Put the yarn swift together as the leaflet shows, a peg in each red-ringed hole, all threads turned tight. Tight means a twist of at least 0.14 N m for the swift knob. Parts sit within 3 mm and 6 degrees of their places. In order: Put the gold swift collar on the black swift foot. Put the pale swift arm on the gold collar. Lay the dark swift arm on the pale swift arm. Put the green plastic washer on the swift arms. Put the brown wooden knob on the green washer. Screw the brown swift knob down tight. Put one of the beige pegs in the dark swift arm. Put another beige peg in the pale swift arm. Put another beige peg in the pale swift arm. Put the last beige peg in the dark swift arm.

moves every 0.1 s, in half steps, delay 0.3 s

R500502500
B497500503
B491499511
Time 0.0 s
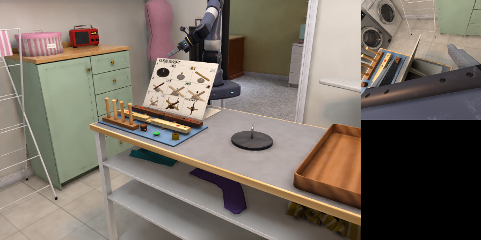C520 R483562688417556505511507599110e557488753

B481499522
B472498533
B463497544
B456495553
B449494561
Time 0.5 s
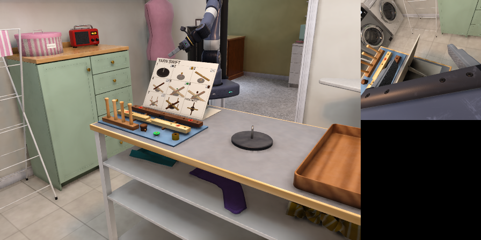C520 R484562691417556500505507600110e554488761

B443493568
B440492573
B437490578
B436489579
R500506487 B435491578
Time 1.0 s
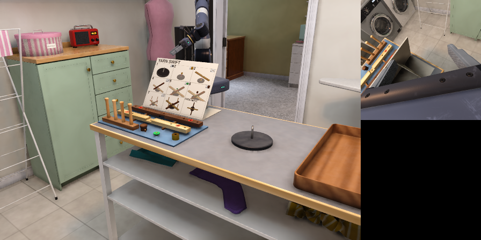C520 R486562704419556483484508598110e542487781

B435493577
B437495575
B441495570
B447496562
B454496555
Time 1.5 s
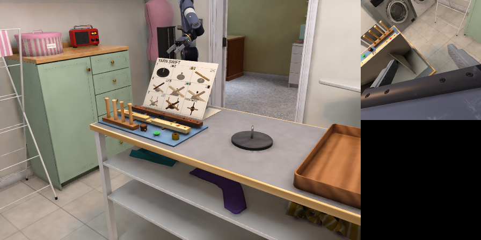C520 R484562719428556458454507588110e510487810

B460497547
B468498538
B478498527
B487499515
B495499505
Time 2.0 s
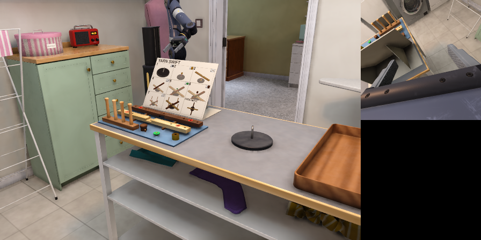C520 R481562730438555445437508578110e488487823

B498498501
B497494502
B494491504
B491489506
B488486508
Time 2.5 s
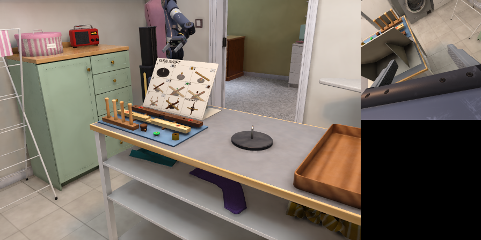C520 R480562731440555443435507576110e484487825

B484483511
B481480513
B478478514
B476475516
B473472518
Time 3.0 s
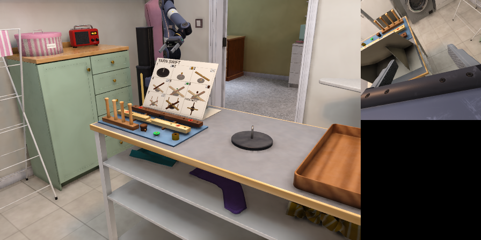C520 R474562727441556441433507574110e476487823

B471469519
B469467520
B468465522
B465462524
B464460525
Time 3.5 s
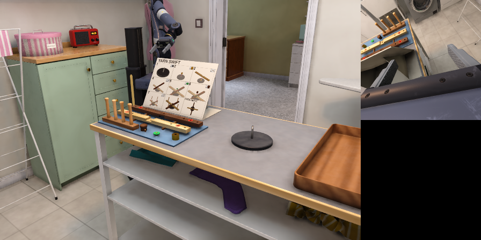C520 R460562719445556437428507569110e458487815

B462458526
B461455528
B460453529
B458451530
B455450530
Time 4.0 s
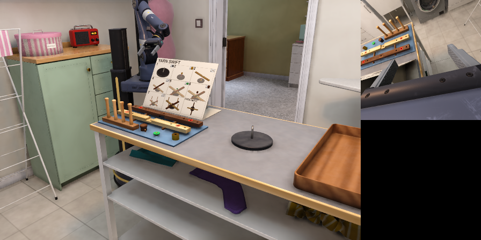C520 R443563705451556433422507562110e432487803

B454450530
B452448532
B451447532
B451446533
B450445534
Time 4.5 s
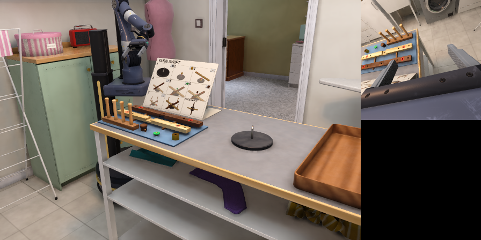C520 R423562687460556427415507553110e400488785

B450444534
B449443534
B449443535
B449443535
B449443535
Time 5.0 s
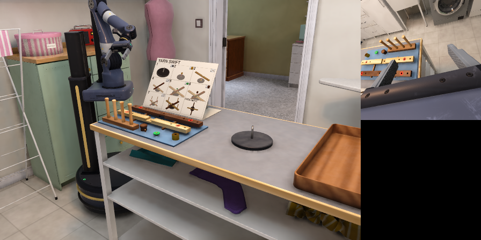C520 R404562664469556423409507542110e368488758

B449443535
B449444534
B451445533
B452445533
B452446533
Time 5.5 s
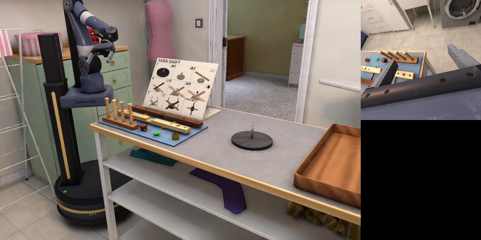C520 R387562638479556420405507530110e340488727

B452448532
B454449531
B455450531
B456451530
B457452529
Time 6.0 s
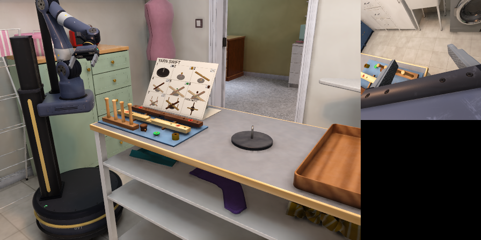C520 R374562612489556418402507518110e316488693

B459454528
B460456527
B463459525
B464461524
B466463523
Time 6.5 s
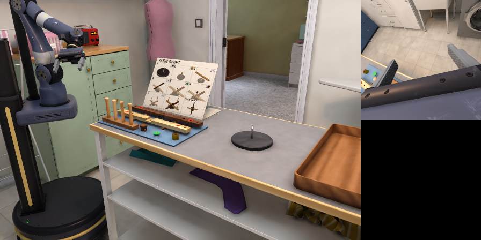C520 R366562587499556417400507507110e299488661

B468465521
B471468519
B474471518
B476473517
B477476515
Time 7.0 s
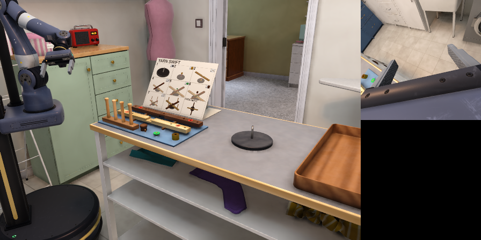C520 R361562567506556417400507498110e288488634

B480479513
B483482512
B485484510
B488487508
B491490506
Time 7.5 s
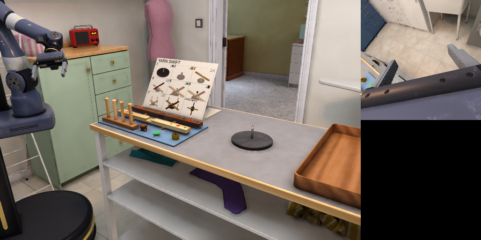C520 R359562553511556418401507492110e281488613

B494493504
B496497502
B498497501
B497489503
B493475507
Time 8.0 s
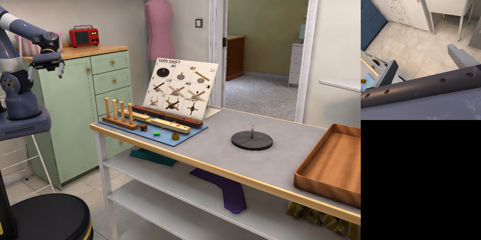C520 R359562548513556418401507490110e279488607

B489462511
B486452514
B484447516
B483443517
B483442517
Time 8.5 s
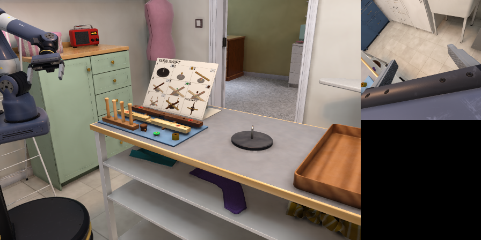C520 R363562538515556418401507487110e281488597

B484445516
B486453514
B489463511
B492475507
B496487504
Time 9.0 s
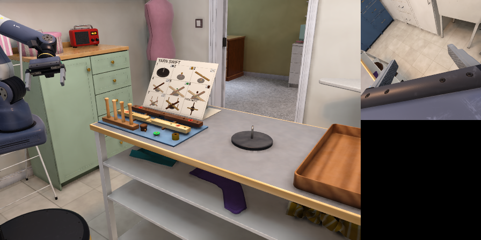C520 R375562512520556419402507481110e289488566

B499495502
B501494501
B502488502
B503481503
B504475504
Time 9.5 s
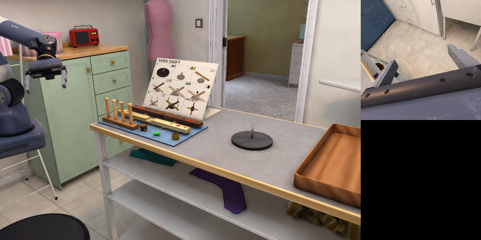C520 R379562504521556420402507479110e293488554

B505470506
B506465507
B506461507
B507456508
B508451510
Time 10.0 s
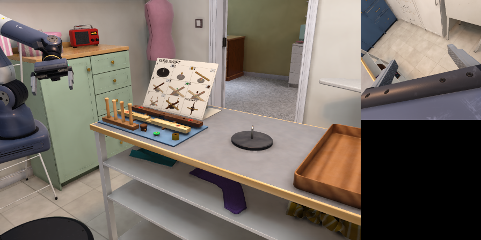C520 R388562497523556420403507478110e301488546

B509446511
B509443511
B510439511
B510436512
B511433513
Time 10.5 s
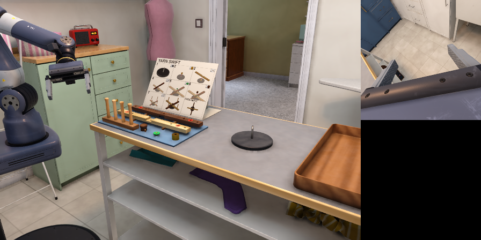C520 R409562482525556421404507474110e319488529

B512431513
B512430513
B512429514
B512427514
B512427514
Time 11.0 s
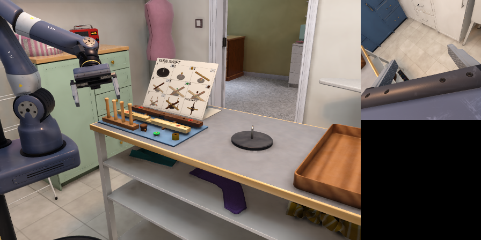C520 R438562462529556422405507470110e345488505

B512426514
B511428513
B512428513
B512430514
B511432514
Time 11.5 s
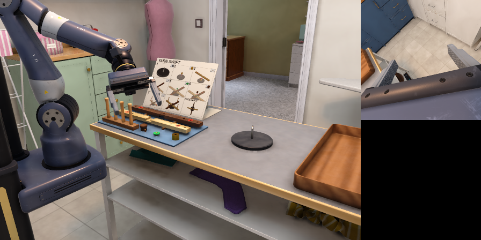C520 R471562441533556424407507465110e376488480

B510435512
B510437511
B510441511
B510443511
B509447510
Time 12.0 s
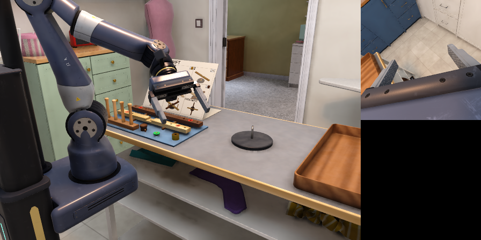C520 R504562424537556426408507460110e407488458

B508452509
B507456509
B506461508
B505466506
B504472505
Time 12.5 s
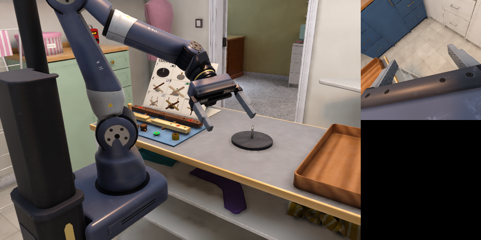C520 R529562411539556427410507457110e433488441

B504477505
B503483504
B502488502
B501494501
hold
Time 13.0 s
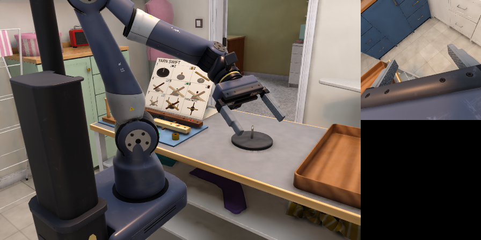C520 R544562405541556428411507455110e447488432

hold
hold
R500502500502504494460
R500502500519524469460
R500502500537546439460
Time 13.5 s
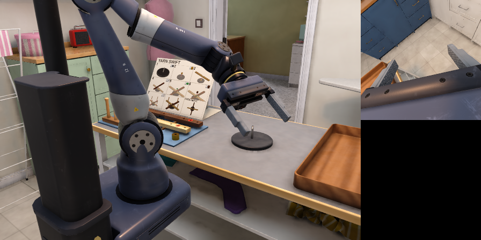C520 R546562404541556428411507455110e450488430

R500502500543558426460
R500502500545560423467
R503502500544558424500
R500502500545560423500
R500504500545560423500
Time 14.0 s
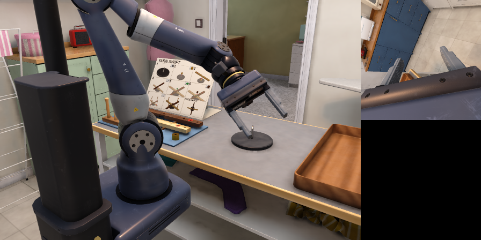C520 R546562404541556428416554494076e450488430

R500502500545558423500
R500502500545560423500
R500502500545560423500
R502502501545560423500
R502504504543554429500
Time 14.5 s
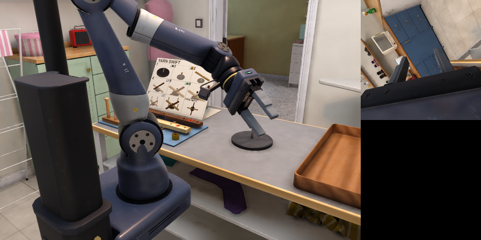C520 R546562404542555428485582555056e450488430

R506518521535534456500
R512534542527510484500
R515548566528498498500
R515556581534496500500
R511560591537496503500
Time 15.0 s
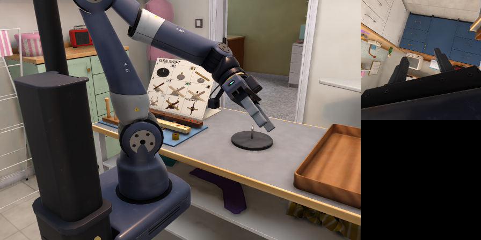C520 R547565407542559431552547571056e451488430

R506558595536498504500
R501554596536500504500
R496554602537500506500
R491552603538500509500
R485548603538502509500
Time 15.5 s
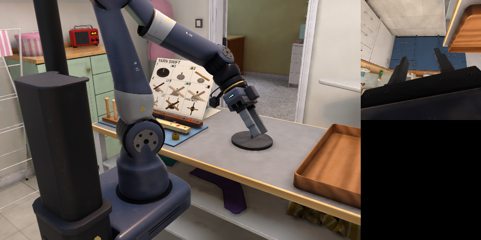C520 R549579430542577452550524583056e459486430

R481544602535504509500
R476542601533506510500
R472540603535508512500
R468536602534508513500
R463532601532510515500
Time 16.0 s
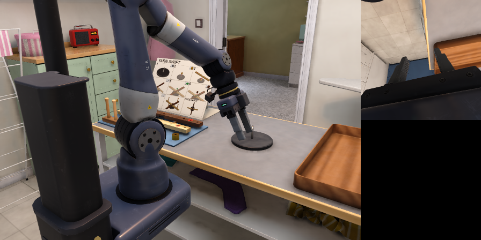C520 R545591458535591478553500585056e468486434

R459530599529510515500
R455530598529512515500
R452528599530514518500
R449524596528516519500
R446522593527516518500
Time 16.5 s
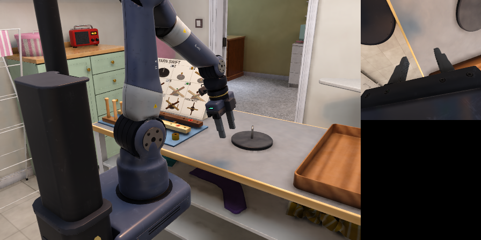C520 R534601487521598504563483576056e477486442

R442522592526518519500
R437522591526520522500
R436520587523520522500
R436518580520520523500
R435518579517522523500
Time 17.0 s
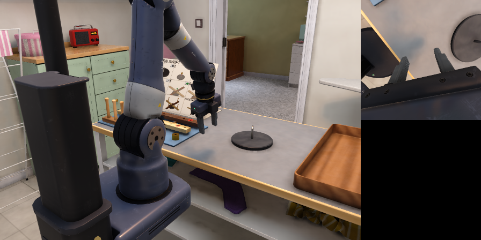C520 R520606510508597522577480561056e481487449

R435518573516524524500
R431518570516524524500
R435518563513524522500
R444516550510522519500
R457514537505516515500
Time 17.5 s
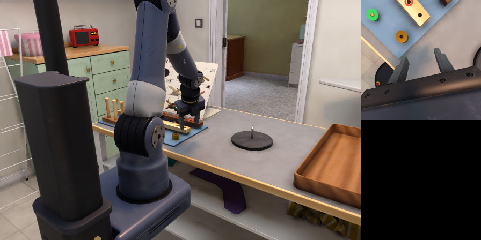C520 R502611531495593537591490540056e483490460

R477508520503508508500
hold
R500500500502500501500
hold
R498506499500498500500
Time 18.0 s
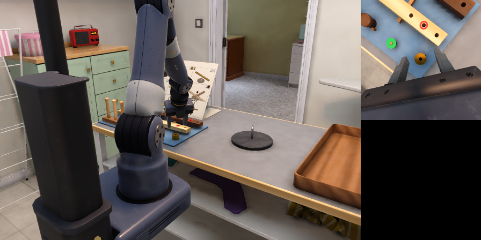C520 R491614541489590543597500525056e482493469

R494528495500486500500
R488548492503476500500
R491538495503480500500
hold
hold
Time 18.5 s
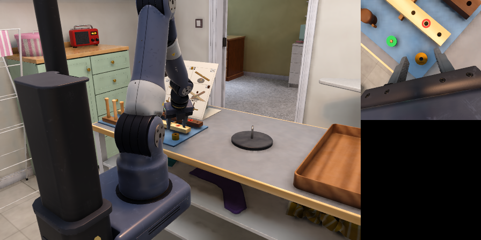C520 R490618540486589543595500532056e483494471

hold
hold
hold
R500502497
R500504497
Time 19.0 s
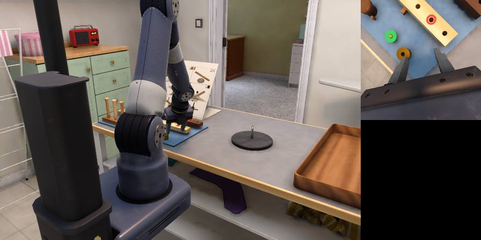C520 R489621540483589543593499538056e485496474

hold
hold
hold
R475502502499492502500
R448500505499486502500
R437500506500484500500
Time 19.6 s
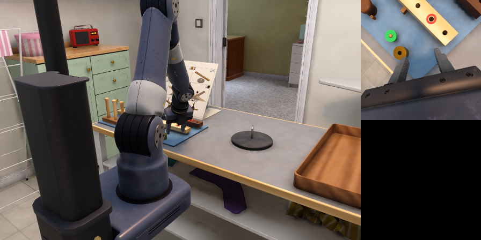C520 R489621540483589543593499537056e485496475

R439500506500484500500
R463500503500490500500
R489502501
R500502500
hold
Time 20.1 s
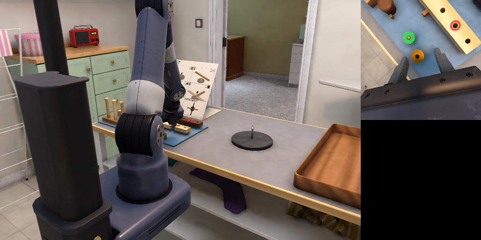C520 R476621541478589540587500549056e479496476

hold
R501506498
R501512498
R501514498
R501514498
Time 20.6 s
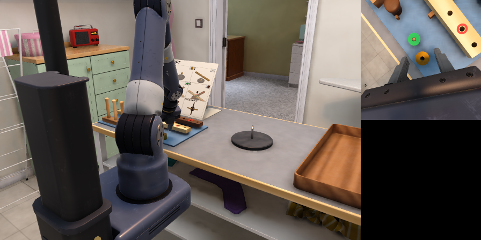C520 R476621541478589540587500549056e479496476

R500512500
R498512499
R498514499
R501514498
R501514498
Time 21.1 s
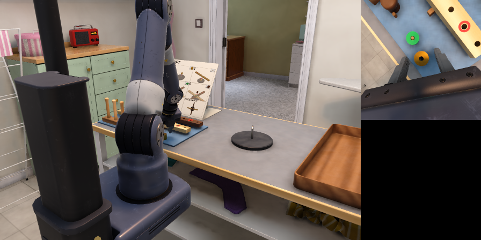C520 R476624541478589540587500549056e480498478

R501512498
R500512500
R500510500
hold
hold
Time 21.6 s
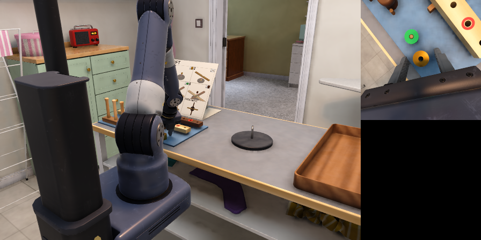C520 R476627541478589540587500549056e481499481

R500502497500498500460
R501502498500498500460
R500502500500500500460
R500502500500500500460
R500502500500500500467
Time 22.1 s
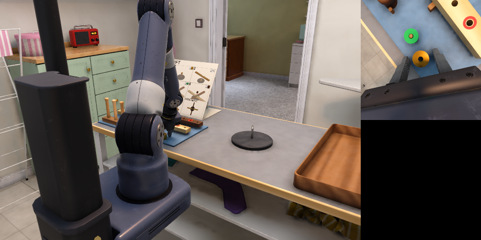C520 R476628541477589540587500549047e481500482

R501502498
hold
hold
R500498500
R500482500
R504464498500502500500
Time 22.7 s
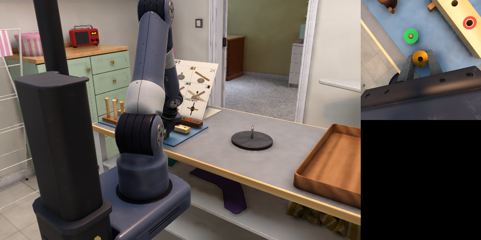C520 R476628541477589540587500549029e481500482

R525454495502512501500
R550452491502524501500
R576458486500532500500
R592468485500534500500
R601476484500534500500
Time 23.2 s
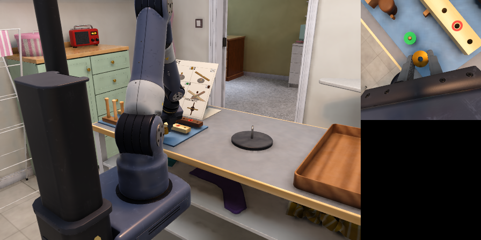C520 R479620541479589541590500544029e480496476

R605480482500534500500
R606484481498534499500
R604488481500534497500
R606490481501534498500
R606492481500534500500
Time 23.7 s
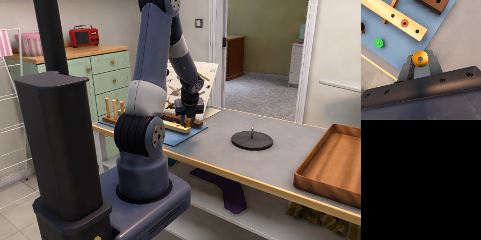C520 R505612537493589546599501514029e485493466

R606494481500536500500
R604496481500536500500
R604498481498536499500
R602500480500536497500
R602500480501534498500
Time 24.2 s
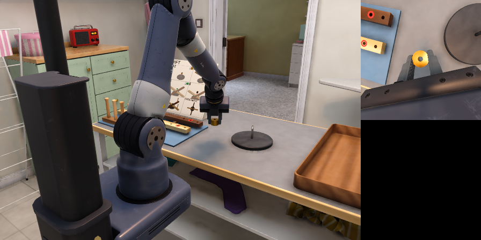C520 R536609531509589545598501478029e494494463

R599500480500534500500
R581502483500528500500
R559502487501522498500
R535502493
R510500498498504499500
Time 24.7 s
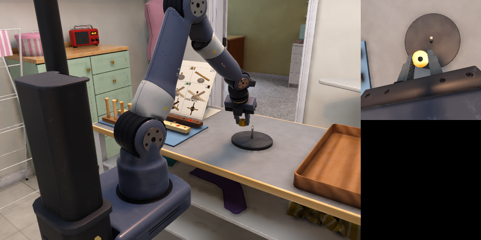C520 R560609527522589540588501452029e502497463

hold
R497500500500500500500
R500502500
hold
hold
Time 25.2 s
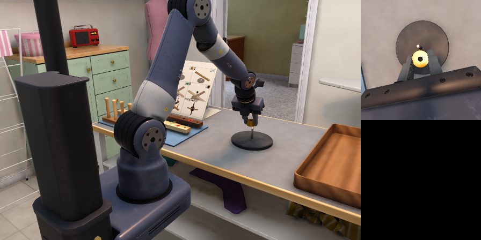C520 R566609526525589538583500445029e505498464

R502502504
R505504507
R505506510
R503504508
R503504508
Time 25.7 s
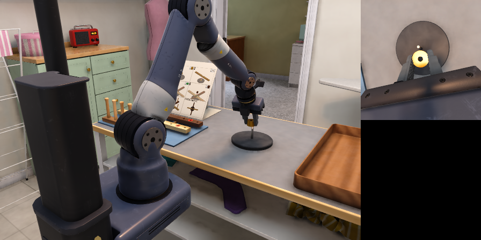C520 R567609527525589538584500445029e506499465

R505504510
R505506510
R505504510
R503504508
R503504508
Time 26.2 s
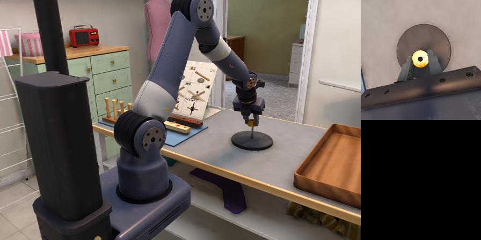C520 R568610529525589538584500445029e507500466

R506504508
R506504508
R503506505
R500510503
R502512501
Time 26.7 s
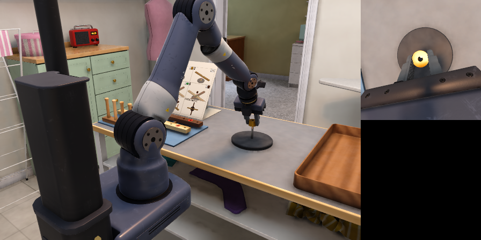C520 R570611532525589538584500445029e508501468

R500512500
R500512497
R498512499
R500512500
R500512500
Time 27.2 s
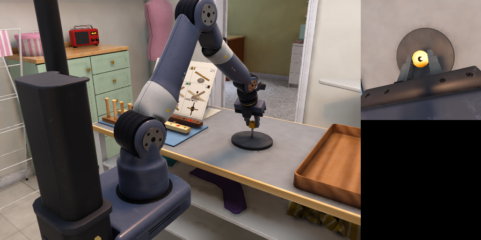C520 R570614532525589538584500445029e510503469

R500512497
R498512499
R498512499
R500512500
R501514498
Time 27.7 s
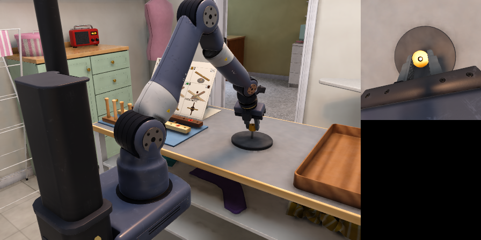C520 R570617532525589538584500445029e511504471

R500512500
R498512499
R498512499
R498512499
R500512500
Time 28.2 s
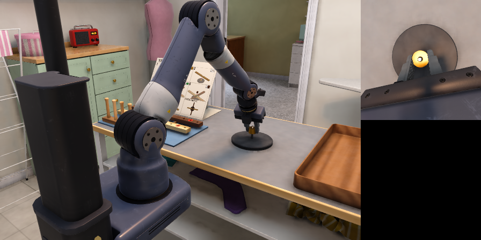C520 R570620532525589538584500445029e513506472

R500514500
R501512498
R500510497
R498512499
R500514500
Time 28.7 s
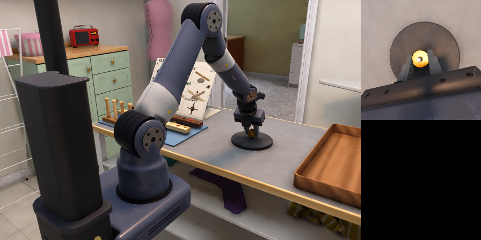C520 R570623532525589538584500445029e514507473

R500512500
R498512499
R498508499
R498506499
hold
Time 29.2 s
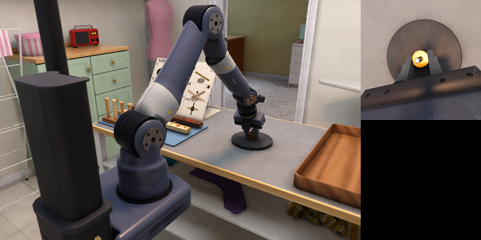C520 R570626532525589538584500445029e516509474

hold
R500502500
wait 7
R500502500500500500519
hold
hold
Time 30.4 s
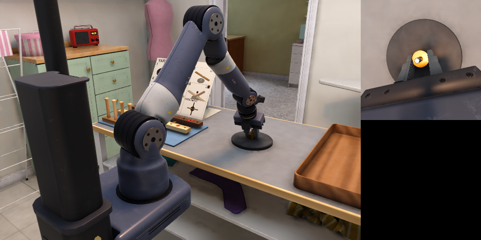C520 R570626532525589538584500445029e516509474

hold
hold
hold
R498470499500498500500
R496438499500494500500
R482420503501482498500
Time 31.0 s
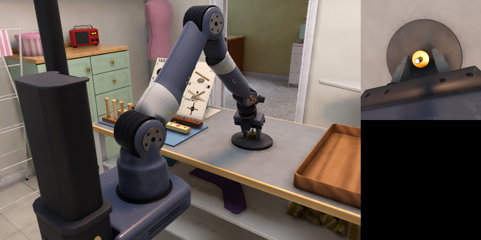C520 R570626533525589538584500445048e516509474

R462418510501470498512
R439434519500466500500
R418456525502466501500
R404480528502466501500
R397496530502468501500
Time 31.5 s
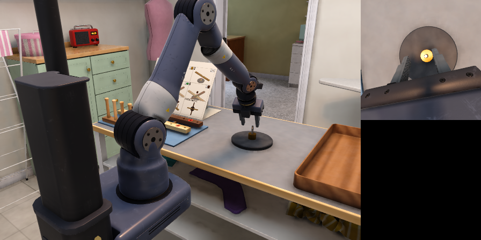C520 R566611533521588542590499456052e508501468

R396506532501470498500
R396508532501470498500
R399508534502470501500
R401512539502470501500
R398514544502468501500
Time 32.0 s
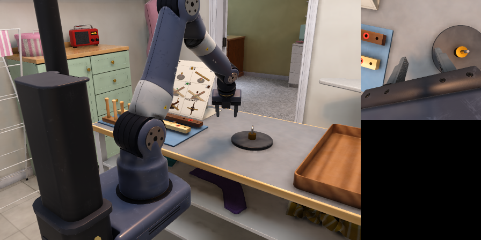C520 R541605541507588547599499485060e497496466

R401516547502468501500
R404516550502468501500
R406516554502466501500
R408518555502466501500
R408520555503466503500
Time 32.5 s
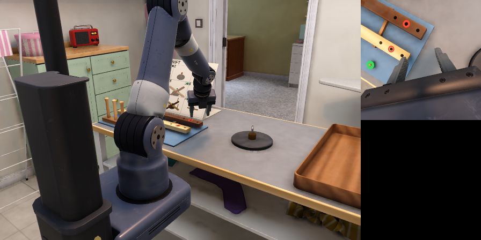C520 R513608552494588548599500514060e490496471

R410520555503466503500
R414520557502466501500
R414520557502466501500
R412522559502464501500
R414522560502464501500
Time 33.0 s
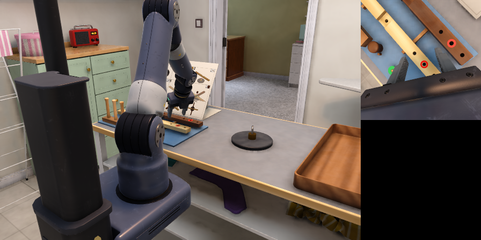C520 R488612566478587545590500544060e485501483

R418522559503466503500
R431518549503472503500
R450514536502478501500
R475508520
R492502506502496501500
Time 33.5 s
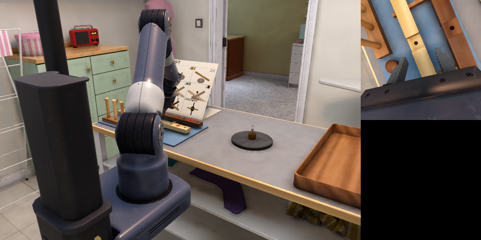C520 R465618582464586536571500571060e478512498

hold
hold
hold
hold
R500522497
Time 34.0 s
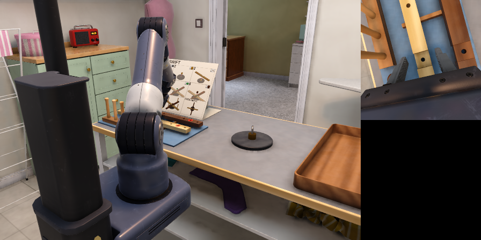C520 R458619587460586532563500578060e476516502

R500540497500498500500
R500544497
R501532498
R501520498
hold
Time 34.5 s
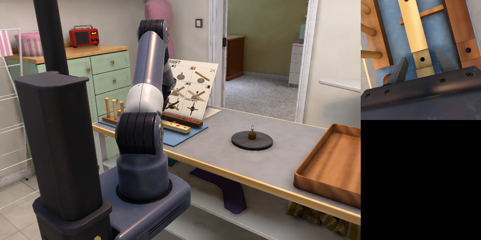C520 R458624587459586532562500578060e476518504

hold
R501500498500500500460
R501500498500500500460
R501500498500500500460
R498502499500500500460
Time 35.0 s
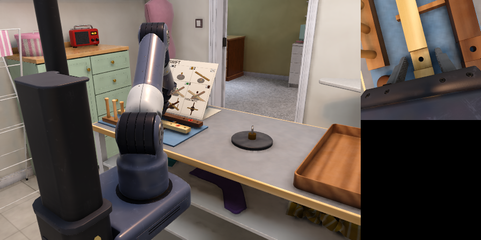C520 R458628587459585532562500578058e477521506

R498502499500500500460
hold
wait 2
R501482498
R505462497
R525450487
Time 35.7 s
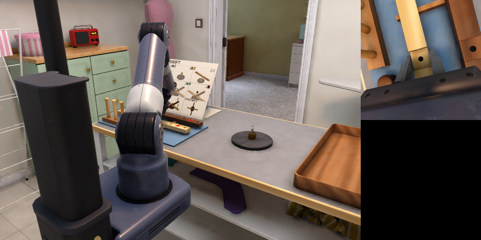C520 R458628587459586532562500578036e477521506

R549450474
R574458463
R588470457
R592478455
R591482452
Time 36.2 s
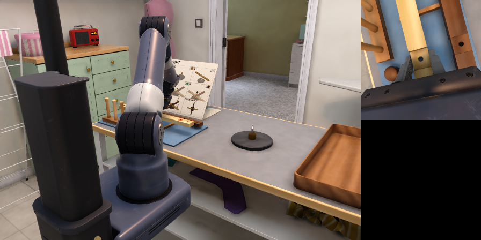C520 R463619584459586532562500578036e479515501

R591482452498500499500
R593484453
R593484453
R594488452
R594488452
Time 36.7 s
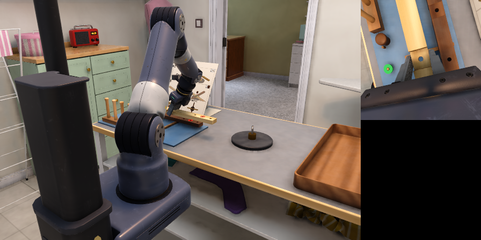C520 R490611571459586532562500579036e492508490

R591488452
R591490452
R593492453
R593496453
R593496453
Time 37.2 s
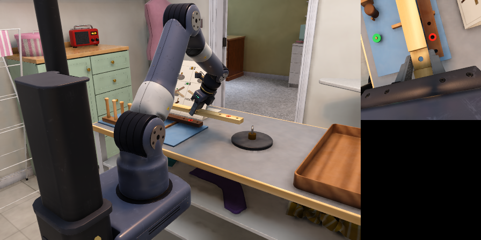C520 R513608560459585532562500579036e501507484

R594498452
R591498452
R591500452
R594502452
R591506452
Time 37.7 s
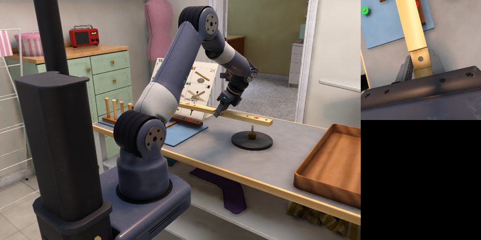C520 R538606548459585532562500579036e513510478

R586514455
R567526465
R541534480
R519524490498500499500
hold
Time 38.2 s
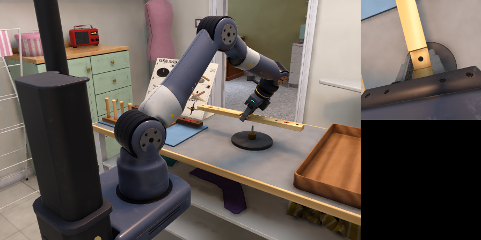C520 R563607535459585532562500579036e527517473

R498500499
hold
hold
hold
R498502499
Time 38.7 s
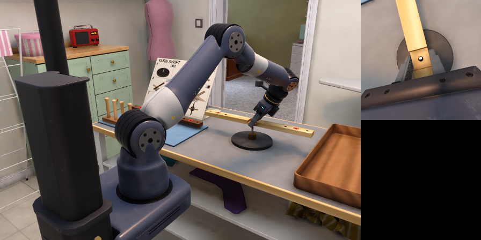C520 R569612533459586532562500579036e531521473

R496506499
R494508498
R497510497
R500512500
R500512500
R500510500
R500512497
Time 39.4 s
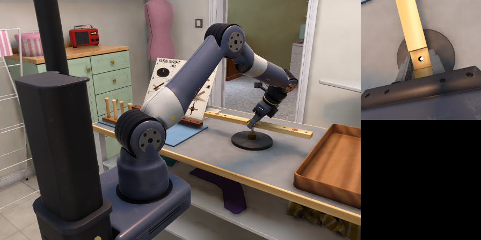C520 R568613532459586532562500579036e531521473

R500512497
R498512499
R500512500
R500514500
R500512500
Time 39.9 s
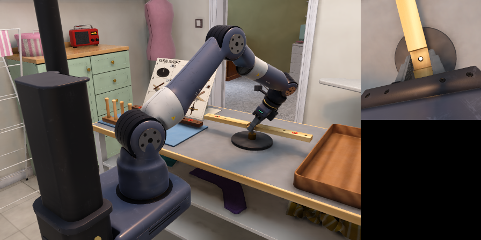C520 R568616532459586532562500579036e532523474

R498510499
R498510499
R498512499
R500512500
R501512498
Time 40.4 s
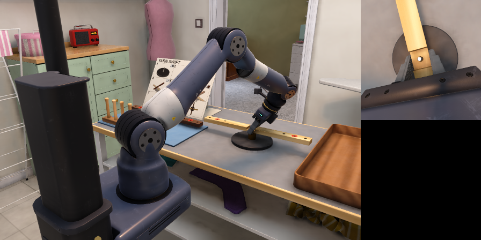C520 R568620532459586532562500579036e533524475

R500510497
hold
hold
R498504499500498500516
hold
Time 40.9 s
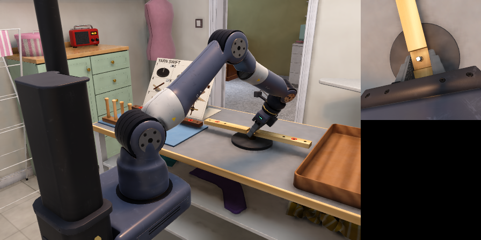C520 R568622532459585532562500579036e533526475

R500502500
hold
hold
hold
R496470502
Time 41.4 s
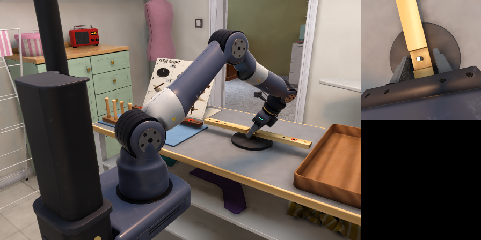C520 R568623532459585532561500579052e534526475

R488440508498502499508
R461444527
R433466550498500499500
R418482561498500496500
R414490563
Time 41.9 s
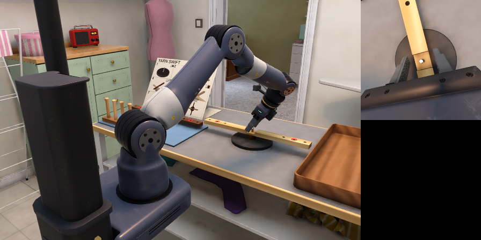C520 R565613535460586532562500579060e529520475

R414498563498500499500
R417502563498500499500
R414502563498502499500
R414504563498502499500
R417506563500500497500
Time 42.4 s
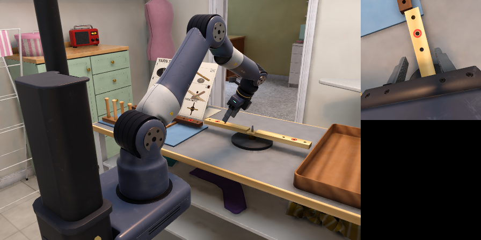C520 R544611550462587530562500579060e518515481

R417508563500500497500
R417510560498500499500
R415512562498502499500
R417512563500502497500
R417512563500500497500
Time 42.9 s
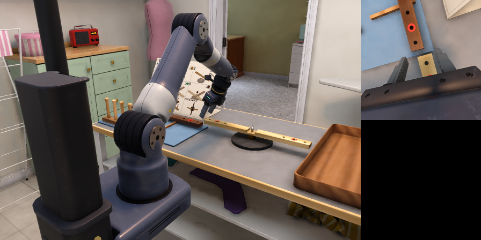C520 R521612567464589529563500578060e506514489

R415514562498500499500
R415516562498500499500
R417514563498502499500
R421514558500502497500
R431514549500500497500
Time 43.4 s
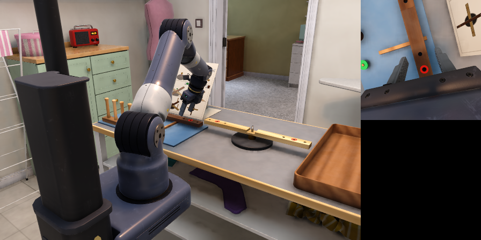C520 R498616584466590527563500578060e495518499

R450510536498500499500
R476506519
hold
R498500499
hold
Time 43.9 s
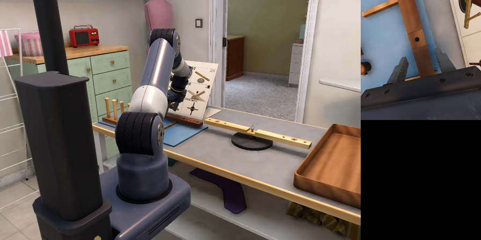C520 R481619597469592525564501577060e485526509

hold
hold
R501520498500498500500
R500538500
R500542500500498500500
R500534500
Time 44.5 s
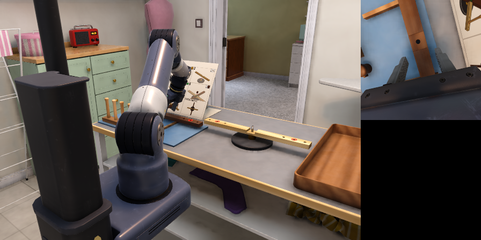C520 R480619597469591526564500577060e485526509

R501520498
hold
hold
R501502498500500500460
R500502500500500500460
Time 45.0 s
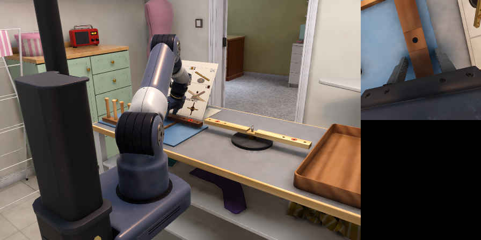C520 R480627598468591525562500578060e486531511

R500500500500500500460
R500500497501500498460
R500500497501500498462
R500502497500500500500
R500502500
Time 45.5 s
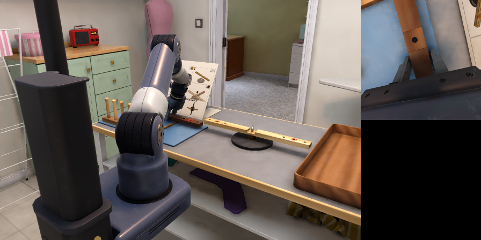C520 R481628598468591525562500578038e486531512

hold
hold
R501482498
R501462496500502500500
R508450478502514501500
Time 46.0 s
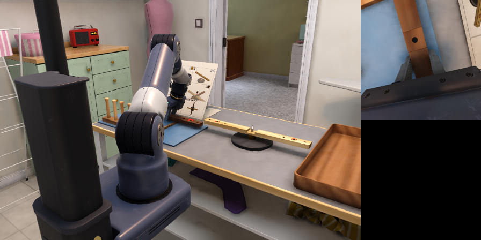C520 R481628597468592525562500578036e486531511

R519448456502526501500
R532454432502532501500
R538462416500536500500
R541470406500536500500
R544472403500536500500
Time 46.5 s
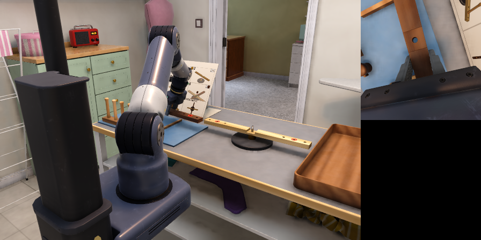C520 R483618593471591529570500571036e485521505

R547474403499536502500
R548476404499538502500
R554478409500538500500
R560478415500536500500
R569480420500536500500
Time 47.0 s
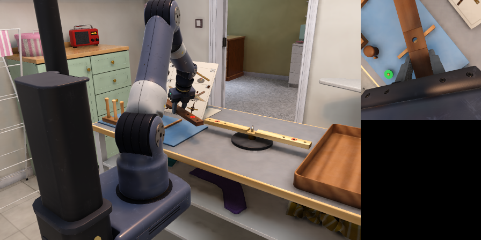C520 R494610569482591537590500543036e486502485

R577482426498536499500
R583484434497536500500
R591484441500538500500
R598488447500538500500
R604488453500538500500
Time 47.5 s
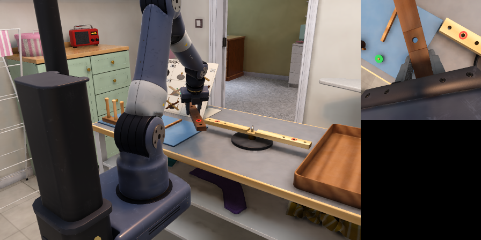C520 R511604546496591541600500509036e486493467

R606490460498536499500
R609492462500536497500
R608498464501536498500
R602504467500536500500
R591520471500538500500
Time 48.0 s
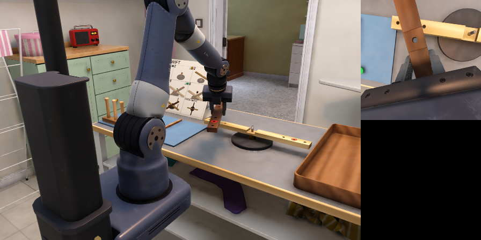C520 R537600533510592539597501474036e491492460

R573536476500536500500
R543548484500524497500
R521552494500514497500
R506534500
hold
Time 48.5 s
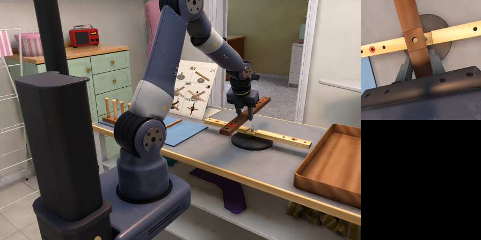C520 R562603525522592533582501443036e501496462

hold
R500502500
R499506502
R500510503
R500512503
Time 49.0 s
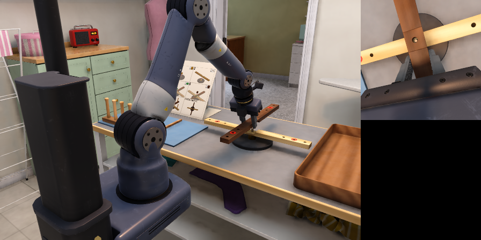C520 R564610524525592531579500438036e504498465

R500510503
R500510503
R499512502
R500512500
R500512500
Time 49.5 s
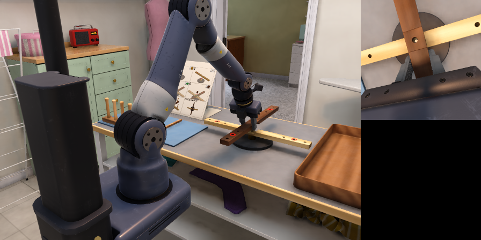C520 R564613525525592531579500438036e506499466

R500512500
R498512499
R498512499
R498510499
R500506500
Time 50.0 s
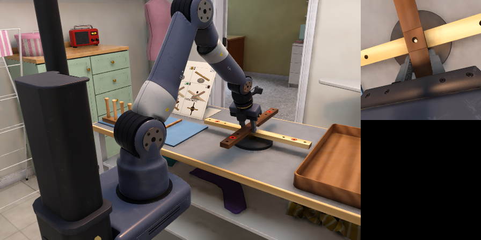C520 R564616525525592531579500438036e507501468

hold
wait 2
R500502497
hold
R498502499
hold
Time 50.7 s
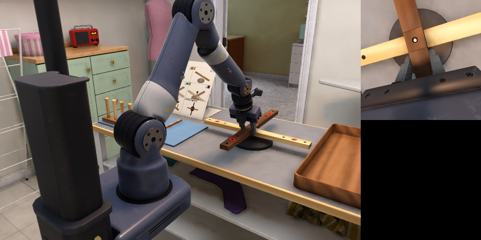C520 R564618525525592531579500438036e508501468

R498506499
R500510500
R500512500
R500510500
R498512499
R498512499
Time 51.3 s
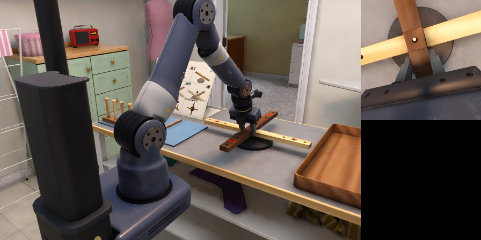C520 R564619525525592531579500438036e509502469

R500512500
R500512500
R501508498
hold
hold
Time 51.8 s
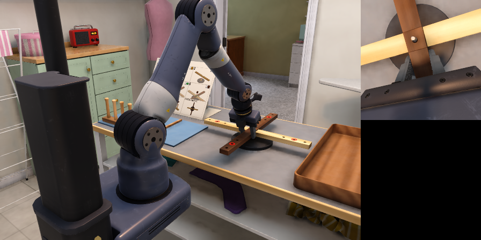C520 R564622525525592531579500438036e510503470

R498504499500500500516
hold
hold
hold
hold
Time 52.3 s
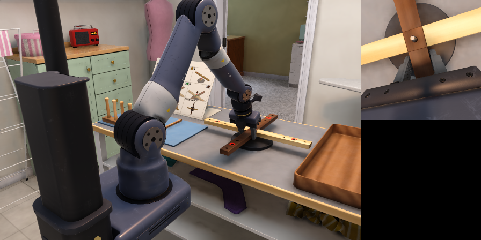C520 R564623525525591532579500438044e510504471

hold
hold
hold
R497470500500498500500
R489442504500492500503
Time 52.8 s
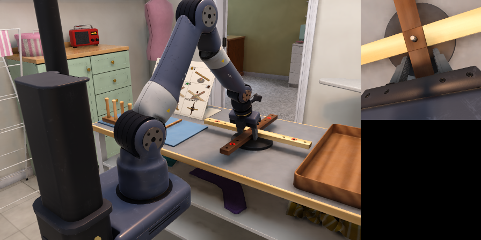C520 R564623525525591532579500438052e510504471

R458444512501480498500
R426468521501470498500
R406484527501464498500
R399496529502464501500
R393502532502464501500
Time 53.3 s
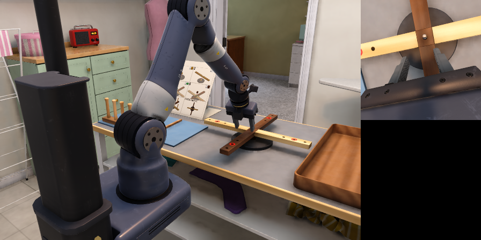C520 R558613527522591535585500447055e505499467

R396504532503466500500
R392508531503466500500
R393510529503464500500
R394512531502464501500
R393514529502464501500
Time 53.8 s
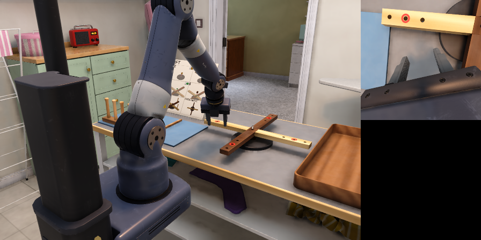C520 R530612534510590542597500477055e494495466

R393518529502464501500
R394518528502464501500
R394520528503464503500
R394520528504464501500
R396522529503462503500
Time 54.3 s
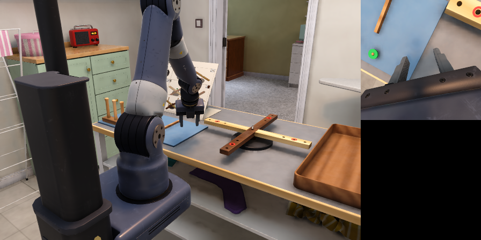C520 R499616543494590544599500514055e484495471

R397520527502464501500
R415518522502470501500
R437514517502478501500
R465508510502488501500
hold
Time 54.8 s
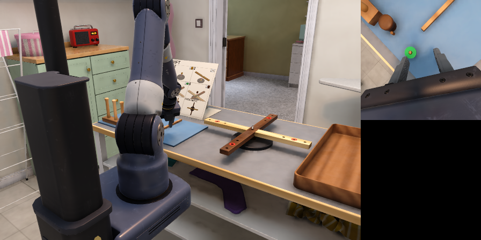C520 R474620549481589542591500542055e478497478

hold
hold
hold
hold
R501514498
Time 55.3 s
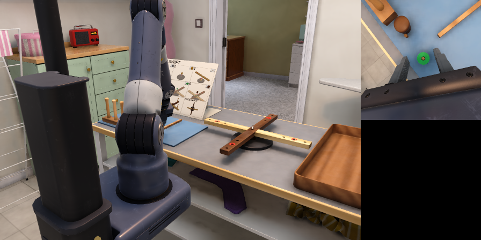C520 R468622551477588541587500549055e476499481

R503526500
R503530500
R501524498
R500514497
hold
hold
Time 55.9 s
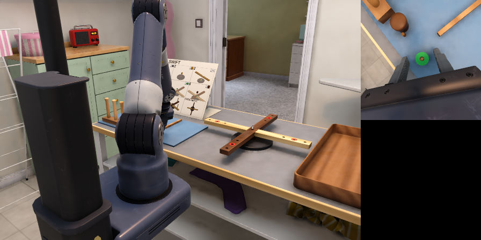C520 R468625551477588541587500549055e476501485

R501502498500500500460
R501502498500500500460
R500502500500500500460
R500500500500500500460
hold
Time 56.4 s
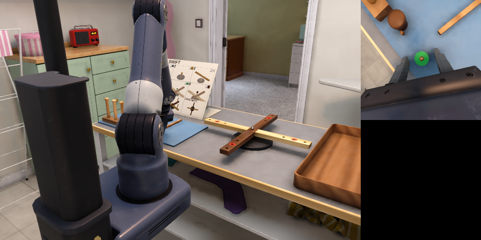C520 R468627551477588541587500549045e477502486

hold
hold
hold
R500490500
R504478498
R526462494502512501500
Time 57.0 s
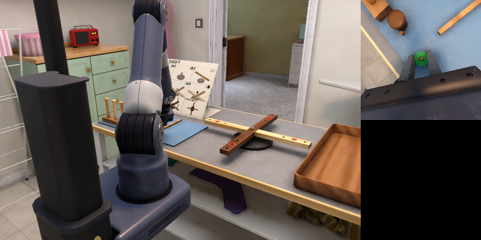C520 R468627551477588541587500549027e477502486

R554454489502526501500
R581456485500532500500
R599464483500532500500
R605472479500532500500
R605476479498532499500
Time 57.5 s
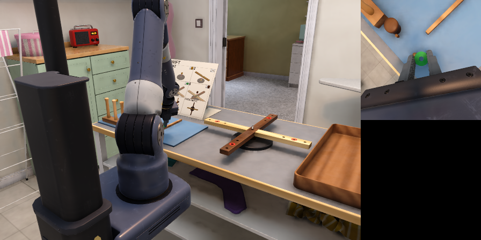C520 R476618549482588544593500538027e478497479

R608478479498534499500
R606482481500534500500
R608484479500532500500
R608484479498532499500
R608486479498532499500
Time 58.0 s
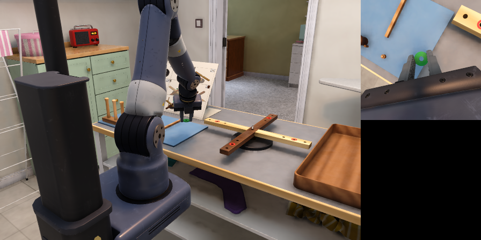C520 R504610545496588547600501508027e484494469

R607490476501532498500
R609492478501532498500
R609492478500532500500
R607496476500532500500
R609498478498534499500
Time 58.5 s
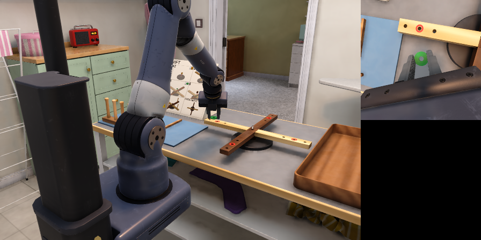C520 R533606539510588546598501478027e492494465

R606506478498536499500
R599514480501534498500
R573526483501528498500
R542532488500522500500
R517522496500514500500
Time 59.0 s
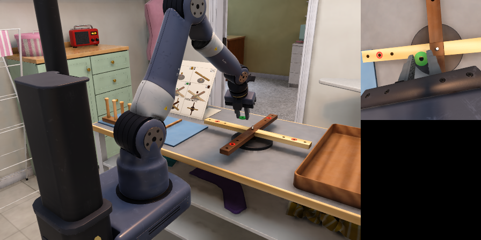C520 R562606534523588540586501449027e502497466

hold
hold
R500502500
R500502500
R498504499
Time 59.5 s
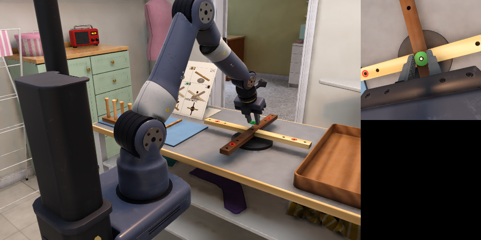C520 R571610532529588537578501438027e508501468

R497508500
R497512500
R497514500
R499512502
R499512502
R500512500
R498514499
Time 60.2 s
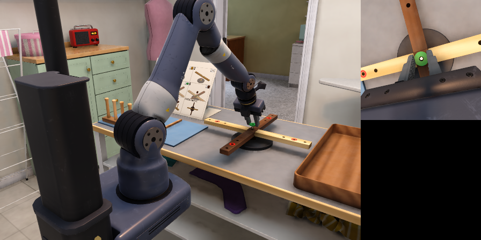C520 R570613532529588537578501438027e509502470

R501514498
R500514500
R500512500
R498508499
hold
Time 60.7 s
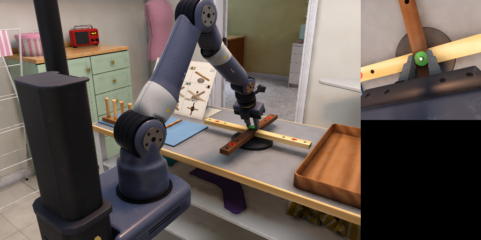C520 R570616532529588537578501438027e510503471

hold
R500504500500500500519
hold
hold
hold
hold
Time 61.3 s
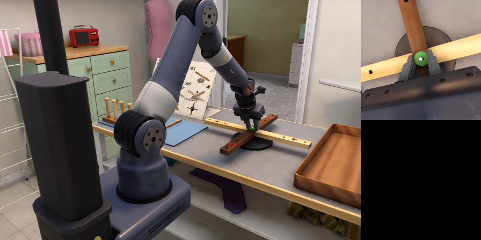C520 R570617532529588537578501438029e510504471

hold
R493482502497494500500
R486460507496486502514
R471460515496476502500
R456478523495466503500
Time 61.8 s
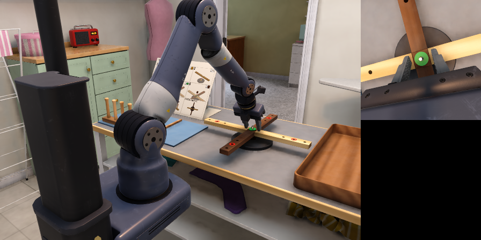C520 R570615532528589537579500439046e510503471

R444490528493462505500
R440496530493464505500
R436498535493464502500
R436500535493464502500
R433502532493462502500
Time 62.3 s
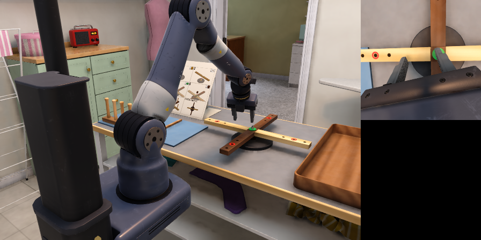C520 R559609538516591538592500462060e506501469

R433502532493462502500
R433502532492464501500
R433504532492464501500
R433506529492464501500
R434506525493464499500
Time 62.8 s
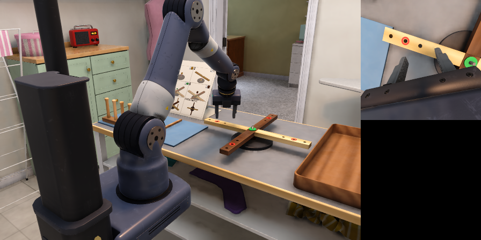C520 R541609547502594535600500496060e501501473

R434506522493464499500
R433508519493462499500
R433508519494462498500
R435506518494464498500
R434508515493464496500
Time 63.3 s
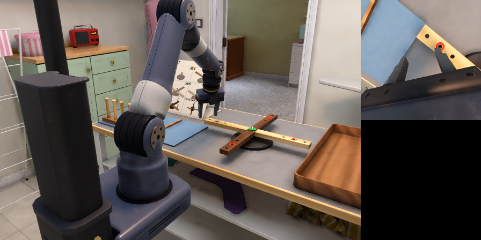C520 R523610554492596527596500530060e496502479

R432510515493464496500
R433510513494464498500
R436510513495464496500
R434510512494462495500
R433510511494462495500
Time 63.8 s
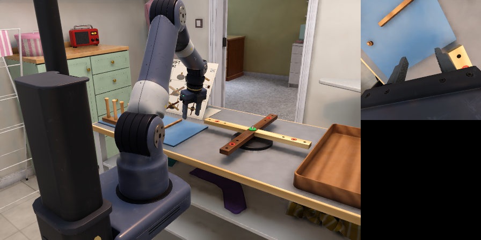C520 R505612558487598517580500560060e490503485

R434510509497464495500
R434510509497464495500
R437510509495464493500
R435512508495464493500
R435512508498464493500
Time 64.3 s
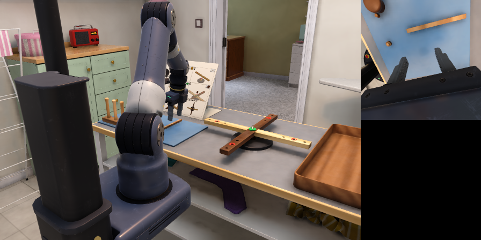C520 R487614561488599508554500584060e482505490

R435512508498464493500
R434510506498462493500
R437512506498464493500
R437512506501464493500
R438512507501466493500
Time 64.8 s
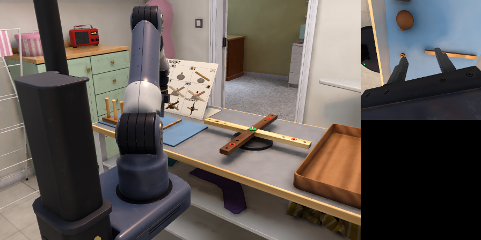C520 R468617564494600501518500598060e471508495

R447510507500470494500
R461508503500478497500
R479504500501488498500
hold
hold
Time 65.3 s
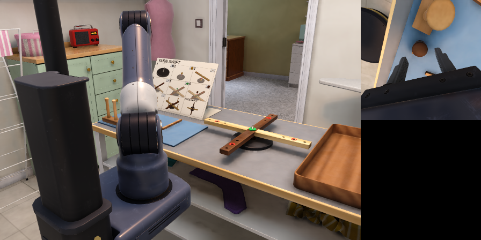C520 R454619565500600500491500600060e463511497

hold
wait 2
R501506498
R504510498
R504512498
R503512497
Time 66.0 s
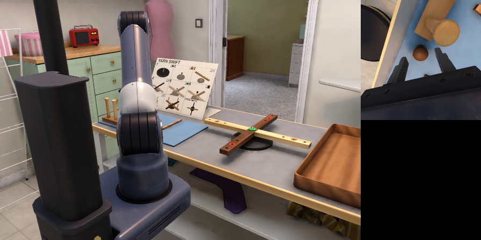C520 R452619565500600500488500599060e462511497

R503514497
R503514497
R503514497
R501512498
R501512498
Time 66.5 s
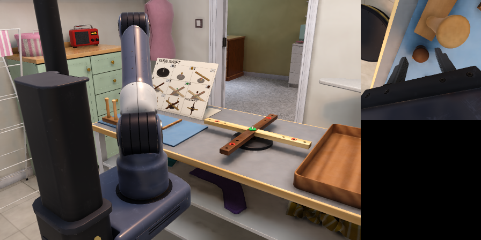C520 R453623565500600500488500599060e462512498

R500512500
R501512498
R501510498
hold
hold
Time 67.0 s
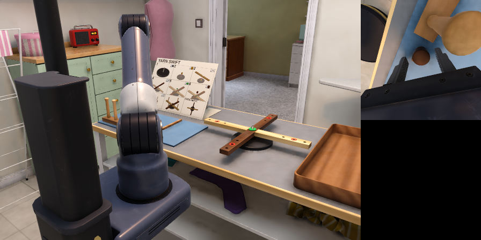C520 R453626565500600500488500599060e462514500

R500502500500500500460
R500502500500500500460
R498500499500500500460
R500500497500500500460
R500502500500500500461
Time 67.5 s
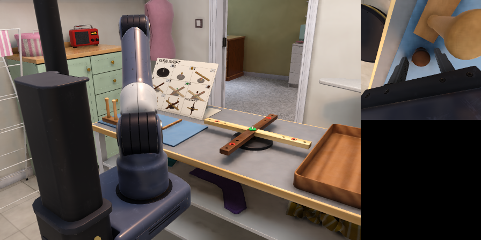C520 R453627565500600500488500599053e462514500

hold
hold
R501502498
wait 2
R501482498
R504464498500498500500
R524454494500486500500
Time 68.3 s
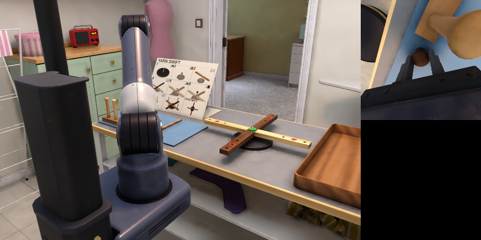C520 R453626565500600500488500599034e462514500

R549454486500476500500
R572460480500470500500
R587468475501466498500
R597474473500466497500
R600478473498466499500
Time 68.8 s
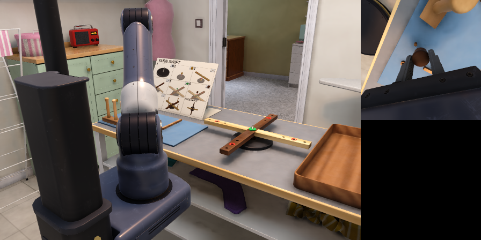C520 R463615563500600500473500596034e467508494

R600482473498466499500
R601482471498466499500
R599482474500466497500
R602484474500466497500
R603484473498466499500
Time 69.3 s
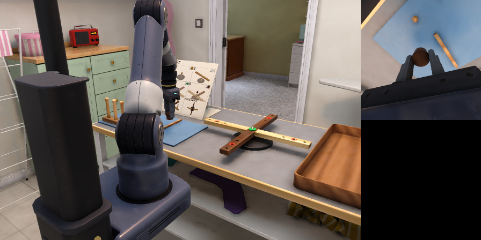C520 R487609556500600500446500584034e476503488

R601486471500466500500
R600488473501466498500
R600490473500468497500
R601492471498468499500
R601494471498466499500
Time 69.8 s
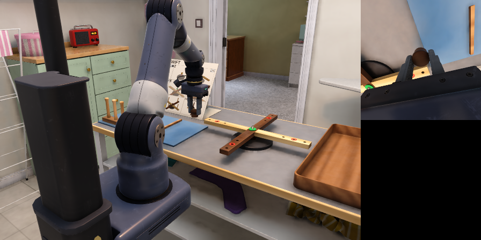C520 R514605550499600500422499563034e488502483

R603496473500466497500
R602498474500466497500
R601498471498466499500
R601500471498466499500
R594506473498466499500
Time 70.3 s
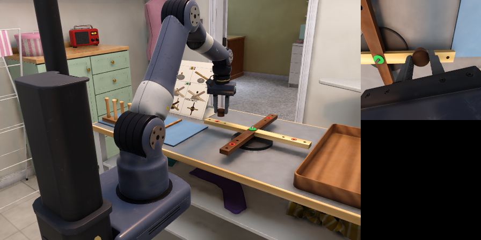C520 R541603543500600500407500536034e499504480

R586516477501466498500
R560526483501470498500
R536530489498478499500
R514520496498488499500
R504508498
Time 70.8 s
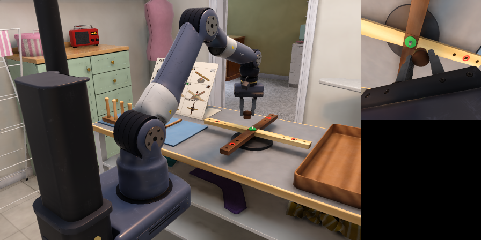C520 R566604536499600500400499505034e513511480

hold
hold
R500502497
R499504492
R499504489
R499504489
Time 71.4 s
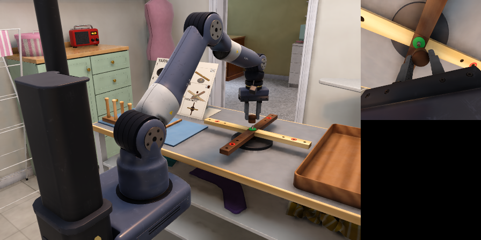C520 R569608536500600500400500497034e516513481

R499504489
R500504487
R500506487
R501506490
R500508494
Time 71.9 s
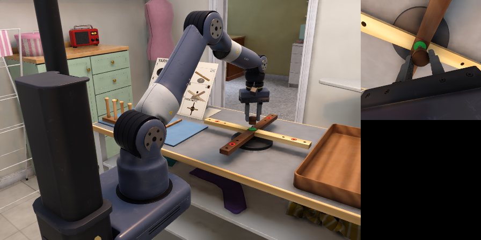C520 R569608533500600500400500497034e516512479

R500512497
R498514499
R500512500
R500512500
hold
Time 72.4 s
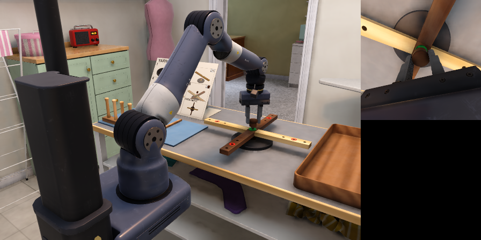C520 R569611531500600500400500497034e516512479

hold
R500504497501546498500
R500504497501592498500
R498504499502610501500
R498504499502610501500
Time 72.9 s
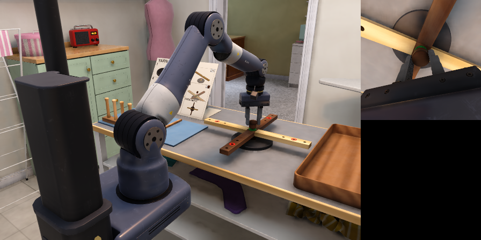C520 R569612531500600500400500501034e517513479

R498504499502610501500
R498504499502610501500
R498504499502610501500
R498504499503610503500
R500504500504612501500
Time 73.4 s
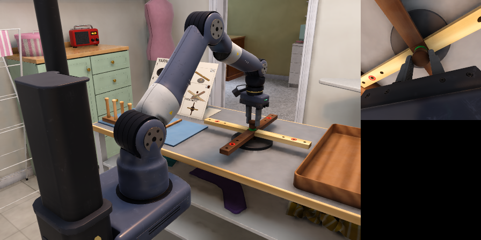C520 R569612531500600500448501585034e516513479

R500504500503612500500
R500504500503610500500
R500504500503610500500
R500504500503610500500
R500504500504612498500
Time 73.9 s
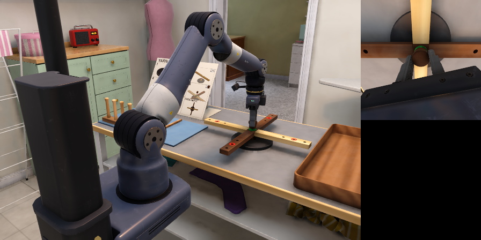C520 R569612531500600499546501589034e517513480

R500504500504614498500
R500504500503612500500
R500504500503612500500
R501504498501604498500
R501504498501566498500
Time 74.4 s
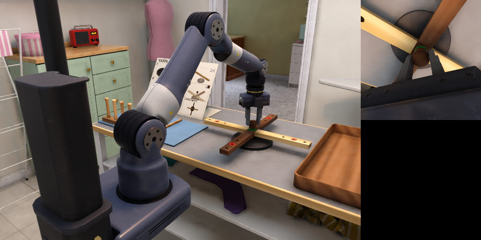C520 R569612531499600499600501506034e517513480

hold
hold
hold
R500502500500500500500
hold
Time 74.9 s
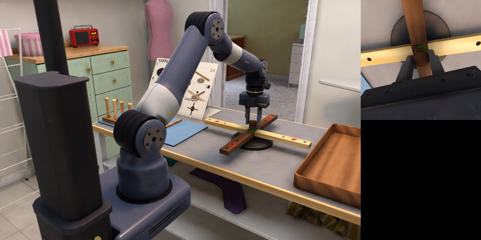C520 R569612531499600500586500449034e517513480

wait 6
R500502500500500500510
hold
hold
hold
R498502499500496500500
R500502497500484500500
R501502498500464500500
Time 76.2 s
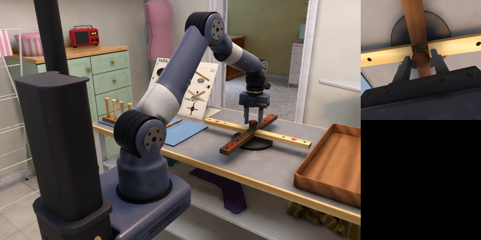C520 R569612531499600500586500449044e517513480

R501502498498430499500
R500502500498404499500
R498502499500392500500
R498502499500388500500
R500500500498390499500
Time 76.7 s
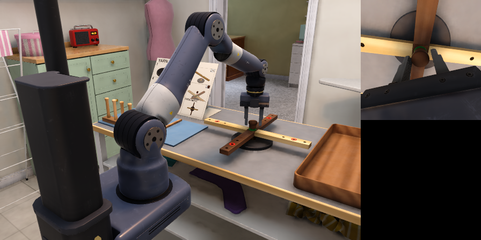C520 R570612531500600499599500486044e517513480

R500500500498388499500
R500502500500390500500
R498502499500390500500
R498502499498388499500
R500502500498388499500
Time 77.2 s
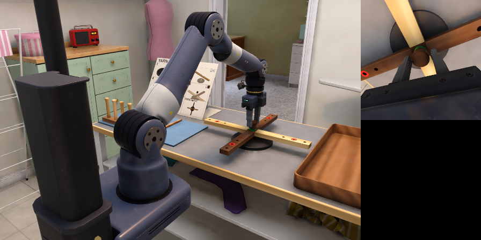C520 R570612531500600499563500578044e517513480

R500502500498390499500
R500502497500390500500
R500500497500390500500
R500500500498390499500
R500502500498388499500
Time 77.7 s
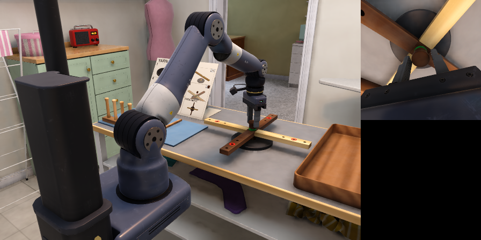C520 R569612531500600500464500593044e517513480

R498502499498388499500
R498502499498390499500
R500500500498390499500
R500502500498390499500
R498502499498388499500
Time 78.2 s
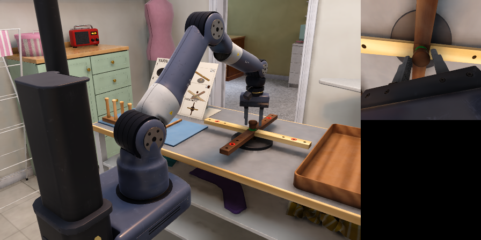C520 R569612531500600500401500516044e517513479

R498502499498390499500
R501500498498390499500
R501500498500388500500
R498502499500388500500
R498502499498390499500
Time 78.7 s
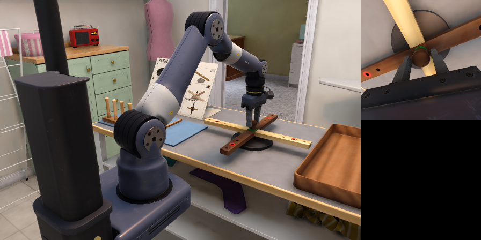C520 R569612531500600500435500424044e517513480

R500502500498400499500
R500502500500438500500
hold
hold
R500500497500500500460
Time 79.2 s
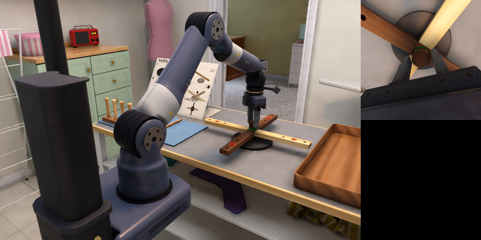C520 R570612531499600500526500403044e517513480

R498500499500500500460
R500502500500502500460
hold
R500502500500510500500
R500502500500548500500
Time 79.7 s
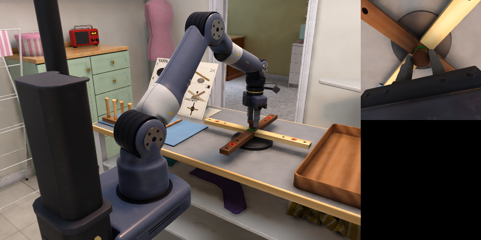C520 R569612531499600500529500404034e517513479

R500502500500586500500
R500502500500602500500
R500502500502606501500
R500502500503604500500
R500502500503604500500
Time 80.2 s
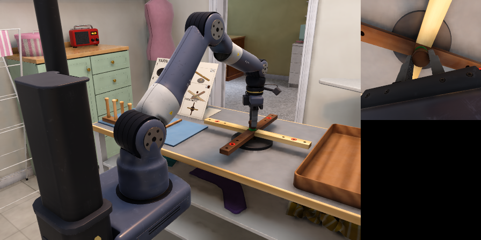C520 R569612531500600500486500401034e517513480

R500502500503606500500
R500502500503606500500
R500502500503608500500
R500502500503606500500
R500502500502606501500
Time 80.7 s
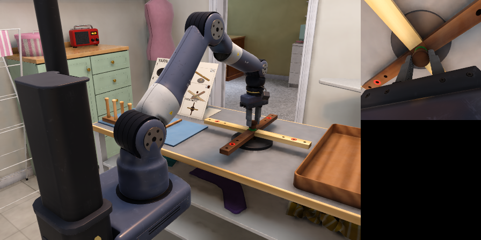C520 R569612531500600500410500457034e517513480

R500502500502606501500
R500502500503606500500
R500502500503606500500
R500502500502606501500
R500502500503606503500
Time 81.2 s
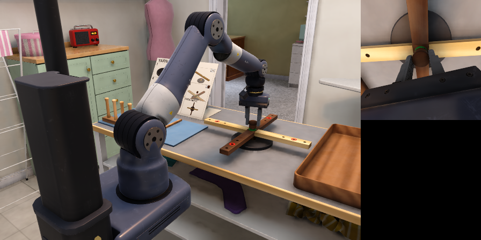C520 R569612531500600500420500561034e517513480

R501502498504608501500
R501502498504606501500
R501502498504606501500
R501502498503608500500
R501502498503606500500
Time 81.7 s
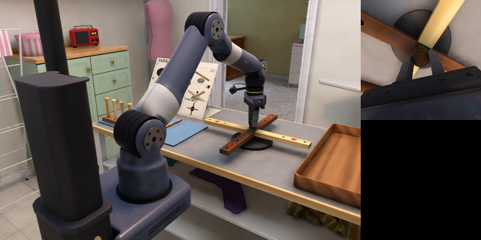C520 R569612531500600499497501600034e517513480

R501502498503604500500
R501502498504606498500
R501502498504606498500
R501502498501608498500
R501502498501606498500
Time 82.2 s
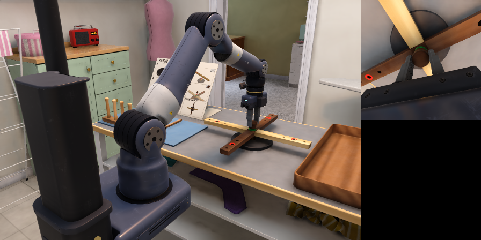C520 R569612531499600499587501549034e517513480

R501502498501604498500
R501502498500598500500
R501502498500558500500
hold
hold
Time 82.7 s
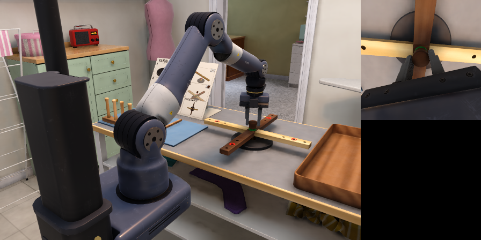C520 R569612531499600500590500456034e517513480

R501502498500500500510
hold
hold
hold
hold
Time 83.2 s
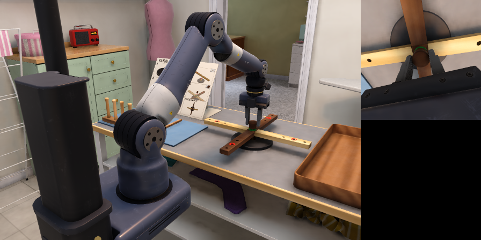C520 R570612531499600500585500448044e517513480

R498502499500472500500
R498502499498430499500
R498500499498402499500
R500500500500396500500
R500502500500394500500
R498502499500394500500
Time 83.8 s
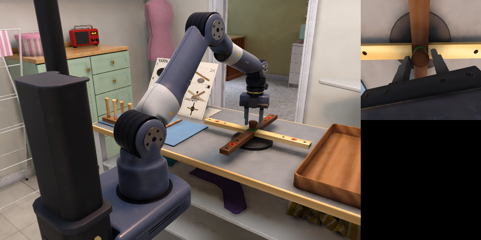C520 R570613531500600499596500471044e517513480

R498502499498396499500
R500500500498394499500
R500500500500394500500
R498502499500396500500
R498502499498396499500
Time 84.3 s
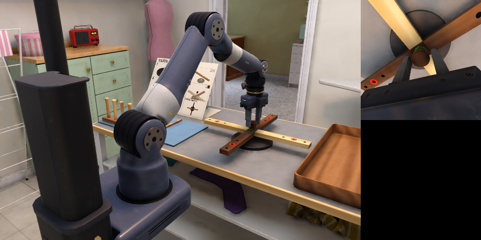C520 R570613531500600499577500563044e517513480

R500502500498394499500
R500502500500394500500
R500502497500396500500
R500500497498396499500
R500500500498394499500
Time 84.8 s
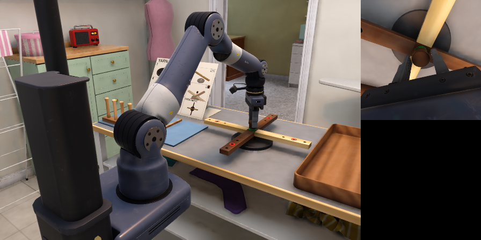C520 R569612531500600500489500599044e517513480

R500502500498394499500
R498502499498394499500
R498502499498396499500
R500502500500396500500
R500502500500394500500
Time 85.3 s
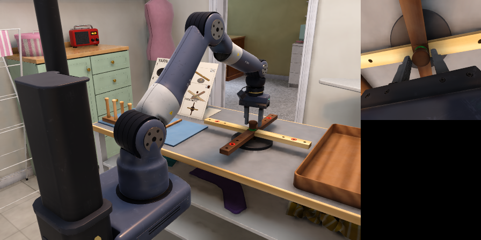C520 R570613531500600500407500536044e517513480

R500500500498394499500
R498500499498394499500
R498502499498394499500
R500502497498396499500
R500502500498396499500
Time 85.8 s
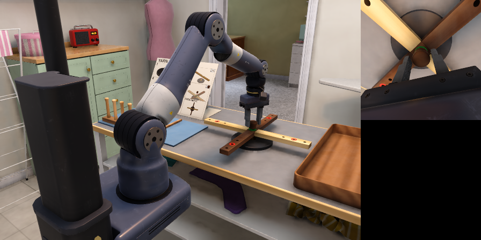C520 R570612531500600500413500451044e517513480

R500500500500394500500
R500500500500394500500
R500502497500422500500
R498502499500464500500
hold
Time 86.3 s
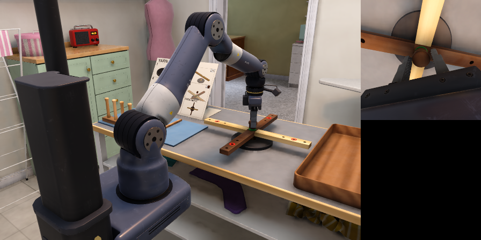C520 R569612532500600500494500400044e517513480

R500500500500500500460
R501502498500502500460
R500502497500502500460
R498502499500500500464
hold
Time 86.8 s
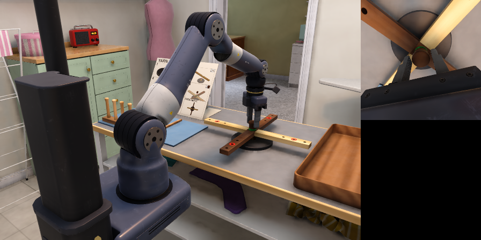C520 R569612531499600500529500404043e517513480

R498502499500528500500
R498502499500570500500
R498502499500598500500
R498502499502604501500
R500502500502606501500
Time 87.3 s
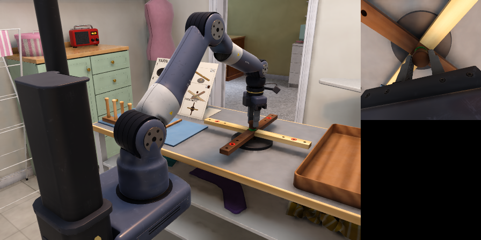C520 R570612531499600500514500401034e517513480

R500502500502606501500
R500502500503608500500
R500502500503606500500
R500502500503606500500
R500502500503604500500
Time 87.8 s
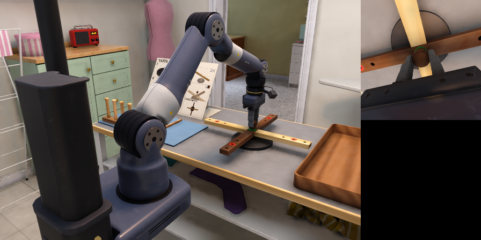C520 R569612531499600499432499426034e517513480

R500502500502604501500
R500502500500606500500
R500502500500606500500
R500502500502608501500
R500502500503606500500
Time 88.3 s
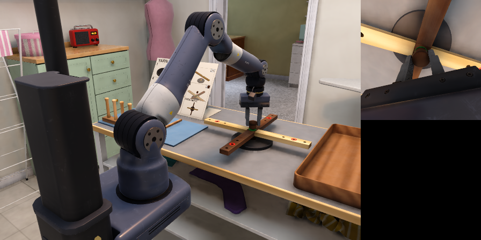C520 R569613531499600500401499516034e517513479

R502502501503604500500
R502502501503606500500
R503502500504606501500
R501502498504606501500
R501502498503606500500
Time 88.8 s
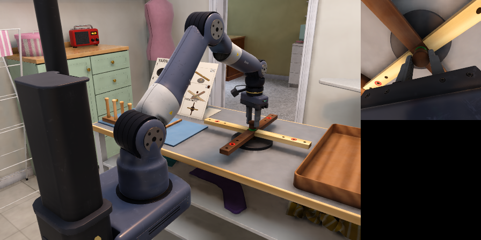C520 R569613531500600499459501591034e517513480

R501502498503604500500
R501502498503606500500
R501502498503606500500
R501502498503606500500
R501502498501606498500
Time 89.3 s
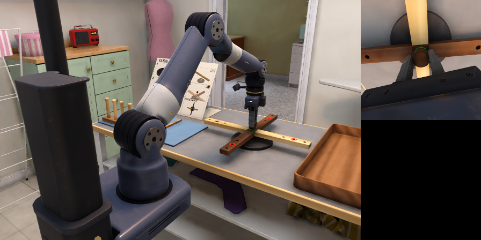C520 R569613531499600499562501579034e517514480

R501502498501606498500
R501502498501604498500
R501502498501604498500
R500502497500580500500
R500502497500536500500
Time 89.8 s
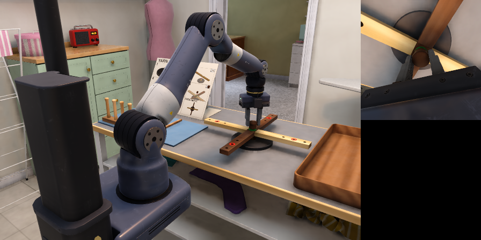C520 R569613532499600500600501501034e517514480

hold
hold
R500502497500500500510
hold
hold
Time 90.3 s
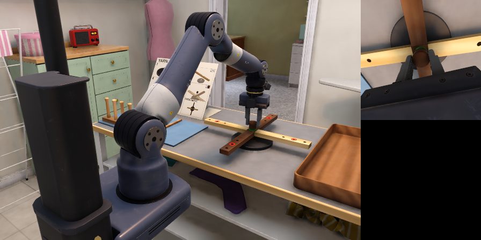C520 R569613532500600500586500448034e517513480

hold
R500502500500488500500
R500502500498450499500
R500500500498414499500
R498500499500398500500
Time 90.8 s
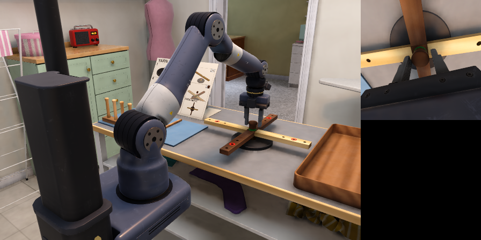C520 R570613531500600500586500448044e517513480

R498502499500396500500
R500502500498394499500
R500502500498396499500
R498502499500394500500
R498502499500396500500
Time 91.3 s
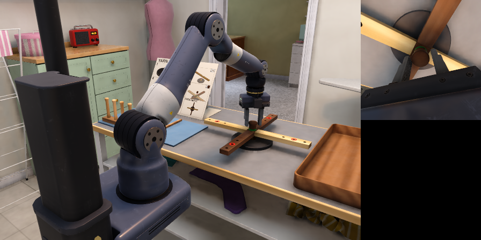C520 R570613531500600500598500520044e517513480

R500500500498394499500
R500500500498394499500
R498502499498394499500
R500502497500396500500
R500500500500396500500
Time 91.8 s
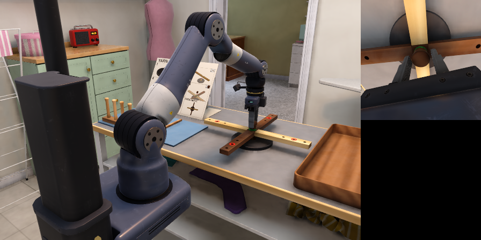C520 R570613531500600500537500593044e517513480

R500500500498394499500
R498502499498392499500
R498502499498394499500
R500502500498396499500
R500502500498396499500
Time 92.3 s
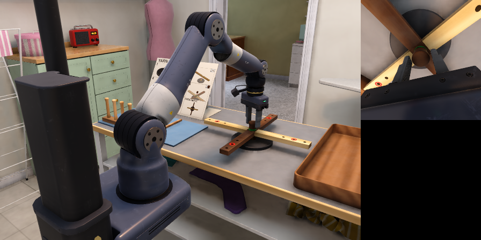C520 R570613531500600500444500583044e517513480

R501502498500394500500
R500502497500392500500
R498502499498392499500
R498500499498394499500
R500500500498396499500
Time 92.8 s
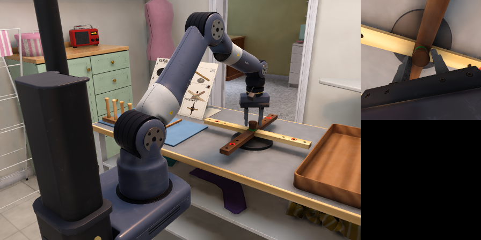C520 R570613531500600500400500498044e517513480

R500502500498394499500
R500502500498394499500
R498502499500394500500
R498502499500394500500
R501500498498406499500
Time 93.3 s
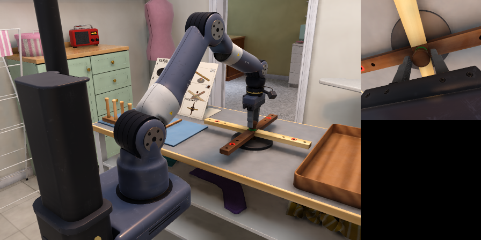C520 R569613531500600500447500415044e517513480

R501500498498442499500
hold
hold
R498502499500500500460
R498502499500500500460
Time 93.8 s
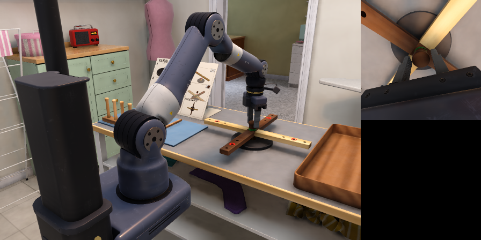C520 R570613531500600499528499404044e517514480

R500500500500500500460
R500500500500500500464
R500500500503510500500
R500500500503548500500
R500502500502586501500
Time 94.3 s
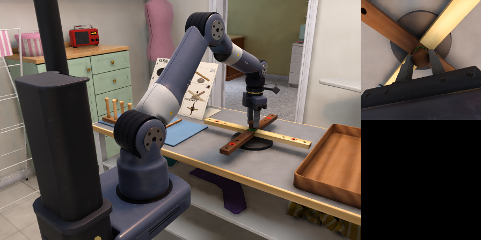C520 R569613531500600499529499404034e517514480

R500502500502604501500
R500502500502606501500
R500502500503606500500
R500502500503606500500
R500502500503606500500
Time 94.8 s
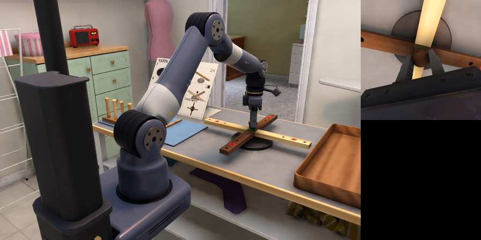C520 R569613531500600499467499406034e517514480

R500502500503606500500
R500502500503606500500
R500502500503604500500
R500502500503604500500
R500502500501606498500
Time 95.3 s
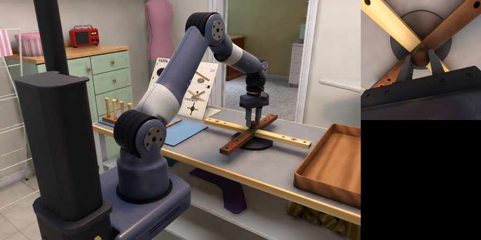C520 R569613531499600499406499467034e517514480

R500502500500606500500
R500502500502606501500
R501502498503606500500
R501502498503604500500
R500502500502606501500
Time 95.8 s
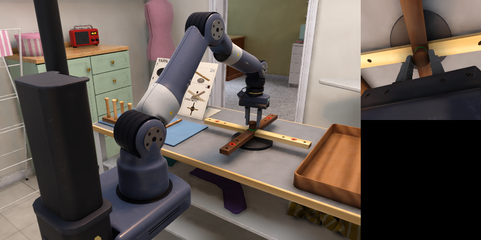C520 R569613531500600500420500560034e517513480

R500502500502606501500
R500502500503606500500
R501502498503606500500
R501502498504606501500
R501502498503604500500
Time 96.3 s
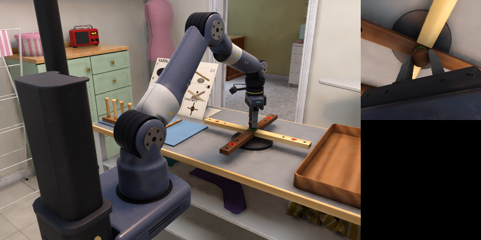C520 R569613531500600499507501600034e517514480

R501502498503604500500
R501500498503608497500
R501500498501606498500
R501502498501606498500
R501502498501606498500
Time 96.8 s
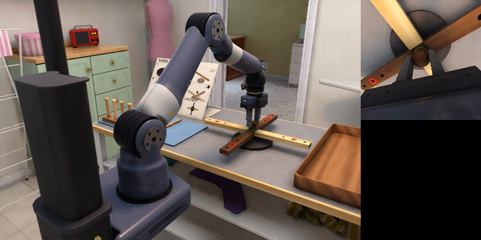C520 R569613531499600499587501549034e517514480

R501502498501596498500
R501502498501558498500
hold
hold
R501500498500500500510
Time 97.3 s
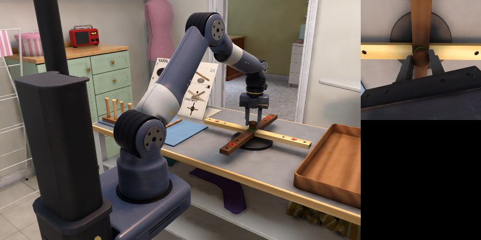C520 R569613531499600500590500457034e517514480

hold
hold
R498502499
hold
R498502499500472500500
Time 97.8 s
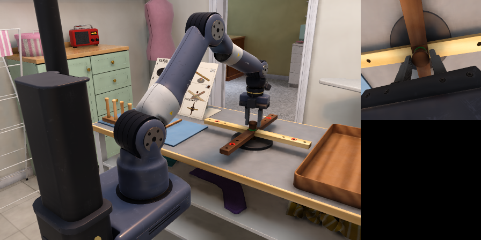C520 R570613531499600500586500448044e517514480

R500502500498430499500
R500502500498402499500
R500502500500394500500
R498500499500394500500
R498500499498394499500
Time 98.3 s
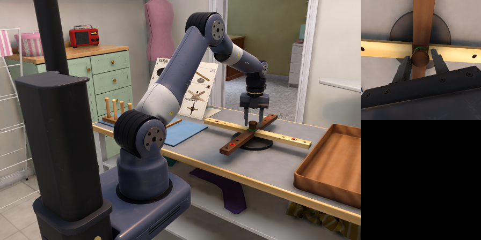C520 R570613531500600499598500480044e517514480

R498502499498394499500
R500502500500394500500
R500502500500394500500
R500502500500394500500
R498502499498394499500
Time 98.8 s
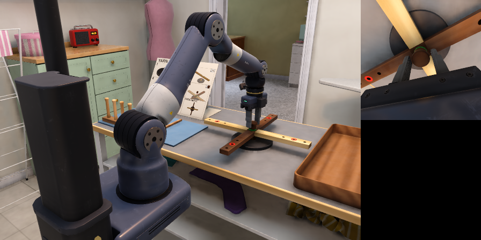C520 R569613531500600500563500578044e517513480

R500500497498394499500
R500500500500394500500
R500502500500394500500
R498502499498396499500
R498500499498396499500
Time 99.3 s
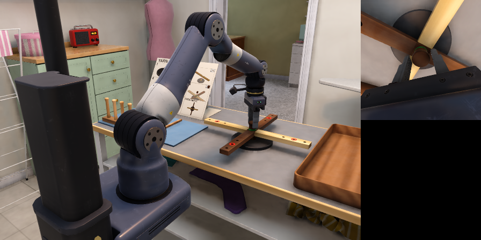C520 R569613531500600500479500598044e517513480

R500500500498396499500
R500502500500394500500
R498502499500394500500
R500502497498394499500
R501502498498394499500
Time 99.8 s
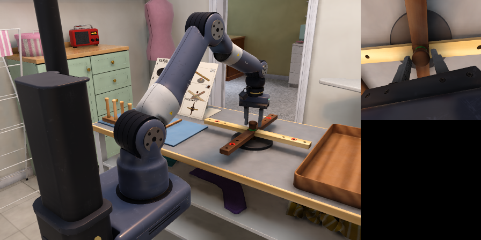C520 R570613531500600500407500537044e517513480

R500502500498394499500
R498502499498394499500
R498500499500394500500
R500500500500394500500
R500502500498394499500
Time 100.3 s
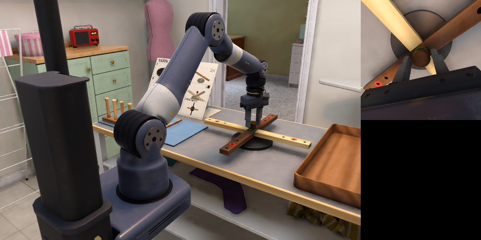C520 R570613531500600500419499442044e517514480

R498502499498394499500
R498502499500396500500
R501500498500422500500
R501502498500464500500
hold
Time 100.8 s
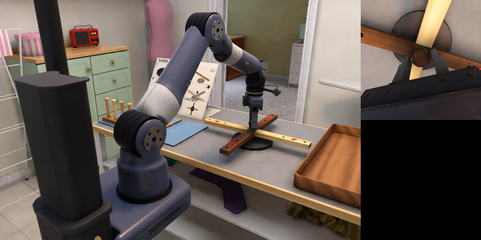C520 R569613531499600499504499400044e517514480

R498502499501500498460
R498500499501502498460
R500500500500500500462
hold
hold
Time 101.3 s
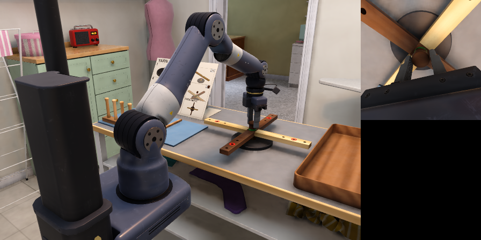C520 R569613531500600500529500404035e517513480

R498500499500528500500
R498500499500568500500
R500500500500594500500
R500500500502602501500
R500500500502602501500
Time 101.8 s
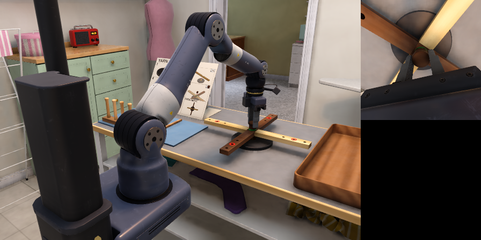C520 R569613531500600500515500401034e517513480

R500500500502602501500
R500500500503600500500
R500500500503602500500
R500500500503602500500
R500500500503604500500
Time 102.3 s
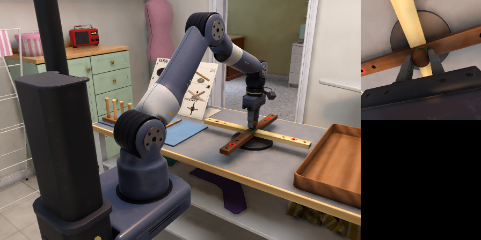C520 R569613531500600499429499430034e517514480

R500500500503602500500
R500500500502602501500
R500500500502600501500
R500500500503600500500
R500500500503602500500
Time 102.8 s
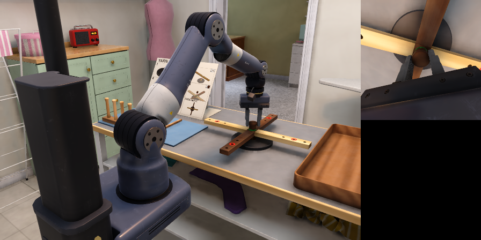C520 R569613531500600500402500518034e517513480

R500500500502602501500
R500500500502602501500
R500500500503600500500
R501500498504602501500
R501500498504602501500
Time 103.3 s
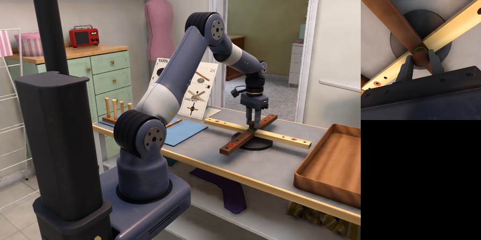C520 R569613531500600499466501594034e517514480

R501502498503602500500
R501500498503602500500
R501500498503594500500
R501500498503584500500
R501500498501568498500
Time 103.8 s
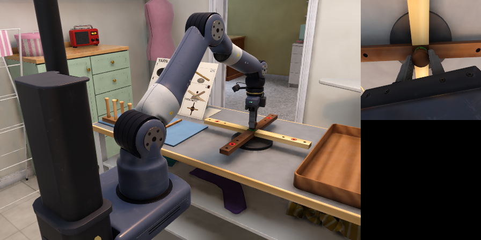C520 R569613531499600499557501582034e517514480

R501500498501556498500
R501500498501546498500
R501500498501536498500
R501500498501522498500
R501500498501510498500
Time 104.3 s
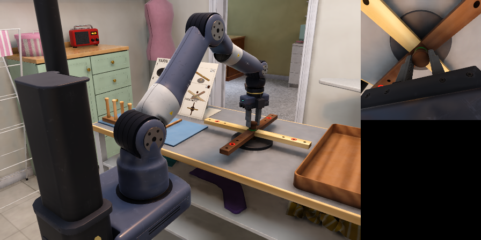C520 R569613531499600499594501534034e517514480

hold
hold
R501500498501502498518
hold
hold
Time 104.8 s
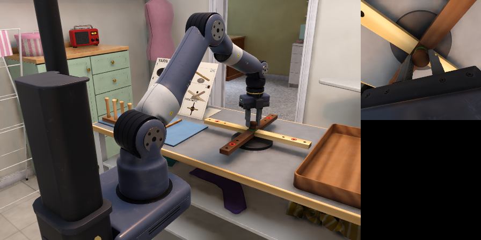C520 R569613531499600500597501525034e517514480

hold
hold
hold
R493470499
R483440498503498500488
R449444495507498501500
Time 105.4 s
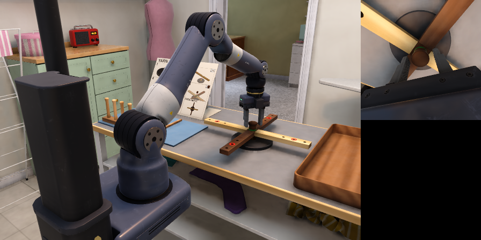C520 R570613531500600500597500524052e517513480

R412468492510496503500
R393486492512496505500
R390496493510498503500
R389500491510498503500
R390500493511496502500
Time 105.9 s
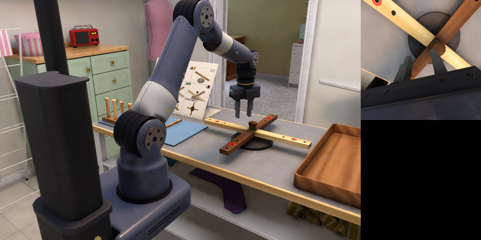C520 R556602530498600506596500526040e508504474

R392502497512496505500
R387504503512496505500
R392506512512498505500
R391506519512498505500
R393508526512496505500
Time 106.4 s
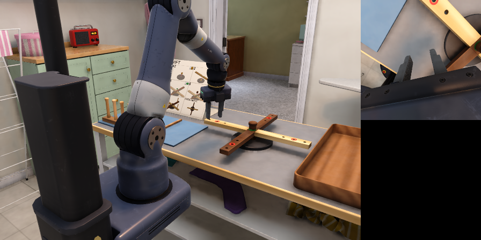C520 R523602529495598517596500529040e489493463

R395510533512496505500
R397512540512496505500
R396512545513496506500
R397512549513496506500
R400512551512498505500
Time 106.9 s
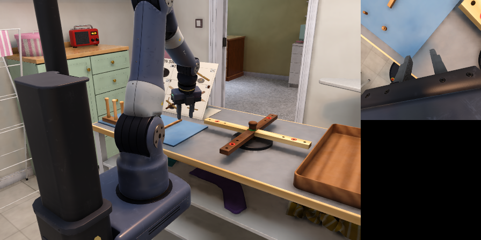C520 R497604535492596526595499531040e481490462

R402512555512498505500
R404512557513496506500
R404514560513496506500
R405514561512496505500
R405514564512496505500
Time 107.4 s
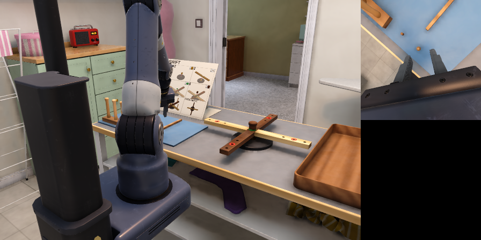C520 R470607548488593536594499534040e473492467

R410514562510496506500
R425514554509498505500
R445510540507498504500
R470504522506498502500
hold
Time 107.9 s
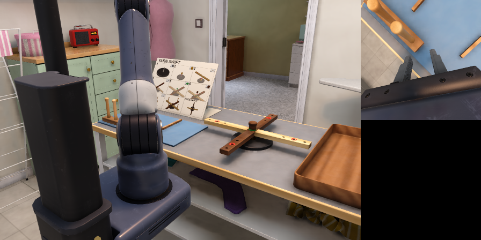C520 R445611564483588544593500537040e465497479

hold
hold
R497512513
R491522526
R487526531
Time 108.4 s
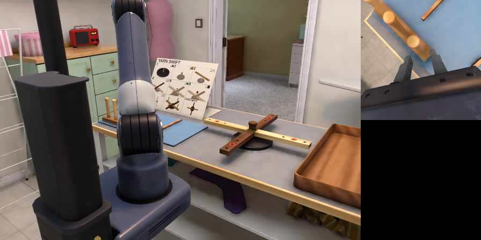C520 R440611568481586547593500537040e461500483

R486524528
R493514518
hold
R501500498
R501502498500500500460
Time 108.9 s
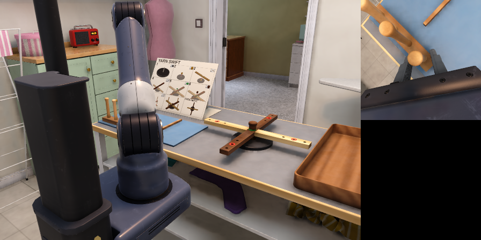C520 R437616574481586547593500537040e460504489

R501502498
hold
hold
hold
hold
hold
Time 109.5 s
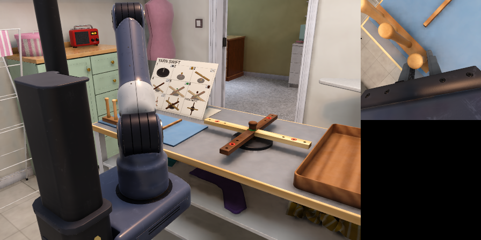C520 R437616575482586547593500537018e459505490

hold
R501490498
R501478498
R501468498
R506464500500502500500
R531458498500508500500
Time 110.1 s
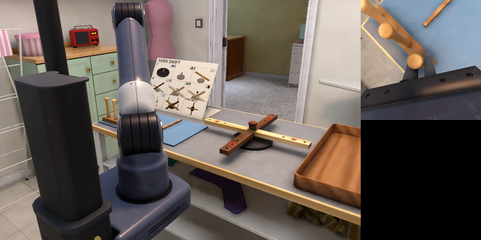C520 R437615575481586547593500537014e460504488

R563458494500514500500
R590466490500518500500
R604478489500520500500
R610486489500520500500
R613488489500520500500
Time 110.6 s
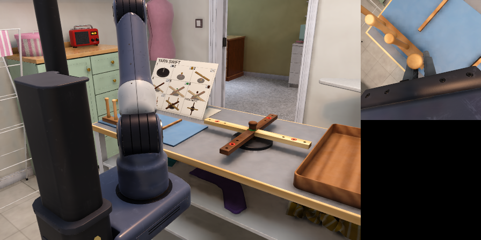C520 R446604574485586548595500531014e465499481

R613488489500518500500
R610490489498518499500
R613490489498520499500
R613490489501520498500
R613492489501518498500
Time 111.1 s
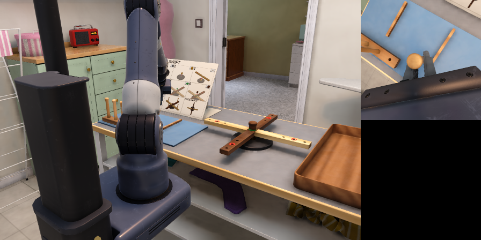C520 R476600572493586550599501513014e475496477

R614492487500518500500
R611494488500518500500
R611494488498518499500
R611496488498520499500
R611498488501520498500
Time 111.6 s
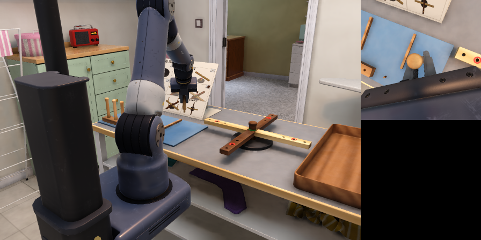C520 R503597569501586550600501498014e483496475

R611498488501518498500
R613500489500518500500
R613500489498520499500
R611502488498520499500
R610502486501518498500
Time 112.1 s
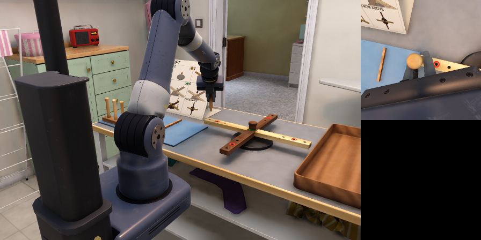C520 R533596567510586549598500480014e493499476

R611502488501518498500
R611502488500518500500
R611504488500520500500
R610510486501520498500
R605516488501520498500
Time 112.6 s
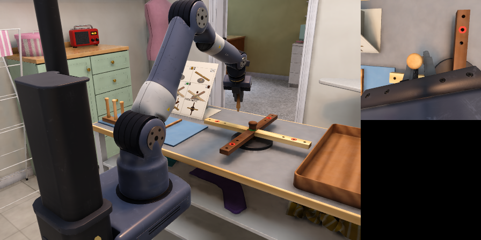C520 R563596564518587547593500464014e506506478

R580528490500518500500
R551536493498514499500
R523524498500508497500
R507508498
hold
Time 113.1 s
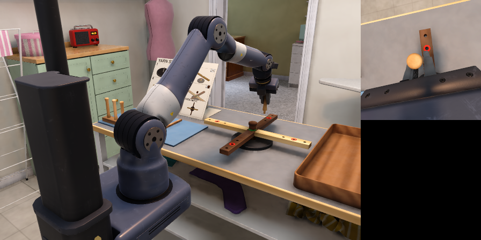C520 R591600561525587543585501448014e520517482

hold
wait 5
R499502502
R500502506
R503504508
R505506510
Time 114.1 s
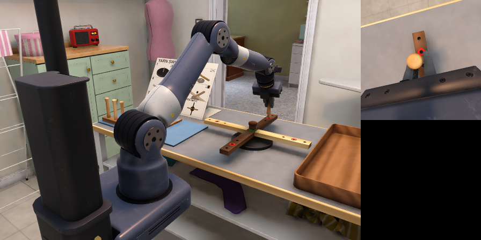C520 R594603561528587542583500445014e521519483

R505506510
R506504508
R505504507
R503504508
R503506508
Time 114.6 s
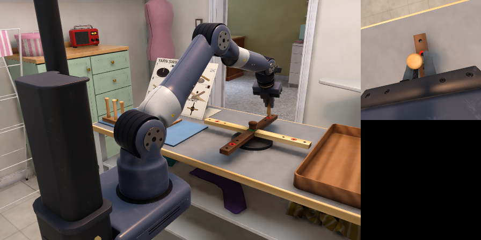C520 R595603563528587541583500445014e522522484

R503506508502500501500
R503504508
R502508504
R500512500
R501512498
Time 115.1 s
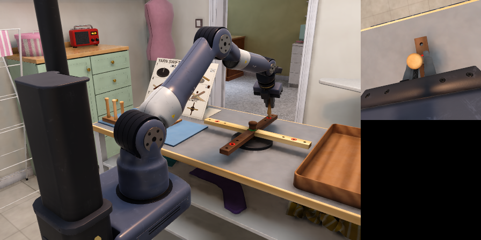C520 R596604566528587542583500445014e524524486

R501512498
R498514499
R498512499
R498512499
R498512499
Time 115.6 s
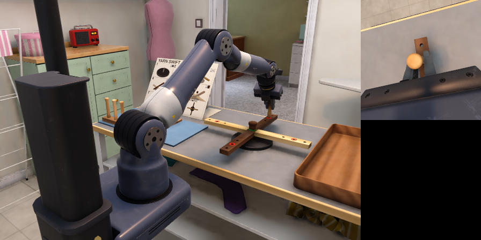C520 R597607566527586542583500445014e525526487

hold
hold
hold
R500502500500500500522
hold
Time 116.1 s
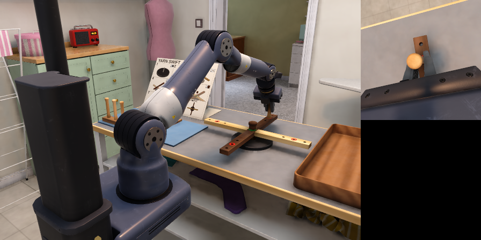C520 R597610566527586542583500445014e525527487

hold
hold
hold
hold
hold
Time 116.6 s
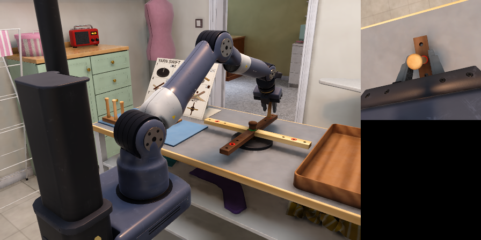C520 R597610567527586542583500445036e525527487

hold
R487476481
R478450465500498500500
R478420473500492500500
R484408491500486500504
R469404502500482500500
R448414505500480500500
R424434508500480500500
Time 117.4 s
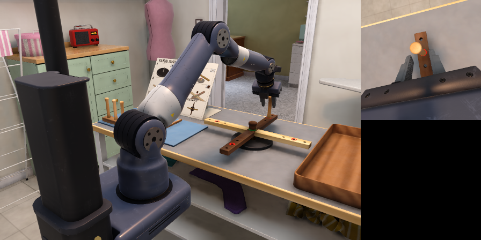C520 R593600562526586543585500447036e521519482

R409458511500480500500
R397478512500482500500
R393492511500484500500
R390496511500484500500
R393496511500484500500
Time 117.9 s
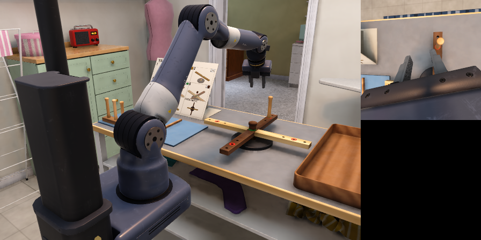C520 R577579564519586547593500463040e510507477

R394496509500484500500
R393496511499484502500
R392498512499484502500
R392498512502484501500
R392500509502482501500
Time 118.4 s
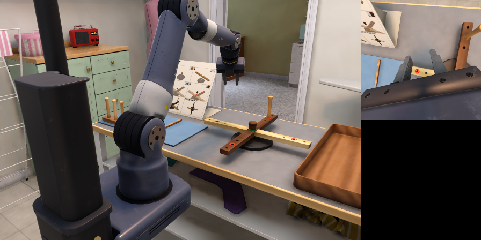C520 R549577566512586550597499477040e496498472

R392500509500482500500
R393502511500484500500
R394502509500484503500
R393504511500484503500
R393504511500484500500
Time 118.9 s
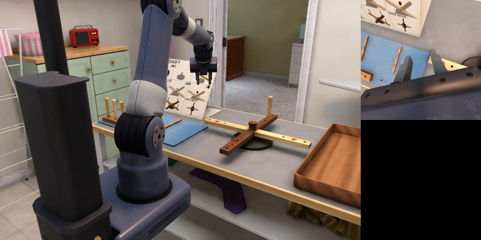C520 R519577569504586551600499493040e485494468

R394504509500484500500
R392504509502484501500
R394508509502484501500
R393508511500484500500
R393508511499484502500
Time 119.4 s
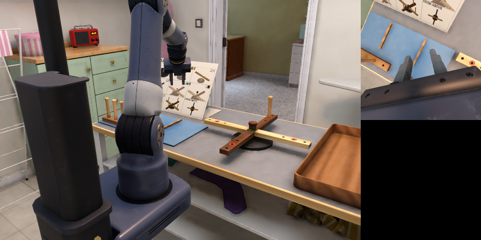C520 R490577572497586551600500507040e477492467

R394510509500484503500
R393510508502484501500
R394510509502484501500
R394520509500482500500
R403536509500482500500
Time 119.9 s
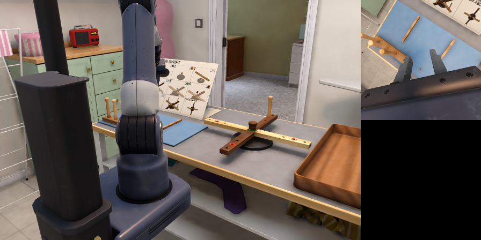C520 R461579575489586550598500522040e469492469

R417560508502480501500
R438580505502480501500
R465596501500480500500
R483600498500482500500
R497586500502490501500
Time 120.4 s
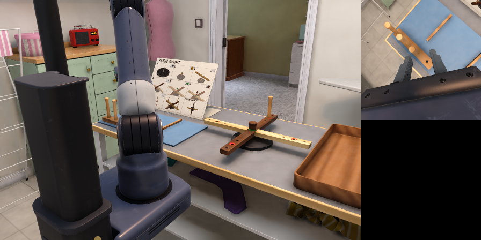C520 R435587577481586548593499537040e461496476

R501566498502494501500
R501536498
R501512498
hold
hold
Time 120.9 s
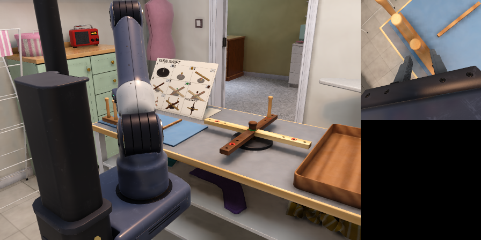C520 R429610577475586545587500549040e458504488

hold
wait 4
R495510512
R489520522
R485526527
R486524525
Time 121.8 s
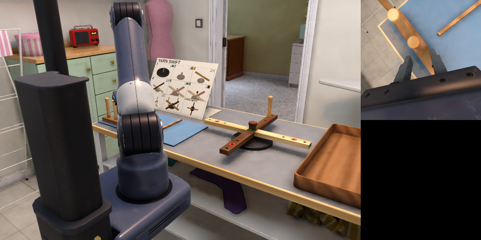C520 R429611577475585545587500549040e458505489

R493514515
hold
hold
R501502498500500500460
hold
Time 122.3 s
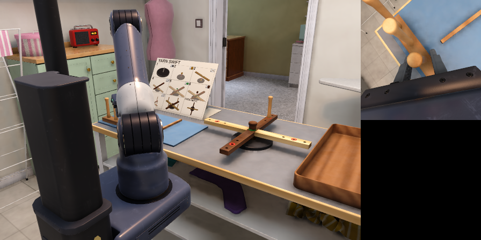C520 R426616583475586545587500549040e456510495

hold
hold
hold
hold
hold
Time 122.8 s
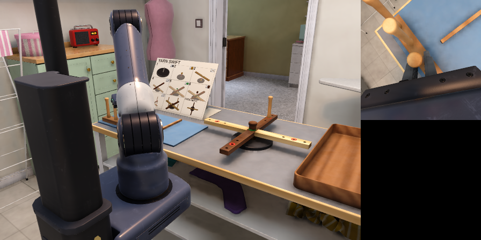C520 R426616583475586545587500549015e456510495

hold
R500490500
R500478500
R500468497
R505464497500502500500
R530460486500510500500
R558458473499520502500
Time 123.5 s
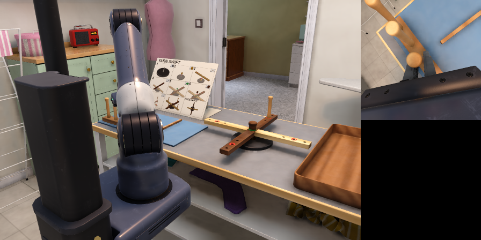C520 R426614583475586545587500549014e456509494

R581466461500524500500
R593480456500524500500
R600488454500522500500
R601490453500522500500
R601492453498524499500
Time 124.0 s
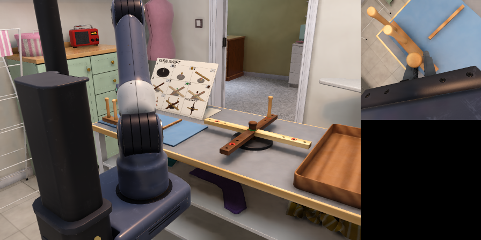C520 R437604578480585548592500538014e461501485

R601492453498524499500
R600492451498522499500
R599492453500522500500
R601492453500524500500
R601494453498524499500
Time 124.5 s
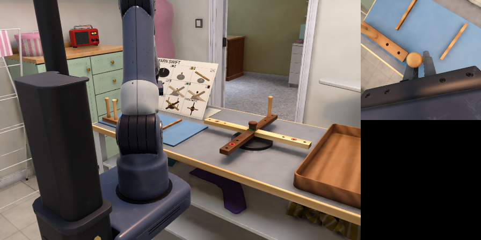C520 R464600566491586551598500518014e470494473

R601494453498522499500
R603494451500522497500
R603496451501524498500
R601498453500524500500
R603496451498524499500
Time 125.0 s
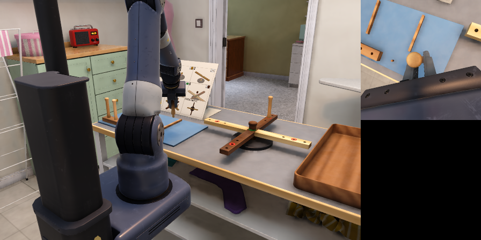C520 R494597552502586552600501495014e477490461

R603496451498524499500
R601498450498522499500
R601500450498522499500
R604500450498524499500
R603502451500524500500
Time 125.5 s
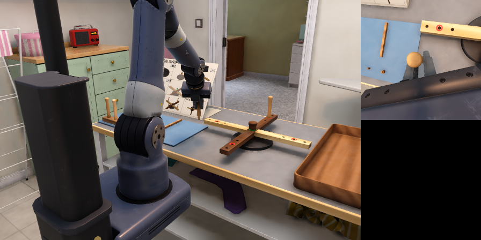C520 R518596541512585550597501475014e481489456

R600502451500522500500
R601502450498522499500
R601502450500522497500
R600504451500524497500
R600504451500524500500
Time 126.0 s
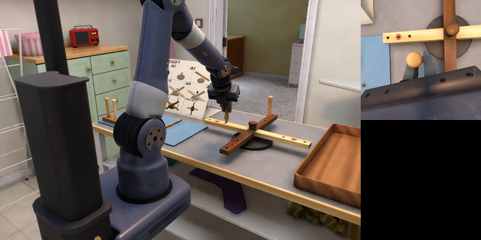C520 R545596528522586547590501456014e489490454

R601502450500524500500
R600502449498522499500
R601504450498524499500
R597512452500524500500
R593518453501524498500
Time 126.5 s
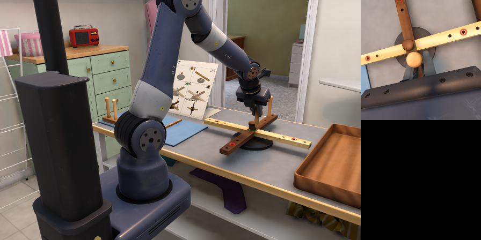C520 R572596515532586541578501438014e499493454

R571528464500522497500
R546534477498518499500
R520524489500510500500
R505510497
hold
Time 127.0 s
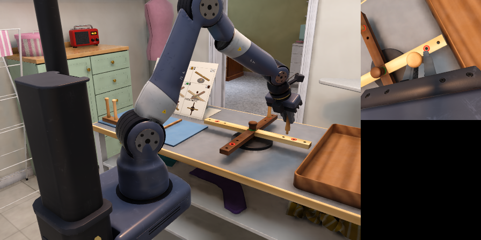C520 R597599503540586533563500422014e513499454

hold
hold
hold
R497502500
hold
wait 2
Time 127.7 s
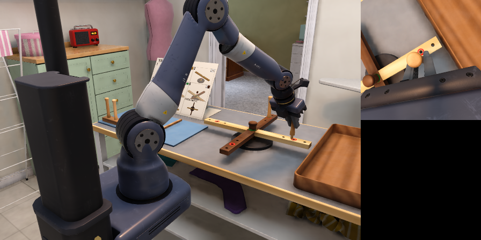C520 R600602502541586531560500420014e515501455

R502502501
R505504504
R506506508
R506504508
R506504508
R508506507
R508506507
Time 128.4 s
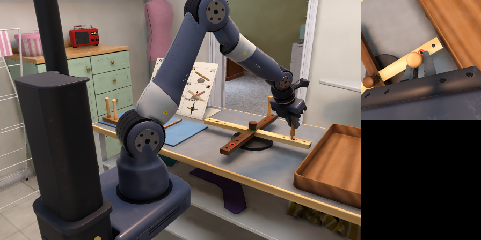C520 R600603503541586531560500420014e516501456

R508504507
R506504508
R506504508
R508504507
R506506505
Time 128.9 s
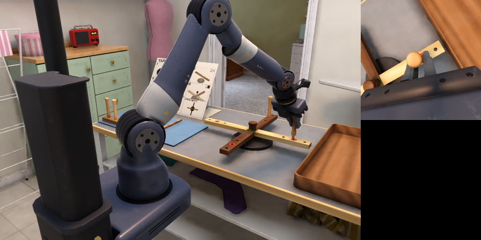C520 R602604505541586531560500420014e518503457

R503510503
R500512500
R498514499
R498514499
R500514500
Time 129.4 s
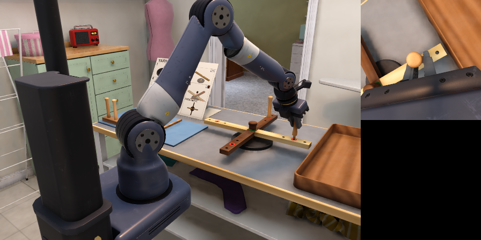C520 R604605507541586531560500420014e519504458

R500512500
R500512500
R498512499
hold
hold
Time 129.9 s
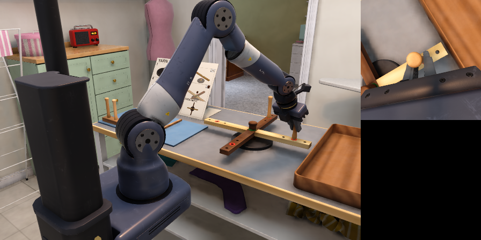C520 R604609507541586531560500420014e521506459

hold
R500502500500500500522
hold
hold
hold
hold
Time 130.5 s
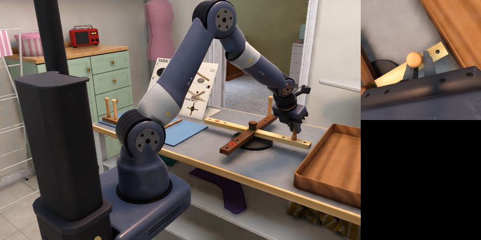C520 R604610507541586531560500420019e521506459

hold
hold
R482478487
R467450477500498500500
R470422482500490500500
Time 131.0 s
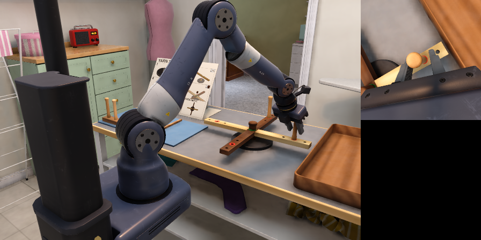C520 R604610507541586531560500420036e521506459

R480408499498484499504
R468408509498480499500
R445422518500476500500
R422450526500476500500
R406476533500476500500
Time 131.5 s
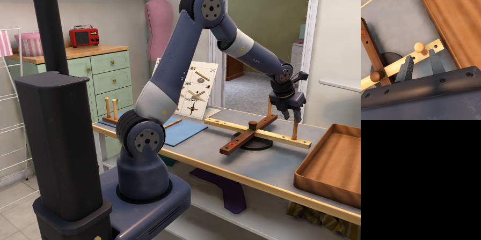C520 R598594504540585533565500424037e511498454

R398496536502478501500
R399510534502482501500
R398514536500482500500
R399514534499482502500
R398514533499482502500
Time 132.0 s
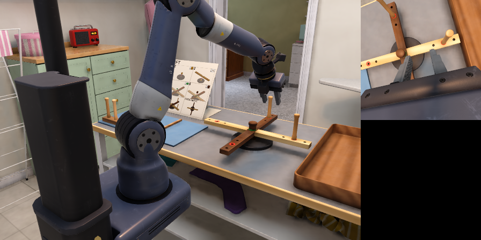C520 R577582511532585541579500439040e495491449

R398514533502482501500
R398514536502480501500
R401516536502480501500
R401516539502480501500
R398516542500480500500
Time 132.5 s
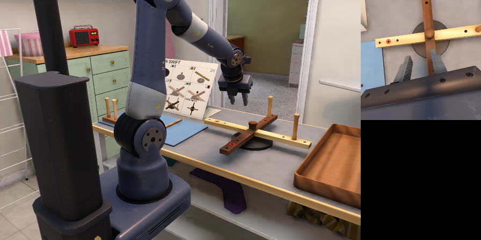C520 R547586521524585546589500455040e481487446

R400516543500480500500
R401518544502480501500
R401518544500480503500
R401518547500480503500
R404520547502480501500
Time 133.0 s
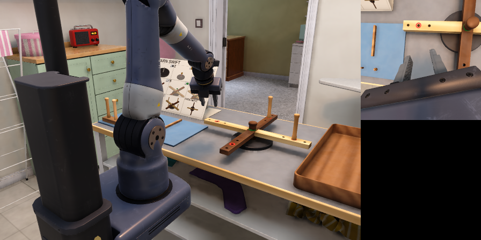C520 R520590531516585550596499472040e476487446

R404520550502480501500
R404520550502478501500
R403520551502478501500
R406520551502478501500
R407520552502478501500
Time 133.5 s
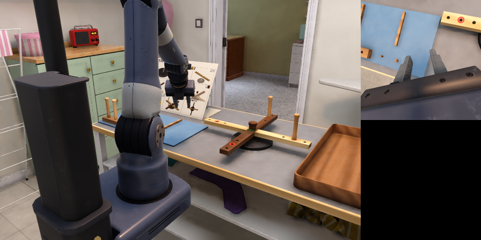C520 R496594542507585552599499488040e475487451

R407522552500480500500
R407522552500480500500
R406522554500478503500
R406522554500476503500
R408522555502478501500
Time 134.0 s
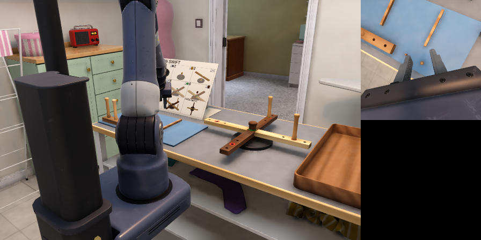C520 R470599555497585552600499508040e471491464

R410522555502478501500
R409524556502478501500
R410522555502478501500
R410522555500478500500
R415522553500478500500
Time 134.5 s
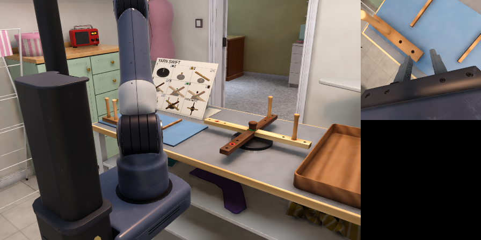C520 R445605570485585550596500528040e463497479

R428520544502482501500
R446514532502486501500
R472506518
hold
hold
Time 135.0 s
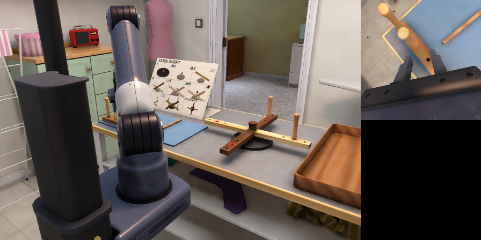C520 R422611583476585547589500546040e454508492

hold
hold
hold
R504502498
hold
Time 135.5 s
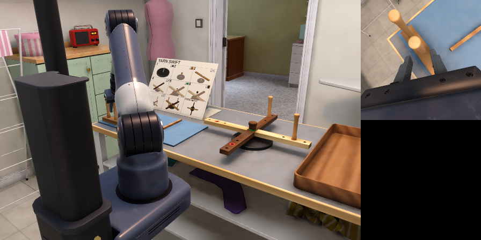C520 R418611586474585546587500549040e453510494

hold
hold
R495510509
R489520522
R486526528
R486522525
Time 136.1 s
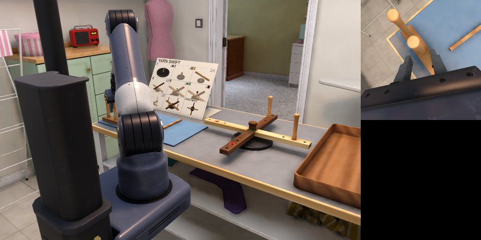C520 R419611586474585546587500549040e453510494

R491514516
hold
hold
R501500498502500501460
hold
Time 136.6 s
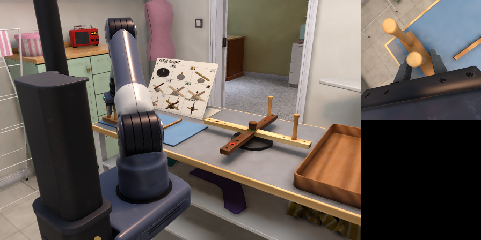C520 R415616592474585546587500549040e450516500

hold
hold
hold
hold
hold
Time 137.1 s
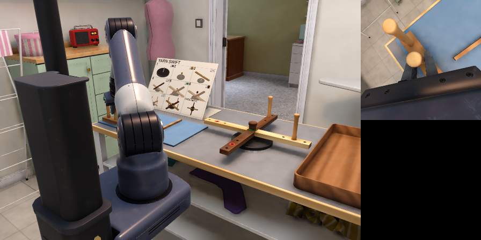C520 R415616592474585547587500549015e451516500

hold
R501490498
R501480498
R501468498
R505464497
R528458489500508500500
R555456482500516500500
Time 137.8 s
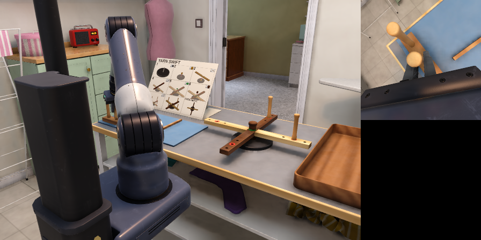C520 R415613592474585547587500549014e451515499

R580462474500518500500
R594474467498518499500
R601482466500520500500
R601484466500520500500
R600486467498518499500
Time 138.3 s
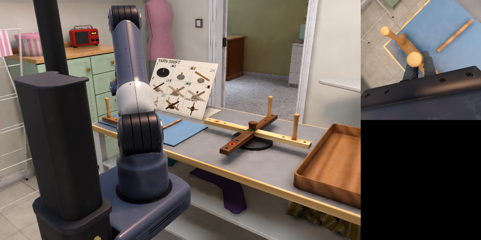C520 R429603588479584549592500539014e456507492

R601488468498518499500
R600490467500518500500
R601490466500520500500
R601492466500520500500
R601494466498518499500
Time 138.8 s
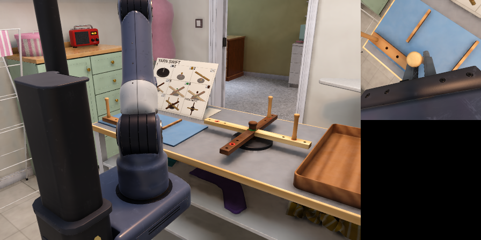C520 R456598579488585552597500523014e466499482

R601494466500518497500
R604496465501520498500
R601498466500520500500
R602500464498518499500
R602502464498518499500
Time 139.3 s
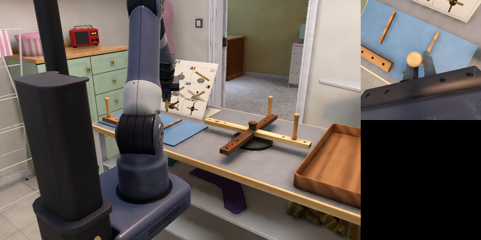C520 R483596570497585553600500505014e475495474

R601502466500518500500
R601504466500520500500
R601506466500520497500
R601510466500520497500
R598518466500520500500
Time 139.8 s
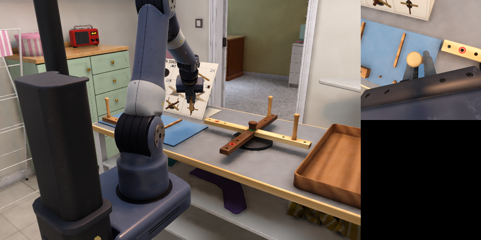C520 R513596560507585553599501486014e484493468

R572530475500518500500
R544536483500514500500
R521524491498508499500
hold
hold
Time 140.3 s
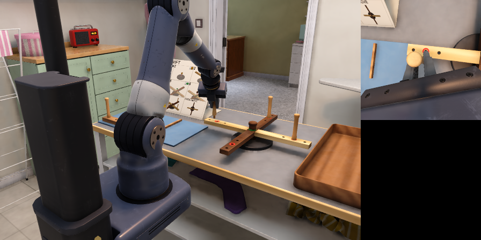C520 R534601553516585551595500470014e492496470

R498502499
hold
hold
hold
R497502500
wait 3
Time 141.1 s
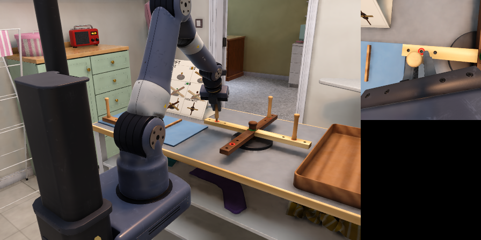C520 R535602553517585550595500469014e492496470

R502502501
R503504505
R503504508
R502504510
R502504510503500500500
R502506510
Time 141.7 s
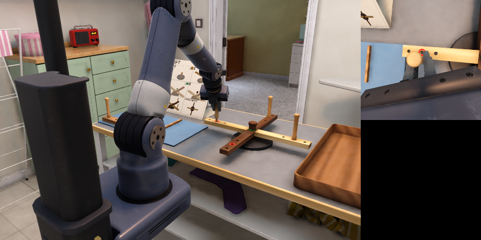C520 R535603554517585550595500469014e493496471

R502504510
R502504510
R502504510
R502506510
R504506511
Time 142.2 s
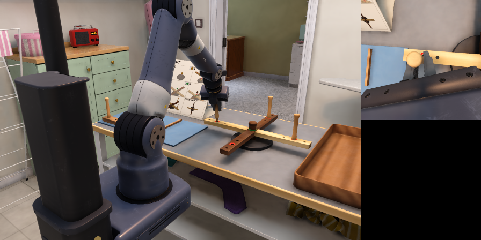C520 R536603557517584551595500469014e494498473

R503506508
R502508504
R500510500
R498512499
R498514499
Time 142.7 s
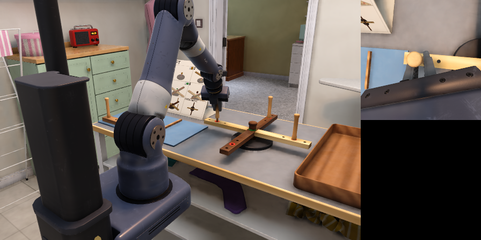C520 R537605559517584551595500469014e495499475

R500514500
R501514498
R501512498
R498512499
R498508499
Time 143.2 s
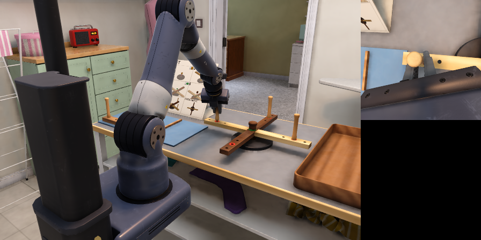C520 R537608560517584551595500469014e496500477

hold
R501502498
hold
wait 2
R500502500500500500522
hold
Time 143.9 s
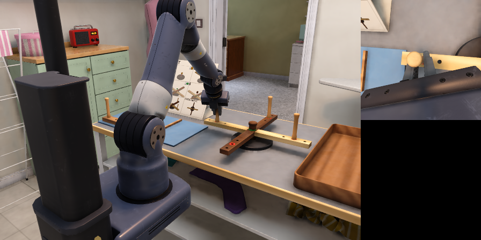C520 R537609559517584551595500469014e496501478

hold
hold
hold
hold
hold
hold
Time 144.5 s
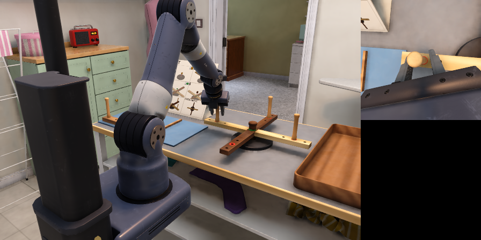C520 R537610560517584551595500469036e496501478

R493478478
R486452461500498500500
R486422470500492500500
R485408490500488500504
R467410498500484500500
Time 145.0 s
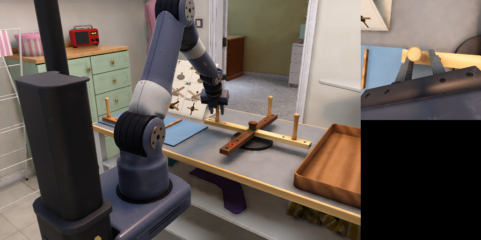C520 R536606557517584551595500469036e495500476

R443422499500482500500
R419452496500482500500
R402482495499484502500
R395502496500484500500
R392512497500486500500
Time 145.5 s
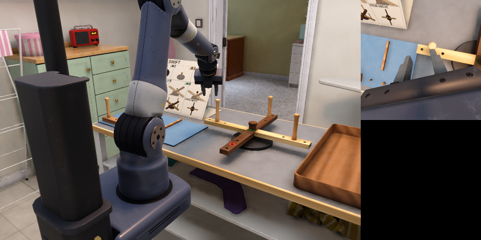C520 R526584554510584553598500482040e486491461

R393518498500486500500
R395520499502486501500
R394522506500484503500
R398522515500484503500
R397524522500484500500
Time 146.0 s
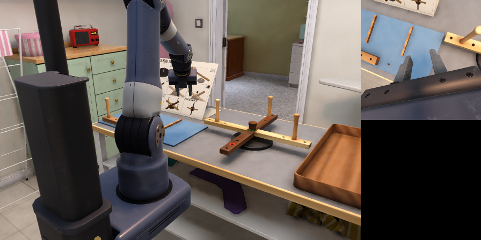C520 R494586553503584554600499497040e475488454

R400526527500484500500
R400528533500484503500
R404528538500484503500
R404528544502482501500
R406528545502482501500
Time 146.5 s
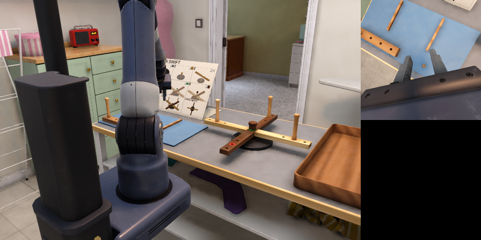C520 R467592559494584553599500511040e470490462

R410528546502482501500
R412530551502482501500
R413530552500484500500
R413528555500484500500
R414528557502482501500
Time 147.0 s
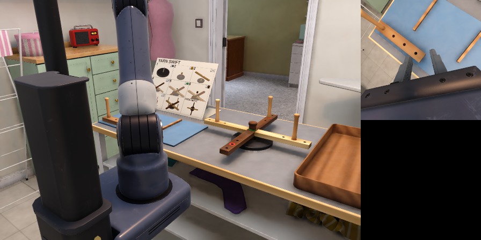C520 R444599569487584552597500526040e464495473

R416530557502482501500
R418532559502482501500
R422530557502484501500
R434524549502486501500
R452516535500490500500
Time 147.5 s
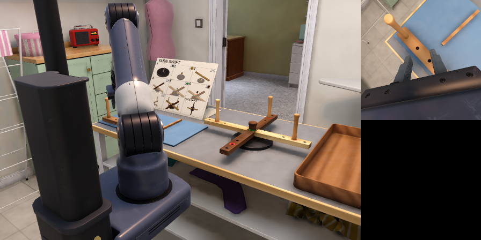C520 R421607584479584550591499540040e454505489

R475510520500494500500
hold
hold
hold
hold
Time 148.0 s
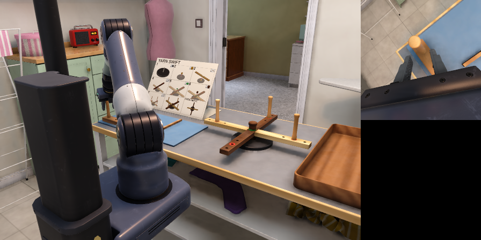C520 R407612594474584547587500549040e447517499

hold
R503500500
hold
hold
R501500498
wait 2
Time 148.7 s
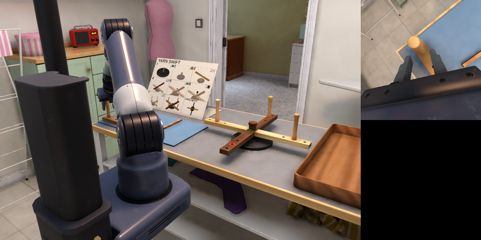C520 R408611594474584547587500549040e447517499

R495510509
R489520522
R485526527
R488524524
R493516515502500501500
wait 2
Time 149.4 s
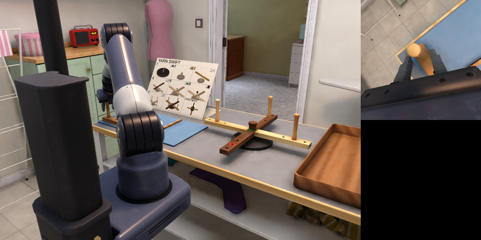C520 R406615598474584547587500549040e446521503

R501500498500500500460
hold
hold
hold
hold
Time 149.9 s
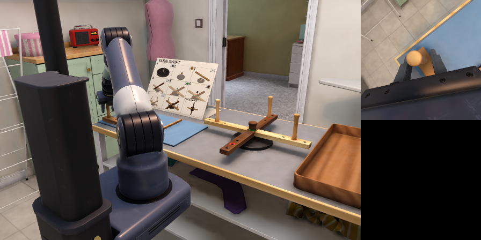C520 R405616600473584547587500549037e445524504

hold
hold
hold
R501490498
R501478498
R501468498
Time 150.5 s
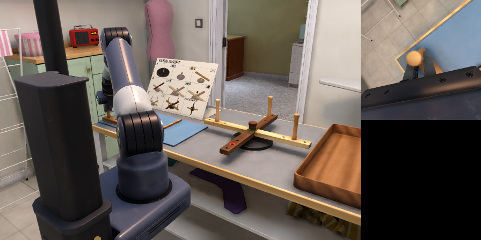C520 R405616600473584547587500549014e445524504

R505464497
R527458484500508500500
R553458469499514502500
R575464456500516500500
R588478449500518500500
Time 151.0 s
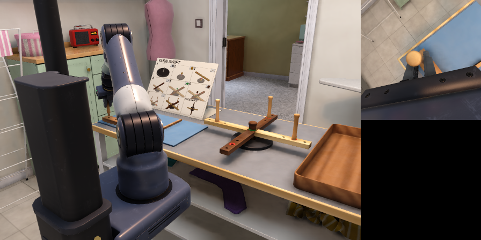C520 R407608599475584548588500547014e447518501

R592486445500518500500
R592490445500518500500
R595490445498516499500
R595492445498516499500
R594492446498518499500
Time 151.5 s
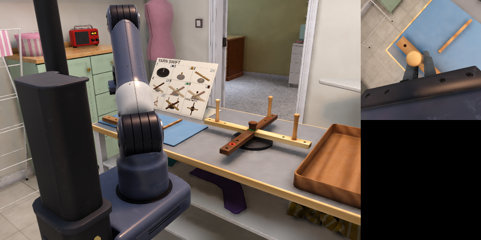C520 R427602587481584552594500534014e455507491

R592492445500518500500
R591492444500516500500
R591492441498516499500
R589494440498518499500
R588494438500518500500
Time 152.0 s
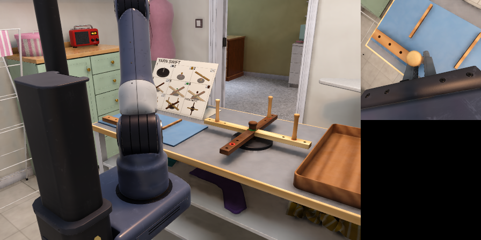C520 R452599573489584554598500519014e465497478

R589494437500518500500
R587496435498516499500
R586498431498516499500
R584498430498518499500
R583500429498518499500
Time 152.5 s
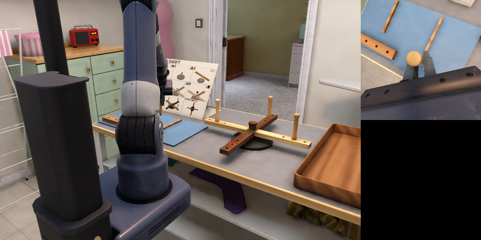C520 R476596556498584555600501503014e472491464

R584500427498518499500
R584500424500518500500
R579502423498516499500
R577504423498516499500
R578504422498518499500
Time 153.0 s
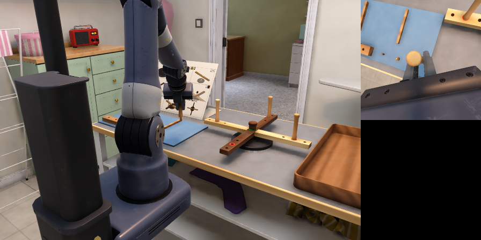C520 R498595537507584554599501487014e475487450

R576504421498518499500
R576504418498516499500
R576506418498516499500
R576506421498518499500
R576512421498520499500
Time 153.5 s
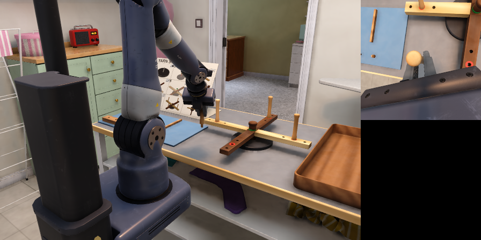C520 R519595517515584552596501472014e474486440

R571520424498518499500
R555532442498516499500
R537538463498514499500
R517526483
R505510494
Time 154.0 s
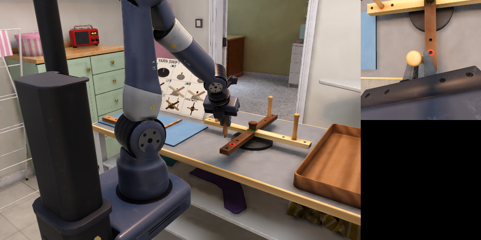C520 R539599495524584549590500455014e478486439

hold
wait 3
R500504500
R499504502
hold
R500502500
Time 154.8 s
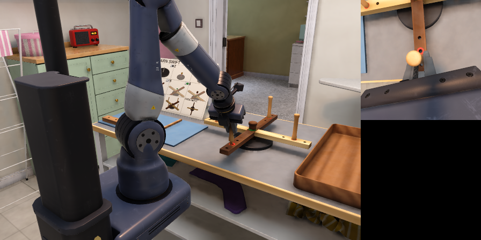C520 R541602493526584548588500453014e481486440

hold
hold
R502504504
R503504508
R504504511
R504504511
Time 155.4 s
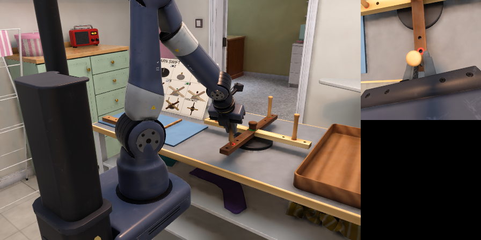C520 R541602493526584548588500453014e481486440

R505506510
R505506510
R504504511
R502504510
R503504508
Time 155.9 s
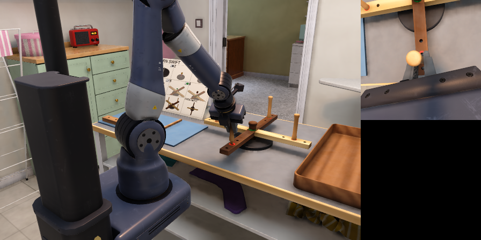C520 R542603496526584548588500453014e483487442

R505504510
R504504511
R504506511
R503506508502500501500
R502508504
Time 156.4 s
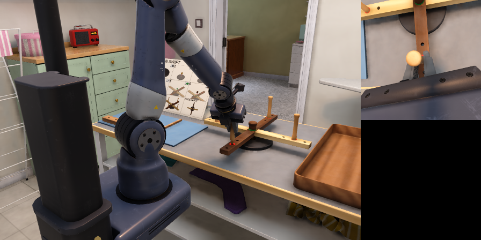C520 R543604499526584548588500453014e485487444

R500512500
R500514500
R501514498
R500514500
R500514500
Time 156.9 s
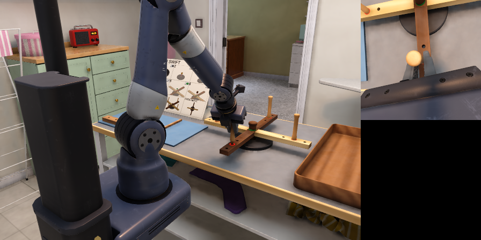C520 R544606501525584548588501453014e487488446

R500514500
R500514500
R500498500
R500492500
hold
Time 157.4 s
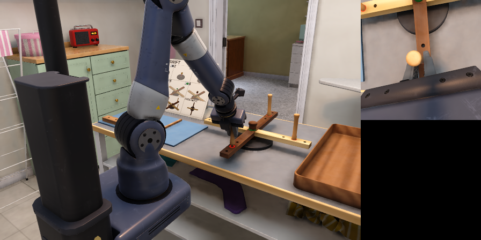C520 R544609500525584548588501453014e490489447

hold
hold
hold
hold
R501504498
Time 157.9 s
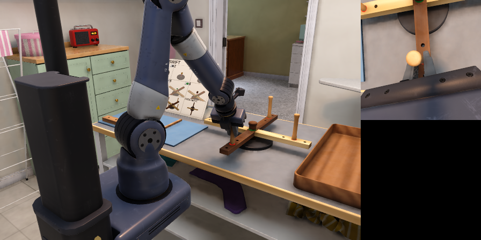C520 R544608501525584548588500453014e490489447

R501510498498500499500
R500512500
R498510499
hold
R501502498499500502500
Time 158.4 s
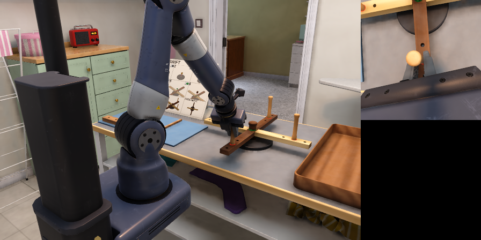C520 R544609500526584548588500453014e490489447

R500502500
hold
hold
hold
R500502500500500500522
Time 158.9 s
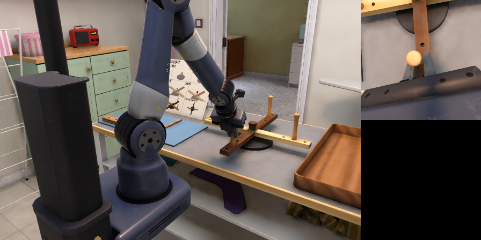C520 R544610500525584547588500453014e491489448

hold
hold
hold
hold
hold
hold
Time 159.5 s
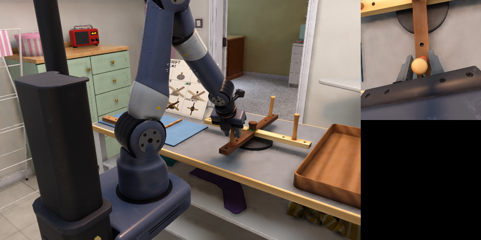C520 R544610500525584547588500453036e491489448

hold
hold
hold
hold
hold
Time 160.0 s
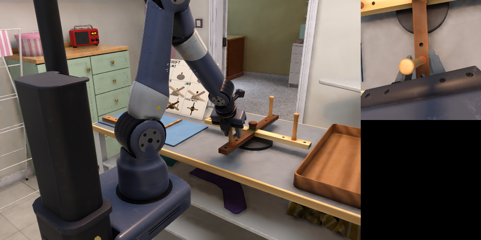C520 R544610500525584547588500453036e491489448

hold
hold
hold
hold
hold
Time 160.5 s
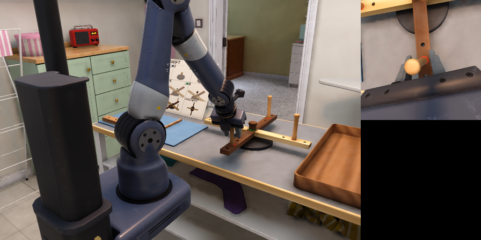C520 R544610500525584547588500453036e491489448

hold
hold
hold
hold
R488474477
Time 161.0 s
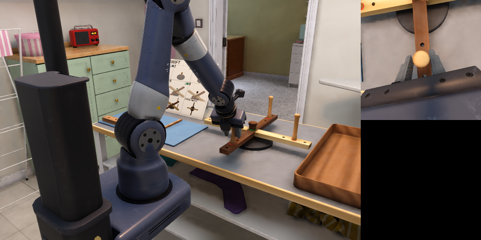C520 R544610500525584547588500453036e491489448

R477444456
R474426454
R479424460500500500500
R480422465
R482426469
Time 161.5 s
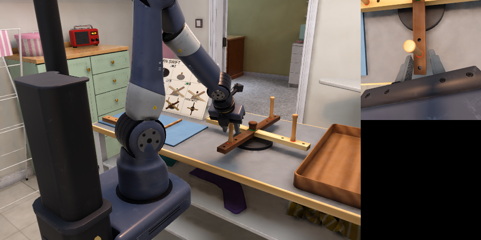C520 R541602495526584547588500453036e483487442

R489454480
hold
hold
hold
hold
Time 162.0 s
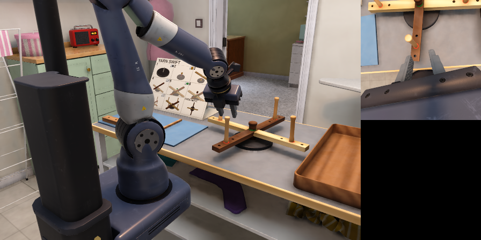C520 R536585487526584547588500453036e460486430

hold
hold
hold
hold
hold
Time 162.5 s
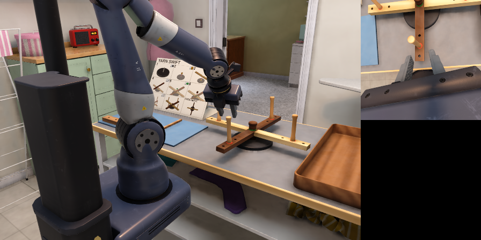C520 R537585487526584547588500453036e460486430

hold
hold
hold
hold
hold
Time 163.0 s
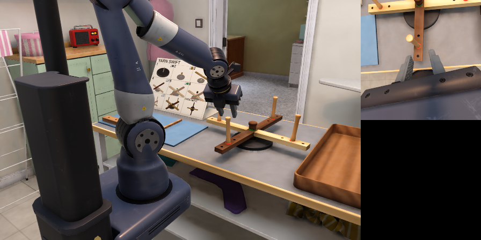C520 R537585487526584547588500453036e460486430

hold
hold
hold
hold
hold
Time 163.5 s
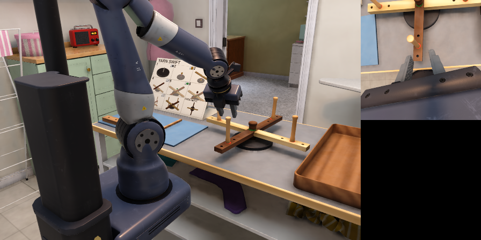C520 R537585487526584547588500453036e460486430

hold
hold
hold
hold
hold
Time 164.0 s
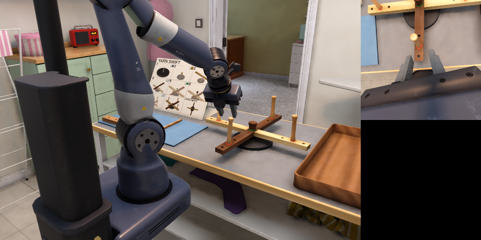C520 R537585487526584547588500453036e460486430

hold
hold
hold
hold
hold
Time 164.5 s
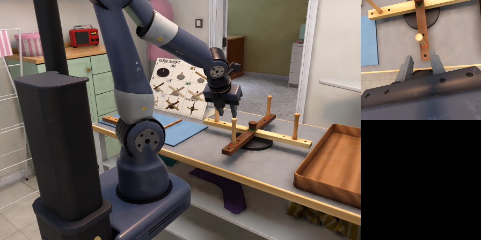C520 R537585487526584547588500453036e460486430

hold
hold
hold
hold
hold
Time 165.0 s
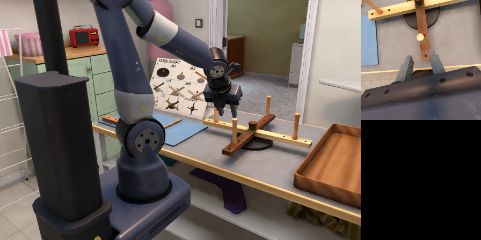C520 R537585487526584547588500453036e460486430

hold
hold
hold
hold
hold
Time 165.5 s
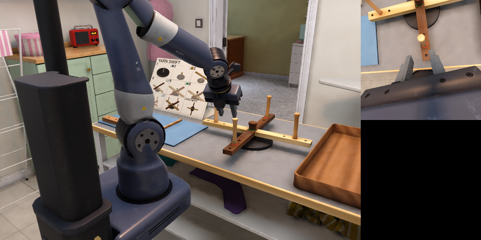C520 R537585487526584547588500453036e460486430

hold
hold
hold
hold
hold
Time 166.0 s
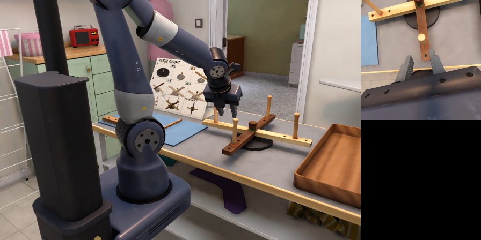C520 R537585487526584547588500453036e460486430

hold
hold
hold
hold
hold
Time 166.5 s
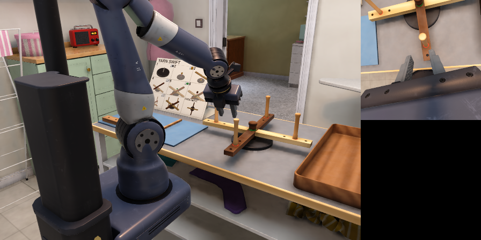C520 R537585487526584547588500453036e460486430

hold
hold
hold
hold
hold
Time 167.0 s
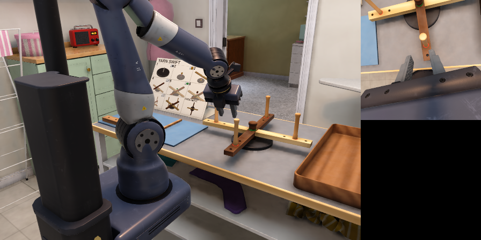C520 R537585487526584547588500453036e460486430

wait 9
R503526500500506500520
R506554502503510500500
R507572504503512500500
R507576501501514498500
R506570500501514498500
R504562498501512498500
R503558500501510498500
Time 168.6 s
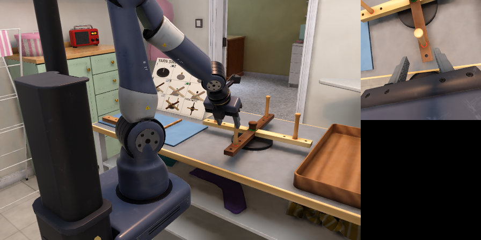C520 R538596488529584546584500446056e468486433

R502552501500508500500
R503548500
R502542501500502500500
R502538501500502500500
R502534504
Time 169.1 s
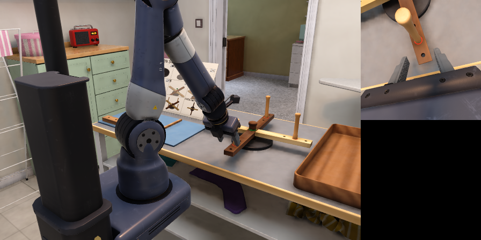C520 R539611488534583544579500438056e484487443

R503532503
R503526503
R502520501
R500512500
hold
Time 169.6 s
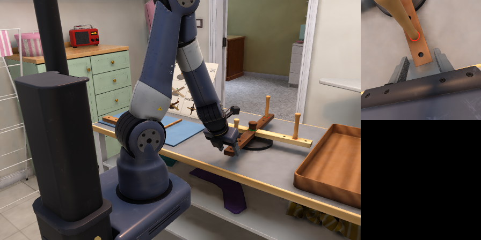C520 R540621489535583544578500437056e498492451

hold
hold
R497502503
R495502506
R492502506
R493502505
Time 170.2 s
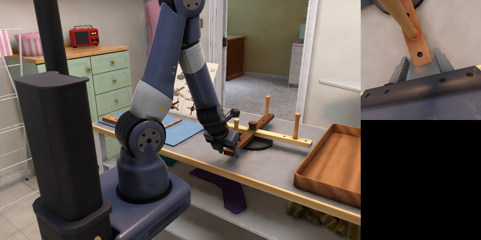C520 R540622489535583544578500437056e500493452

R493502505
R493502505
R493502505
R495502506
R495502506
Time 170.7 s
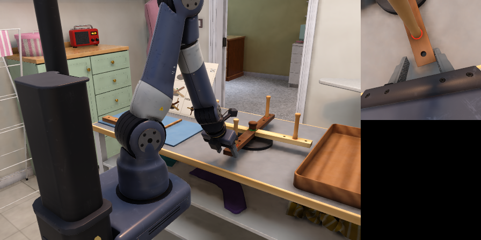C520 R538622490535583544578500437056e499492453

R493502505
R493502505
R495502503
R496502502
R496502502
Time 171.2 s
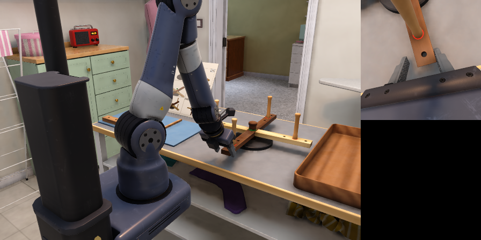C520 R536622492535583544578500437056e498492453

hold
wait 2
R499502502
R496502505
R495502503
R496502502
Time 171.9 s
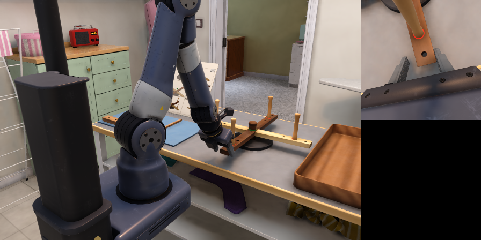C520 R535622492535583544578500437056e497492454

R496502502
hold
R499504502
hold
R500502500
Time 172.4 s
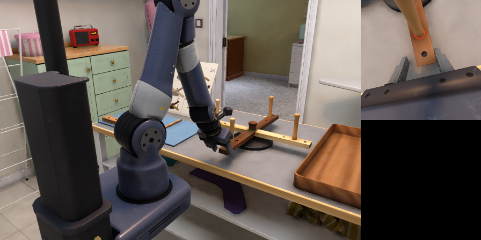C520 R534622493535583544578500437056e497492454

hold
hold
R505502494
R512502489
R515502489
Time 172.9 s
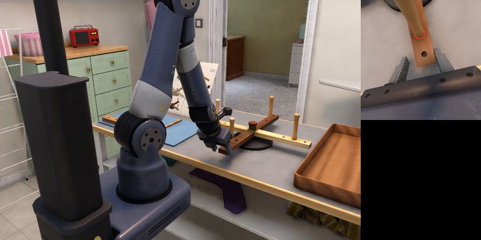C520 R534622493535583544578500437056e497492455

R512502489
R511502491
R508502494
R505502497
R505502497
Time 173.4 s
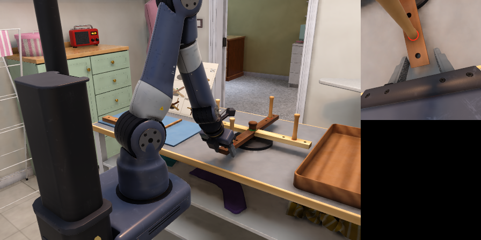C520 R537622491535583544578500438056e498492453

R505502497
hold
R503502497
hold
hold
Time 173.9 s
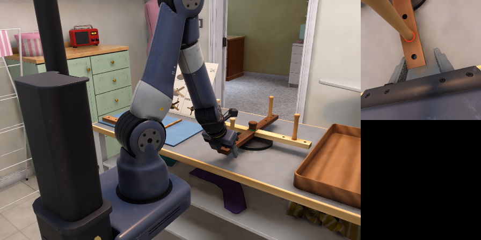C520 R539622490535583544578500437056e499492452

hold
R496502502500500500510
R493498505
R492486503
R493474502
R494464498
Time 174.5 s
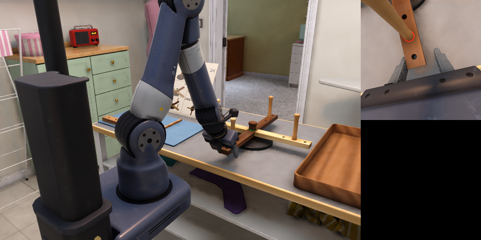C520 R539622490535583544578500437058e499492452

R495456496
R495456496
R498458496
R498458496502500501500
R497458497
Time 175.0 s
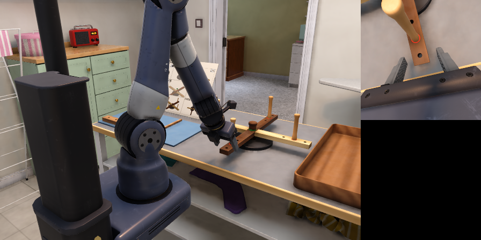C520 R536613490535583544578500438066e485487444

R495458496500500500500
R494440495
R494424492
R494426489
R495440493
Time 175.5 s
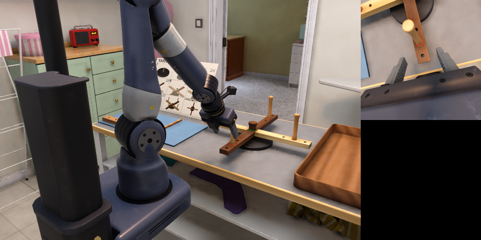C520 R536602489534583544578501438066e473486436

R497462495
hold
R500500500
hold
hold
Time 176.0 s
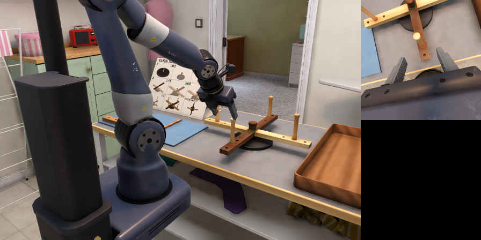C520 R534585487534583544578500438066e455487426

hold
hold
hold
hold
hold
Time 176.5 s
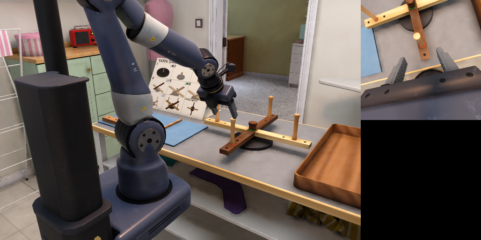C520 R534585487534583544578500438066e455487426

hold
hold
hold
hold
hold
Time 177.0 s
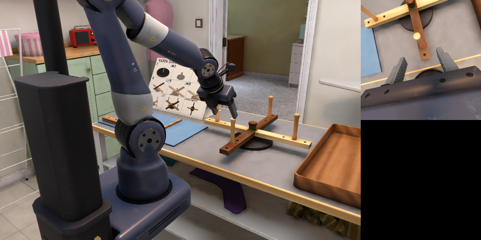C520 R534585487534583544578500438066e455487426

done
